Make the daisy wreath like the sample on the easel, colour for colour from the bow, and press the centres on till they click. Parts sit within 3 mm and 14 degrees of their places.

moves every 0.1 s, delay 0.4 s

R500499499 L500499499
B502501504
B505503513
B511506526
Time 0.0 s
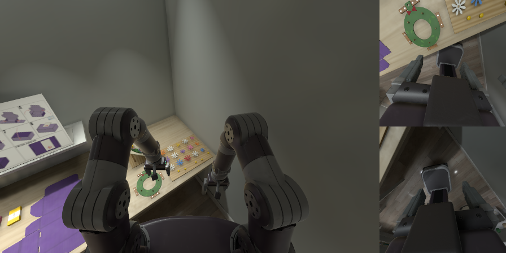C543 R533689326500600499600500498094e535563314 L458675342500600499600500497094e455555312

B516510540
B521513552
R498500501 B524515561
B527517568
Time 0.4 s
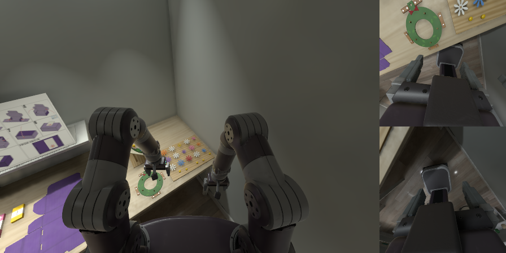C543 R532689326500600499600500498094e534563315 L458675342500600500600500497094e454555313

B529519573
B530520577
B530520578
B530519575
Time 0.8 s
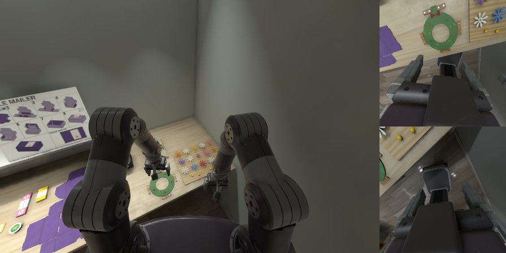C543 R533689326500600499600500498094e535563314 L458675342500600499600500497094e455555312

B528518570
B525516562
B521514554
B517510542
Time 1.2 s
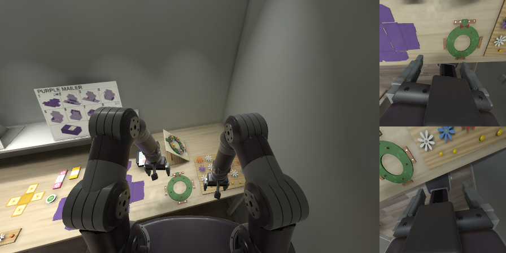C543 R533689326500600499600500498094e535563314 L458675342500600499600500497094e455555311

B511507529
B506504516
hold
hold
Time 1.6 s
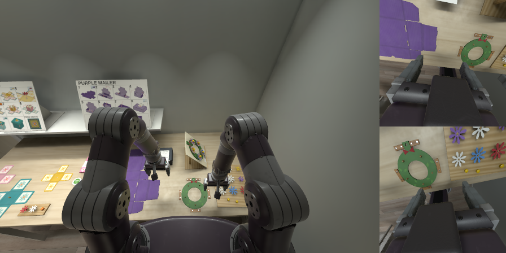C543 R533689325500600499600500498094e536563313 L458675341500600499600500497094e456554311

hold
hold
hold
hold
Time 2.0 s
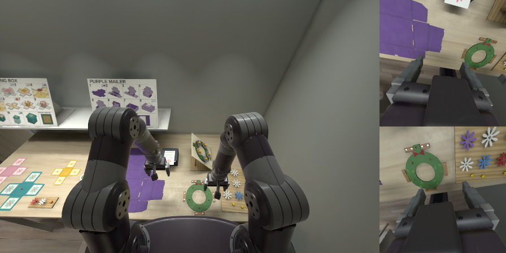C543 R533689325500600499600500498094e535563314 L458675341500600499600500497094e455554312

hold
hold
R511500499500500500464
R523502500
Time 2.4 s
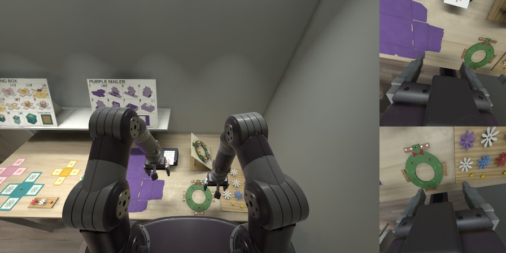C543 R533689326500600499600500498094e535563314 L458675342500600499600500497094e455555312

R537507500
R547511500500501500500
R551513500
R551514501
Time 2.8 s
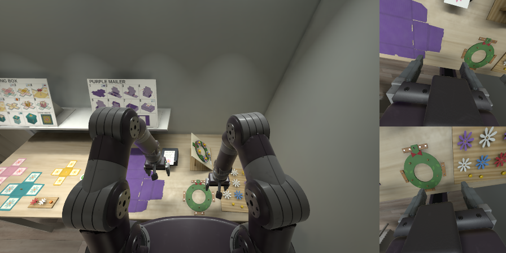C543 R538690326500600499600500498059e539563315 L458675342500600499600500497094e455555312

R551514502
R550514502501501499500
R550516503
R550518503500501499500
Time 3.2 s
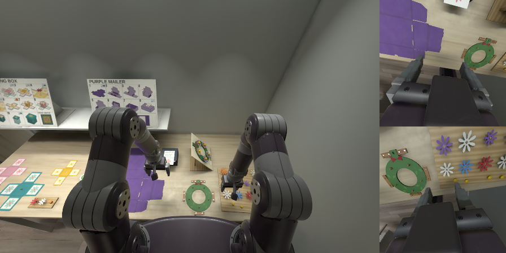C543 R557696325499600499600501497058e556569319 L458675342500600499600500497094e455555312

R548522503
R544525502500501499500
R533522502
R520516502
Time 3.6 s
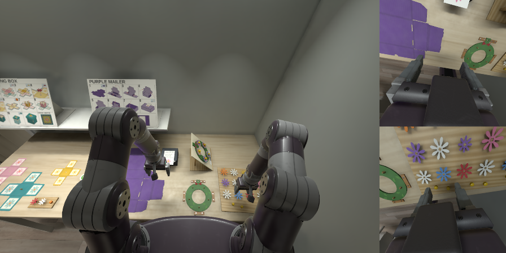C543 R578704325499600499600501496058e575577319 L458675342500600499600500497094e455555312

R509508502
R503502501
hold
hold
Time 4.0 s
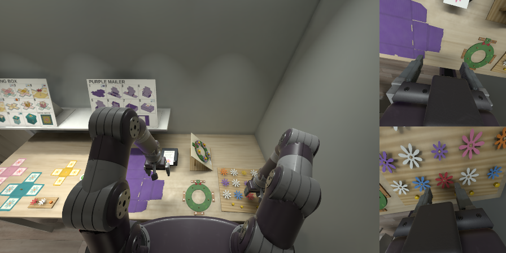C543 R591713325499600499600501495058e586586318 L458675342500600499600500497094e454555312

hold
hold
hold
R499498499
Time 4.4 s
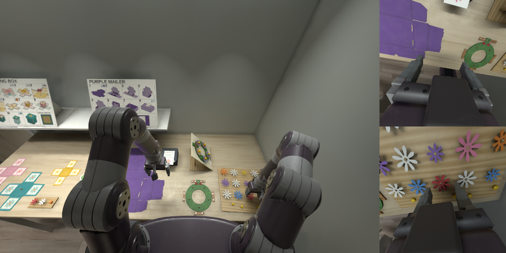C543 R592714325500600499600500495058e586587318 L458675342500600499600500497094e455555312

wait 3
R497506500
R496513500500501500500
R497512500
R499508500
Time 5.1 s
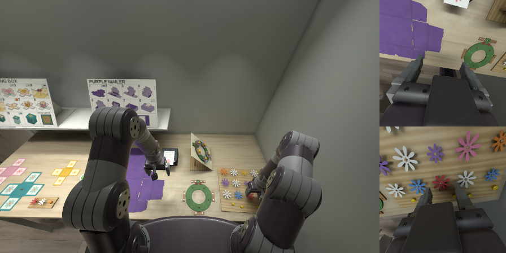C543 R592714325500600499600500495058e586587318 L458675342500600499600500497094e455555312

R499506499
R499507499
R500505499
R500502499
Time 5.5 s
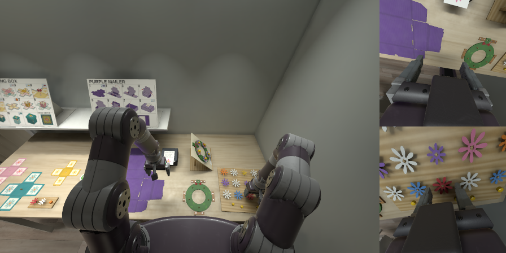C543 R591719326500600499600500494058e586592318 L458675342500600499600500497094e455555312

hold
hold
R499499500501500500491
hold
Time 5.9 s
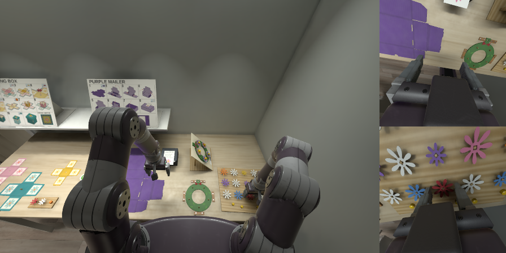C543 R591721326500600499600500494058e586595318 L458675342500600499600500497094e455555312

hold
hold
R500498499
R500492499
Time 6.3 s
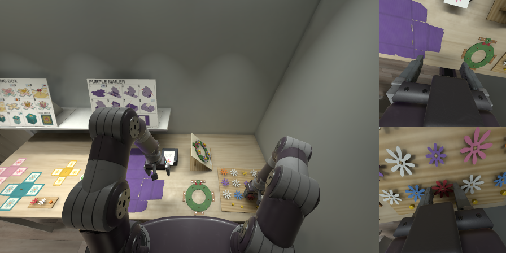C543 R591721326500600500600500494050e586594318 L458675342500600499600500497094e455555312

R498485499
R490478500500501500500
R480474502500502500500
R468475505500503500500
R457480506500504500500
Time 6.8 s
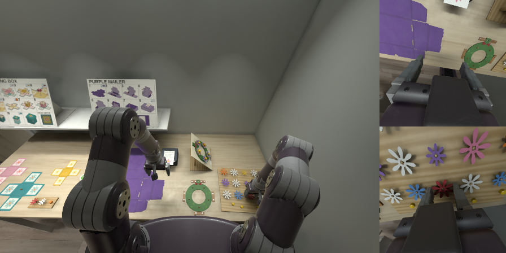C543 R591718326500600500600500494051e586591318 L458675342500600499600500497094e455555312

R451486507500504500500
R449492507500504500500
R448496506500504501500
R448499506500504501500
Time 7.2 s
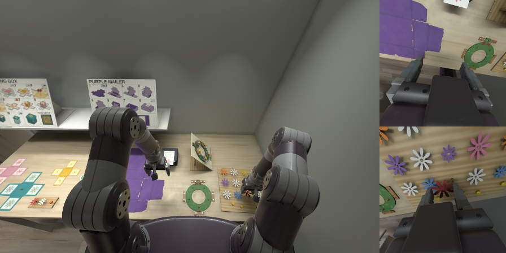C543 R579708329500600500599500490051e574582320 L458675342500600499600500497094e455555312

R448502506500504500500e456503505 Le500500501
R449504506500504500500e456506499 Le500500502
R448505506500504500500
R449508507500504501500
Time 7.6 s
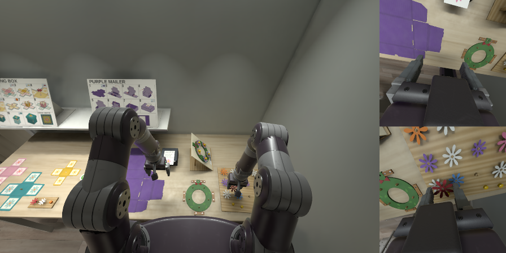C543 R558706333500600500599500484051e556579323 L458675342500600499600500497094e455555312

R451514508500504501500
R455519507500503501500
R467519506500503501500
R480517503
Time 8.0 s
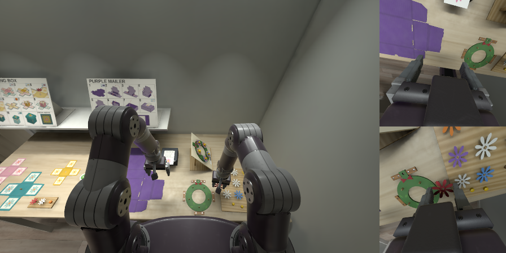C543 R537708337501600499598499478051e539581324 L458674342500600499600500497094e455554312

R491510501
R497503499501501500500
R500500499
hold
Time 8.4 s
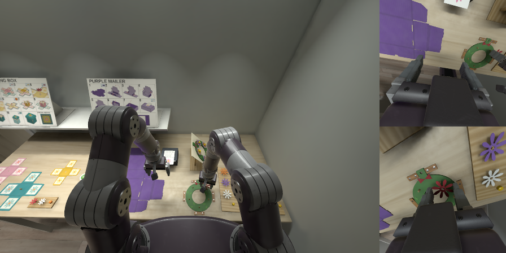C543 R524715340500600499597499474051e528590326 L458674342500600499600500497094e455554312

hold
hold
hold
R501499499
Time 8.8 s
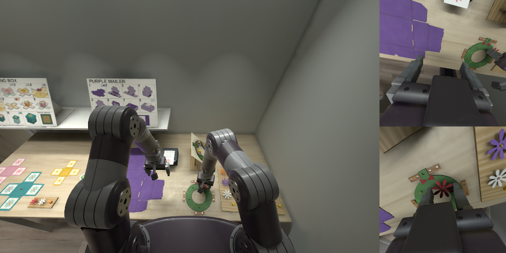C543 R523716340500600499596499473051e527590326 L458674342500600499600500497094e455554312

hold
R501500499
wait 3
R501506499
R501512500
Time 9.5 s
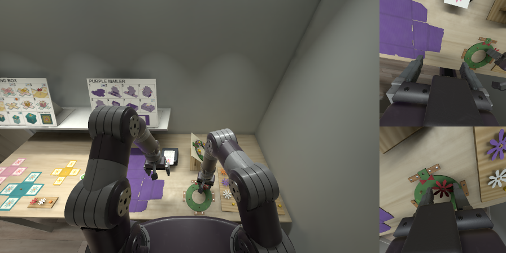C543 R523717340500600499596500473051e527591326 L458674342500600499600500497094e455554312

R501512500
R501508500
R501508499
R500509499
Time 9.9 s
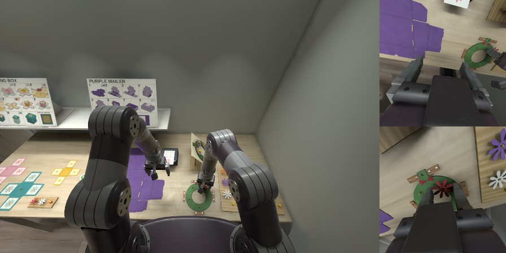C543 R523719340500600499596499473051e527593327 L458674342500600499600500497094e455554312

R500506499
R500502499500500500506
hold
R500500499
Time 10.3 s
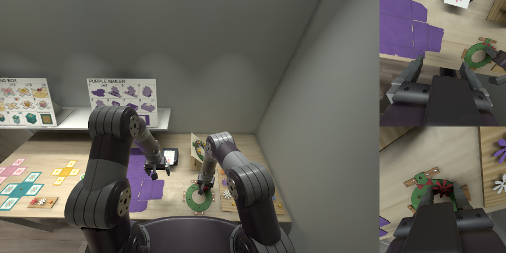C543 R523724340500600499596500473051e527597328 L458674342500600499600500497094e455554312

hold
R500498499
R500492499
R501485499
R506477497500499500500
R513472495
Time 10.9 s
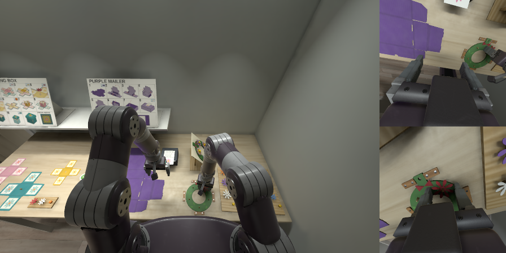C543 R523724340500600499596499473057e527598328 L458674342500600499600500497094e455554312

R524473492
R536478489500499500500
R544486485
R546495485e538493505 Le500500501
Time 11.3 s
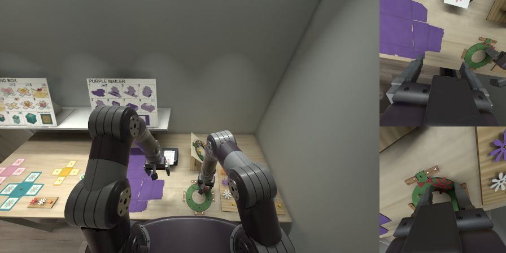C543 R525717339500600499596500474057e529589326 L458674342500600499600500497094e455554312

R547503485e540501511 Le500500500
R544508486500499500500e541508507
R533511489500499499500e531512502
R520512492
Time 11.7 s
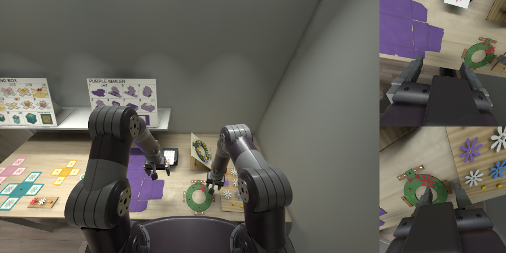C543 R540709334500600500597500475057e543582326 L458674342500600499600500497094e455554312

R509508496
hold
hold
hold
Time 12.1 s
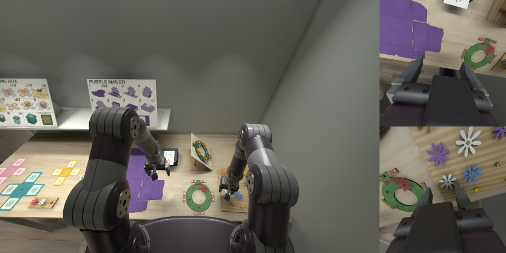C543 R555714329499600499597500476057e556587327 L458675342500600499600500497094e455555312

R500507499
R500515499
R500515498
R500510499
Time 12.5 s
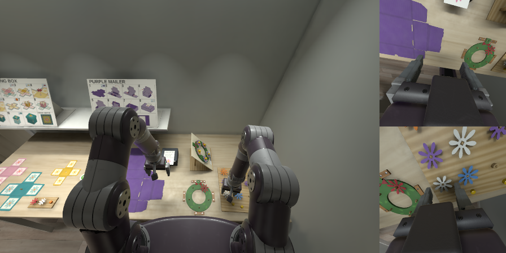C543 R557715328500600499597500476057e557587327 L458675342500600499600500497094e455554312

R500505499
R500502499
hold
hold
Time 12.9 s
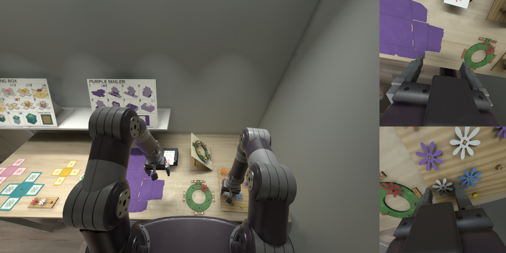C543 R557720328500600499597500476057e557593329 L458675342500600499600500497094e455554312

R500499499500500500492
hold
R500498499
R500493499
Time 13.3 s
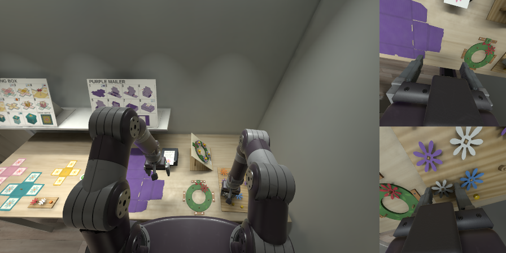C543 R557721328500600499597500476057e557594329 L458675342500600499600500497094e455554312

R499485500
R493476502500503500500
R485470503500507500500
R472472508500510500500
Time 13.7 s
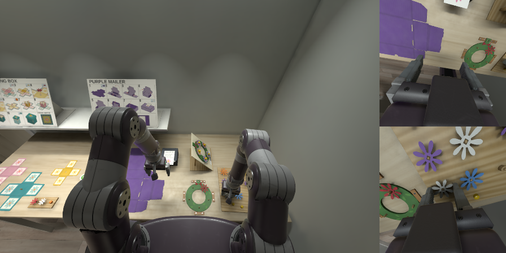C543 R557721328500600499597500476051e557593329 L458675342500600499600500497094e455554312

R460478513500513500500
R451489516500514501500
R449500516500514501500
R452513515500514501500
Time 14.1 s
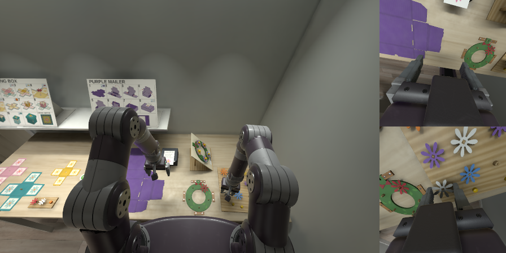C543 R553711330500600500595500469051e550582326 L458675342500600499600500497094e455555312

R459522515500513500500
R472524511500511500500
R485521506500508500500
R493511504
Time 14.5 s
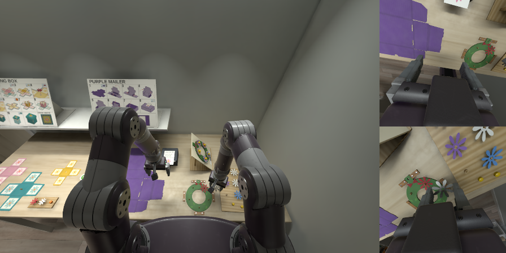C543 R534708336500600500587500451051e533583328 L458675342500600499600500497094e455554312

R498503502
hold
hold
R500499500500501500500
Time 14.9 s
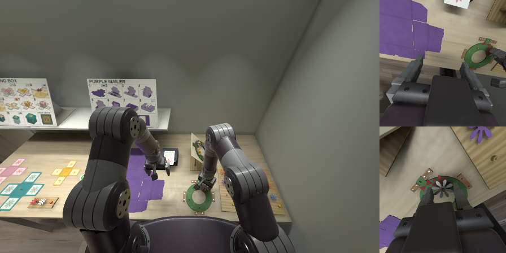C543 R524718339501600499579499439051e526591332 L458675342500600499600500497094e455554311

hold
R500502498
R500506497
R500508498
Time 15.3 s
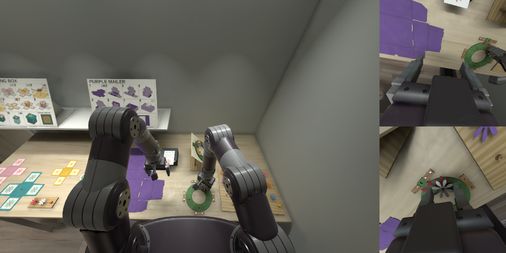C543 R523718340500600499579499439051e526591332 L458675342500600499600500497094e455554312

R500507499
R500507499
R500507499
R500505500
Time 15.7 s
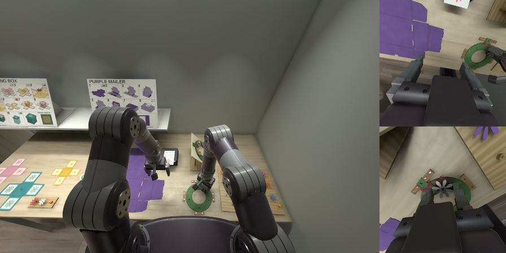C543 R523720340501600499579499438051e525593333 L458675342500600499600500497094e455554312

R500503499
R500501499501500501506
hold
R501499499
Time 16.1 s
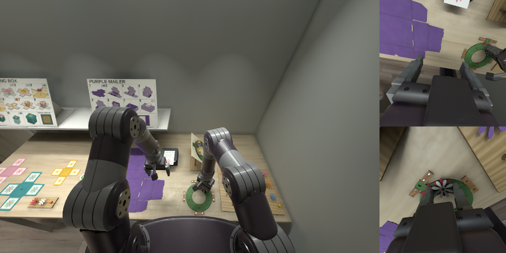C543 R523723340501600499579499438051e525597333 L458675342500600499600500497094e455554312

hold
R500495500
R500489499
R506481499
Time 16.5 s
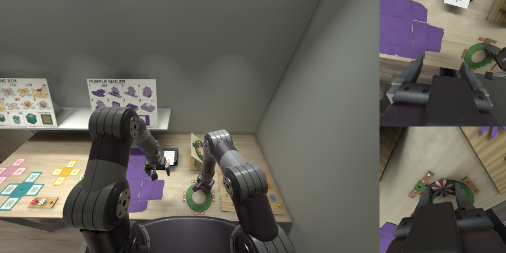C543 R523724340500600500579500439057e526597331 L458675342500600499600500497094e455554312

R516474500
R530472502500500500488e525473507 Le500500500
R544477503
R554484503499499500500
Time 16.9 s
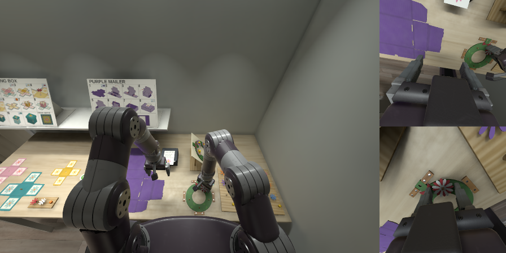C543 R523721340500600500579500439057e527593330 L458675342500600499600500497094e455554312

R558491502
R559495501500499499500
R558498502
R559501502500499499500
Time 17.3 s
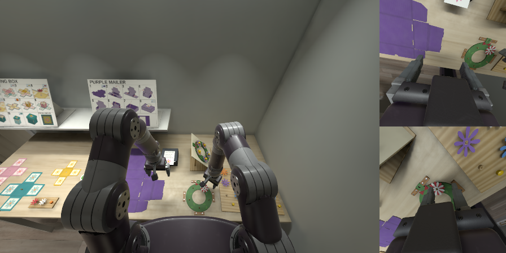C543 R537712341500600500579500439045e542584331 L458676342500600499600500497094e455556312

R559503503
R559505504500499499500
R557509504500499499500
R549512503500499499500
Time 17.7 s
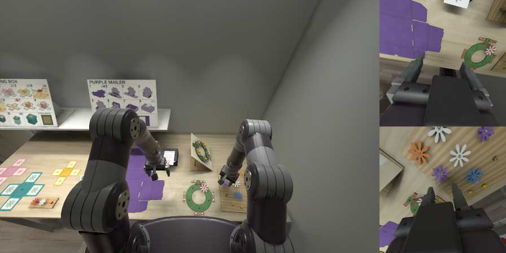C543 R561710343500600500580500440045e562584329 L458676342500600499600500497094e455555312

R535513502500499499500
R519510501
R508505500
hold
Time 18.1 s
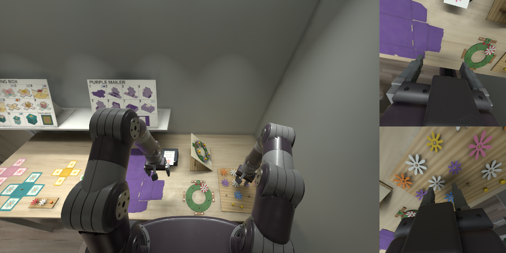C543 R585713344499600499581500441045e578589326 L458676342500600499600500497094e455555312

hold
hold
R499499499
hold
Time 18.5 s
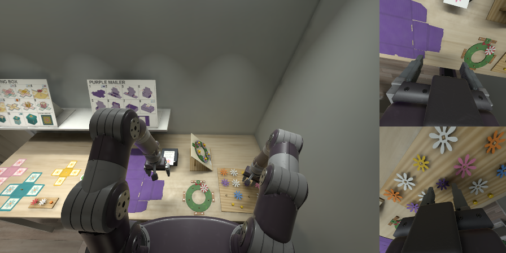C543 R593716344500600499581500442045e582592325 L458676342500600499600500497094e455555312

R498499499
hold
hold
hold
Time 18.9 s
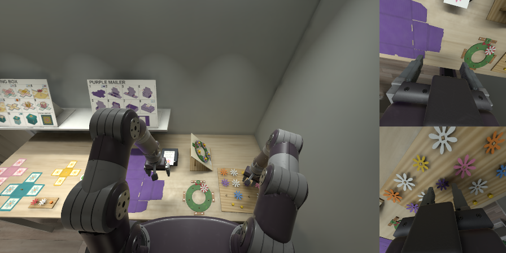C543 R592716344500600499581500441045e582592325 L458676342500600499600500497094e455555312

R499506499
R499513499
R500514499
R500511499
R499506500
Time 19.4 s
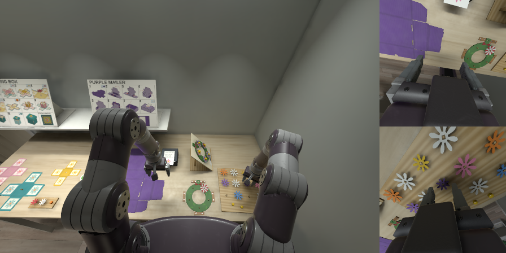C543 R592717345500600499581500441045e582593326 L458676342500600499600500497094e455555312

R499502499
hold
R500499499501500500489
hold
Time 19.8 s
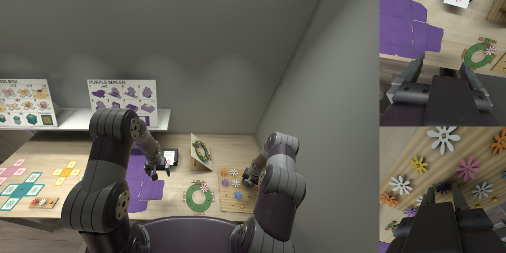C543 R592723344500600499581500441045e582598326 L458676342500600499600500497094e455555312

R499499500500500500500
hold
R500498499
R500492499
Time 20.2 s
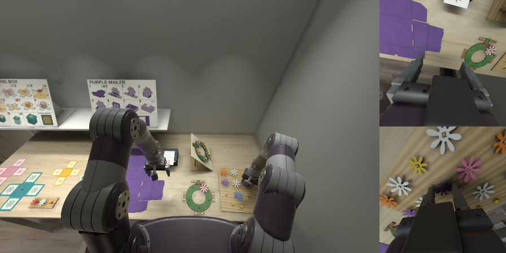C543 R592723344500600500581500442035e582598326 L458676342500600499600500497094e455555312

R498485499
R490478498500498500500
R480473497500496500500
R467474497500495500500
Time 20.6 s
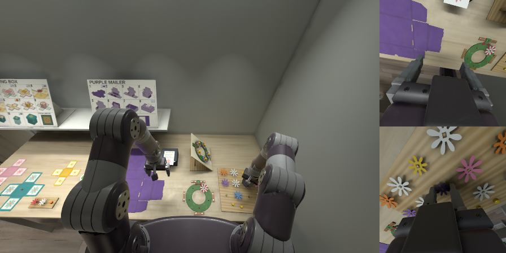C543 R592723344500600499581500442036e582597326 L458676342500600499600500497094e455555312

R457479496500494500500
R451486495500493500500
R449491495500493501500
R448495494499493501500
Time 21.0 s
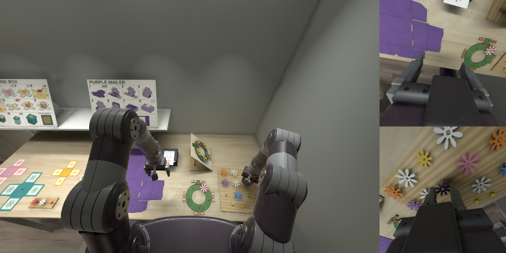C543 R587713344500600500583500445036e576587326 L458676342500600499600500497094e455555312

R448498495499493501500
R447501495500493500500
R448503495500494500500
R448505495500494500500
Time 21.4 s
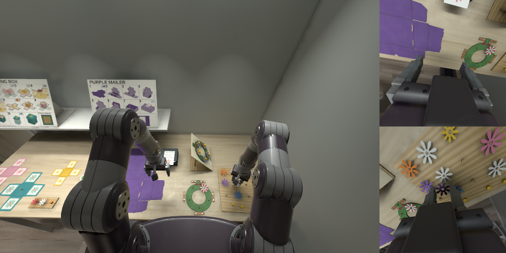C543 R567708343500600500588500453036e561582329 L458676342500600499600500497094e455555312

R449509495500493500500
R451515495500493500500
R455520495500493500500
R468521496501495500500
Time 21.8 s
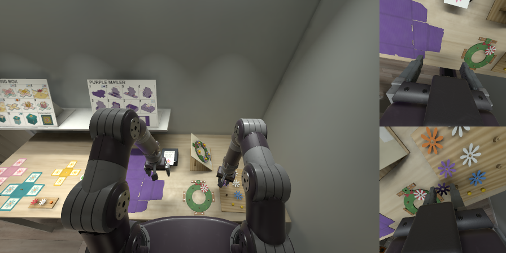C543 R545709342500600499592500461036e543582330 L458676342500600499600500497094e455555312

R481518498501496500500
R492510499
hold
hold
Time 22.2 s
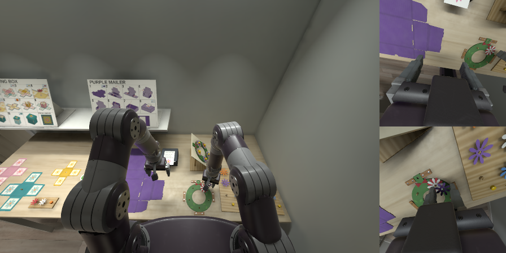C543 R526715340500600499596499471036e528590331 L458676342500600499600500497094e455555312

R500500499500500500500
hold
R501502498
R501504498e502505497 Le500500502
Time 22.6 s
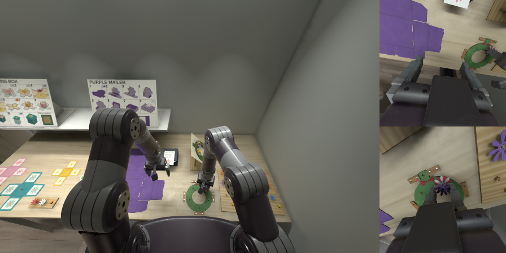C543 R523719340500600500596500473036e526592331 L458676342500600499600500497094e455555312

R501505498
R500505499
R500505499
R500506499
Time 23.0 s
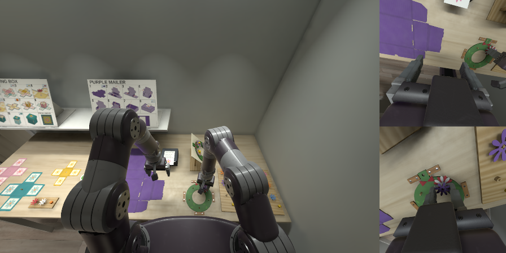C543 R523720340500600499596500473036e526593331 L458676342500600499600500497094e455555312

R500505499
R500503499
R501501499
R501501499500500500508
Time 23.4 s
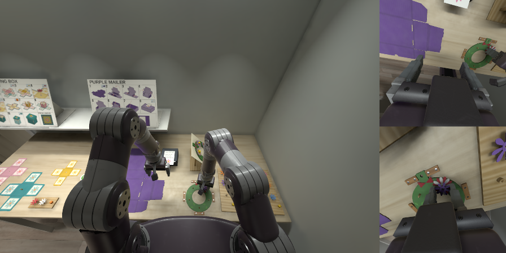C543 R523722339500600500596500473036e526596331 L458676342500600499600500497094e455555312

R500501499
hold
hold
R500498499
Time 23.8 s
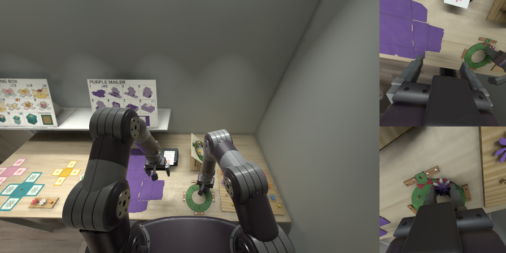C543 R523724339500600500596500473036e526597331 L458676342500600499600500497094e455555312

R500492499
R501485499
R507477496
R514472491500500500482
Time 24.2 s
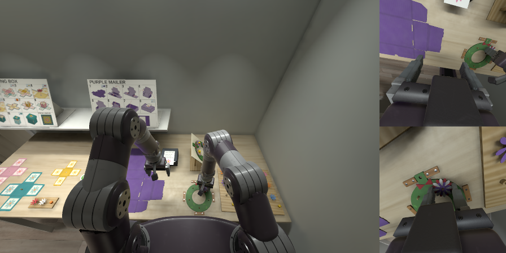C543 R523724339500600500596500473044e526597331 L458676342500600499600500497094e455555312

R525473485
R535478479
R542486476e534486501 Le500500499
R544494475
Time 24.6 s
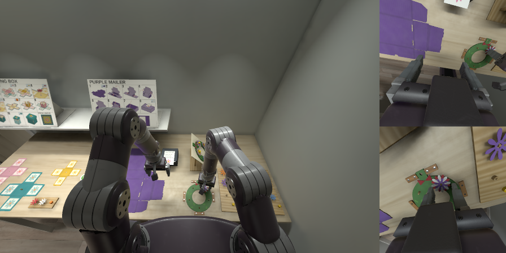C543 R526715338500600500596500473026e528588329 L458676342500600499600500497094e455555312

R545500474
R545504473
R543511473
R539516476
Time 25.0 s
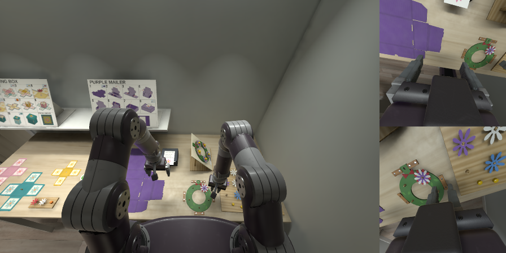C543 R542709329499600500596501473026e542582329 L458676342500600499600500497094e455556312

R528518482
R516517490
R507511495500500498500
hold
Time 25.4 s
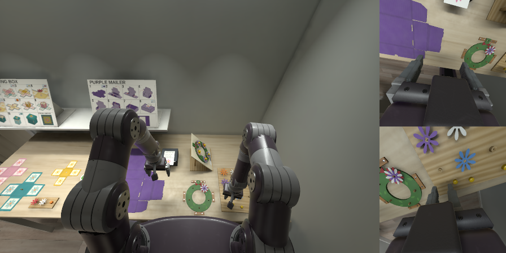C543 R559713318499600500596501473026e562587327 L458676342500600499600500497094e455556312

hold
hold
hold
hold
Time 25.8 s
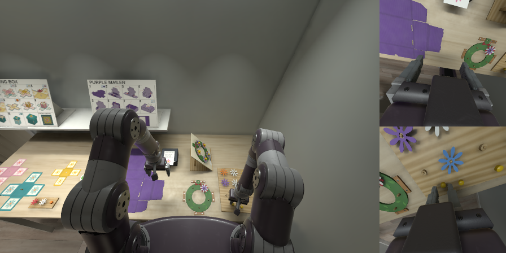C543 R563718315500600500596500473026e567592327 L458676342500600499600500497094e455556312

hold
R501499499
hold
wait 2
R500504499
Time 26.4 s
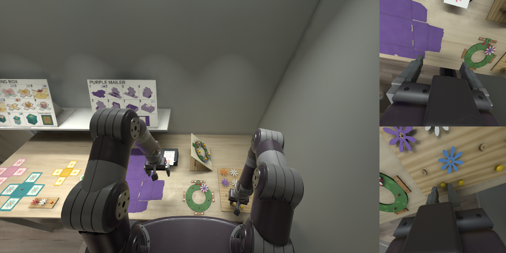C543 R563718315500600500596500473026e567592327 L458676342500600499600500497094e455556312

R500509499
R500510499
R500508499
R500508499
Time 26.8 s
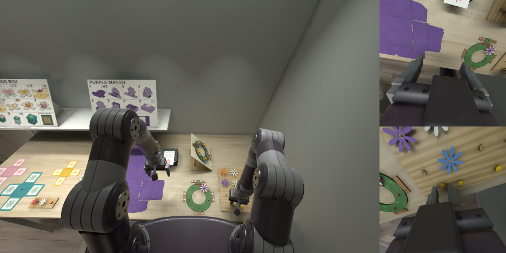C543 R563718315500600500596500473026e567593327 L458676342500600499600500497094e455556312

R500507500
R500505499
R500502499
hold
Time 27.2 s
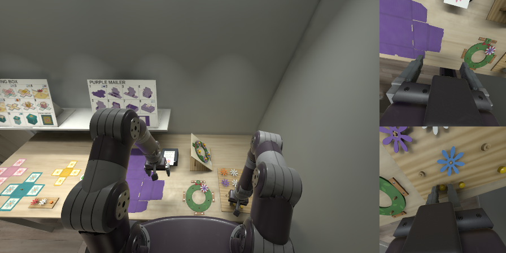C543 R563723315500600499596500473026e568597328 L458676342500600499600500497094e455556312

hold
R499499499500500500474
hold
hold
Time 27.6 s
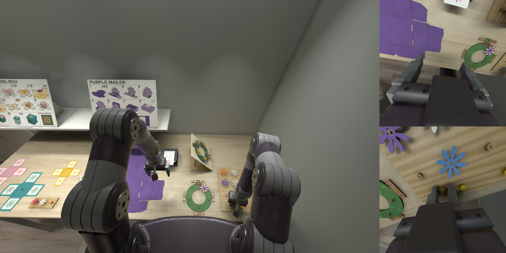C543 R564725315500600499596500473026e568599328 L458676342500600499600500497094e455556312

R500500500
R500496500
R500489499
R496480501
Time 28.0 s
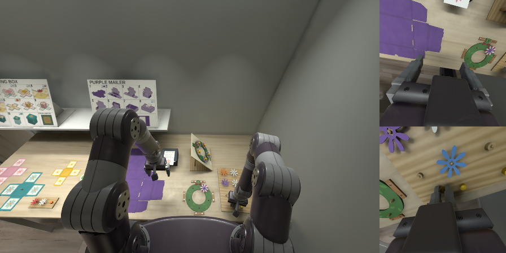C543 R563725315500600499596500473014e568599328 L458676342500600499600500497094e455556312

R490474504
R480472510
R469475517500500501500
R460482522
R456490524
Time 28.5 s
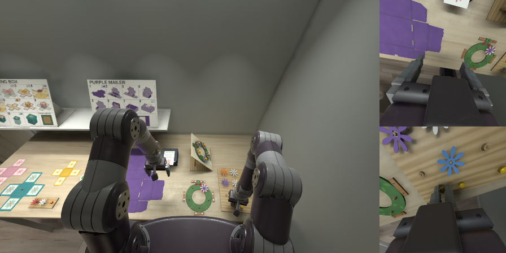C543 R562719316500600500596500473014e565591327 L458676342500600499600500497094e455556312

R455496526
R456501526
R457508525
R459515523
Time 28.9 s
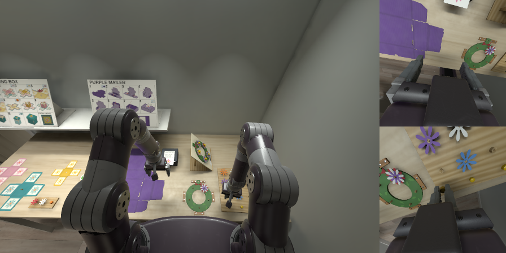C543 R549710324501600500596499473014e547582328 L458676342500600499600500497094e455556312

R466519519
R478519512
R489514506
R496506502
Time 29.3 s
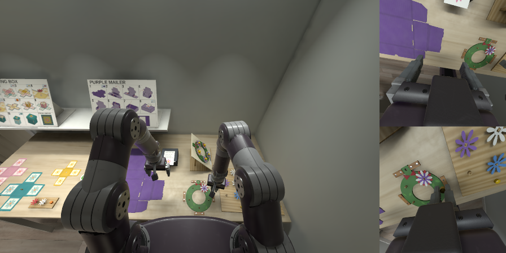C543 R532712335500600499596499473014e531586329 L458676342500600499600500497094e455556312

hold
hold
hold
R500504499
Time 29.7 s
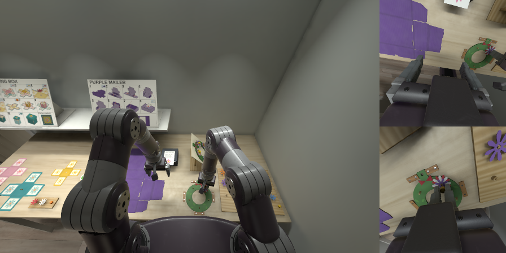C543 R524719340500600499596500473014e526592330 L458676342500600499600500497094e455555311

R500508498
R500508499
R500506499
R501505499
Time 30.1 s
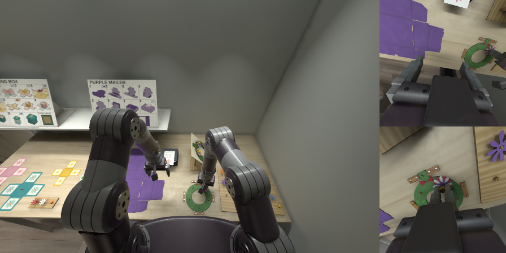C543 R523719340500600500596500473014e526593331 L458676342500600499600500497094e455556312

R500504499
R500504499
R500505499
hold
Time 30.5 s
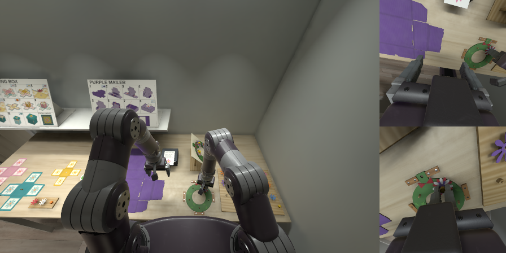C543 R523723340500600499596500473014e526596331 L458676342500600499600500497094e455556312

hold
hold
R501501499
R501500499500500500511
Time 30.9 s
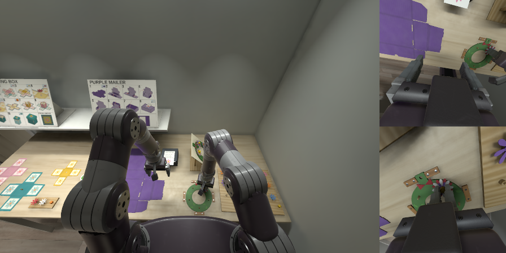C543 R523724340500600500596500473014e526597332 L458676342500600499600500497094e455556312

hold
hold
R500499499
R500497499
R500492499
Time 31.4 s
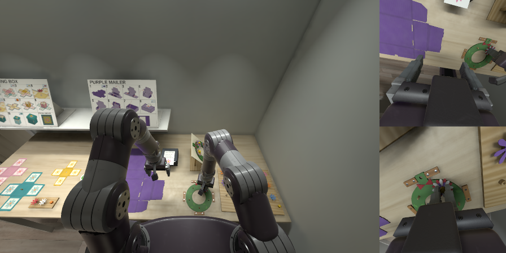C543 R523724340500600500596500473025e526597332 L458676342500600499600500497094e455556312

R501485499
R506476500500501500500
R513471502500501500533
R526473505500502500500
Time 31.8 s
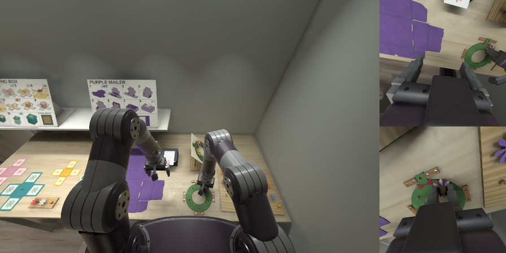C543 R523723340500600500596500473025e526596331 L458676342500600499600500497094e455555312

R538478508500503500500
R546487510500503500500
R549496511500503500500
R548506510500503500500
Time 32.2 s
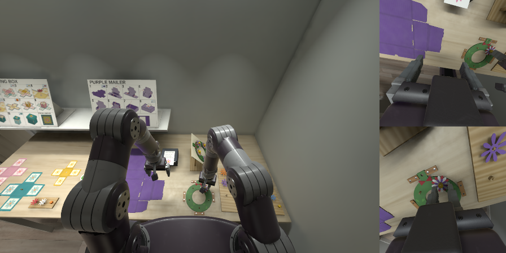C543 R527713341500600500596500472054e532586330 L458676342500600499600500497094e455556312

R545513510500503499500
R532516507500502499500
R519516503
R508510501500501499500
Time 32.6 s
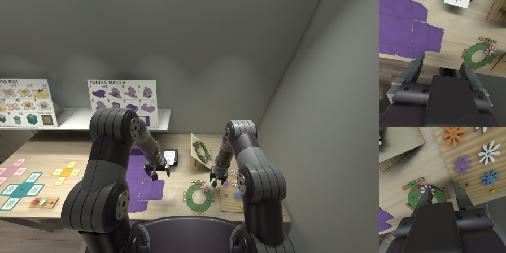C543 R546709345499600500595501468058e548584330 L458676342500600499600500497094e455555312

hold
hold
R500499499
R500501499
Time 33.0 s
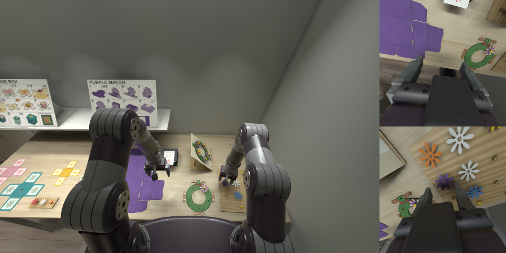C543 R558716347500600499594500466058e556590332 L458676342500600499600500497094e455555312

R501507499
R501514499
R500514499
R500510499
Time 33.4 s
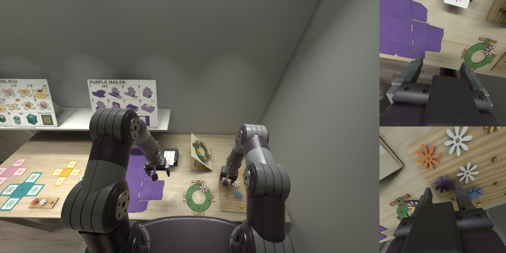C543 R558716347500600499594499465058e556591332 L458676342500600499600500497094e455555312

R500505499
hold
hold
R500499499501500500491
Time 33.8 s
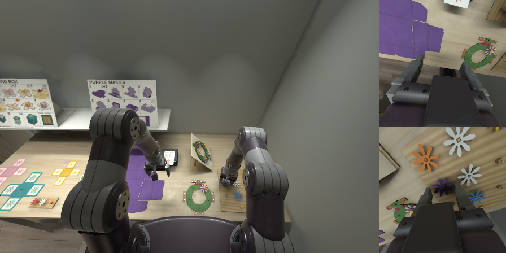C543 R558722347500600499594499465058e556596333 L458676342500600499600500497094e455555312

hold
hold
hold
R499498499
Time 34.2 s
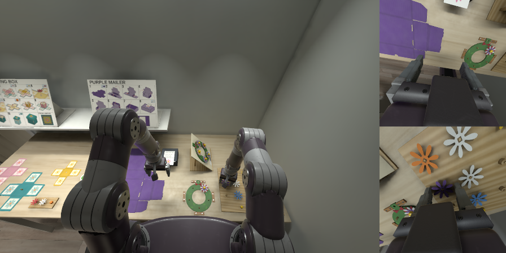C543 R558723347500600500594500465057e556596333 L458676342500600499600500497094e455555312

R499493499
R499485498
R494475494500497500500
R487469488500493500500
R476471478500490500500
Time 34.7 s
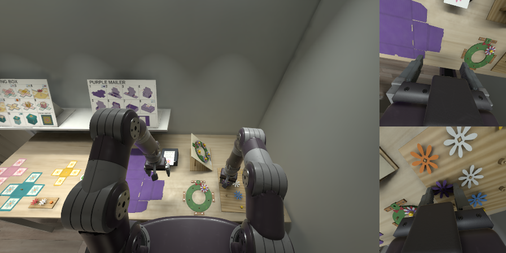C543 R558722347500600500594500465051e556595333 L458676342500600499600500497094e455555312

R465478469499488500500
R459490464499487500500
R458501463500486500500
R460514464500486500500
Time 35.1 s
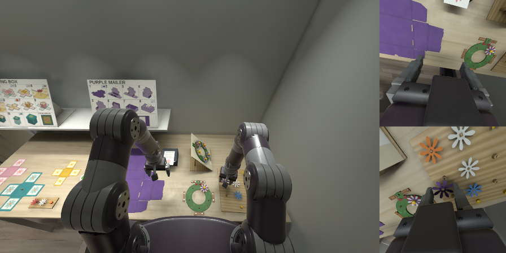C543 R553710342500600501596500473051e551584330 L458676342500600499600500497094e455556312

R465523468499487500500
R476526478500490501500
R487522488500492501500
R495513494
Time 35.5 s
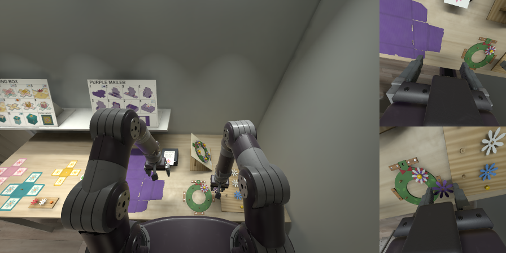C543 R536710328501600500600499493051e536583327 L458676342500600499600500497094e455556312

hold
hold
hold
R500504499
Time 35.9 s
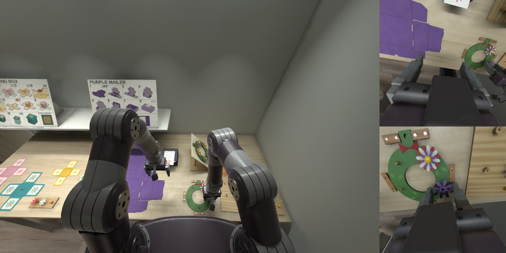C543 R529719322501600500600499504051e527592328 L458676342500600499600500497094e455556312

R500508499
R500509499
R500507499
R500508499
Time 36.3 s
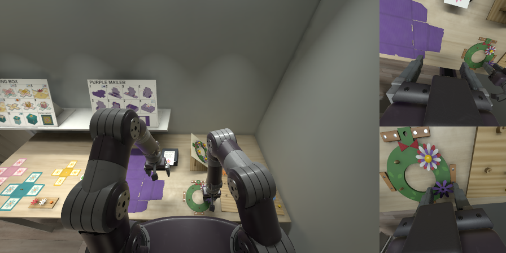C543 R528720322500600500600500504051e527593328 L458676342500600499600500497094e455556312

R500509499
R500507499
R501503499500500500506
hold
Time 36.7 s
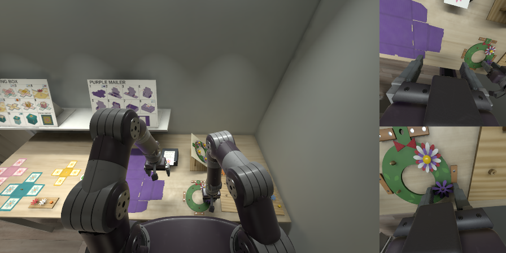C543 R528724322500600500600500504051e527597329 L458676342500600499600500497094e455556312

R500499500
R500493500
R501485500
R507476503
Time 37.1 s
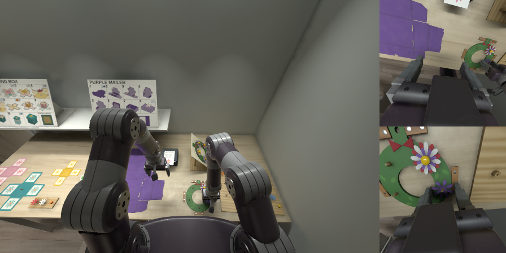C543 R529726322500600500600500504057e527599329 L458676342500600499600500497094e455556312

R516471507500501500500
R529473514500502500500
R540479520500503500500
R546487523500503500500
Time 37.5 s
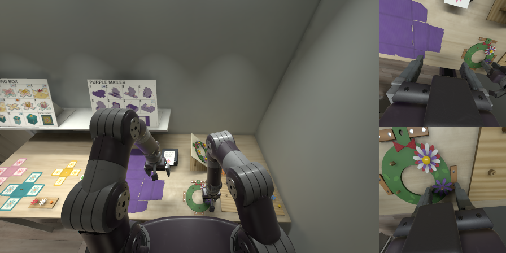C543 R530720323500600500600500504057e529593328 L458676342500600499600500497094e455556312

R548493524500503499500
R548497524500502499500
R548501525500502499500
R548505524500503500500
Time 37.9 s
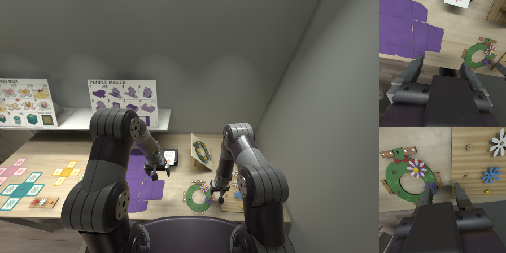C543 R545711330499600500600501501057e545584328 L458676342500600499600500497094e455556312

R545509523500503500500
R535511518500502500500
R523512511500502499500
R511507504
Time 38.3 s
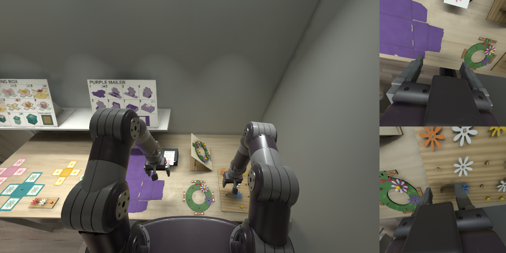C543 R565712341500600500600500497057e562585328 L458676342500600499600500497094e455555312

hold
hold
hold
R500508500
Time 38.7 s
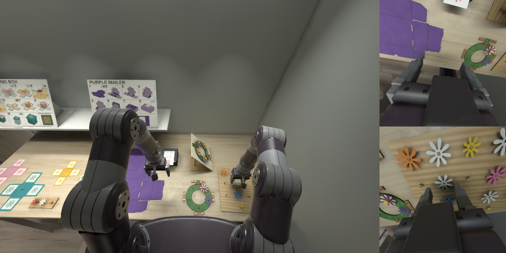C543 R575716346499600499600500494057e569591328 L458676342500600499600500497094e455555312

R500516499
R500515499
R500510499
R499505499
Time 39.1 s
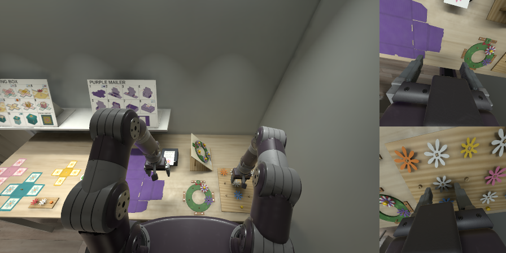C543 R575717346500600499600500494057e570592329 L458676342500600499600500497094e455556312

R499502499
hold
hold
R500499499500500500492
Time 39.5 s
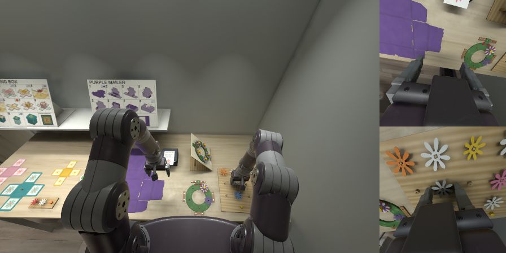C543 R575723346500600499600500494057e570597330 L458676342500600499600500497094e455555312

hold
hold
hold
R499498499
R499492499
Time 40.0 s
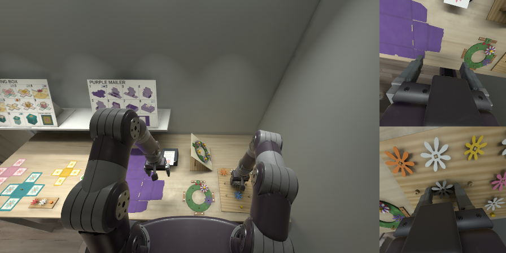C543 R575723346500600499600500494050e570597330 L458676342500600499600500497094e455555312

R498485499501499500500
R492476495501496500500
R483470490500493500500
R469472483499491500500
R458478477499489500500
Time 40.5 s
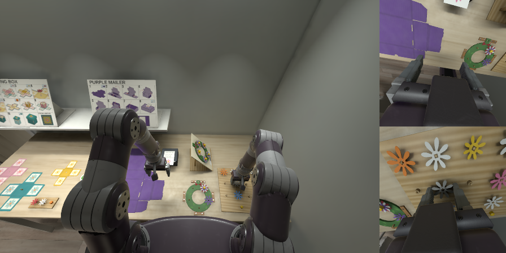C543 R575720346500600500600500495051e569594329 L458676342500600499600500497094e455555312

R452487474500487500500
R449495472500486500500
R449501472499487500500
R449507472499487500500
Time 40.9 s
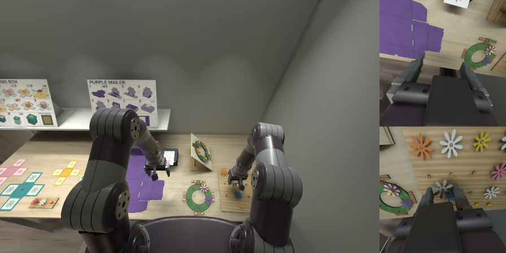C543 R563709340500600500600500508051e560583327 L458676342500600499600500497094e455556312

R451515474500487501500
R456522475500487501500
R469524482500489501500
R483521489500492501500
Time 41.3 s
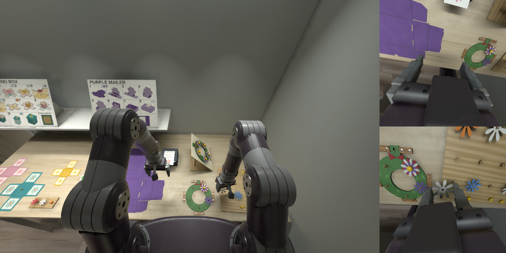C543 R542709329501600500596499527051e542581327 L458676342500600499600500497094e455556312

R493512495
R499504498
hold
hold
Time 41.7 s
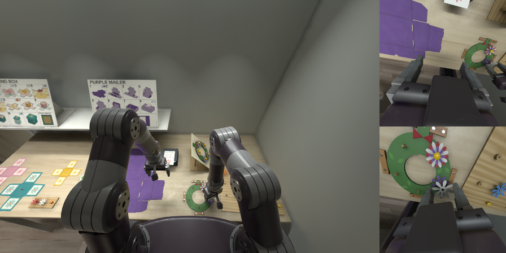C543 R529718322501600500591499541051e528591327 L458676342500600499600500497094e456556312

R500504498
R500508498
R501509499
R501507500
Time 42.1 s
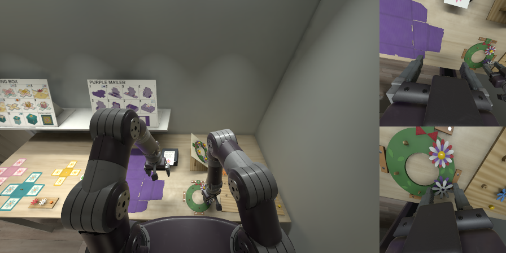C543 R528719322500600500591500542051e527592327 L458676342500600499600500497094e455556312

R501507499
R500506499
R500505498
R501503498500501500506
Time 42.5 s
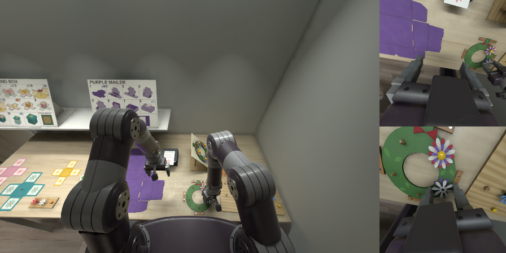C543 R529723322500600500591500542051e527596328 L458676342500600499600500497094e455556312

hold
R500498500500500500500
R500492500
R502486500
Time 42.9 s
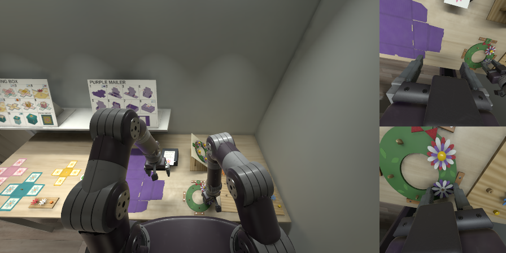C543 R529725322500600500591500542057e527598328 L458676342500600499600500497094e455556312

R511479501500502500500
R522476504500504500488e524476503 Le500500499
R536477507500506500500
R546481510500508500500
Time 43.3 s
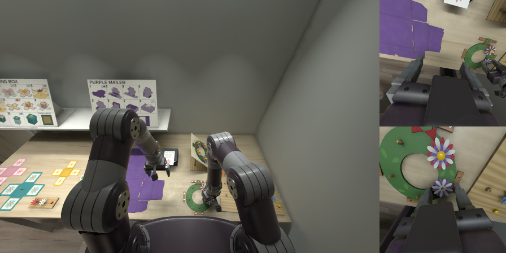C543 R529722322500600500591500542057e528595328 L458676342500600499600500497094e455556312

R551487511500509499500
R553491511500509499500
R553493512500508499500
R553495512500508499500
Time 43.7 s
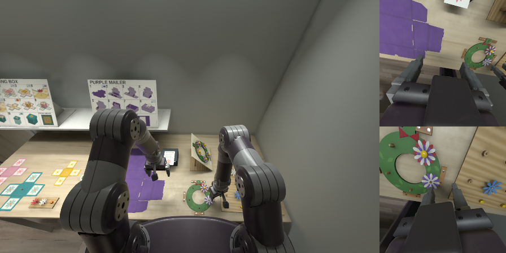C543 R543713325499600500594501534045e543586328 L458676342500600499600500497094e455556312

R553497511500509499500
R553498512500509499500
R553499512500509500500e534505485 Le500500502
R554500512501509500500
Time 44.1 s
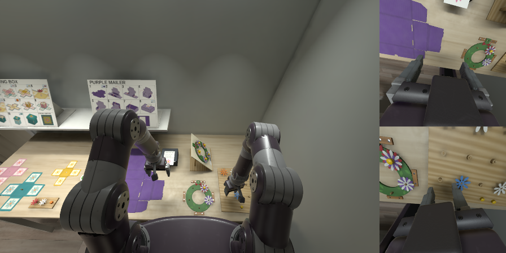C543 R565710329499600499598501522045e564583325 L458676342500600499600500497094e455556312

R554500511501508499500
R553501511500508499500
R553503512500509499500
R553505512500509499500
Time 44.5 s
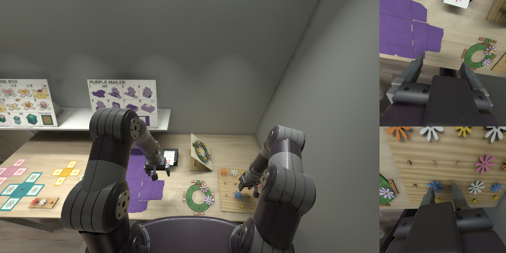C543 R586710334499600500600501509045e579584319 L458676342500600499600500497094e455555312

R552507511500508499500
R550509510500508499500
R539511508500507499500
R525510505500505499500
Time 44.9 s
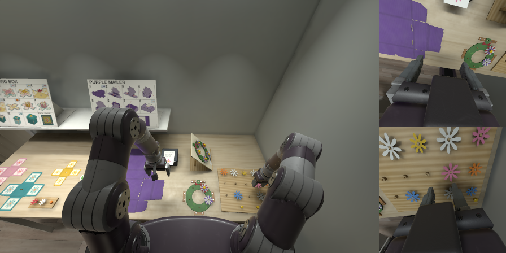C543 R609711339499600500600501497045e591590316 L458676342500600499600500497094e455555312

R512505502
R503501500501501499500
hold
hold
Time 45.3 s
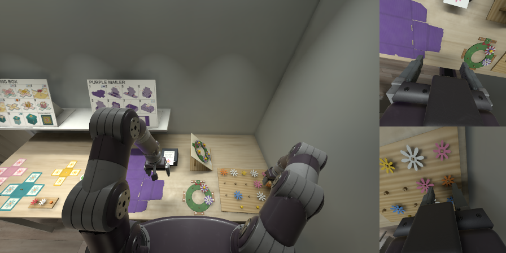C543 R625716342499600499599501487045e598600314 L458676342500600499600500497094e454555312

R500499500
hold
R500502500
R502507499
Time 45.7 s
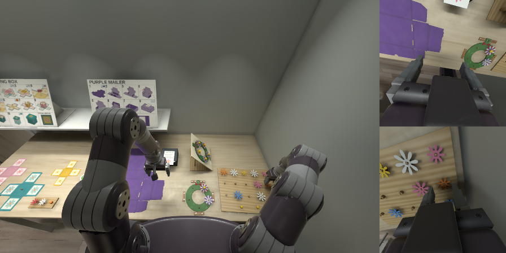C543 R626716342499600500599501486045e599601314 L458676342500600499600500497094e455555312

R502509499
R501507499
R500506499
R499507499
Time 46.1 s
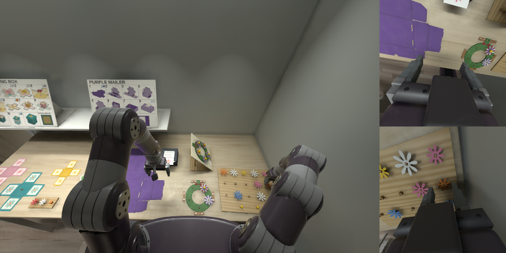C543 R627718342499600500599501486045e599603314 L458676342500600499600500497094e455555312

R499507499
R499504500
hold
R499499499
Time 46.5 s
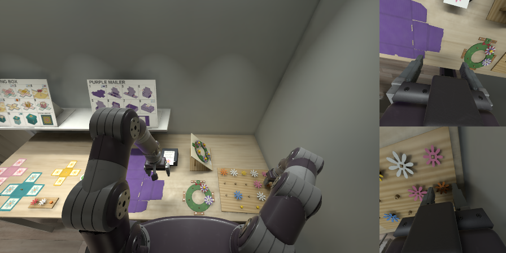C543 R627722342499600500599501486045e599607314 L458676342500600499600500497094e455555312

R499499499500500499489
hold
R499499499
hold
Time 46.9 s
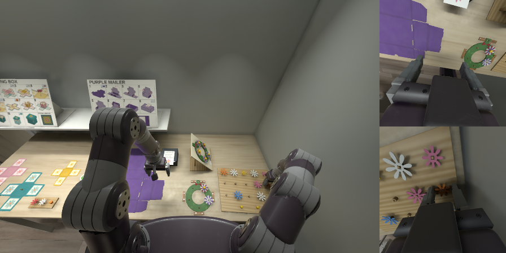C543 R627723342499600500599501486045e599608314 L458676342500600499600500497094e455555312

R499498499
R499492499
R498485499
R488477497500502500500
R476474494500504500500
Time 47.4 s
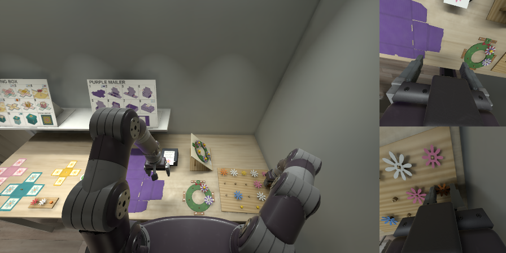C543 R627723342500600500599500486036e599608314 L458676342500600499600500497094e455555312

R462476491500507500500
R452480488500509501500
R447485487500509501500
R446490487500509501500
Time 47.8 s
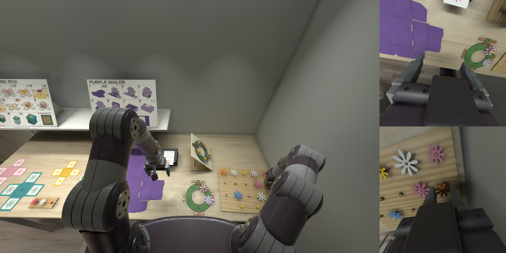C543 R622715341501600500599499484036e596598314 L458676342500600499600500497094e454555312

R445494487499509501500
R445496487499509501500
R445498487500509501500
R444499487500509501500
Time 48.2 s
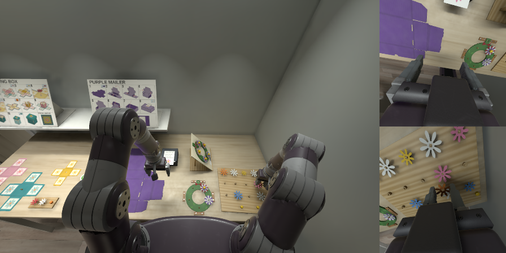C543 R602709337501600500596500471036e586586316 L458676342500600499600500497094e455555312

R444500486500509501500
R445501487500509500500
R445502487500509500500e458500513 Le500500499
R446503489500509501500e455503510
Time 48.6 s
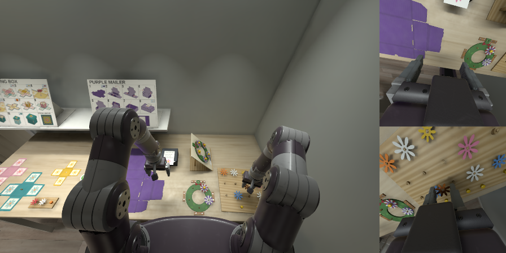C543 R579708333500600500591500459036e573582320 L458676342500600499600500497094e455555312

R445506489500510501500e452506507
R446509487500510501500
R447514487500509501500
R451519488500508502500
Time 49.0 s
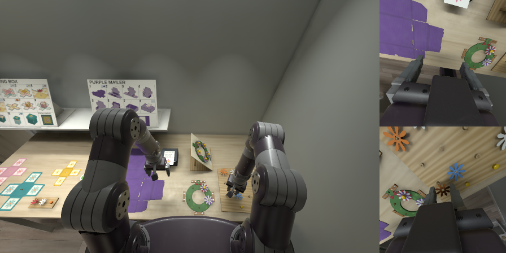C543 R556709328501600500585499447036e555582325 L458676342500600499600500497094e455556312

R463519491500507502500
R477516494500505501500
R490509497500503501500
R497503498
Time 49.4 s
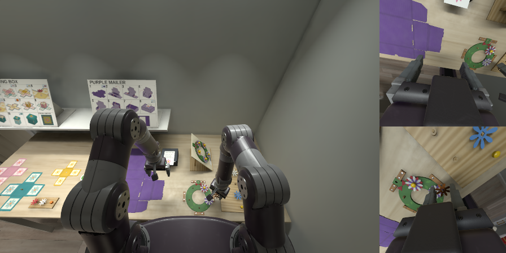C543 R535715323501600500577499436036e534588327 L458676342500600499600500497094e455556312

R500500499
hold
R500500500
R500504499
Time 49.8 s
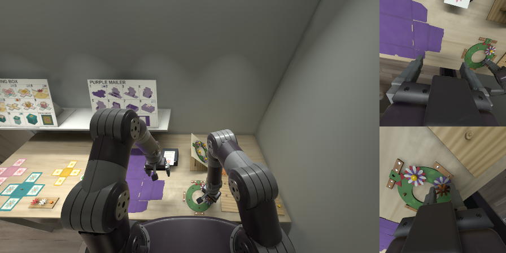C543 R529719322500600499573499432036e527592327 L458676342500600499600500497094e455556312

R500509499
R500510499
R500507499
R500504499
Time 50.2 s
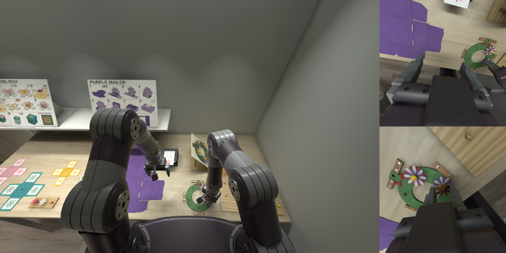C543 R529720322500600499574500432036e528593327 L458676342500600499600500497094e455556312

R500503499
hold
R500501499500500500508
hold
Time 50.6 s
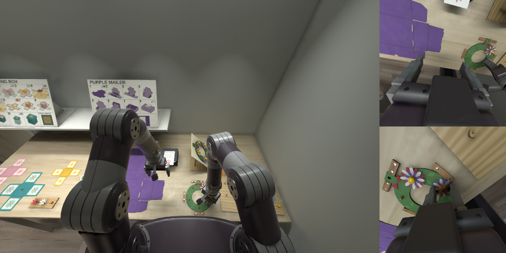C543 R528724322500600499574499432036e527597328 L458676342500600499600500497094e455556312

R500499499
R500493499
R501485499
R507477498501499500500
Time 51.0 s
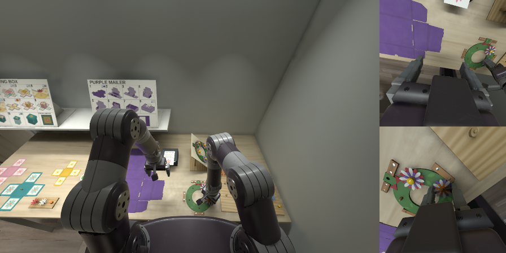C543 R528725322500600499574500432044e527597328 L458676342500600499600500497094e455556312

R516471496500498500482
R530473493500496500500
R542478491500495500500
R549487489500496499500
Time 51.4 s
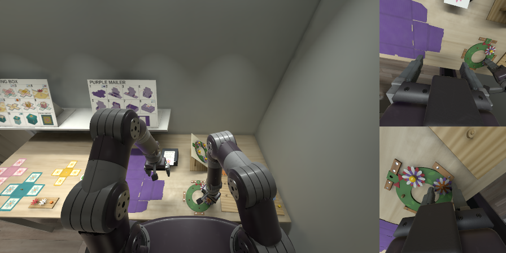C543 R530719322500600500574500433044e529592327 L458676342500600499600500497094e455556312

R551494489500496499500
R552499489500495499500
R551504488499495499500
R549511488499496498500
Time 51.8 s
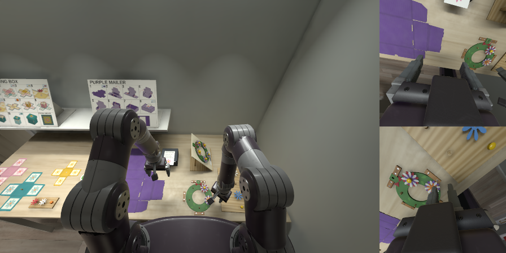C543 R545710318499600500578501437026e545583325 L458676342500600499600500497094e455556312

R546516490500496498500
R533518492500496499500
R519517495500497499500
R508510497
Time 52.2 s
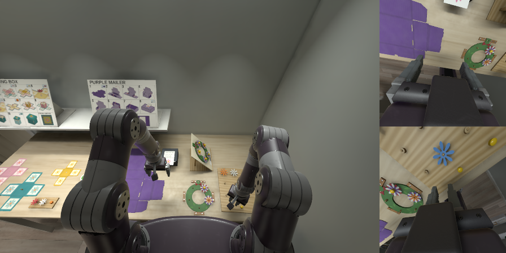C543 R565712314499600500582501443026e569585321 L458676342500600499600500497094e455556312

hold
hold
hold
R499504499
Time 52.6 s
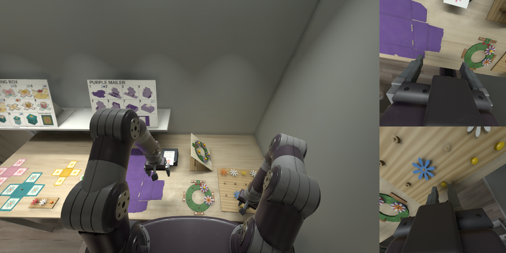C543 R575718312499600500584501446026e579591318 L458676342500600499600500497094e455556312

R499508499
R499509499
R499509499
R500508500
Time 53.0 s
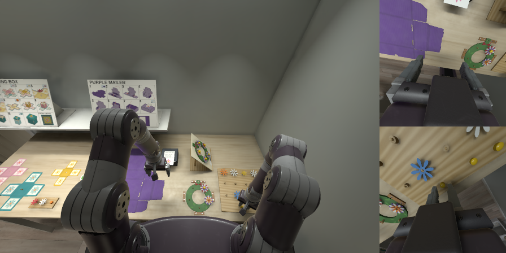C543 R575719312500600500584500446026e580592318 L458676342500600499600500497094e455556312

R500507499
R500505499
hold
R499500499
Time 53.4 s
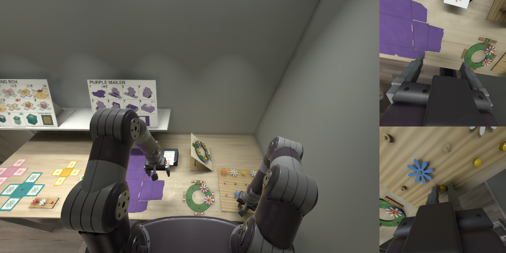C543 R575723311500600500584500446026e580596319 L458676342500600499600500497094e455556312

R499499499500500500474
hold
hold
hold
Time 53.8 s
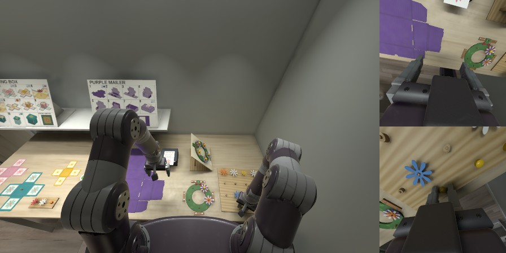C543 R575725311500600500584500446026e580598319 L458676342500600499600500497094e455556312

R500498500
R500493500
R498485499
R492477500
R483472502
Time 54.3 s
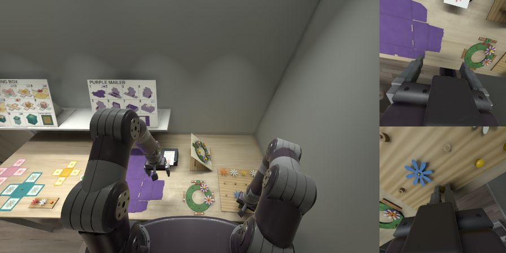C543 R575725311500600500584500446014e580598319 L458676342500600499600500497094e455556312

R470473505
R458478508
R451486510
R448493510
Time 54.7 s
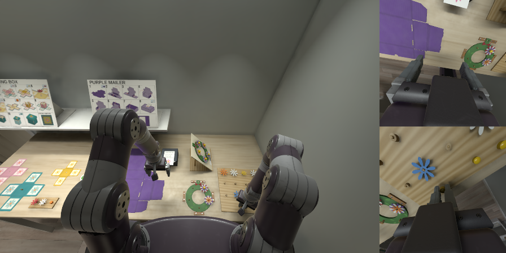C543 R572716312500600500584500446014e575589319 L458676342500600499600500497094e455556312

R448499509
R449504509
R450512509
R454518508
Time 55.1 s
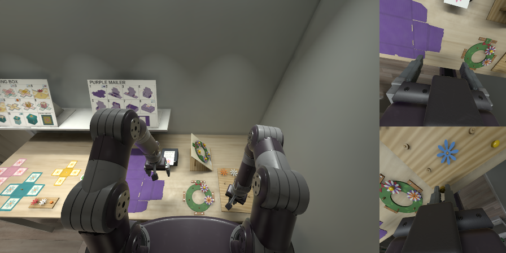C543 R553710317501600499584499446014e554583324 L458676342500600499600500497094e455556312

R467519506
R482517503
R493511501
hold
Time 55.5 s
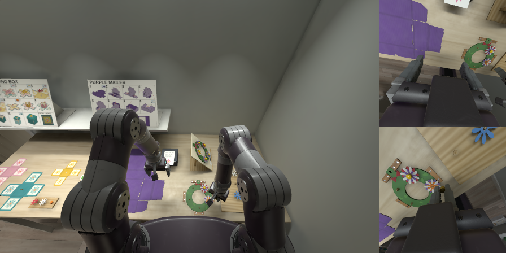C543 R533714321501600499584498446014e532587325 L458676342500600499600500497094e455556312

hold
R500499499
R500500499
R500503499
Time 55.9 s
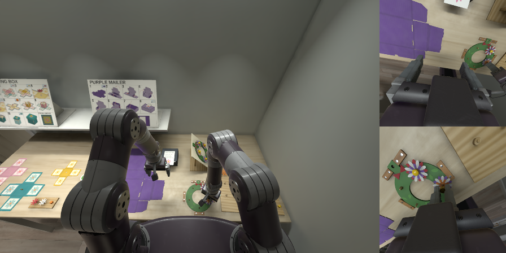C543 R528719322501600500584499446014e527592326 L458676342500600499600500497094e455556312

R500507500500500501500
R501508499
R501507499
R500505499
R500504499
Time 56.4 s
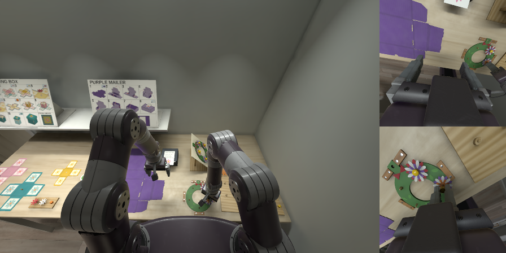C543 R528720322500600500584499446014e527593326 L458676342500600499600500497094e455556312

R500504499
R500505499
hold
hold
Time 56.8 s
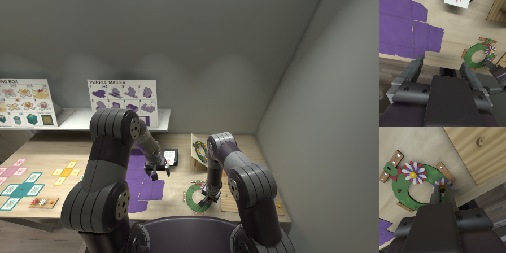C543 R528723322500600499584500446014e527596327 L458676342500600499600500497094e455556312

R500501499
R500499499500500500511
hold
hold
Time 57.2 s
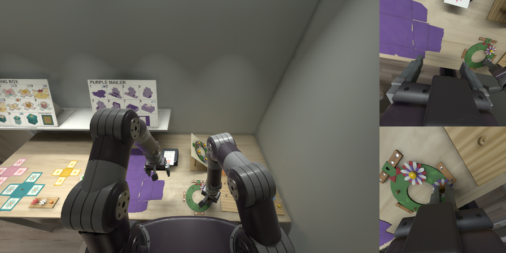C543 R528724322500600500584500446014e528597327 L458676342500600499600500497094e455556312

hold
R501498499
R501492499
R501485501e501486501 Le500500500
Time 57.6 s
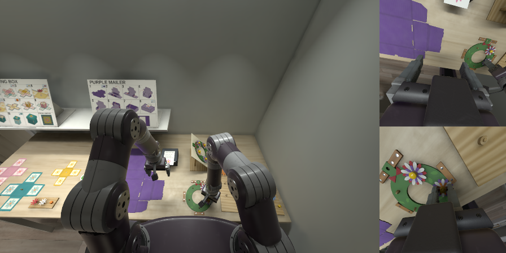C543 R528724322500600500584500446025e527596327 L458676342500600499600500497094e455556312

R505477507
R511471515500501500533
R519473527500502500500
R526479536500502500500
R530487543500502499500e531492501 Le500500501
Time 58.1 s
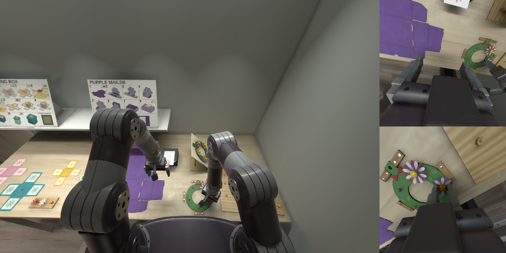C543 R529720323500600500584500446025e529591327 L458676342500600499600500497094e455556312

R531493545500503499500e529500503
R531498547500503500500e527508505 Le500500501
R531502546500502500500
R531508545500502500500
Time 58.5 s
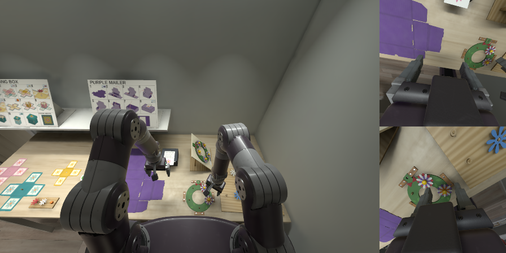C543 R538710335500600500583500444058e540583327 L458676342500600499600500497094e455556312

R529513542
R522516531501502499500
R513515518501502499500
R506509507
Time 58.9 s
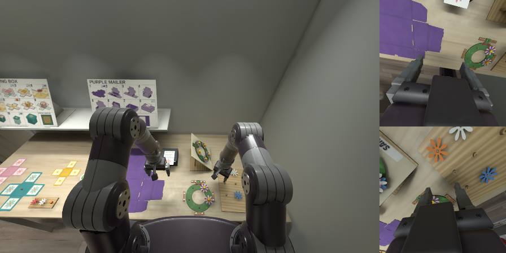C543 R551709354499600499581500441058e551588330 L458675342500600499600500497094e455555312

hold
hold
hold
R500508500
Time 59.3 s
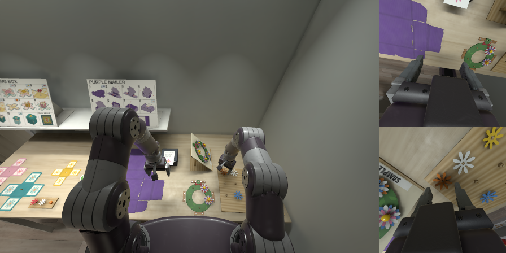C543 R559716365500600499579500439058e555596333 L458676341500600499600500497094e455555311

R501516499
R501516499
R500510499
R500505499
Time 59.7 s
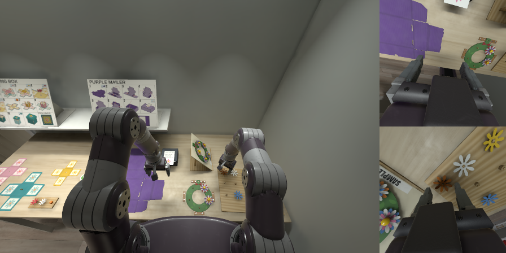C543 R559716366500600500579500439058e555598334 L458675342500600499600500497094e455555312

hold
hold
R499499499500500500491
hold
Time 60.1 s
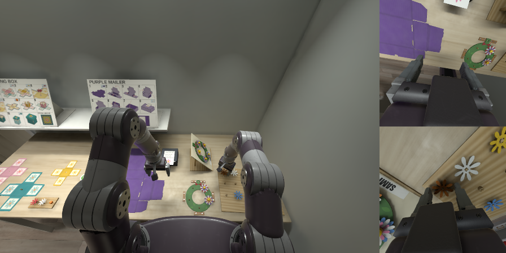C543 R559722365500600499579500439058e555602334 L458676341500600499600500497094e455555312

hold
hold
R500498499
R500493499
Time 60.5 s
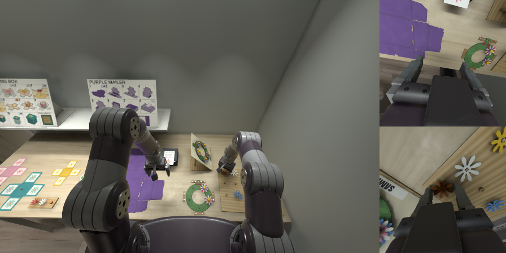C543 R559722365500600499579500439050e555602334 L458676342500600499600500497094e455555312

R499485498500499500500
R494478493500495500500
R488473485500490500500
R479474474500486500500
R472479466500483500500
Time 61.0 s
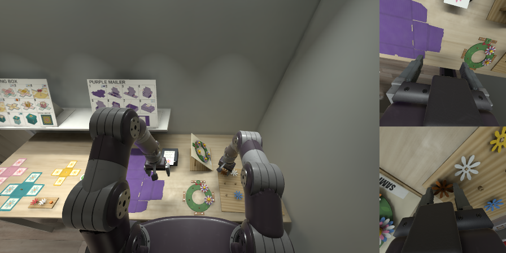C543 R559720365500600499580500440051e555600334 L458676341500600499600500497094e455555312

R468486461500481500500
R466491459499480500500
R466496459499481500500
R466499459499481500500
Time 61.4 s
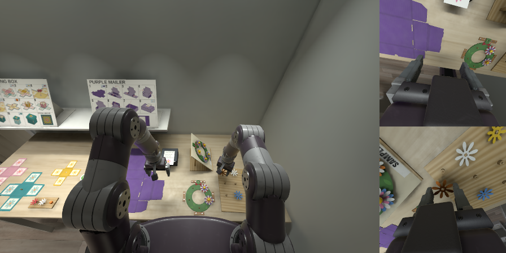C543 R551710356500600500590500456051e550587330 L458676342500600499600500497094e455555312

R467501458499480500500
R467502459500480500500e466498495 Le500500499
R467505459500481500500e464503495
R467509459500481500500e461509491
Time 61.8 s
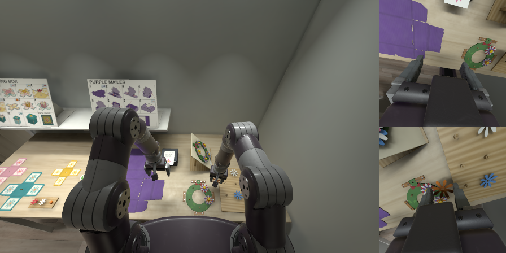C543 R537707340500600500598500482051e538581325 L458676342500600499600500497094e455555312

R468516461500480501500e460516488
R471520464500481501500
R479521473499485501500
R487518484499489501500
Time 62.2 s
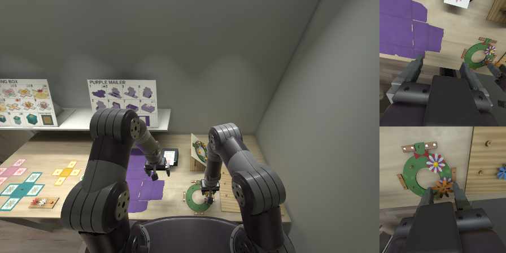C543 R523710323501600500599499511051e523582322 L458676342500600499600500497094e455556312

R495511493500494501500
hold
R500500499500499500500
hold
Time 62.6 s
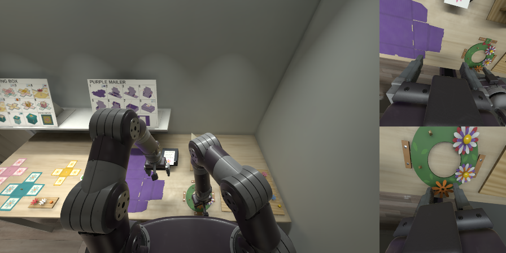C543 R514718313500600500595500533051e510591319 L458675342500600499600500497094e456555312

hold
R501504498
R502508498500499500500
R502509498
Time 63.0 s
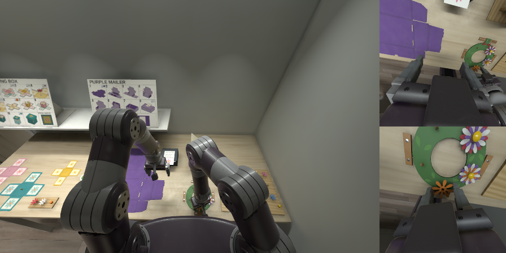C543 R513719312500600500594500535051e509592318 L458676342500600499600500497094e455555312

R501507499
R501508499
R500509499
R501507499
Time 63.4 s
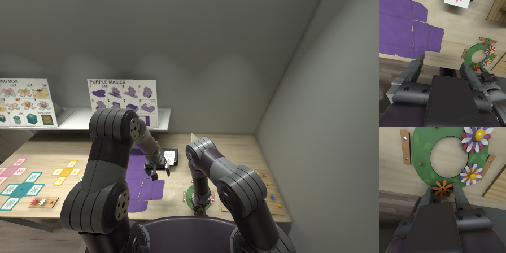C543 R513722312500600500593500536051e509595319 L458676342500600499600500497094e455555312

R501503499500500501506
hold
hold
R500499499
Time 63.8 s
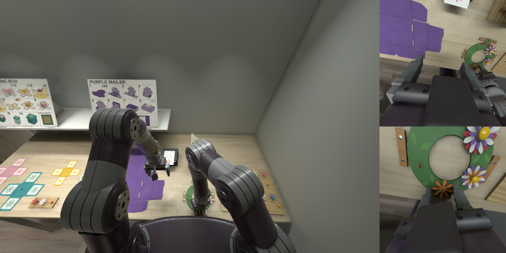C543 R513725312500600500593500536051e509598319 L458676342500600499600500497094e455555311

R500498499
R500493499
R502486500
R509478507500502500500
R518473515500503499500
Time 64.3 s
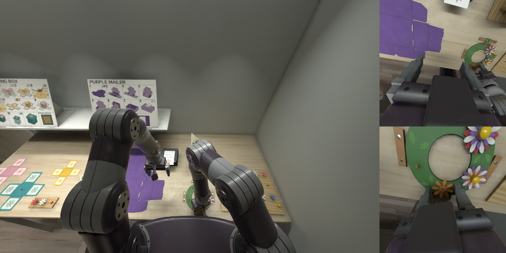C543 R513725312500600500593501536057e509598320 L458676342500600499600500497094e455555312

R529475525500505499500
R538480532500506500500
R543486535500506500500
R544491538500506499500
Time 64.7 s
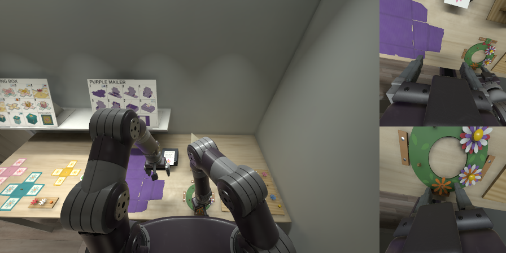C543 R516718314500600500594501534057e515590321 L458676342500600499600500497094e455555312

R544495537500506499500
R544497538500506499500e541500513 Le500501500
R543499538501506500500
R543500538501506500500
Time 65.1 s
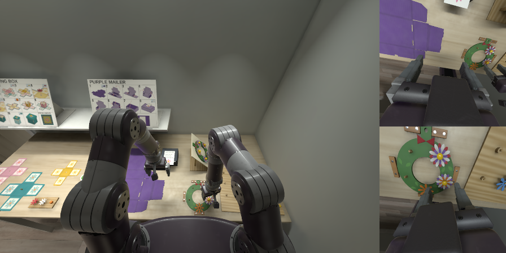C543 R532711327499600499596501527057e535583326 L458676342500600499600500497094e455555311

R545501539501506500500
R545503537500507499500
R544506537500507499500
R542509536500506499500
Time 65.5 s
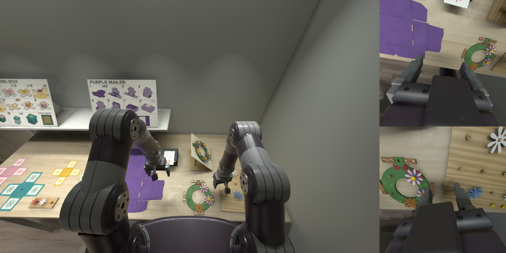C543 R550711342500600499598501518057e551585330 L458676342500600499600500497094e455556311

R532510528501505499500
R522510518501504499500
R510506508
hold
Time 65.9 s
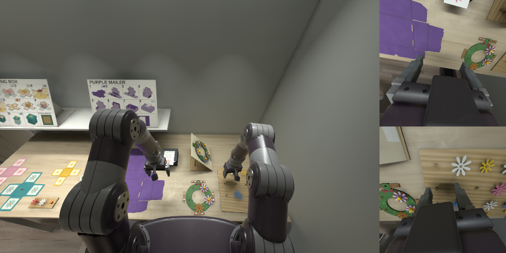C543 R568713358499600499600501509057e564592332 L458676342500600499600500497094e455556311

R500499500
hold
R500501500
R500508499
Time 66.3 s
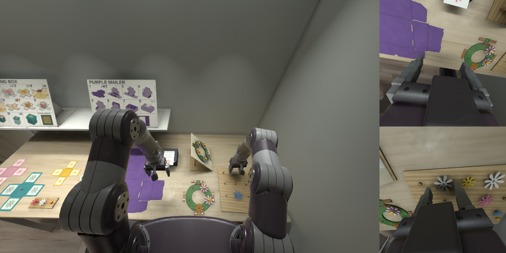C543 R576716364500600499600500505057e567597332 L458676341500600499600500497094e455556311

R501514499
R501514499
R500510499
R499505499
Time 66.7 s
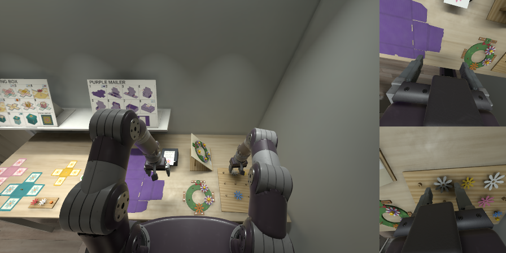C543 R577717365500600500600500505057e567598333 L458676342500600499600500497094e455556311

R499502499
hold
R500499499
R500499499500499500492
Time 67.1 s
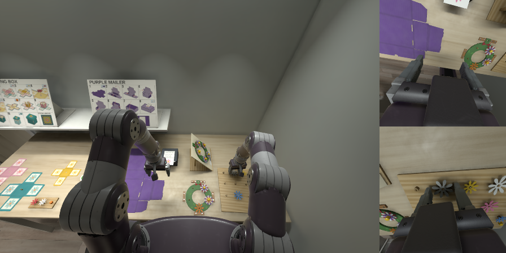C543 R577722364500600499600500505057e567603333 L458676342500600499600500497094e455556311

hold
R500498499
R500492499
R498485498
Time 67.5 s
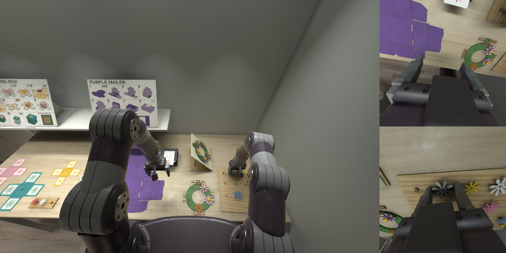C543 R577723365500600500600500505054e567603333 L458676342500600499600500497094e455556311

R492478493500501500500
R484474486
R474475478500501500500
R466480470
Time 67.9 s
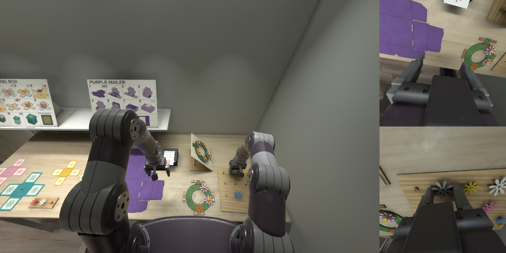C543 R577721364500600499600500506051e567600333 L458676341500600499600500497094e455556311

R462486467500501500500
R460490466500502501500
R460494465
R460497465499501500500
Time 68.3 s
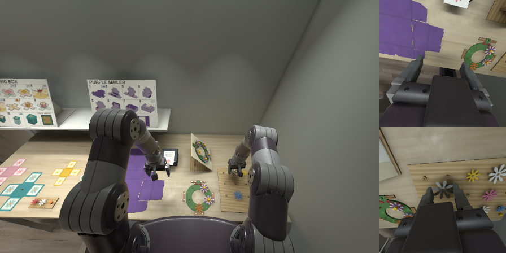C543 R569711358500600500600500504051e561588331 L458676342500600499600500497094e455556311

R460499464499501500500
R460500465e465496498 Le500500499
R460502465500501500500e463499500 Le500501498
R460504465500502500500
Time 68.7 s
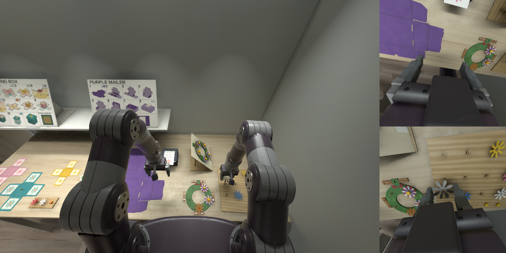C543 R552708344500600500600500502051e549581328 L458676342500600499600500497094e455556311

R460506465
R461509465500501501500
R462515466e474508492 Le500498504
R465519469499501501500
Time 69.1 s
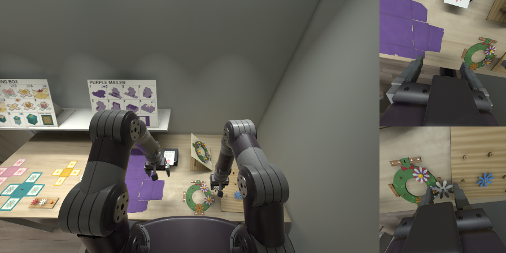C543 R535708330501600500600499500051e533581327 L458676342500600499600500497094e455556311

R473520477500501501500e463522492 Le500500501
R484517485500501501500
R493510493
hold
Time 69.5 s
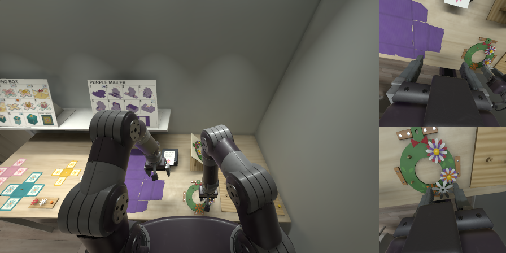C543 R520714317500600500600500499051e515588321 L458676342500600499600500497094e455556312

R500500499
hold
R500501499 Le500503496
R500504500
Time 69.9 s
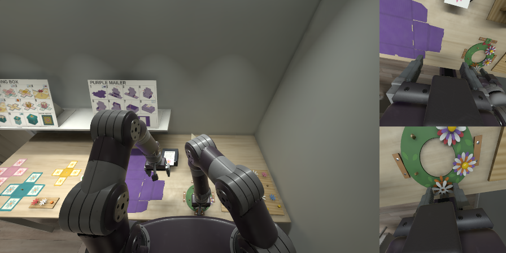C543 R514720312500600500600500497051e508593321 L458677342500600499600500497094e455557311

R501507500500501500500
R501508500
R501508499
R500507499
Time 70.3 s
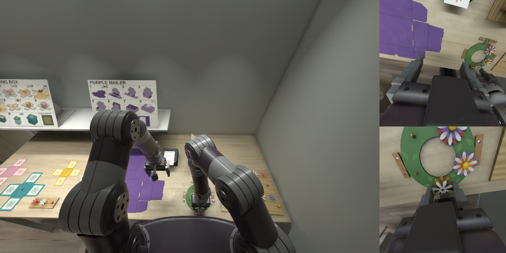C543 R513719312500600500600500497051e508592320 L458675342500600499600500497094e455556310

R500507499
R500505499
R501502499500500500506
hold
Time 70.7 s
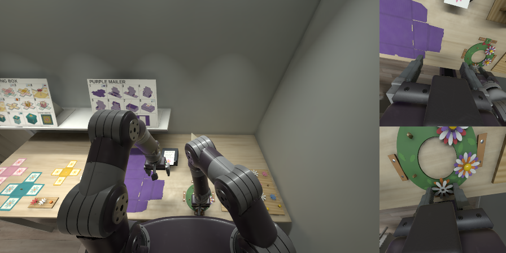C543 R513722312500600499600500497051e508596321 L458675342500600499600500497094e455556310

R500498499
R500492499
R502486499
R512480501500504500500
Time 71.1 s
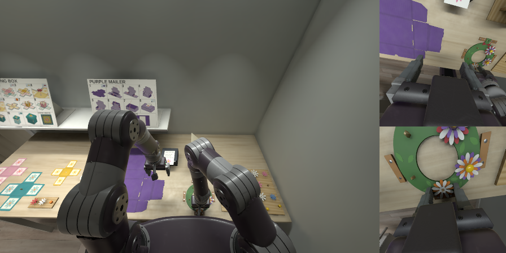C543 R513724312500600499600500497057e508598322 L458675342500600499600500497094e455556310

R525476502500508500488
R538478504500512500500
R548482505500514500500
R554487506500516499500
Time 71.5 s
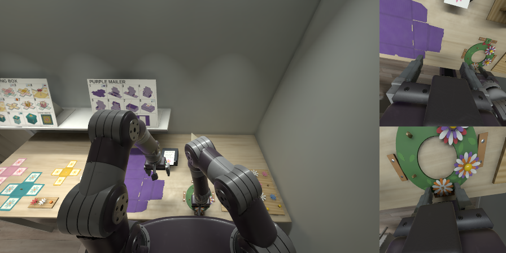C543 R514720312500600499600500496057e510592322 L458675342500600499600500497094e455556310

R555491506500516499500
R555494506500516499500
R555495506501516499500
R555496506501516498500
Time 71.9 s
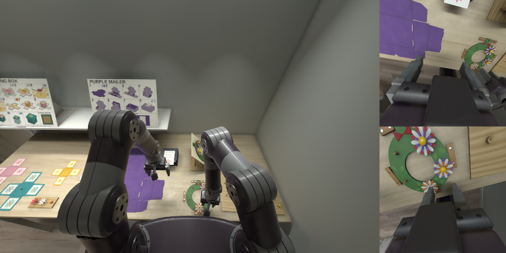C543 R531711314499600499598501478045e532585326 L458675342500600499600500497094e455556310

R555498506500516498500
R555499506500516499500
R555499506500516499500
R555500506500516499500
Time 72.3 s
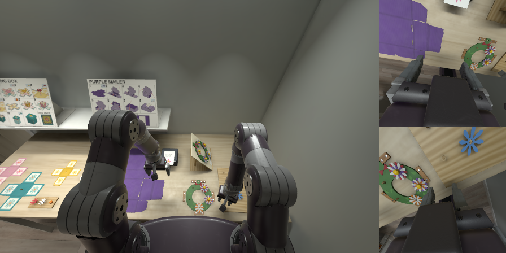C543 R553709316499600500590501456045e559582325 L458675342500600499600500497094e455556310

R555501506500516499500
R554501506500516499500
R553502507500516499500
R554503507500516499500
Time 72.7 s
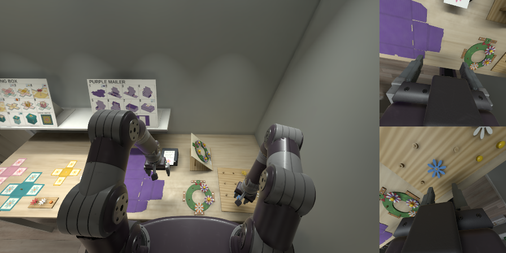C543 R576709318499600500577501436045e579581318 L458675342500600499600500497094e455556310

R555504507500516500500
R555507506500516499500
R551510506500516499500
R539510504500513499500
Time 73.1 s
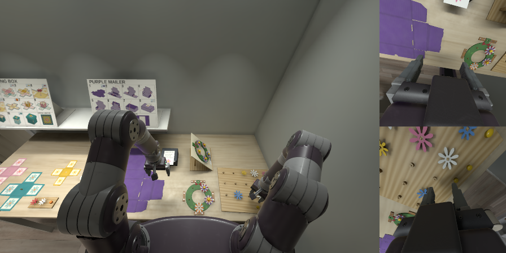C543 R599710321500600500560500420045e593584311 L458675342500600499600500497094e455556310

R526509502500509499500
R513505501501505499500
hold
hold
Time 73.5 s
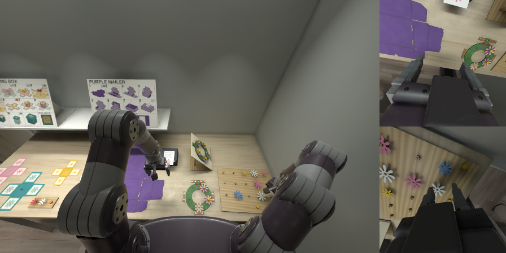C543 R620714323499600499541500409045e602592307 L458675342500600499600500497094e454556310

hold
hold
hold
R499499500
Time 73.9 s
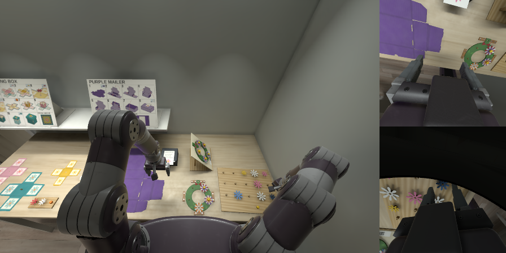C543 R625716324499600500535500406045e604594306 L458675342500600499600500497094e454556310

hold
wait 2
R499507499
R500514500
R500514500
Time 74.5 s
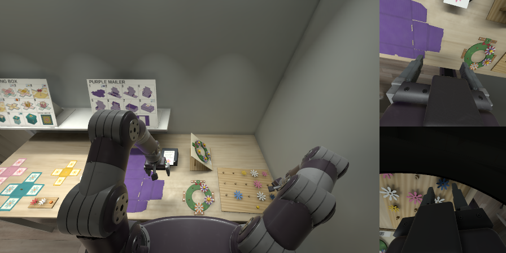C543 R625716324500600500535500406045e604594306 L458675342500600499600500497094e454556310

R500510499
R499506499
R499502499
hold
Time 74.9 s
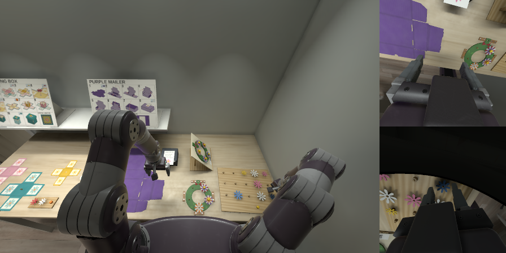C543 R625720324500600500535500406045e604598307 L458675342500600499600500497094e454556310

R499499499500500500489
hold
hold
hold
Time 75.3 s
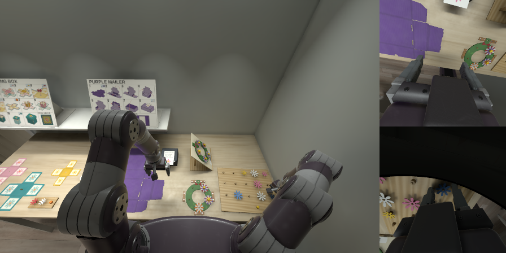C543 R625722324500600500535500406045e605600307 L458675342500600499600500497094e454556310

R499497499
R499492499
R498485499
R488479498
R474475496
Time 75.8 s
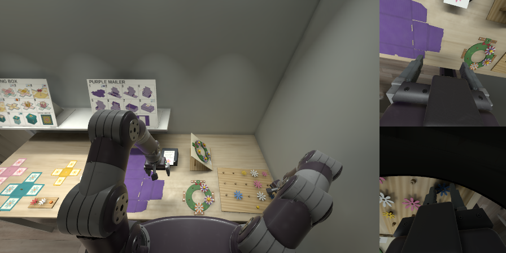C543 R625722324500600500535500406036e605600307 L458675342500600499600500497094e454556310

R461477494
R452481494
R447486493
R444490492
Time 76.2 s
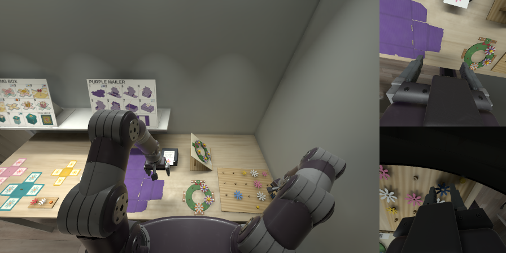C543 R622716324500600500535500406036e601591307 L458675342500600499600500497094e454556310

R443494492
R444496492
R444497492e465496517 Le500500499
R444498493
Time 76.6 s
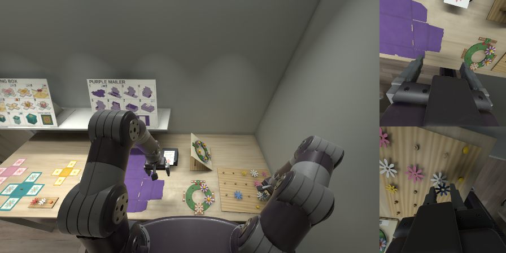C543 R602709322500600500535500406036e591582311 L458675342500600499600500497094e455556310

R444499493
R444500492
R443501491
R444502492
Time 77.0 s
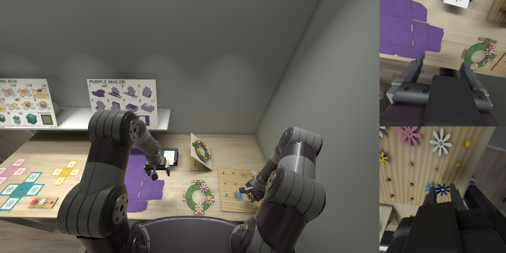C543 R579707319500600500535499406036e576580319 L458675342500600499600500497094e455556310

R444503492
R444505492
R443507492
R444509492
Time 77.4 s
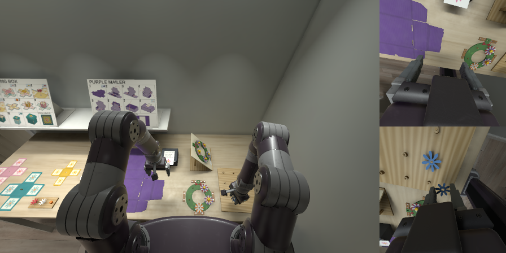C543 R556708317501600499535499406036e553581325 L458675342500600499600500497094e455556310

R446514492
R450518492500500502500
R462518494
R477515497
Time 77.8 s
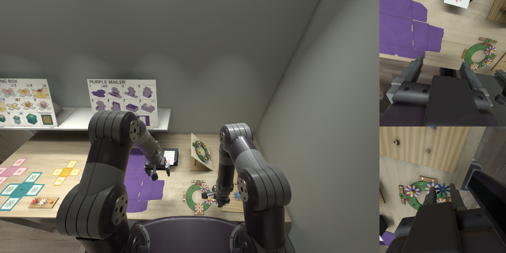C543 R533710314502600500535499406036e526584324 L458675342500600499600500497094e455556310

R489509499
R497503499
hold
hold
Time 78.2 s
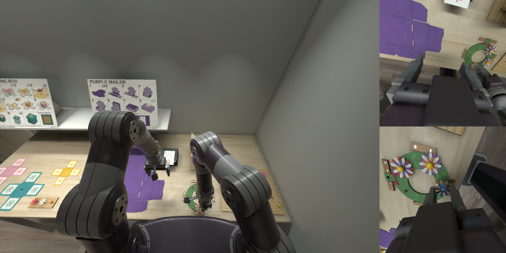C543 R515717312501600500535499406036e510591319 L458675342500600499600500497094e455556310

hold
hold
hold
R501500499
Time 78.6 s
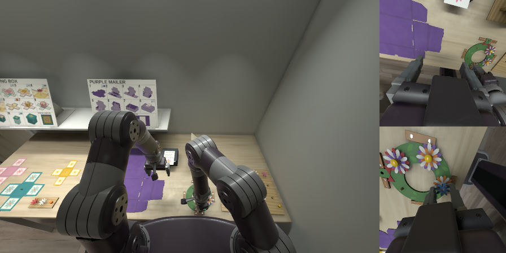C543 R513719312500600500535500406036e509592319 L458675342500600499600500497094e455556310

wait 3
R501504499
R501508499
R500509499
R500507499
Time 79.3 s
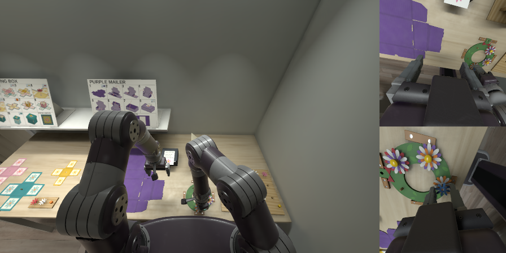C543 R513719312500600500535500406036e509592319 L458675342500600499600500497094e455556310

R500505499
R501503499
R501502499
R500501499500499500508
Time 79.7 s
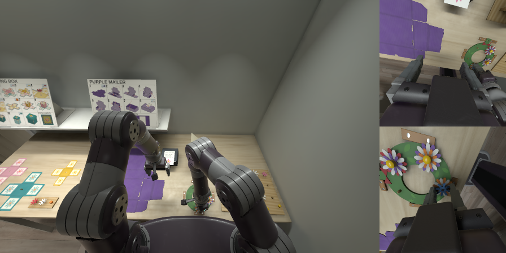C543 R513722312500600500535499406036e508596320 L458675342500600499600500497094e455556310

hold
hold
hold
R501498499
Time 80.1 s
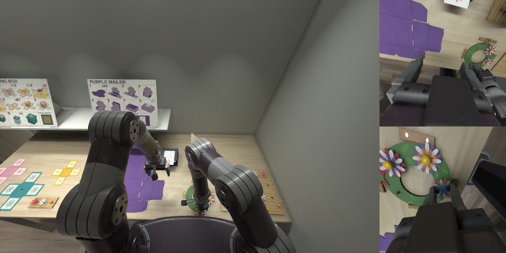C543 R513724312500600500535500406038e508597320 L458675342500600499600500497094e455556310

R501493499
R502486500
R511479502500498500500
R522475504500494500482
R535476504500491500500
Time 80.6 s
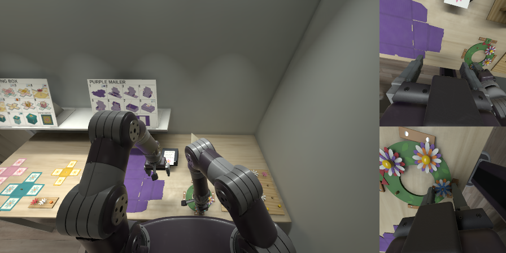C543 R513723312500600500536499407044e508596320 L458675342500600499600500497094e455556310

R546480504500489500500
R552486502500489499500
R554491501500488499500
R554494500500488499500
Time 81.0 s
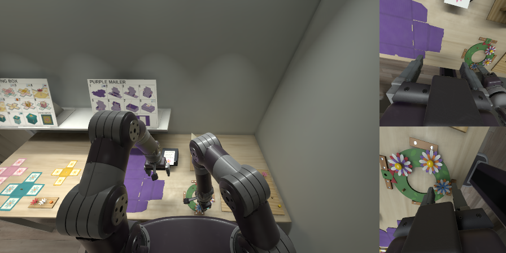C543 R520714313500600500541500409027e519586322 L458675342500600499600500497094e455556310

R554497498500488499500
R554499497500488498500
R554500497500488498500
R554501497500488498500
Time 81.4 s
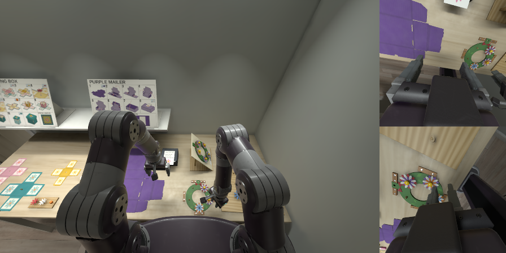C543 R540709314499600499556500417026e544582325 L458675342500600499600500497094e455556310

R554502497500488499500
R554504496500489499500
R554507496500489498500
R552511498500488498500
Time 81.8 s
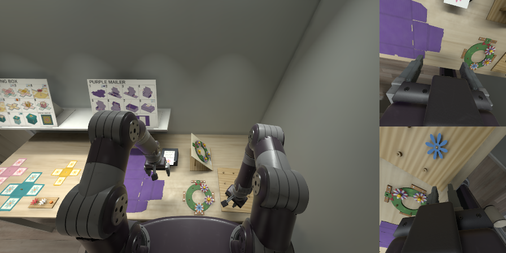C543 R563709313499600499569500428026e569582321 L458675342500600499600500497094e455556310

R548514498500488499500
R536515499500490499500
R522514499500493499500
R510508500
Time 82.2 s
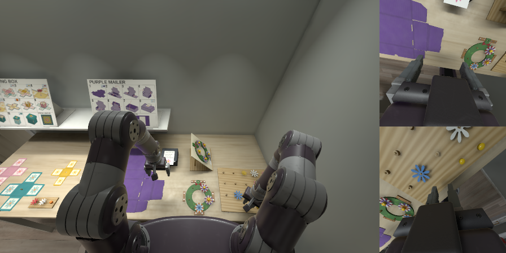C543 R585711311499600500580501440026e588585312 L458675342500600499600500497094e455556310

R503502500500499499500
hold
R499499499
R499500499
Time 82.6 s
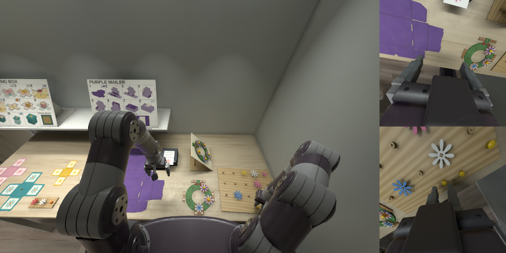C543 R598718311499600500587501451026e596590308 L458675342500600499600500497094e454556310

R499504499
R499507500
R499509500
R499508499
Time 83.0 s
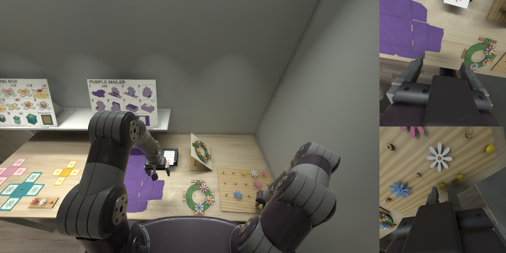C543 R599718311500600500587500451026e596591308 L458675342500600499600500497094e455556310

R499508499
R500507499
R500505499
hold
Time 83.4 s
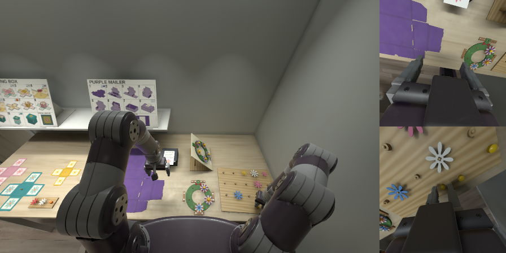C543 R598721311500600499587500451026e597594309 L458675342500600499600500497094e455556310

R499500500
R499499500500500500474
hold
hold
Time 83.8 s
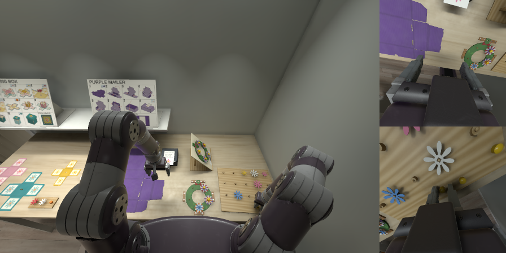C543 R599724311500600500587500451026e597597309 L458675342500600499600500497094e454556310

hold
R499498499
R499492499
R497485499
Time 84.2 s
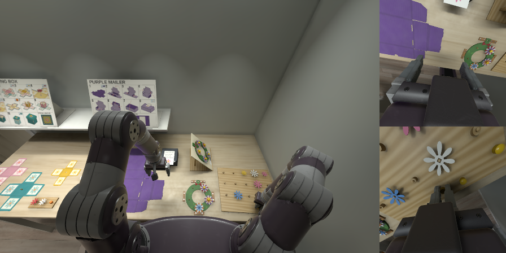C543 R599724311500600499587500451014e597597309 L458675342500600499600500497094e455556310

R489478499
R478475499
R465476500
R454480501e468482518 Le500500499
R448486501
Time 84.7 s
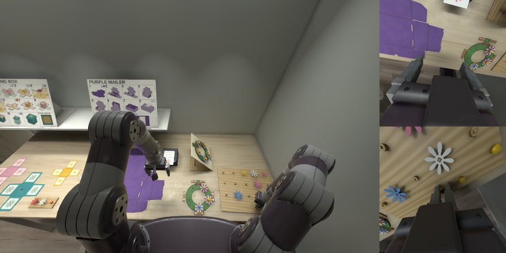C543 R598720311500600500587500451014e595591309 L458675342500600499600500497094e454556310

R447491502
R446495502
R445496502
R445498501
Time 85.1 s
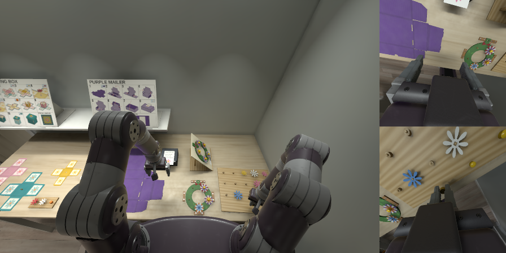C543 R582711312501600499587499451014e582584316 L458676342500600499600500497094e455556310

R445499501
R445501500501500502500
R445503499
R446505498
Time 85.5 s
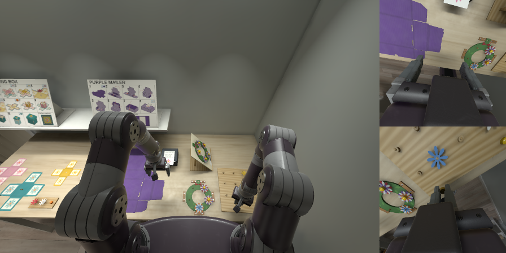C543 R560709313501600499587498451014e559583324 L458676342500600499600500497094e455556310

R447507497
R447511496
R450515494
R463516494
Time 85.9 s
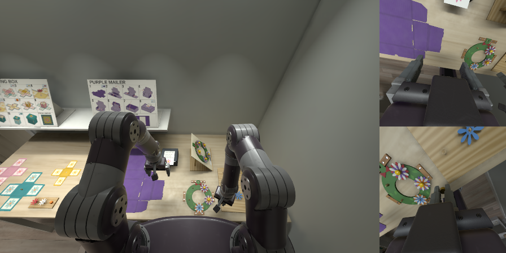C543 R538710314501600500587499451014e533584325 L458676342500600499600500497094e455556310

R478514495
R490509497
hold
hold
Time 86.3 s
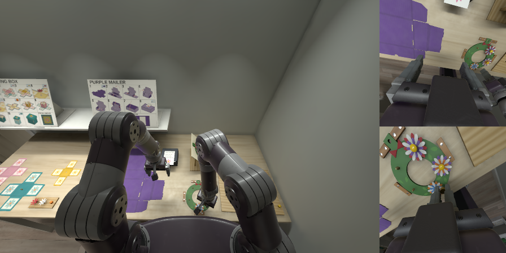C543 R517715313501600500587499451014e512589320 L458676342500600499600500497094e455556310

hold
R500504499
R500508499
R501508499
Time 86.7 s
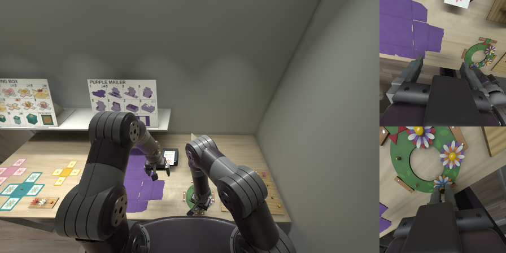C543 R513718312500600500587500451014e509592319 L458676342500600499600500497094e455556310

R501507500
R500505500
R500504499
R500504499
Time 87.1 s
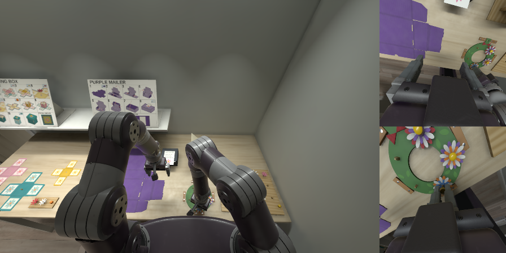C543 R513721312500600500587499451014e509594320 L458676342500600499600500497094e455556310

R501505499
hold
hold
R500501498
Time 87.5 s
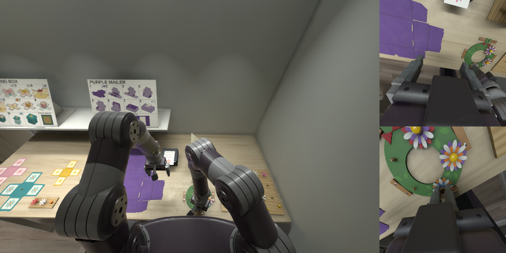C543 R513723312500600500587500451014e508597320 L458676342500600499600500497094e455556310

R500499498499500500511
hold
hold
hold
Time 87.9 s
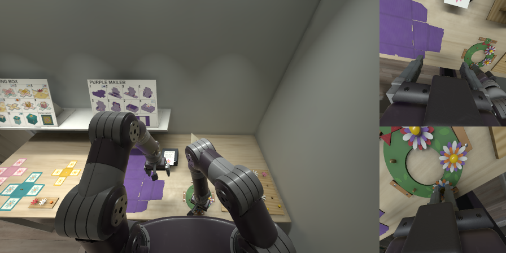C543 R513724312500600500587500451014e508597320 L458676342500600499600500497094e455556310

R501498499
R501492499
R502485500
R509478502500498500500
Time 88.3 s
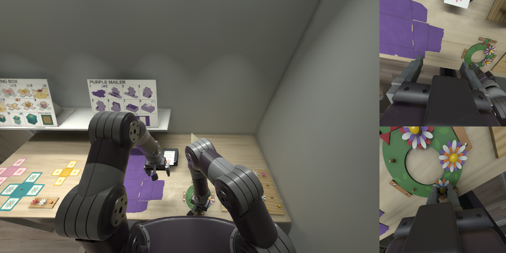C543 R513724312500600499587499451025e508597320 L458676342500600499600500497094e455556310

R518473504500496500533
R532475508500494500500
R543480511500493500500
R550486513500492500500
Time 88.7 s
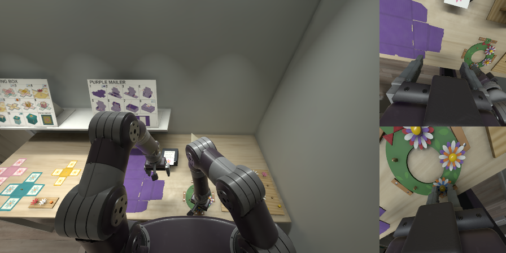C543 R514719312500600499587499451025e511591320 L458676342500600499600500497094e455556310

R552492513501492499500
R553496513501492499500
R551499513500492499500
R551501513500492498500
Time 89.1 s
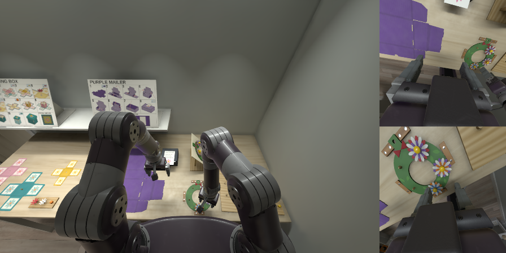C543 R528710316499600499591500459058e530582324 L458676342500600499600500497094e455556310

R552504513500493498500
R551509513500493499500
R547513513500493499500
R536515509501494499500
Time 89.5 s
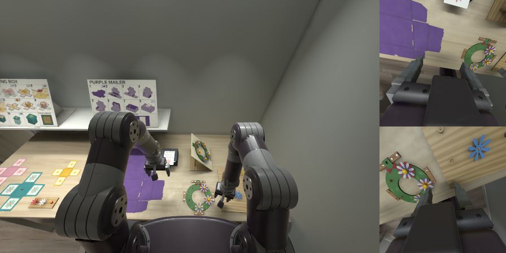C543 R549708321499600499595501470058e553581325 L458676342500600499600500497094e455556310

R522514505501495499500
R509508502
R502502501500499499500
hold
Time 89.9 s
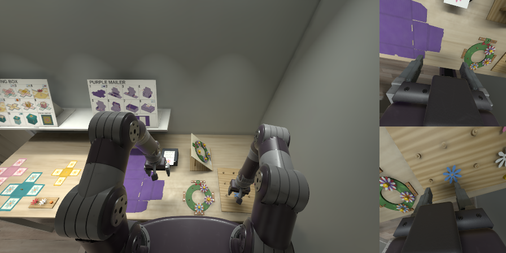C543 R570713326499600499598501480058e570586323 L458676342500600499600500497094e455556310

hold
R500508499
R500515499
R500515499
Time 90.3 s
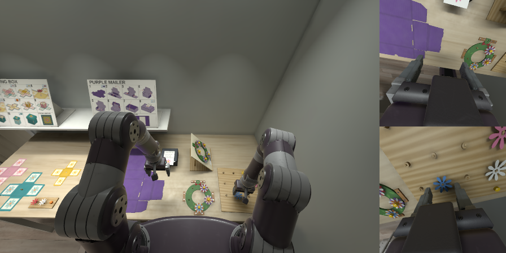C543 R574716327500600500599500483058e572589324 L458676342500600499600500497094e455556310

R499510499
R499505499
R499502499
hold
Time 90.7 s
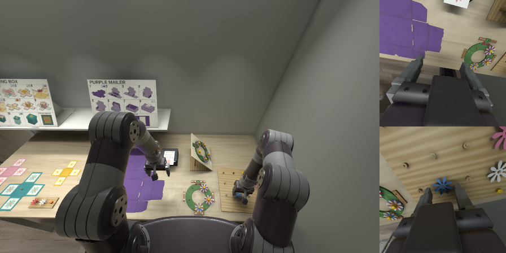C543 R574720327500600499599500483058e573593325 L458676342500600499600500497094e455556310

hold
R500499499500500500491
hold
hold
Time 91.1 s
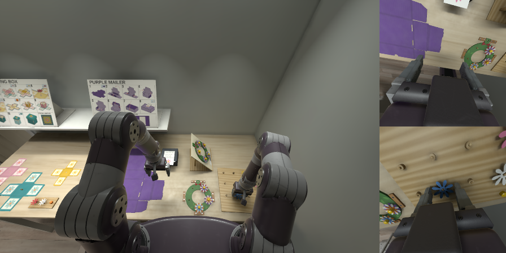C543 R574723327500600500599500483058e573595325 L458676342500600499600500497094e455556310

hold
R500498500
R500492500
R498485499
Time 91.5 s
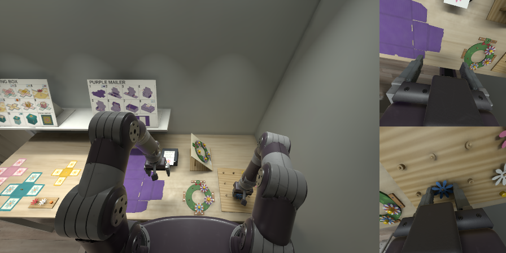C543 R574723327500600499599500483051e573595325 L458676342500600499600500497094e455556310

R489477498500499500500
R478473498
R464475497
R453480496500499500500
R447486495
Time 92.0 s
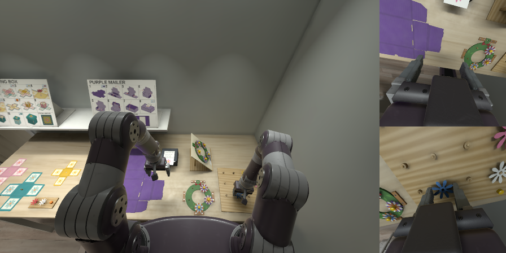C543 R572717327500600499599500484051e571590324 L458676342500600499600500497094e454556310

R445491495500499501500
R444495495
R445498495500499501500
R445501495500499501500
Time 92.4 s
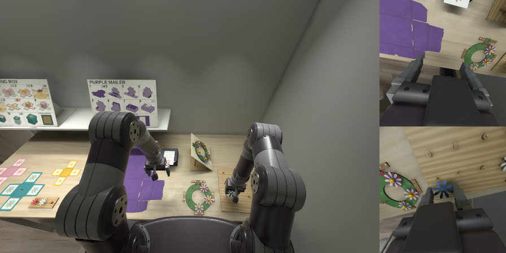C543 R555708326501600500599499485051e554581325 L458676342500600499600500497094e455556310

R444503495
R445505495500499501500
R446508495
R448515496500499501500
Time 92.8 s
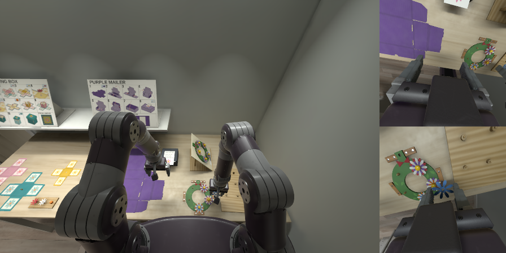C543 R531707325501600499599499487051e531580324 L458676342500600499600500497094e455556310

R452520496
R465521497500499501500
R479517499
R490510500501499501500
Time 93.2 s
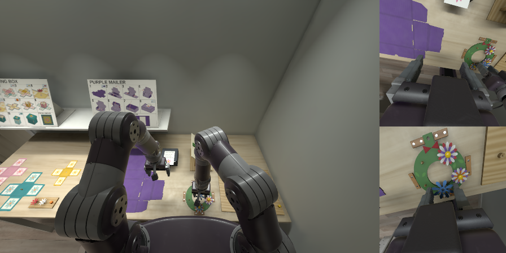C543 R509712324501600499599499488051e512584319 L458676342500600499600500497094e455556310

Re494503505
Re496499507
R500499500e496499507
Re507502493
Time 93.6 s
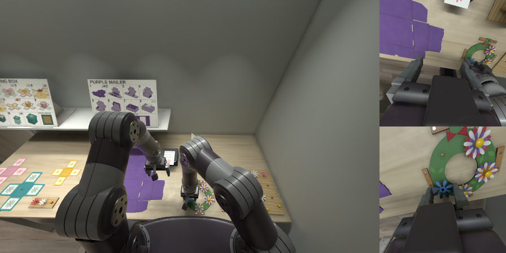C543 R499719323501600499599499489051e504592317 L458676342500600499600500497094e455556310

Re507502493
R501500499e499501501 Le500500499
R501504499e498504502 Le500501500
R500508499e501509498 Le500500501
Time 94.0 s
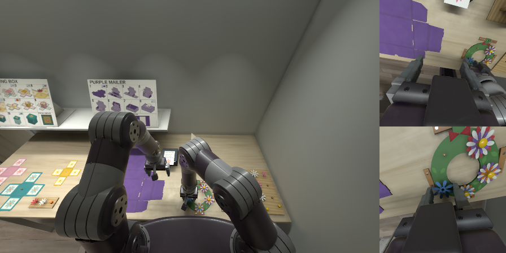C543 R499719323500600500599500489051e504592316 L458676342500600499600500497094e455556310

R500508499e502509498
R500507499e501508499 Le500500501
R500508499e501509500 Le500500502
R501509499e501510500 Le500500503
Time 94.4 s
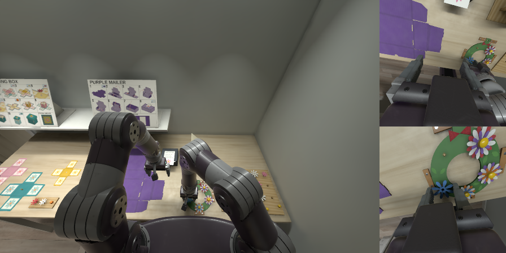C543 R499721323500600500599500489051e504594316 L458676342500600499600500497094e455556310

R501507499
R500504499500500500506
hold
hold
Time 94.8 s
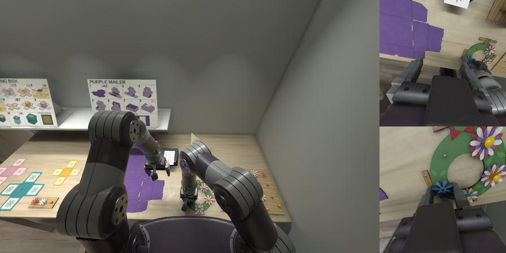C543 R499724323500600500599500489051e504597316 L458676342500600499600500497094e455556310

hold
hold
R500493500
R502485500
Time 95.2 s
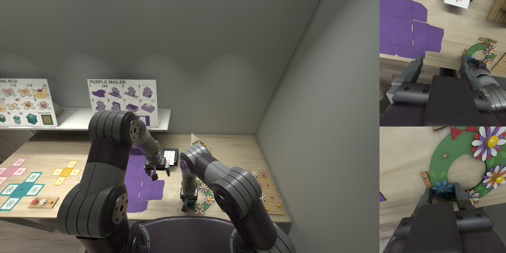C543 R499725323500600500599500489057e504599316 L458676342500600499600500497094e455556310

R512479500
R524477500500501500500
R537478500500503500500e532479500 Le500500501
R547481501500504500500e541482500
R552487501500503500500e545488500 Le500501501
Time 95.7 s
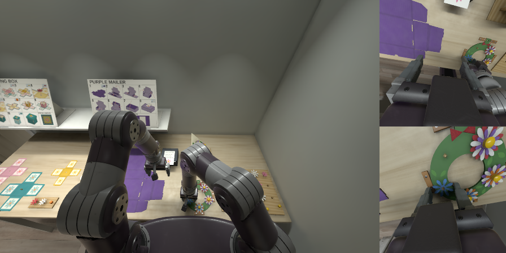C543 R499721323500600500599500489057e506593315 L458676342500600499600500497094e455556310

R554491501499503499500e544491506
R554493501499504500500e544493513 Le500500499
R554495502500504500500e545494516 Le501501498
R554497502500503499500e547497510
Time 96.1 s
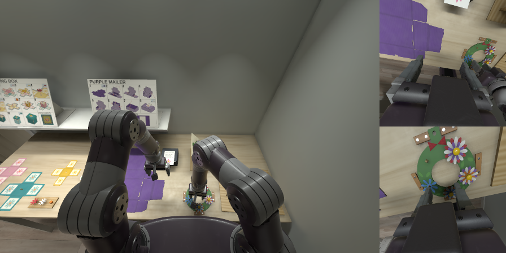C543 R515712324500600500599500485057e522585315 L458675342500600499600500497094e455555311

R555497503500503499500e548498503
R554498501500504499500e548499499
R554499501500504499500
R553500502500503499500
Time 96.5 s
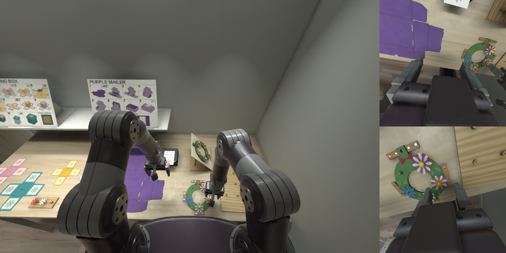C543 R538711324499600500598501481057e541583320 L458676342500600499600500497094e455556310

R554500502500503499500e541504482 Le500500501
R553501502500504499500e535506476 Le500500502
R554501503501504499500
R554501502501503499500
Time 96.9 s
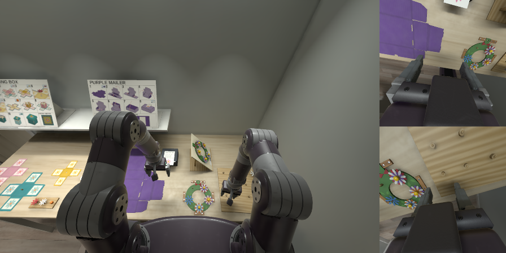C543 R560711324499600499597501476057e562584319 L458676342500600499600500497094e455557311

R555503501500503499500
R554506501500504499500
R552508501500504499500
R540508500
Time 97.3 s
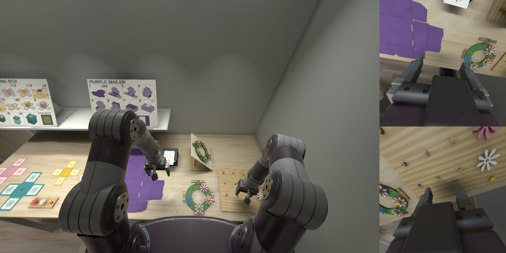C543 R582711325500600500596500471057e577585311 L458675342500600499600500497094e455555311

R527507500500502499500
R513504500
hold
hold
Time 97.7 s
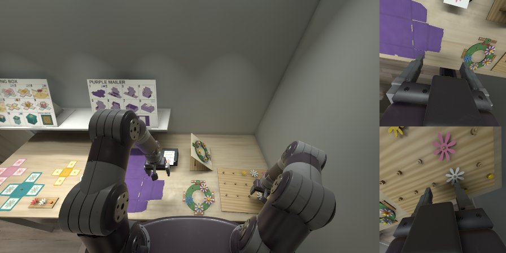C543 R603714325499600500594501467057e589591307 L458675342500600499600500497094e454556311

hold
hold
hold
hold
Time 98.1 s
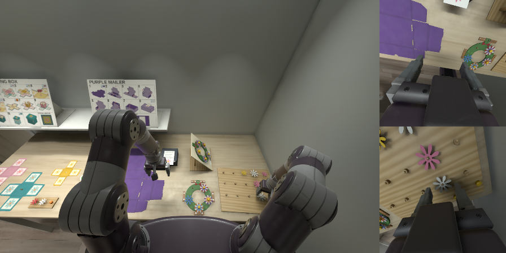C543 R608716325500600500594500466057e591593307 L458675342500600499600500497094e455556311

R498499499
hold
hold
hold
R499507499
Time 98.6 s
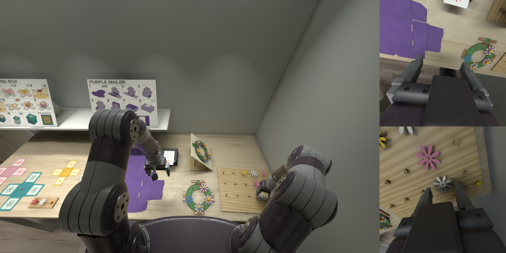C543 R608716325500600500594500466057e591593307 L458675342500600499600500497094e455556311

R499515499
R499515499
R499509500
R499504500
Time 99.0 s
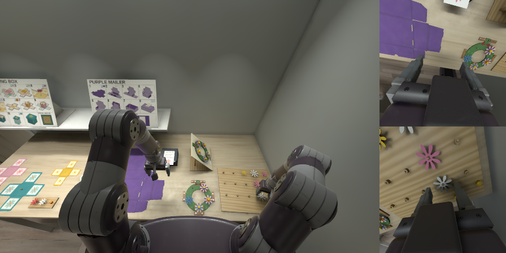C543 R608717325500600500594500466057e591594307 L458675342500600499600500497094e455556311

R499502499
hold
hold
R500498499500500500492
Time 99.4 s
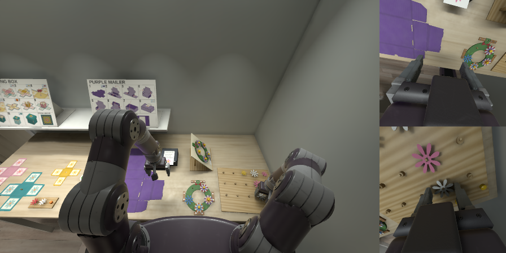C543 R608722325500600500594500466057e591598308 L458675342500600499600500497094e454556311

hold
R499499499
hold
R499498499
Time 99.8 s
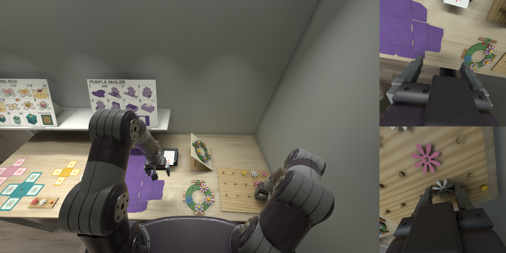C543 R608722325500600500594500466050e592599308 L458675342500600499600500497094e455556311

R499492499
R497485499
R487479499
R476476499500501500500
R463477498500502500500
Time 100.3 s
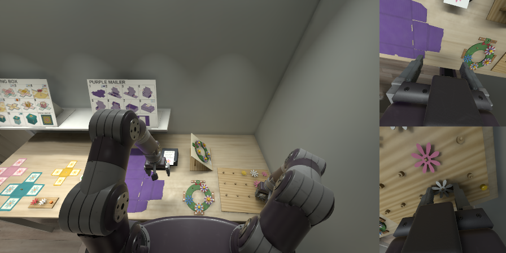C543 R608721325500600500594500466051e591598308 L458675342500600499600500497094e455556311

R453481498500502500500e485486504 Le500502496
R447486497e467483507 Le500502497
R446490497500502500500
R445493498500502501500
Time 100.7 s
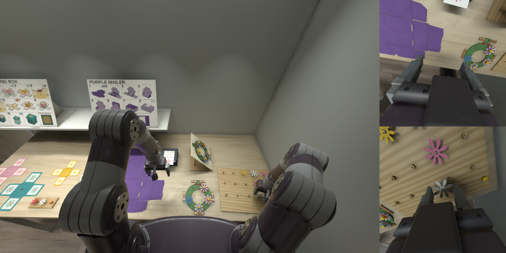C543 R599712325500600500593500464051e585588308 L458675342500600499600500497094e454556311

R444496497500502501500e461494505 Le500500502
R445497497500502501500e457498498 Le500500503
R445498497500502501500e456499494 Le500500503
R444499498500502501500
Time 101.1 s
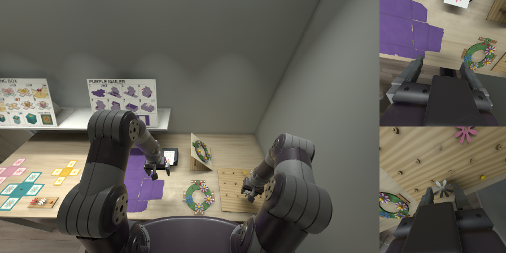C543 R577707325501600500592500462051e570581312 L458675342500600499600500497094e455555310

R444500498500502501500
R444501498499502500500
R445501499499502500500
R445502500500502501500
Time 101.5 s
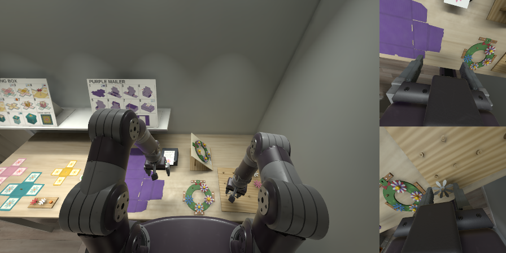C543 R554706324500600500591500459051e553580313 L458675342500600499600500497094e455555311

R445503500500502501500
R445505498500502501500
R445508499
R446513500500502501500
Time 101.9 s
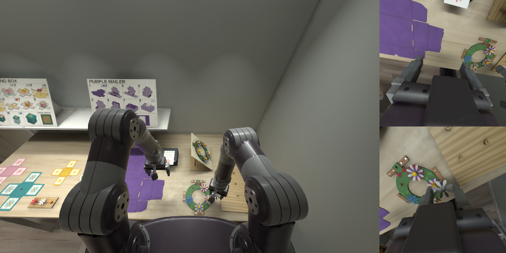C543 R532708323501600499590499456051e533580316 L458675342500600499600500497094e455555310

R450517500
R462517500500501502500
R475514501500501502500
R488507501
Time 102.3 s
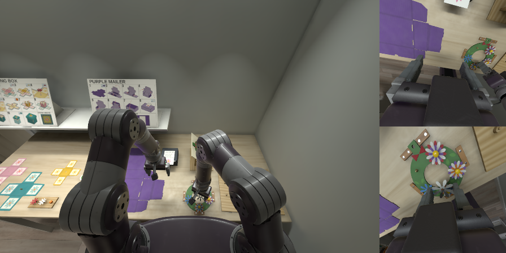C543 R510712323501600499589499454051e513585317 L458675342500600499600500497094e455555311

R496502501
hold
hold
hold
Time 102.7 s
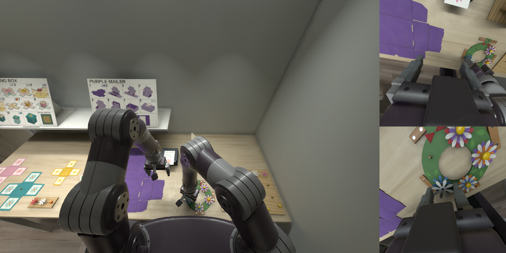C543 R499718323500600499588499452051e504591316 L458675342500600499600500497094e455555311

hold
hold
R502500499
hold
hold
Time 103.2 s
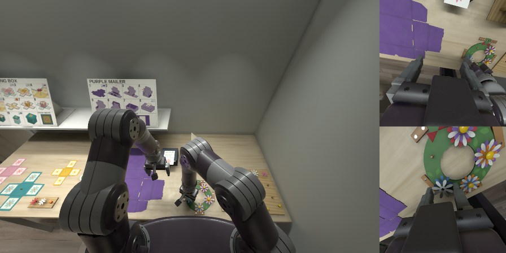C543 R498718323500600499588500452051e505591316 L458675342500600499600500497094e455555311

hold
R501504498
R501508498
R501509498
R500507499501500500500
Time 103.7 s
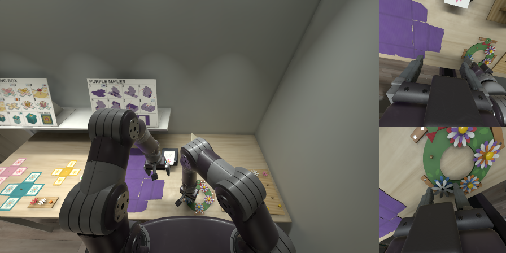C543 R499718323500600499588500452051e505591316 L458675342500600499600500497094e455555311

R500507499
R500506500
R501504499
R501502499500500500506
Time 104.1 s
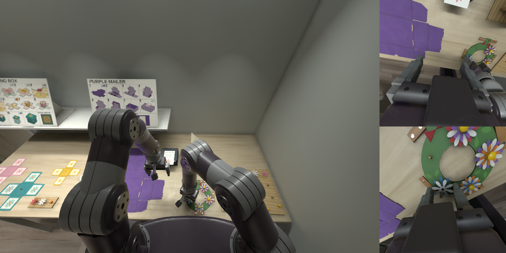C543 R499721323500600499588500452051e505595315 L458675342500600499600500497094e455555311

hold
R500499499
R500492499
R503486500500501500500
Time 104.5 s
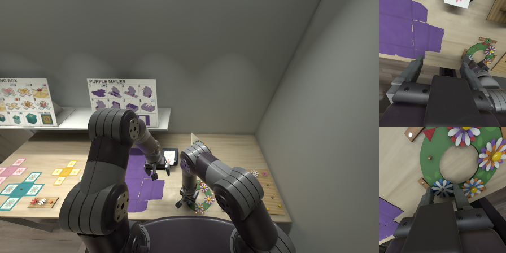C543 R499724323500600500588500452053e505597315 L458675342500600499600500497094e455555311

R513480503500503500500
R525478506500506500488
R538479510500508500500
R546483513500510500500
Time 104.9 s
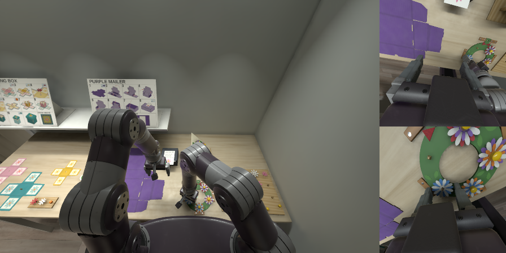C543 R499722323500600500588500452057e505594315 L458675342500600499600500497094e455555311

R551487514500511499500
R553491514500512499500
R554494514500512499500
R553496514500512499500
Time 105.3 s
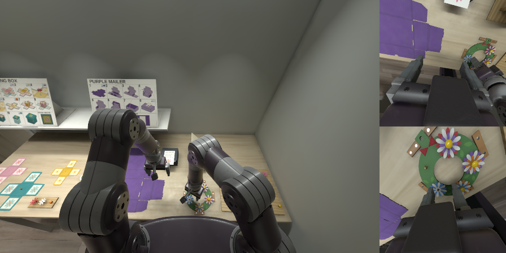C543 R510713327499600500583500444045e518586318 L458675342500600499600500497094e455555311

R553498513500512499500
R553498513500511499500
R553499513500511499500
R553500513500512499500
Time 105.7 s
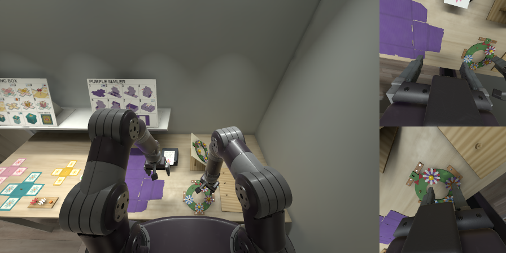C543 R532709333499600499572500431045e536582324 L458675342500600499600500497094e455555311

R553501513500512499500
R553501512501511499500
R552501512500511499500
R552501514500512499500
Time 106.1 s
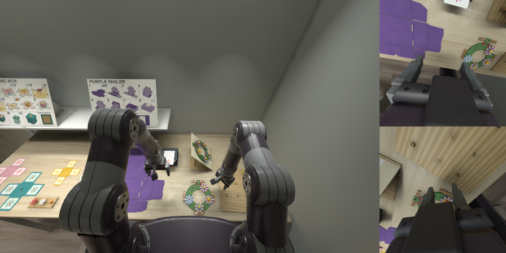C543 R554708340499600499560500420045e555582329 L458675342500600499600500497094e455555311

R552501515500512499500
R553501516500512499500
R553502516501511499500
R552502515501511499500
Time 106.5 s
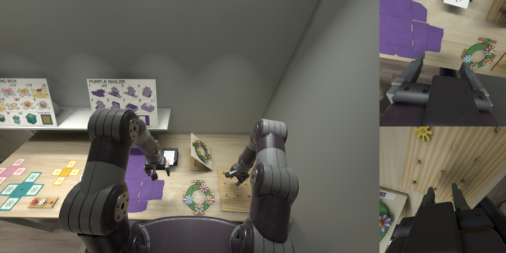C543 R575709345499600499546500411045e572584328 L458675342500600499600500497094e455555311

R552503516500512499500
R551505516500512499500
R551508515500512499500
R549509514501511499500
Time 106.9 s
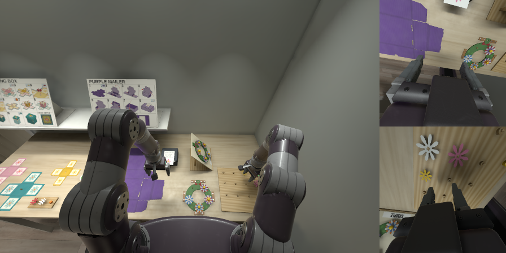C543 R597710352499600500531500405045e584590325 L458675342500600499600500497094e455555311

R538509511501509499500
R524508507500506499500
R512505503500504499500
hold
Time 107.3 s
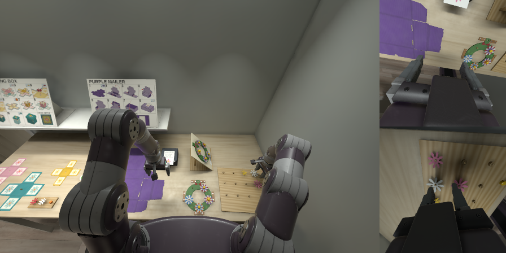C543 R619713358499600499514499401045e594603322 L458675342500600499600500497094e455555311

R499499499501500499500
hold
hold
hold
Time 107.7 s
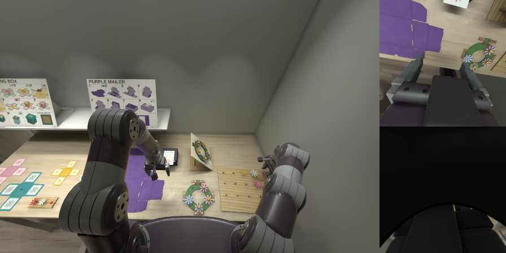C543 R628716360499600499505499400045e596611321 L458675342500600499600500497094e454555311

hold
R499499500
R498499500
hold
hold
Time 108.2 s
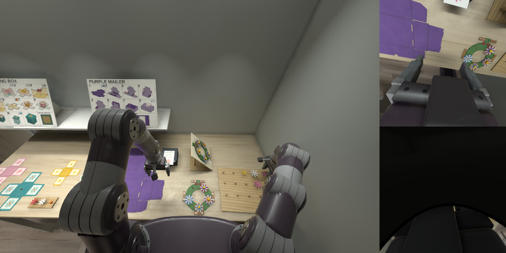C543 R628716360500600500506500400045e596610321 L458675342500600499600500497094e454555311

R499498499
hold
R500502499
R500510499
R500514499
R500512500
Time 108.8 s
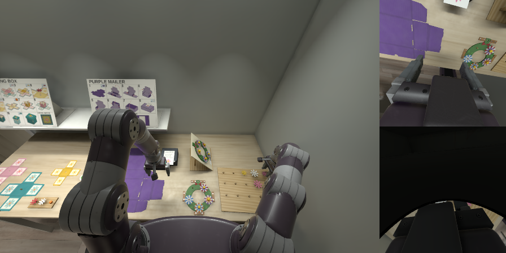C543 R628716361500600500506500400045e596610321 L458675342500600499600500497094e454555311

R500508500
R499504499
hold
hold
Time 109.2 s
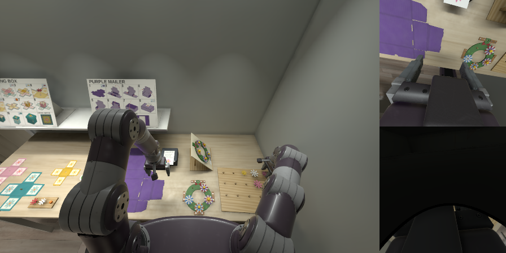C543 R628720361500600500506500400045e596616321 L458675342500600499600500497094e454555311

R499499499500500500489
hold
R499498499
R499492499
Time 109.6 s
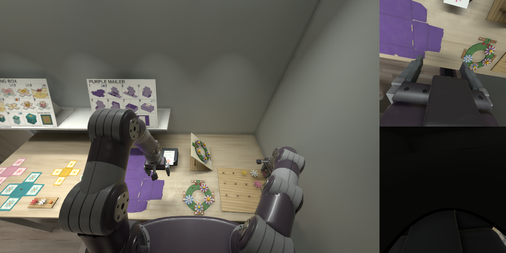C543 R628722361500600500506500400045e596617321 L458675342500600499600500497094e454555311

R497485499
R487479495500498500500
R475476491500496500500
R462477488500495500500
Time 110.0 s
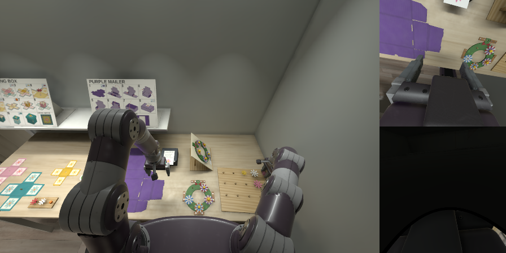C543 R628722361500600500506500400036e596616321 L458675342500600499600500497094e454555311

R454481485500494500500
R449486484500493500500
R448490483499493500500
R447492483499493501500
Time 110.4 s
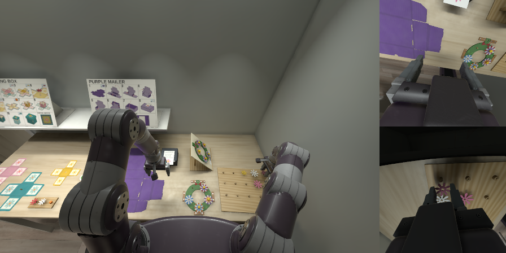C543 R621714359500600500510500400036e592601323 L458675342500600499600500497094e454555311

R447494483500493501500
R447496482500493501500
R446497482499493501500
R446497483499493501500
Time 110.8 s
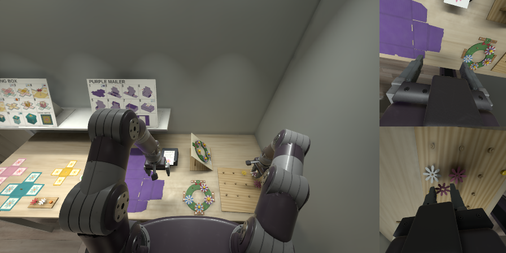C543 R600708353501600500519500402036e582588325 L458675342500600499600500497094e455555311

R446498483500493500500
R447499483500493500500
R446500483500493501500
R446501483500493501500
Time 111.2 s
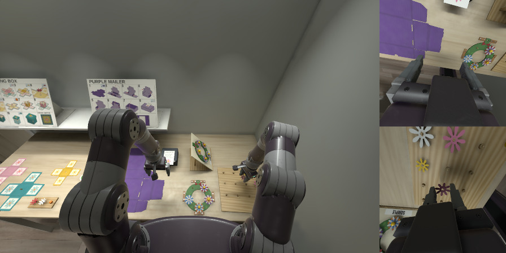C543 R578707346500600500529500404036e569582327 L458675342500600499600500497094e455555311

R446502483500493500500
R447502483500493500500
R447502484500493500500
R447502485500493501500
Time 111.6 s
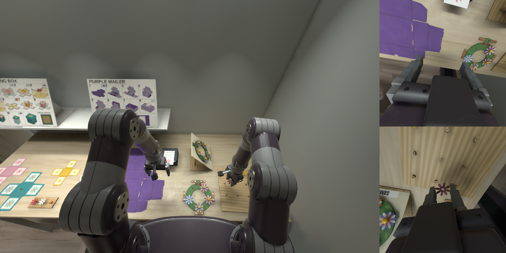C543 R556707340500600500539500408036e552580330 L458675342500600499600500497094e455555311

R446504484500492501500
R447506484500493501500
R448509484500493501500
R449513484500493501500
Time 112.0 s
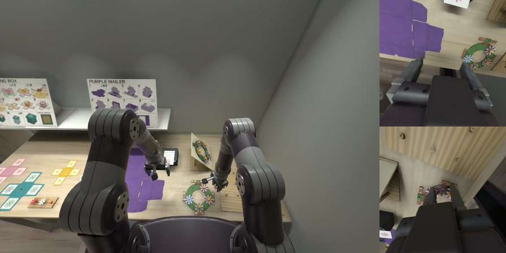C543 R534708333501600500548499412036e532581328 L458675342500600499600500497094e455555311

R453516485500493501500
R464516488500494501500
R476514492500496501500
R489509496500498501500
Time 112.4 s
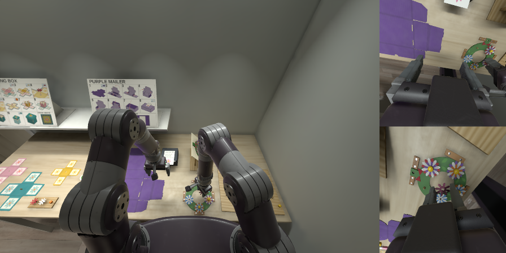C543 R512711327501600500557500418036e512585322 L458675342500600499600500497094e455555311

hold
Re492499509
hold
hold
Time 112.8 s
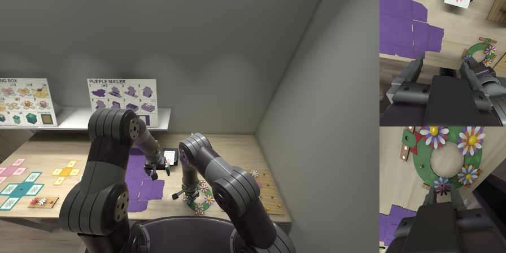C543 R499718323500600500563499422036e502591319 L458675342500600499600500497094e456555311

hold
hold
R501499499
hold
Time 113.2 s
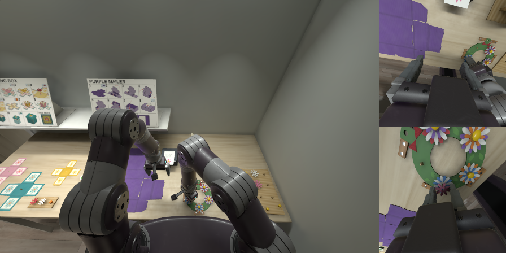C543 R498718323500600500563500422036e502591319 L458675342500600499600500497094e455555311

hold
hold
R501504499
R501509499
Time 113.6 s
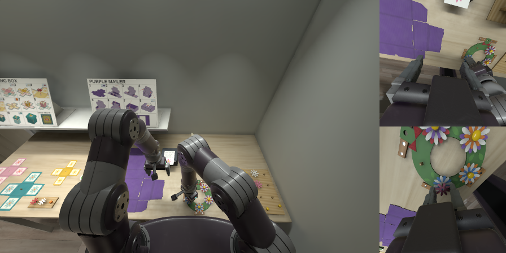C543 R499718323500600500563500422036e502591319 L458675342500600499600500497094e455555311

R500510499
R500507498
R500504499
R501503499
R501502499
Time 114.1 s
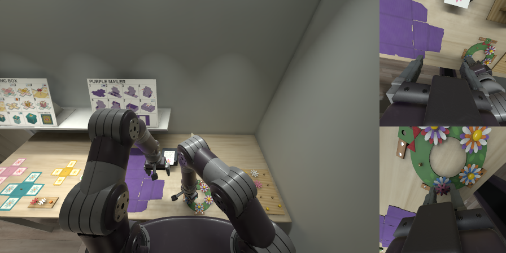C543 R499721323500600499563500422036e502594319 L458675342500600499600500497094e455555311

R501501499500500500508
hold
R501500499
hold
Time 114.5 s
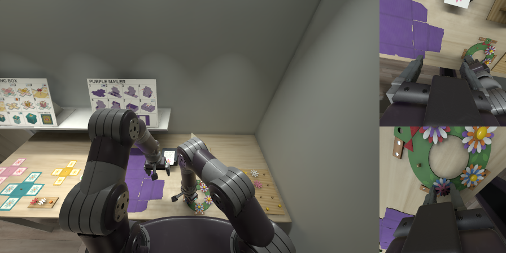C543 R499723323500600500563500422036e502595320 L458675342500600499600500497094e455555311

R501498499
R500492499
R502486499
R513480498500499500500
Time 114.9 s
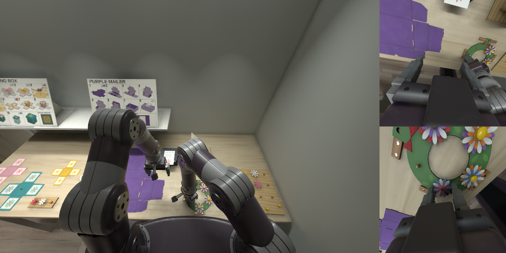C543 R499723323500600499563500422044e502596320 L458675342500600499600500497094e455555311

R525476497500497500482
R539478495500496500500
R549482494500496500500
R555487494500495499500
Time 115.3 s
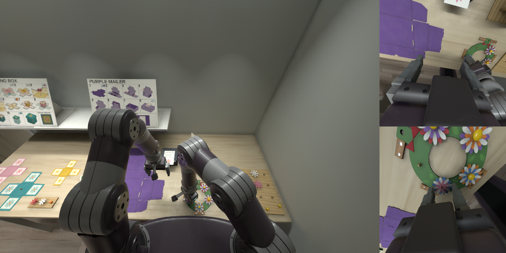C543 R501718323500600500563500422044e504591319 L458675342500600499600500497094e455555311

R556491493500495499500
R556494493500495499500
R556495493500495499500
R556497493501496498500
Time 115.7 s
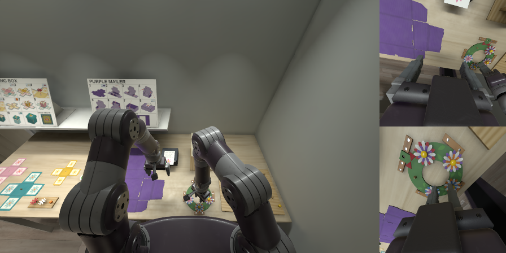C543 R519710321499600500568500427026e519583323 L458675342500600499600500497094e455555311

R557498493501496498500
R556499492500495498500
R556500493500495499500
R556501493500495499500
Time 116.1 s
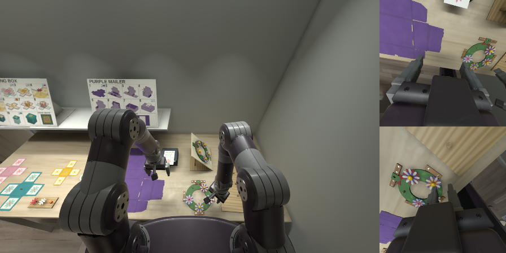C543 R542708317499600500573501431026e543581326 L458675342500600499600500497094e455555311

R557501493500495498500
R556502493500496498500
R556503494500496498500
R555505493499495499500
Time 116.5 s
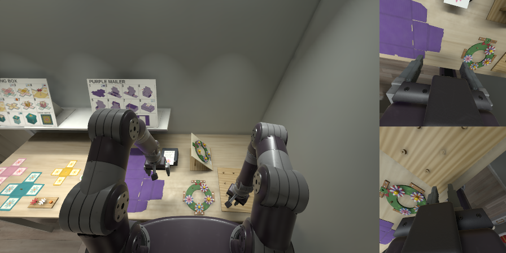C543 R565708314498600500578501437026e569581321 L458675342500600499600500497094e455555311

R555507493499495499500
R554510493500495499500
R550513494500496499500
R539514496500497499500
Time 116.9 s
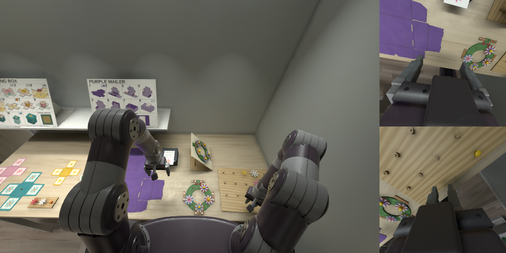C543 R588710311499600500582501442026e589582311 L458675342500600499600500497094e455555311

R525512498501497499500
R512507499
hold
hold
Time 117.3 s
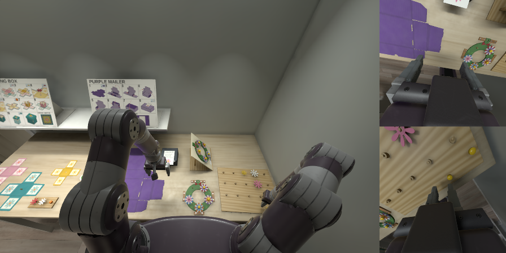C543 R608715308499600499585500447026e601588303 L458675342500600499600500497094e454555311

hold
R500499499500500500500
hold
R499501499
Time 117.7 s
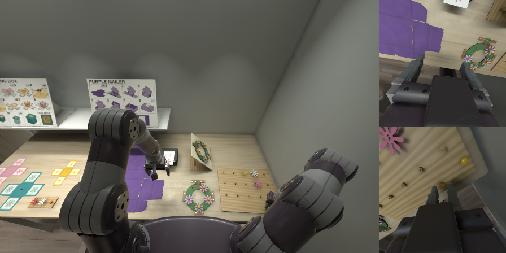C543 R611717308500600500586500449026e603590302 L458675342500600499600500497094e455555311

R499505500
R499508500
R499509499
R499508499
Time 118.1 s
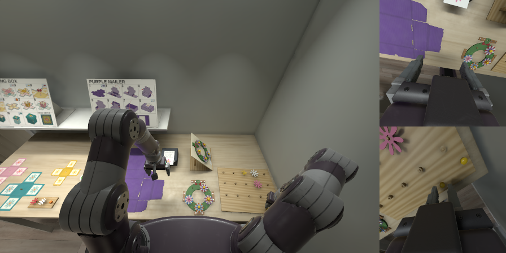C543 R611717308500600500586500448026e603591302 L458675342500600499600500497094e454555311

R499508499
R499506500
R499503499
R499501499
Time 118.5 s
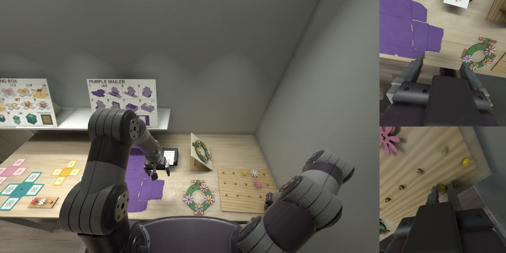C543 R611721308500600500586500448026e604595303 L458675342500600499600500497094e454555311

hold
hold
R499499499500500500474
hold
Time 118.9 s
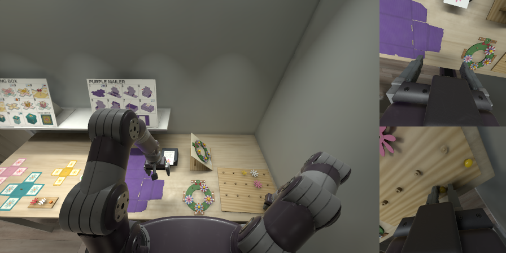C543 R611724308500600500586500449026e604597303 L458675342500600499600500497094e454555311

hold
hold
R499498499
R499492499
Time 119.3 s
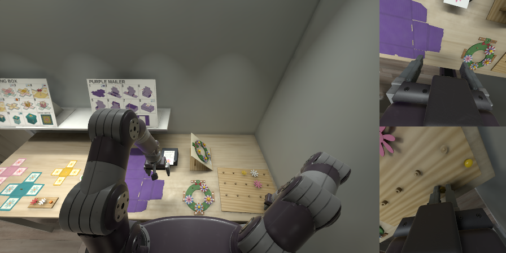C543 R611724308500600500586500449014e604597303 L458675342500600499600500497094e455555311

R497485500
R488479501e494479505 Le500500499
R475476502
R461477503
R451481504
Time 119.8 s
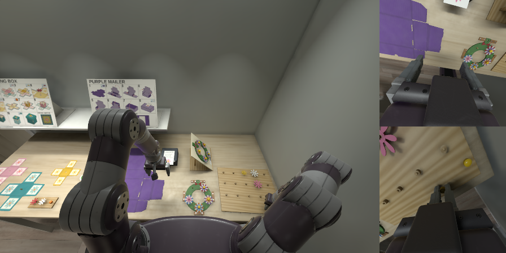C543 R611721308500600500586500449014e603594303 L458675342500600499600500497094e454555311

R447486506
R445491506
R444494505
R444495505
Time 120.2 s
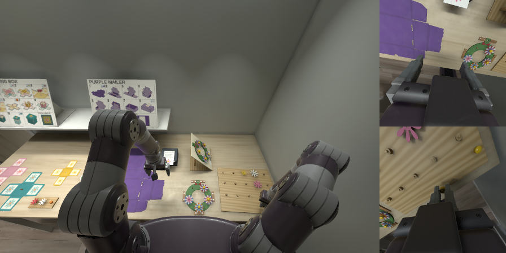C543 R596712310500600500586499448014e594585309 L458675342500600499600500497094e454556311

R443497505
R443498505
R444499506
R444500505
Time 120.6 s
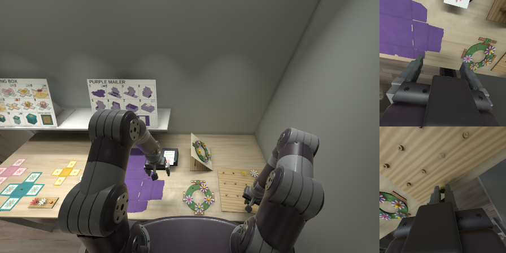C543 R574709313501600499586499448014e576582319 L458675342500600499600500497094e455556311

R444501505501500502500
R443501505
R444502505
R444503505
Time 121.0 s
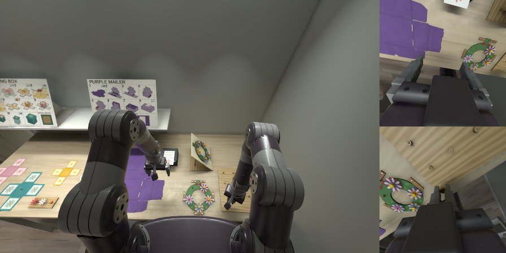C543 R551709316501600499586498448014e551582326 L458675342500600499600500497094e455555311

R444505506
R444507506
R446511505e457512490 Le500500499
R449514505e463515492
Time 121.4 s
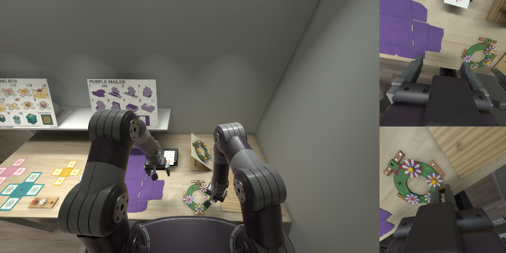C543 R528710319501600500586499448014e526583324 L458675342500600499600500497094e455555311

R460515504
R475512503
R488507502500500501500
hold
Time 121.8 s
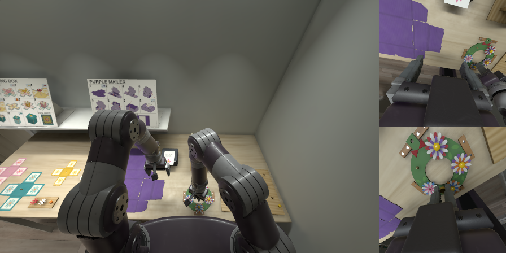C543 R506714322501600500586499448014e507587320 L458675342500600499600500497094e455555310

R500500499
hold
hold
R500504499
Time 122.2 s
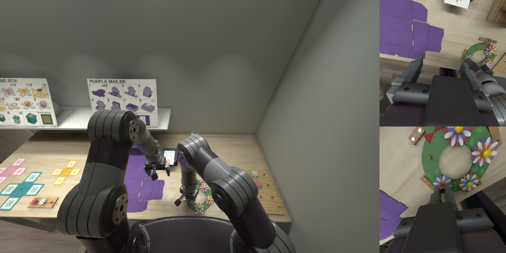C543 R499717323500600500586499449014e502590319 L458675342500600499600500497094e455555310

R501508499
R501509499
R501507499
R500505499
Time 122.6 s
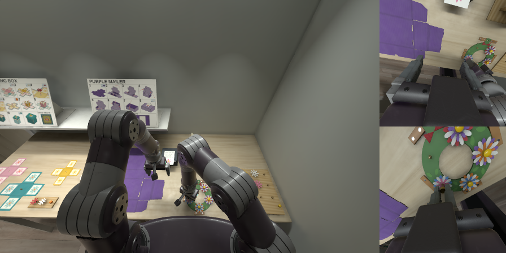C543 R499718323500600500586500449014e502591319 L458675342500600499600500497094e455555310

R500504499
R501504499
R501505498
hold
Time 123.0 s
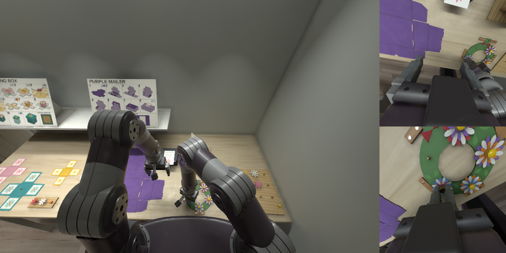C543 R499722323500600500586500448014e502594319 L458675342500600499600500497094e455555310

hold
hold
R500501498
R500499498500500500511
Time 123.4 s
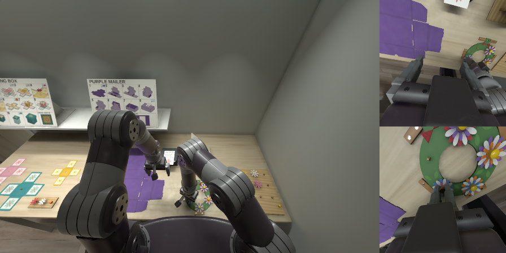C543 R498723323500600500586500448014e501595320 L458675342500600499600500497094e455555310

hold
R501498498
R501492499
R503485500
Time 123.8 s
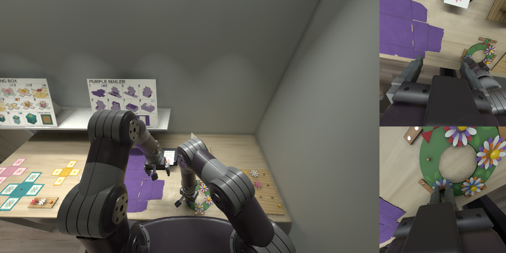C543 R499723323500600500586500448025e501595319 L458675342500600499600500497094e455555310

R512479502
R524477504500499500533
R538478507
R548482509
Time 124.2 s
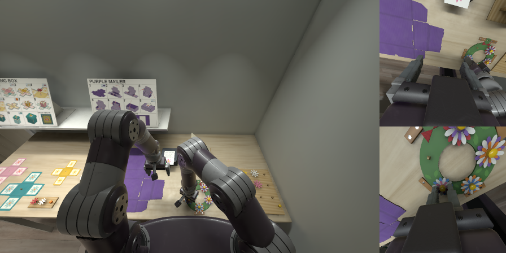C543 R499720323500600500586500448025e502592319 L458675342500600499600500497094e455555310

R553487510500499500500
R554491510
R554493509500499499500
R554495510
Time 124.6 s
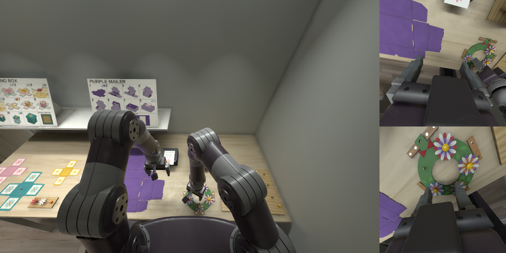C543 R513711326500600500586500449058e515583323 L458675342500600499600500497094e455555310

R555497510500499499500
R554498511
R554498511500499499500
R554499512
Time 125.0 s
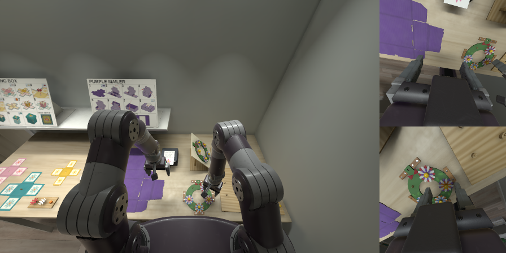C543 R536708330499600500587501450058e537580327 L458675342500600499600500497094e455555310

R555500512500499499500e543503491 Le500500502
R555500513500499499500e540505486 Le500500503
R554500513
R554501512501499500500
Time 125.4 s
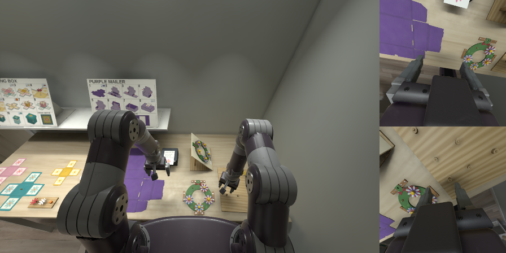C543 R558708333499600499588501452058e558580328 L458675342500600499600500497094e455555310

R555503510501498499500
R555505511
R554509511500499499500
R551511510
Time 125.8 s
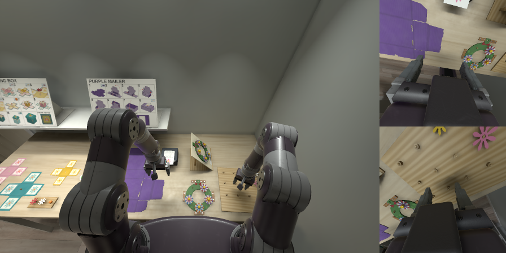C543 R581708338499600499588501453058e574582322 L458674342500600499600500497094e455555311

R539511507500499499500
R526510505
R512506503
R503502500
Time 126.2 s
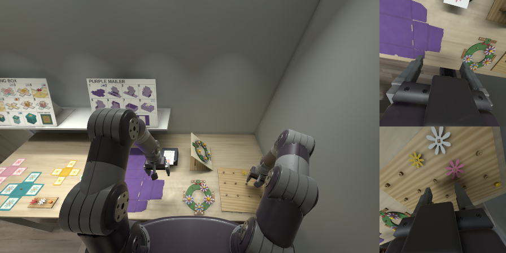C543 R603712342499600499589501455058e587590319 L458674342500600499600500497094e455555311

hold
hold
hold
hold
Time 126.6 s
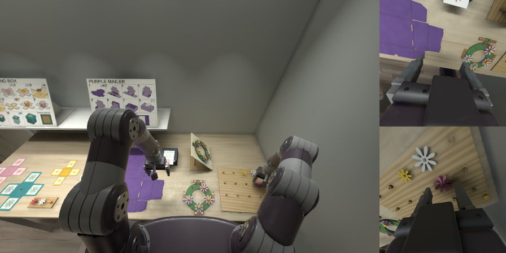C543 R610715343499600499589500455058e591595319 L458674342500600499600500497094e454555310

R499498500
R498498500
hold
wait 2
R499507499
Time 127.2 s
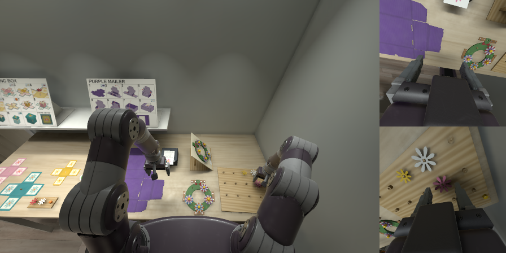C543 R610715343500600500589500455058e591594319 L458674342500600499600500497094e455555311

R499515499
R499515499
R500510499
R499505499
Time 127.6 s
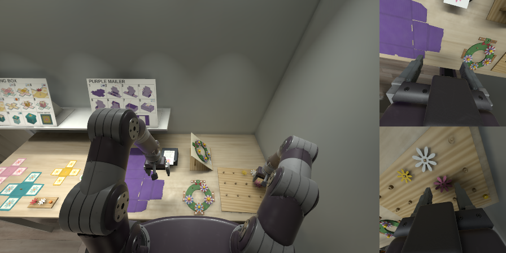C543 R610716343500600500589500455058e591596319 L458674342500600499600500497094e455555311

R499502499
hold
hold
R500498499500500500491
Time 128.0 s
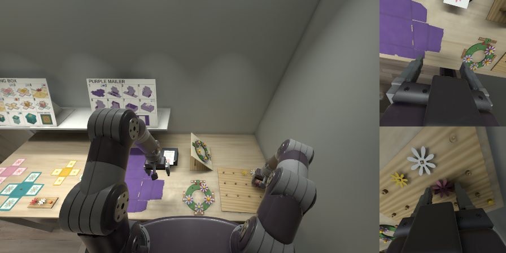C543 R610721343499600500589500455058e591600319 L458674342500600499600500497094e454555310

hold
R499499499
hold
R499498499
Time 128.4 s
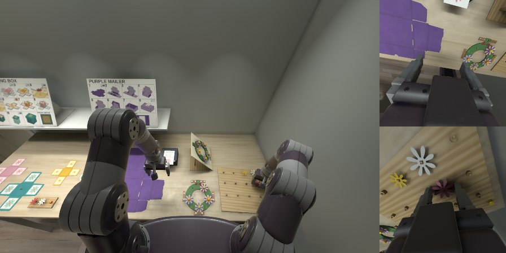C543 R610721343499600500589500455056e592601320 L458674342500600499600500497094e455555311

R499492499
R497485499
R487478499500497500500
R474474498500495500500
R460476498500493500500
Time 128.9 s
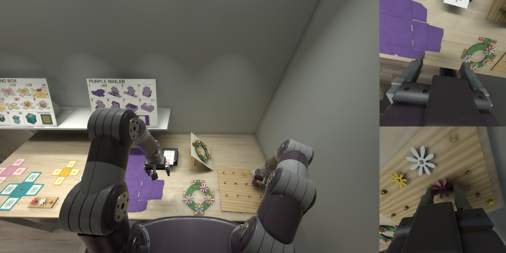C543 R610720343499600500589500455051e591600319 L458674342500600499600500497094e454555310

R449481497500491500500
R443486497500490500500
R442490496500490500500
R441493496500489501500
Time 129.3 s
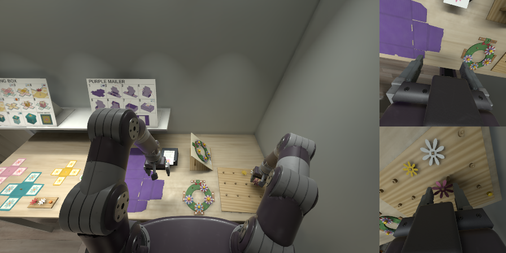C543 R600711343500600500592500461051e585589320 L458674342500600499600500497094e454555311

R441496496500490501500
R441498496499490501500
R440499497500490501500
R440500497500490501500
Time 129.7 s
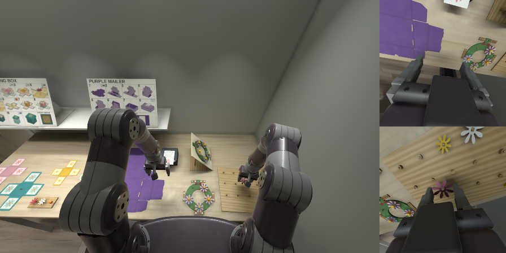C543 R577706342501600500597499475051e569582324 L458674342500600499600500497094e455555311

R441501496500490501500
R441502496500490501500
R441504496500490500500
R442506497500489500500
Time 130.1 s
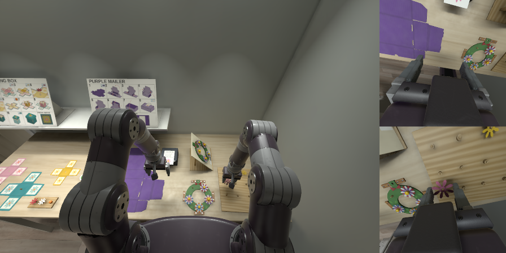C543 R552706342500600500599500489051e551580327 L458674342500600499600500497094e455555311

R441508497500489501500
R443514496500490501500
R447518496500491501500
R460519497500492501500
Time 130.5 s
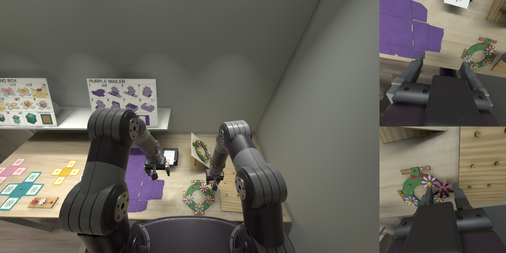C543 R528708341501600500600499505051e531582327 L458674342500600499600500497094e455555311

R475516498500494501500
R488509499
R497503499
R500500499
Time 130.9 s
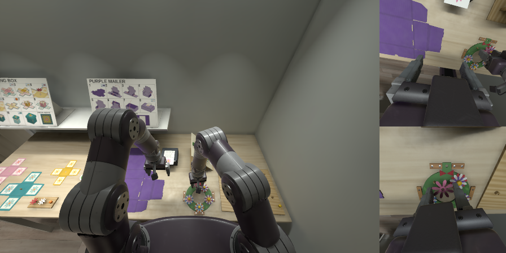C543 R508715340501600499598499518051e515590325 L458674342500600499600500497094e455555311

hold
hold
hold
R501499499
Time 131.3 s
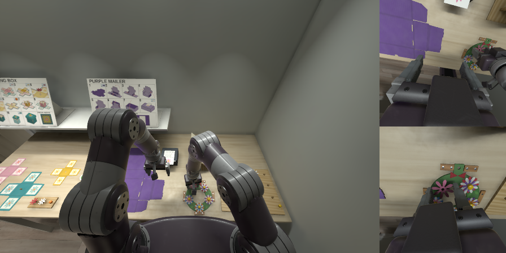C543 R504718340500600499598500520051e512592325 L458674342500600499600500497094e455555311

R502500499
hold
hold
hold
R501504499
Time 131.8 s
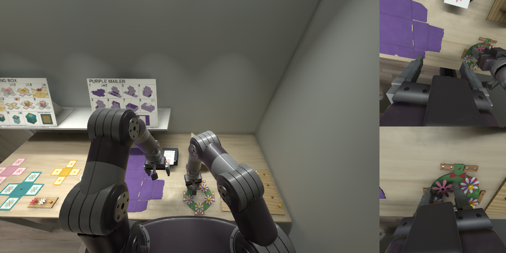C543 R505718340500600499598500520051e513592325 L458674342500600499600500497094e455555311

R501508498500499500500
R501509498
R501508499
R501508499
R501508499
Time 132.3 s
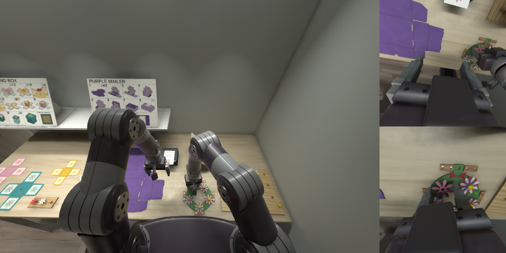C543 R505719340500600499598500521051e513594325 L458674342500600499600500497094e455555311

R501507498
R501503498500500500506
hold
hold
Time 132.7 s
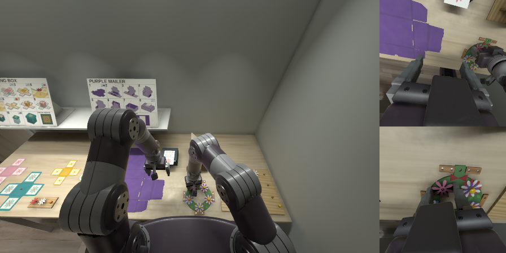C543 R505723340500600499598500521051e512598326 L458674342500600499600500497094e455555310

R500493500
R502485500
R512478502
R526475505
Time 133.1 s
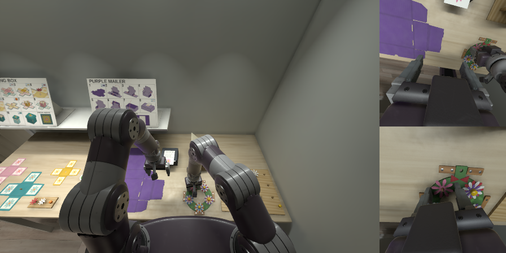C543 R505724340500600499598500521057e512599326 L458674342500600499600500497094e455555311

R540477508
R550482510
R556487511
R558490512500499499500
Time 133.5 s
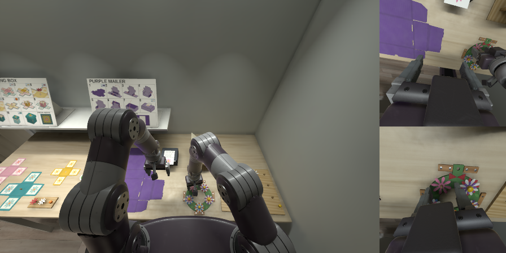C543 R509718341500600500598500521057e517591326 L458674342500600499600500497094e455555311

R558494512
R557496512
R558497512
R558498512
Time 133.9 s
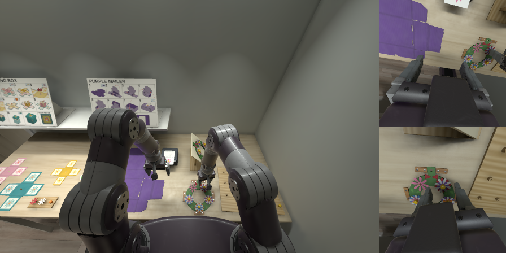C543 R529711345499600499598501521057e535585329 L458674342500600499600500497094e455555311

R558499513500499499500
R558500512
R558501512
R557502511
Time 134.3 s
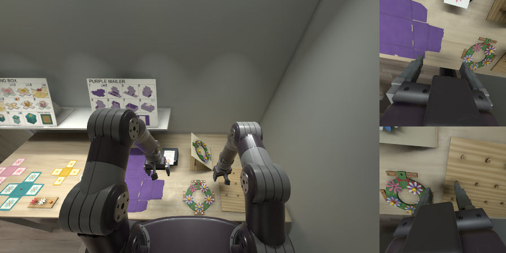C543 R553709350499600499598501522057e554585329 L458674342500600499600500497094e455555310

R558502512501499499500
R557503512
R557506512
R554508512
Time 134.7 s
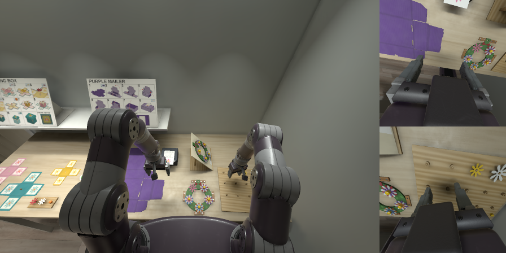C543 R577710355499600499597501523057e570589328 L458674342500600499600500497094e455555310

R543509509
R529508505
R513504502
hold
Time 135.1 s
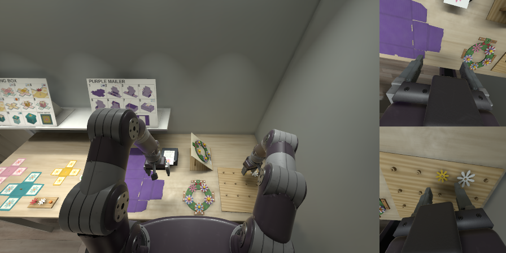C543 R601712360499600500597501524057e583598325 L458674342500600499600500497094e455555310

R500499500
hold
R500501499
R500508499
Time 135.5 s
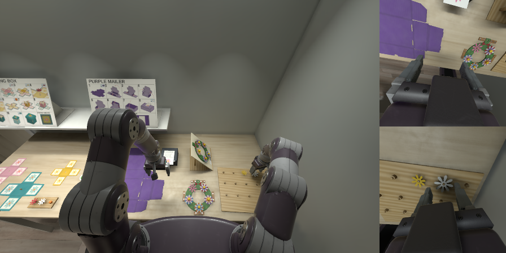C543 R611715362499600500597501524057e587603325 L458674342500600499600500497094e454555310

R500514499
R500514499
R499510499
R499505499
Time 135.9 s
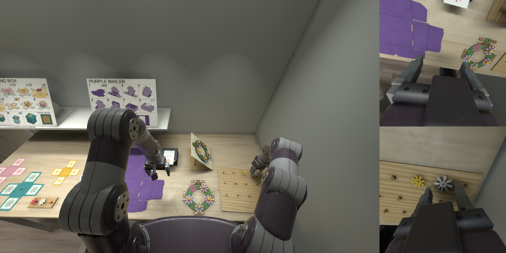C543 R611715362500600500597500524057e587605325 L458674342500600499600500497094e455555310

R499501500
hold
R499499499
R499499499500500500492
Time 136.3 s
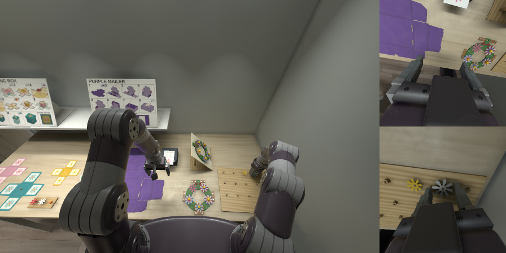C543 R611721362500600500597501524057e587609325 L458674342500600499600500497094e454555310

hold
hold
hold
R499498499
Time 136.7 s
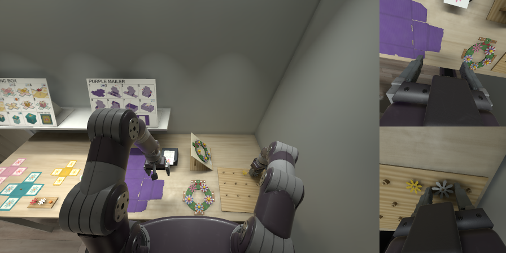C543 R611721362500600500597500524051e587610325 L458674342500600499600500497094e455555310

R499492499
R498485498
R489478496500501500500
R476476494500502500500
R463477492500504500500
R454480489499505500500
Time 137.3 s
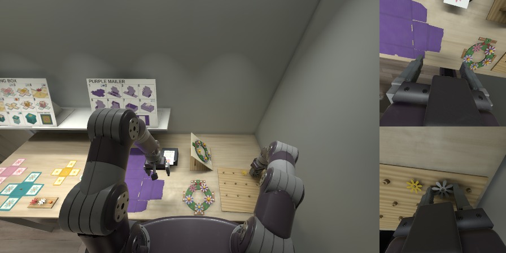C543 R611720362500600500597500524051e587607325 L458674342500600499600500497094e454555310

R449485488499506500500
R448490488500506500500
R447493488500506501500
R447495487500505501500
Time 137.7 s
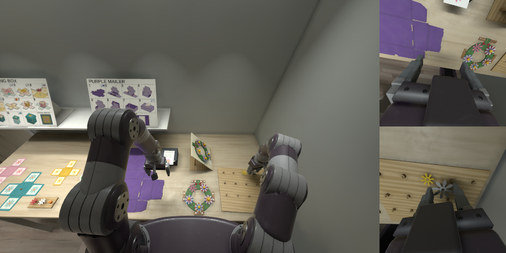C543 R600711360500600500598500520051e580593326 L458674342500600499600500497094e454555310

R447497487500505501500
R447498487500506501500
R446499488500506501500
R446500487499506501500
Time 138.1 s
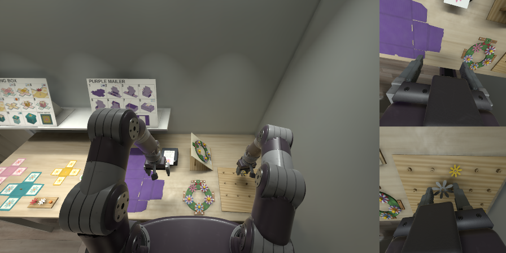C543 R578707355501600500599499511051e567585327 L458674342500600499600500497094e455555310

R446501487499506501500
R446502487500505501500
R446503488500505501500
R447505488500506501500
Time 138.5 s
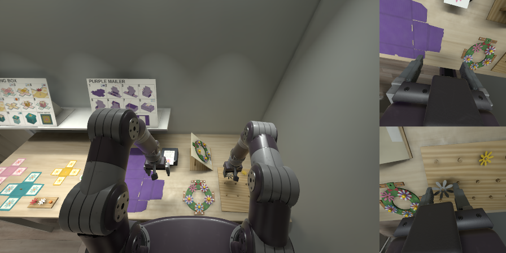C543 R557706351501600500600499503051e551582328 L458674342500600499600500497094e455555311

R447507487500506501500
R448509487500505501500
R449514487500505501500
R452518489500506501500
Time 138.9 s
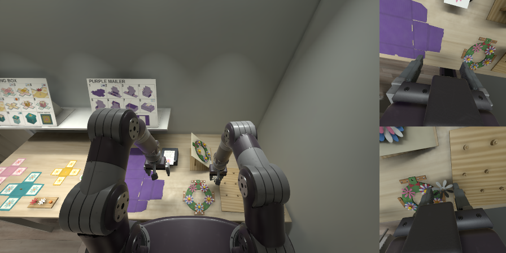C543 R534707346501600499600499494051e534583327 L458674342500600499600500497094e455555310

R464518491500505501500
R478515494500503501500
R490509497
hold
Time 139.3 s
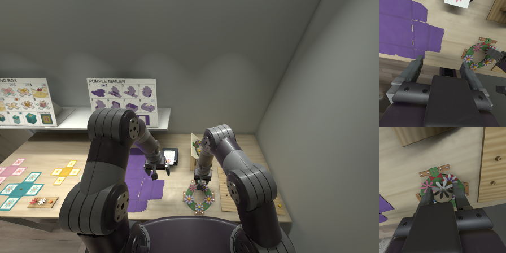C543 R513712342501600500599499486051e518588325 L458674342500600499600500497094e455555311

hold
R500499499
R500500499
R500504499
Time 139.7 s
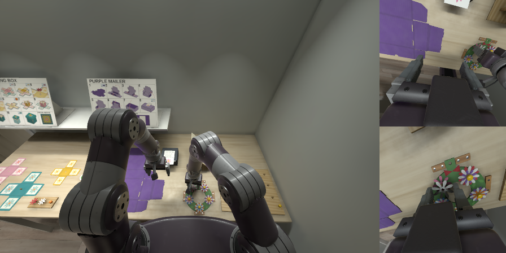C543 R505718340501600499598499482051e513593324 L458674342500600499600500497094e455555310

R500507499500501500500
R500508499
R500507500
R500507500
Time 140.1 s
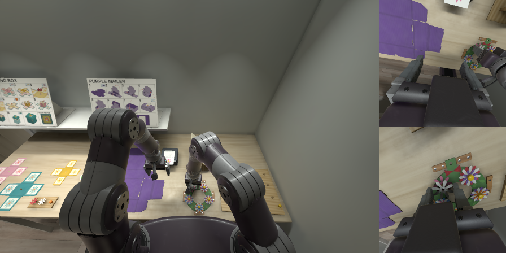C543 R505718340500600499598500482051e513593324 L458674342500600499600500497094e455555311

R501507499
R501504499
R501501499500500500506
R500500499
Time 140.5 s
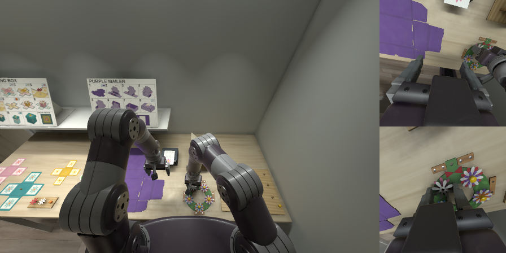C543 R505722341500600499598500482051e513597325 L458674342500600499600500497094e455555311

hold
hold
R501498499
R501493499
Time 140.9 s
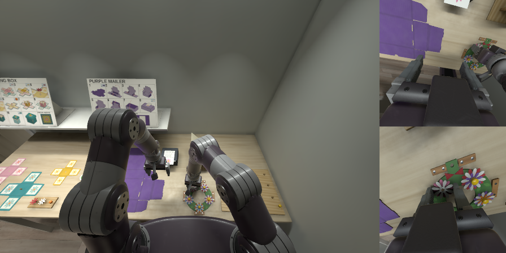C543 R505723340500600499598499482057e513598325 L458674342500600499600500497094e455555310

R502486499
R511478502
R523474505500500500488e519475505 Le500500500
R537476510500501500500e530476508
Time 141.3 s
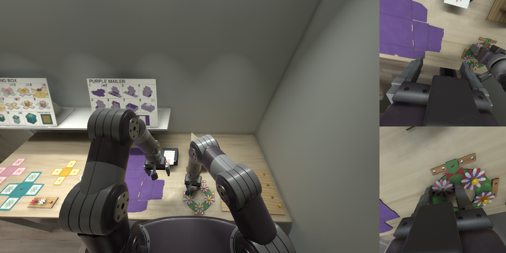C543 R505722340500600499598499482057e513597325 L458674342500600499600500497094e455555310

R547481513e538482509
R553487513500501500500e541488510 Le500500501
R555490514
R555494514500501499500
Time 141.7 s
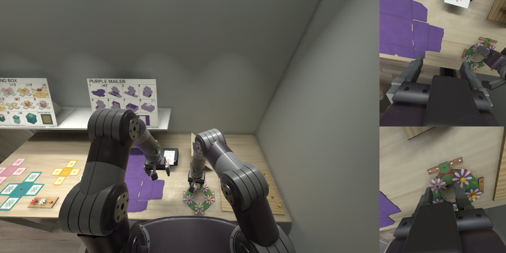C543 R514713343500600500598500481045e521588326 L458675342500600499600500497094e455555311

R555496514
R554498514500502499500
R555499515
R556501514
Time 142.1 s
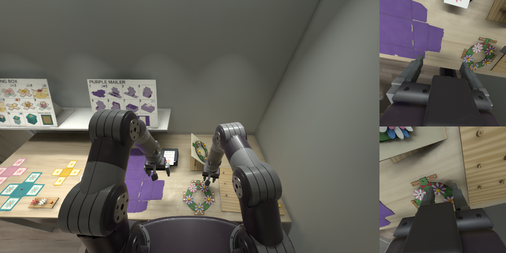C543 R536710348499600499598501480045e538585329 L458676342500600499600500497094e455556311

R555501515501501499500
R556503515
R555504514500501499500
R554507514500501499500
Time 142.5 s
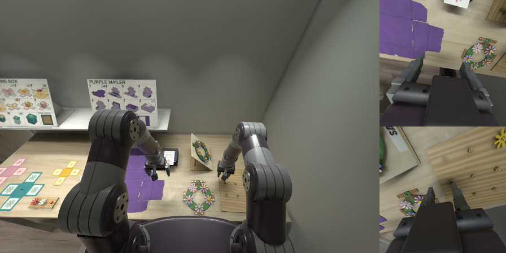C543 R558709354499600499598501478045e556586330 L458675342500600499600500497094e455556311

R551510514
R539512510500501499500
R526511506
R512506502
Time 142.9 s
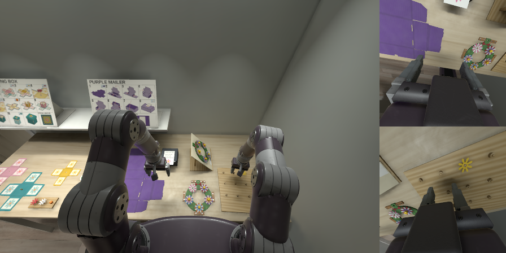C543 R582712360499600499597501476045e571592329 L458675342500600499600500497094e455556311

R503501500
R500499500501500499500
hold
hold
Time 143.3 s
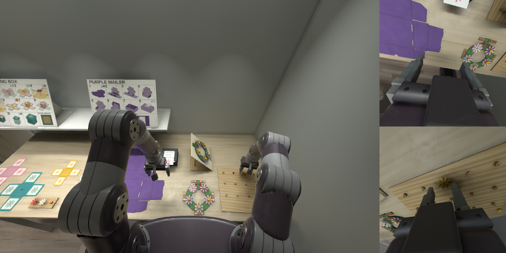C543 R593716363499600499597501475045e577600329 L458675342500600499600500497094e454556310

hold
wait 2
R498498499
hold
hold
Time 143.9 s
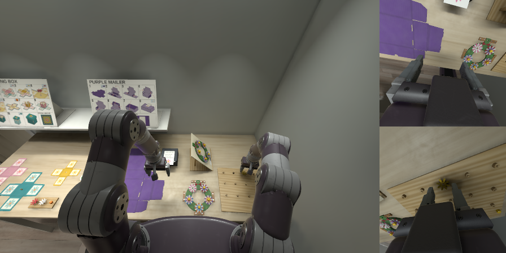C543 R594716363500600500597500476045e578600329 L458675342500600499600500497094e455556311

hold
R500507499
R500514499500499500500
R500515499
R500511500
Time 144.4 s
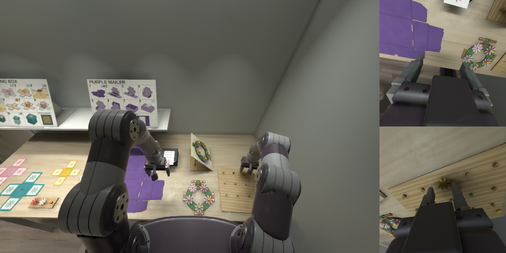C543 R593716363500600500597500475045e577600329 L458675342500600499600500497094e455556311

R500506499
R500501499
R499500499
hold
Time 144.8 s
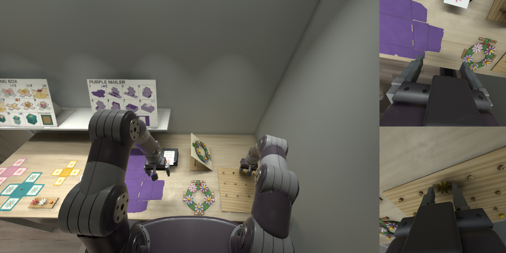C543 R593722363499600499597500476045e578605329 L458675342500600499600500497094e455556310

hold
R500499499500500499489
hold
R499498499500500500500
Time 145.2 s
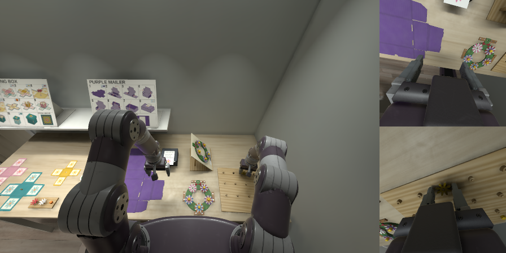C543 R594723363499600500597500476045e578606329 L458675342500600499600500497094e455556311

hold
hold
R499492499
R497485499
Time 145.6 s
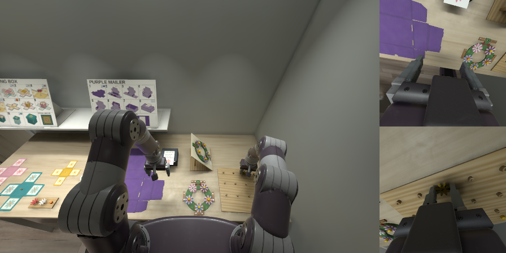C543 R594723363500600499597500476036e578606330 L458675342500600499600500497094e455556311

R488477496500501500500
R476473493500503500500
R462475489500504500500
R452480486500505500500
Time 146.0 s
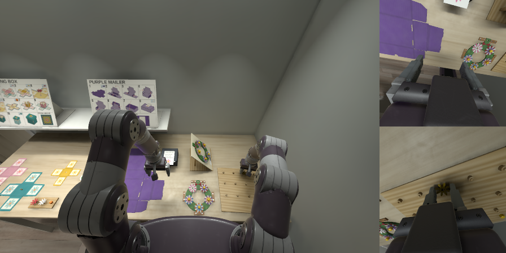C543 R593720363500600500597500476036e577603329 L458675342500600499600500497094e455556310

R446486484500506501500
R445491484500506501500
R444494484499506501500
R444496484499505501500
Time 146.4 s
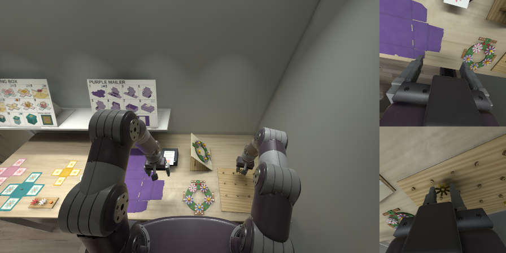C543 R579710360501600500596499471036e568590329 L458675342500600499600500497094e455556311

R444499483500505501500
R444501483500506501500
R443502483500506501500
R444503483499505501500
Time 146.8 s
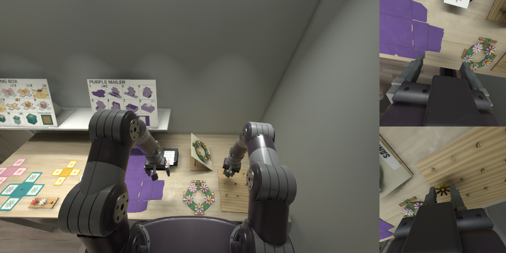C543 R556707354500600500593500463036e553584329 L458675342500600499600500497094e455556311

R444506484500505501500
R445509484500506501500
R446514484500506501500
R450519486500505501500
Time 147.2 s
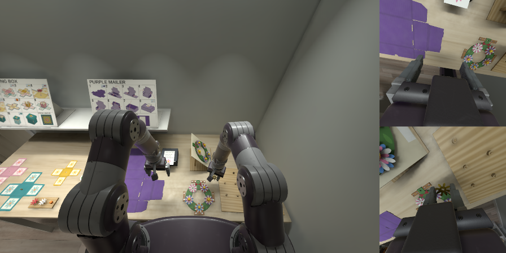C543 R533708348501600500590499456036e535584328 L458675342500600499600500497094e455556311

R464520489500504501500
R477517493500503501500
R489510496500502501500
hold
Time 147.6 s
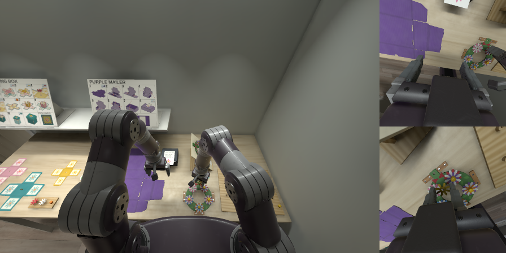C543 R511714342501600500586499448036e518589325 L458675342500600499600500497094e455556311

hold
hold
hold
hold
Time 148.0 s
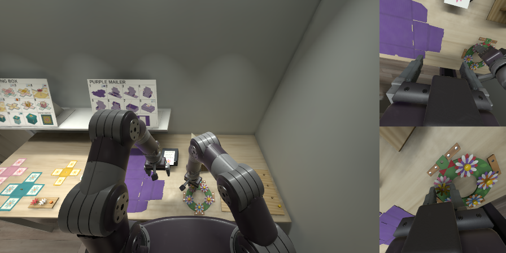C543 R505719341500600500584499446036e513594324 L458676342500600499600500497094e455556311

R501500500
hold
R501499499
R501499499
hold
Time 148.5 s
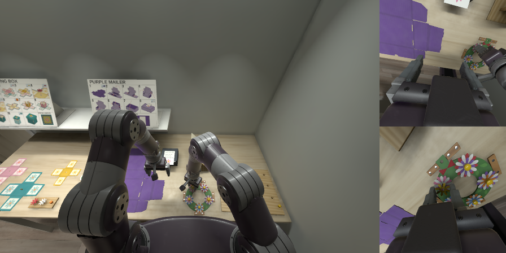C543 R505719341500600500584500446036e513594325 L458676342500600499600500497094e455556311

R501500499
R501504498
R501508498500501500500
R500508499
R500507499
R500505499
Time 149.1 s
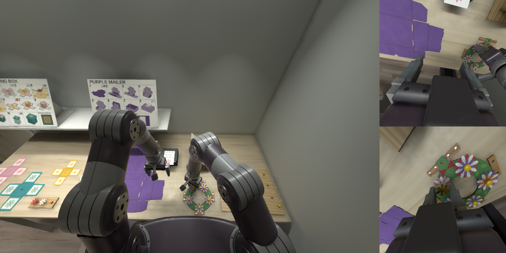C543 R505719341500600500584500446036e513595325 L458676342500600499600500497094e455556311

R501503499
R501501499
R501501499500500500508
hold
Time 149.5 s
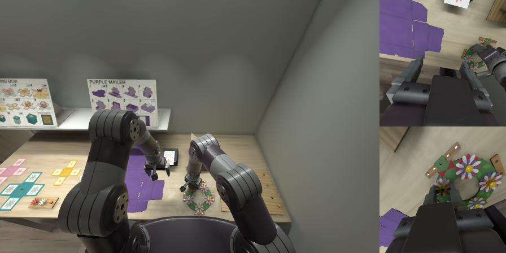C543 R505723340500600499584500445036e513598325 L458676342500600499600500497094e455556311

hold
hold
R500498499
R500492499
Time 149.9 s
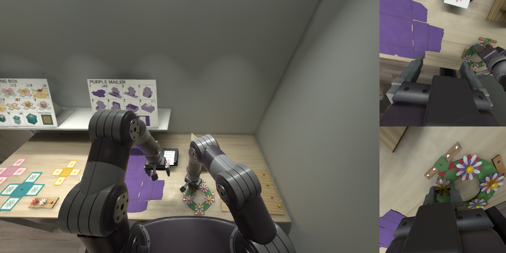C543 R505724340500600499584500445044e513599326 L458676342500600499600500497094e455556311

R502486499
R512480497500498500500
R525477494500497500524
R538478491500495500500
R547482489500494500500
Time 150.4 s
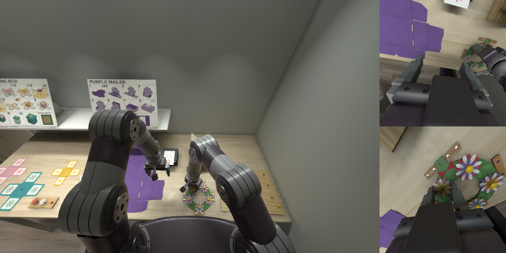C543 R505722340500600500584500445044e513596325 L458676342500600499600500497094e455556311

R552487489500494499500
R554491488500494499500
R554494487500493500500
R553495488500493500500
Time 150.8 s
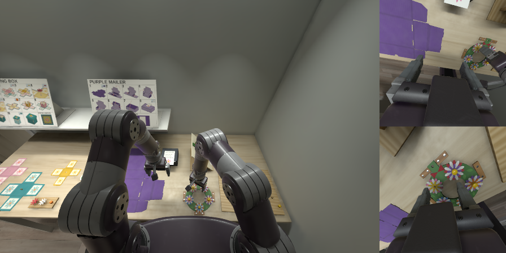C543 R517713338500600500587500450068e524586325 L458676342500600499600500497094e455556311

R554496489499494499500
R554496490500494499500
R555497489500494499500
R554498490500494499500
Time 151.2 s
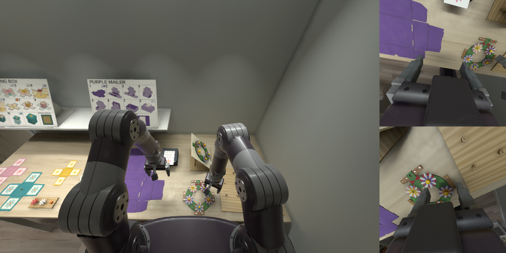C543 R538710332499600500591501458068e542582325 L458676342500600499600500497094e455556311

R554499490499494498500
R555499490499493498500
R555500489500493499500
R555501489500494499500
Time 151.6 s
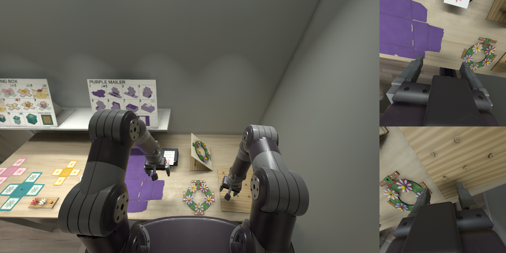C543 R560709327499600500594501467068e562582320 L458675342500600499600500497094e455556311

R555502489500494499500
R555502490500494499500
R554504490500494499500e538507484
R554506490499493498500e530511478
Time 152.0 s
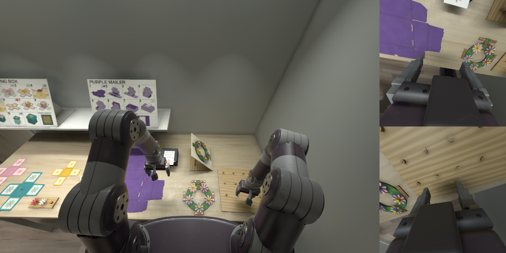C543 R583709321499600500597501476068e582582314 L458675342500600499600500497094e455556311

R554508490500493499500e527516476 Le500500501
R551511490500494500500
R540513491500495499500
R525512493500496499500
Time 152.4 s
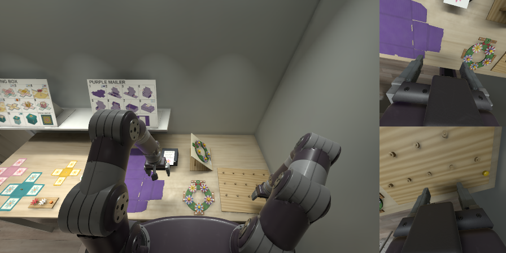C543 R604711316500600499599500485068e598585308 L458675342500600499600500497094e454556310

R512506497
hold
R500499499
hold
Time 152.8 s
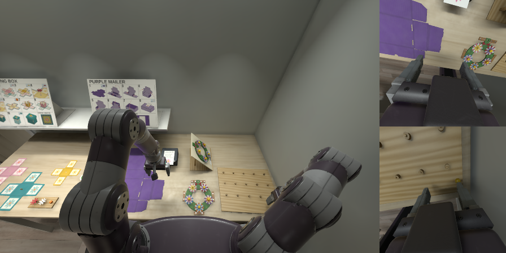C543 R622716313499600500600501493068e607592301 L458675342500600499600500497094e454555311

hold
R501501499
R503503499
R502504499
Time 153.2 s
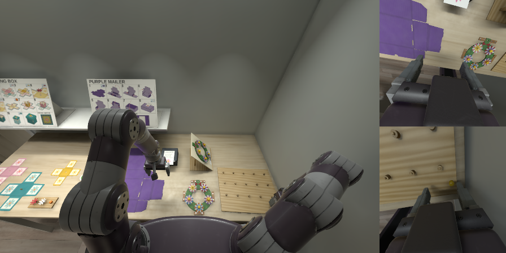C543 R625717312500600500600500494068e608593301 L458675342500600499600500497094e455555311

R500505499
R499506499
R499507499
R499508499
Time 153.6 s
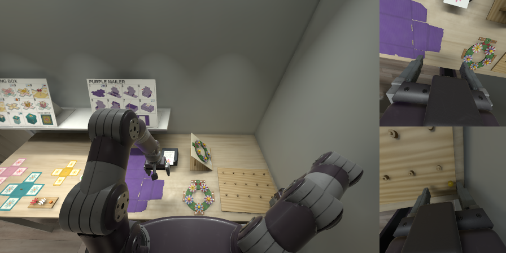C543 R626718312500600500600500494068e608594300 L458675342500600499600500497094e454555311

R499508500
R499505500
R499502499
hold
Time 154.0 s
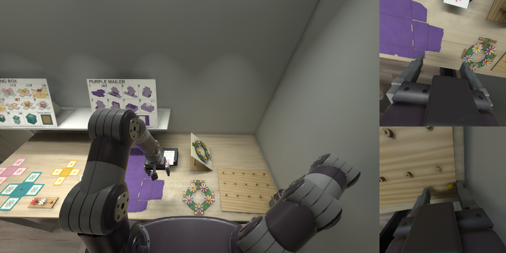C543 R626721312500600500600500494068e609597301 L458675342500600499600500497094e454555311

hold
R500499499500500500460
R500499500500500500460
R499499500500500500460
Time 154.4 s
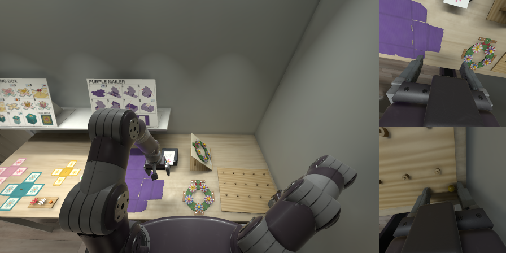C543 R625724312500600500600500494068e609599301 L458675342500600499600500497094e454555311

R499499499500500500471
hold
hold
R499497499
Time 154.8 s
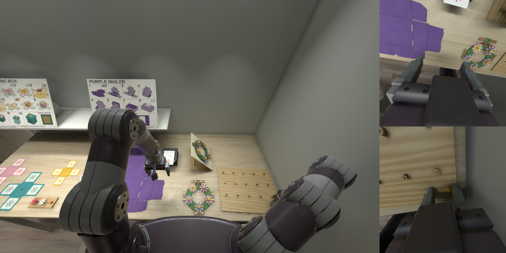C543 R626724312500600500600500494019e609599301 L458675342500600499600500497094e454555311

R499492499
R497485500
R487479502
R475476505
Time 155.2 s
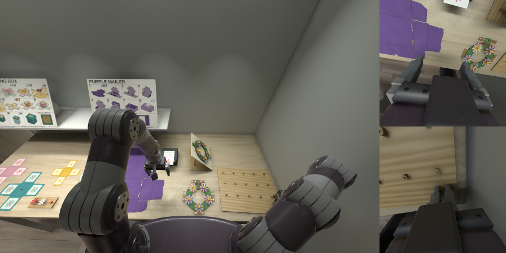C543 R626724312500600499600500494014e609599301 L458675342500600499600500497094e454555311

R462478508
R452482509
R447486510
R446490510e472487525 Le500500499
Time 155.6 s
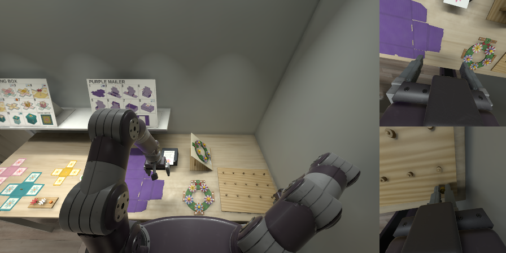C543 R622717313500600500600500494014e605591303 L458675342500600499600500497094e454555311

R446493510
R446496510
R446497511
R445497512
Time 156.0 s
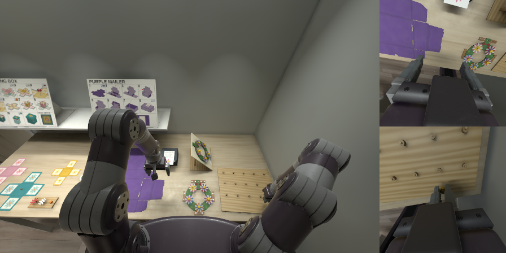C543 R603710318500600500600500494014e594583311 L458675342500600499600500497094e455555311

R445498512
R445499511501500501500
R446499511
R446500511
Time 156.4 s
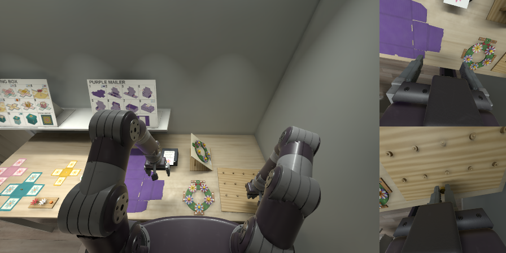C543 R581710322501600499600499494014e577582322 L458676342500600499600500497094e455556311

R446501510
R445502510
R446503511
R446504511
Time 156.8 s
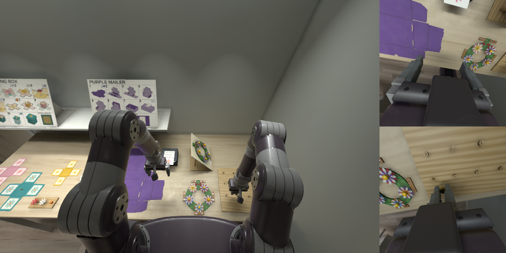C543 R558709328501600500600499494014e555582328 L458676342500600499600500497094e455556311

R446505512
R446506512
R447509513500500501500
R449512513
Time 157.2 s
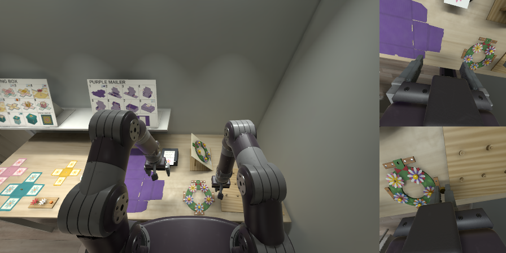C543 R536710333501600499600499494014e534583329 L458676342500600499600500497094e455556311

R460513510
R474511506
R487507502
hold
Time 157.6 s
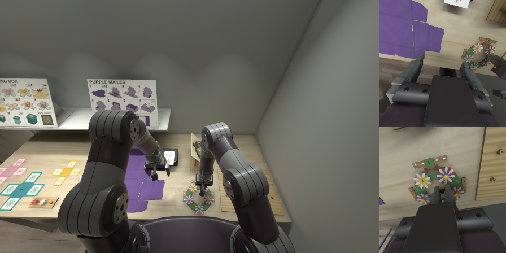C543 R514714338500600499600500494014e516589329 L458676342500600499600500497094e455556311

hold
hold
R501504500
R501508499
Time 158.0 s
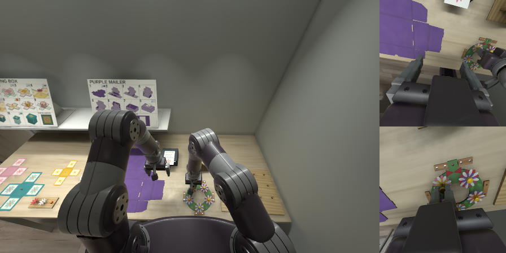C543 R505718340500600499600500494014e512592328 L458676342500600499600500497094e455556310

R501508499
R500506499
R500505499
R500504499
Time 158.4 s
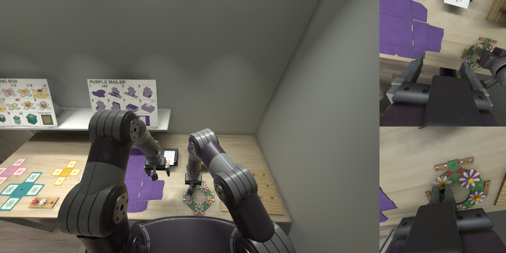C543 R505720341500600499600500494014e511594328 L458676342500600499600500497094e455556311

R501504499
R501505498
hold
R501503498
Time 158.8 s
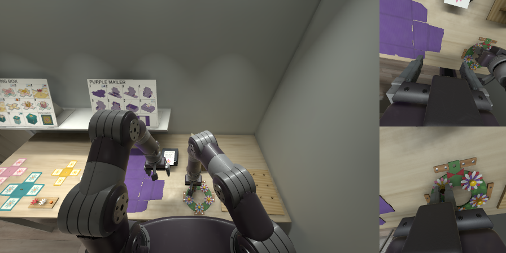C543 R505723340500600499600500494014e511597328 L458676342500600499600500497094e455556311

hold
hold
R501501498
R501499498500500500511
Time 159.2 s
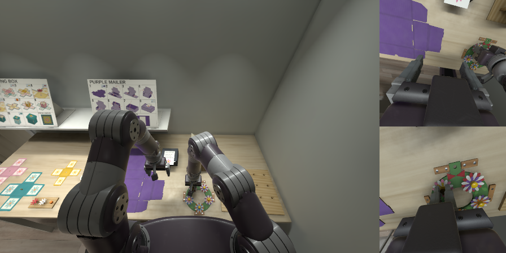C543 R505724341500600500600500494014e511597329 L458676342500600499600500497094e455556311

hold
R501499498
hold
R501498499
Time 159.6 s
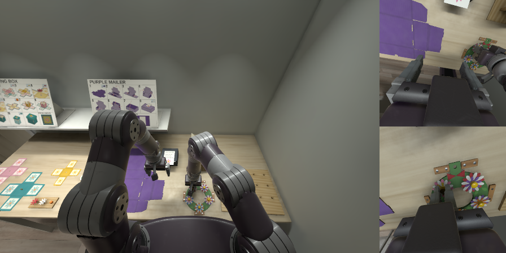C543 R505724341500600500600500494019e511597329 L458676342500600499600500497094e455556311

R501492499
R501484499
R502474499
R506465499500500500535
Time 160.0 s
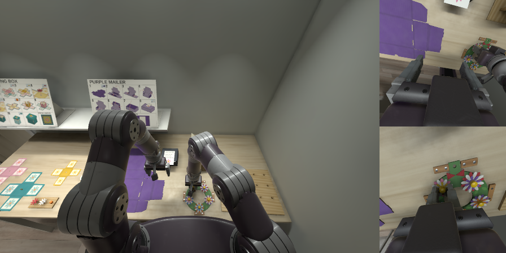C543 R505723340500600500600500494025e511597329 L458675342500600499600500497094e455556311

R513458499
R522456498
R534464498
R545475498
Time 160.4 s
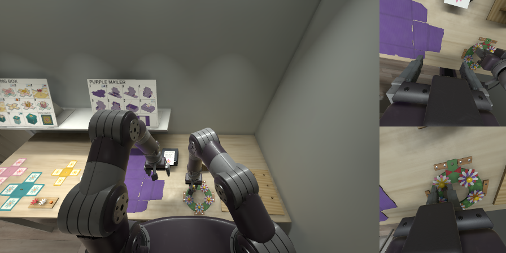C543 R506713340500600500600500494040e513587326 L458676342500600499600500497094e455556310

R552487497
R552496496
R542502496
R529504497
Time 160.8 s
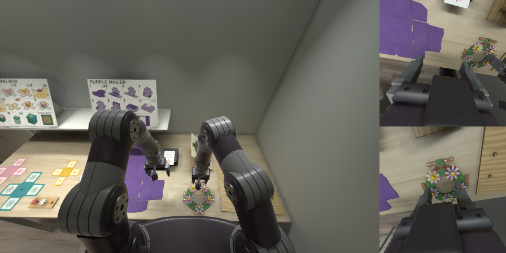C543 R519698340500600500600500494060e525573324 L458676342500600499600500497094e455556311

R515503498
R505501499
hold
hold
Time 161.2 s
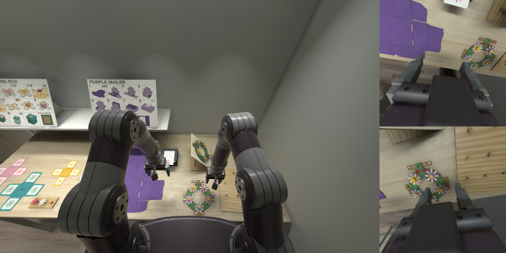C543 R536698338499600500600501494060e538572325 L458676342500600499600500497094e455556311

hold
hold
hold
hold
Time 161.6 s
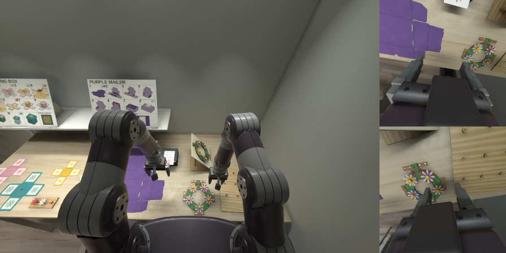C543 R537698338500600500600500494060e539572326 L458676342500600499600500497094e455556311

hold
hold
hold
hold
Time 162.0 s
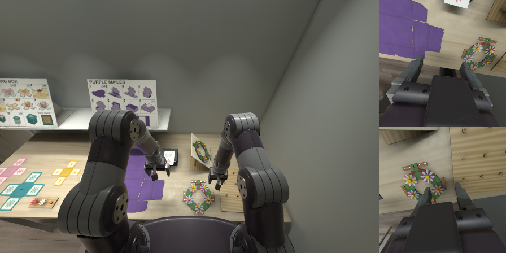C543 R537698338500600500600500494060e539572326 L458676342500600499600500497094e455556311

hold
hold
hold
hold
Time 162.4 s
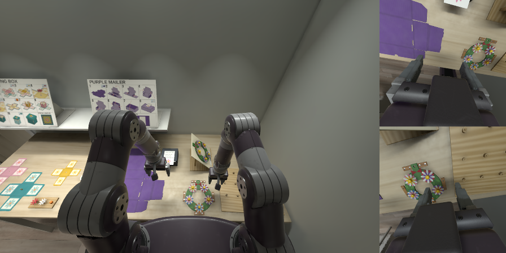C543 R537698338500600500600500494060e539572326 L458676342500600499600500497094e455556311

done
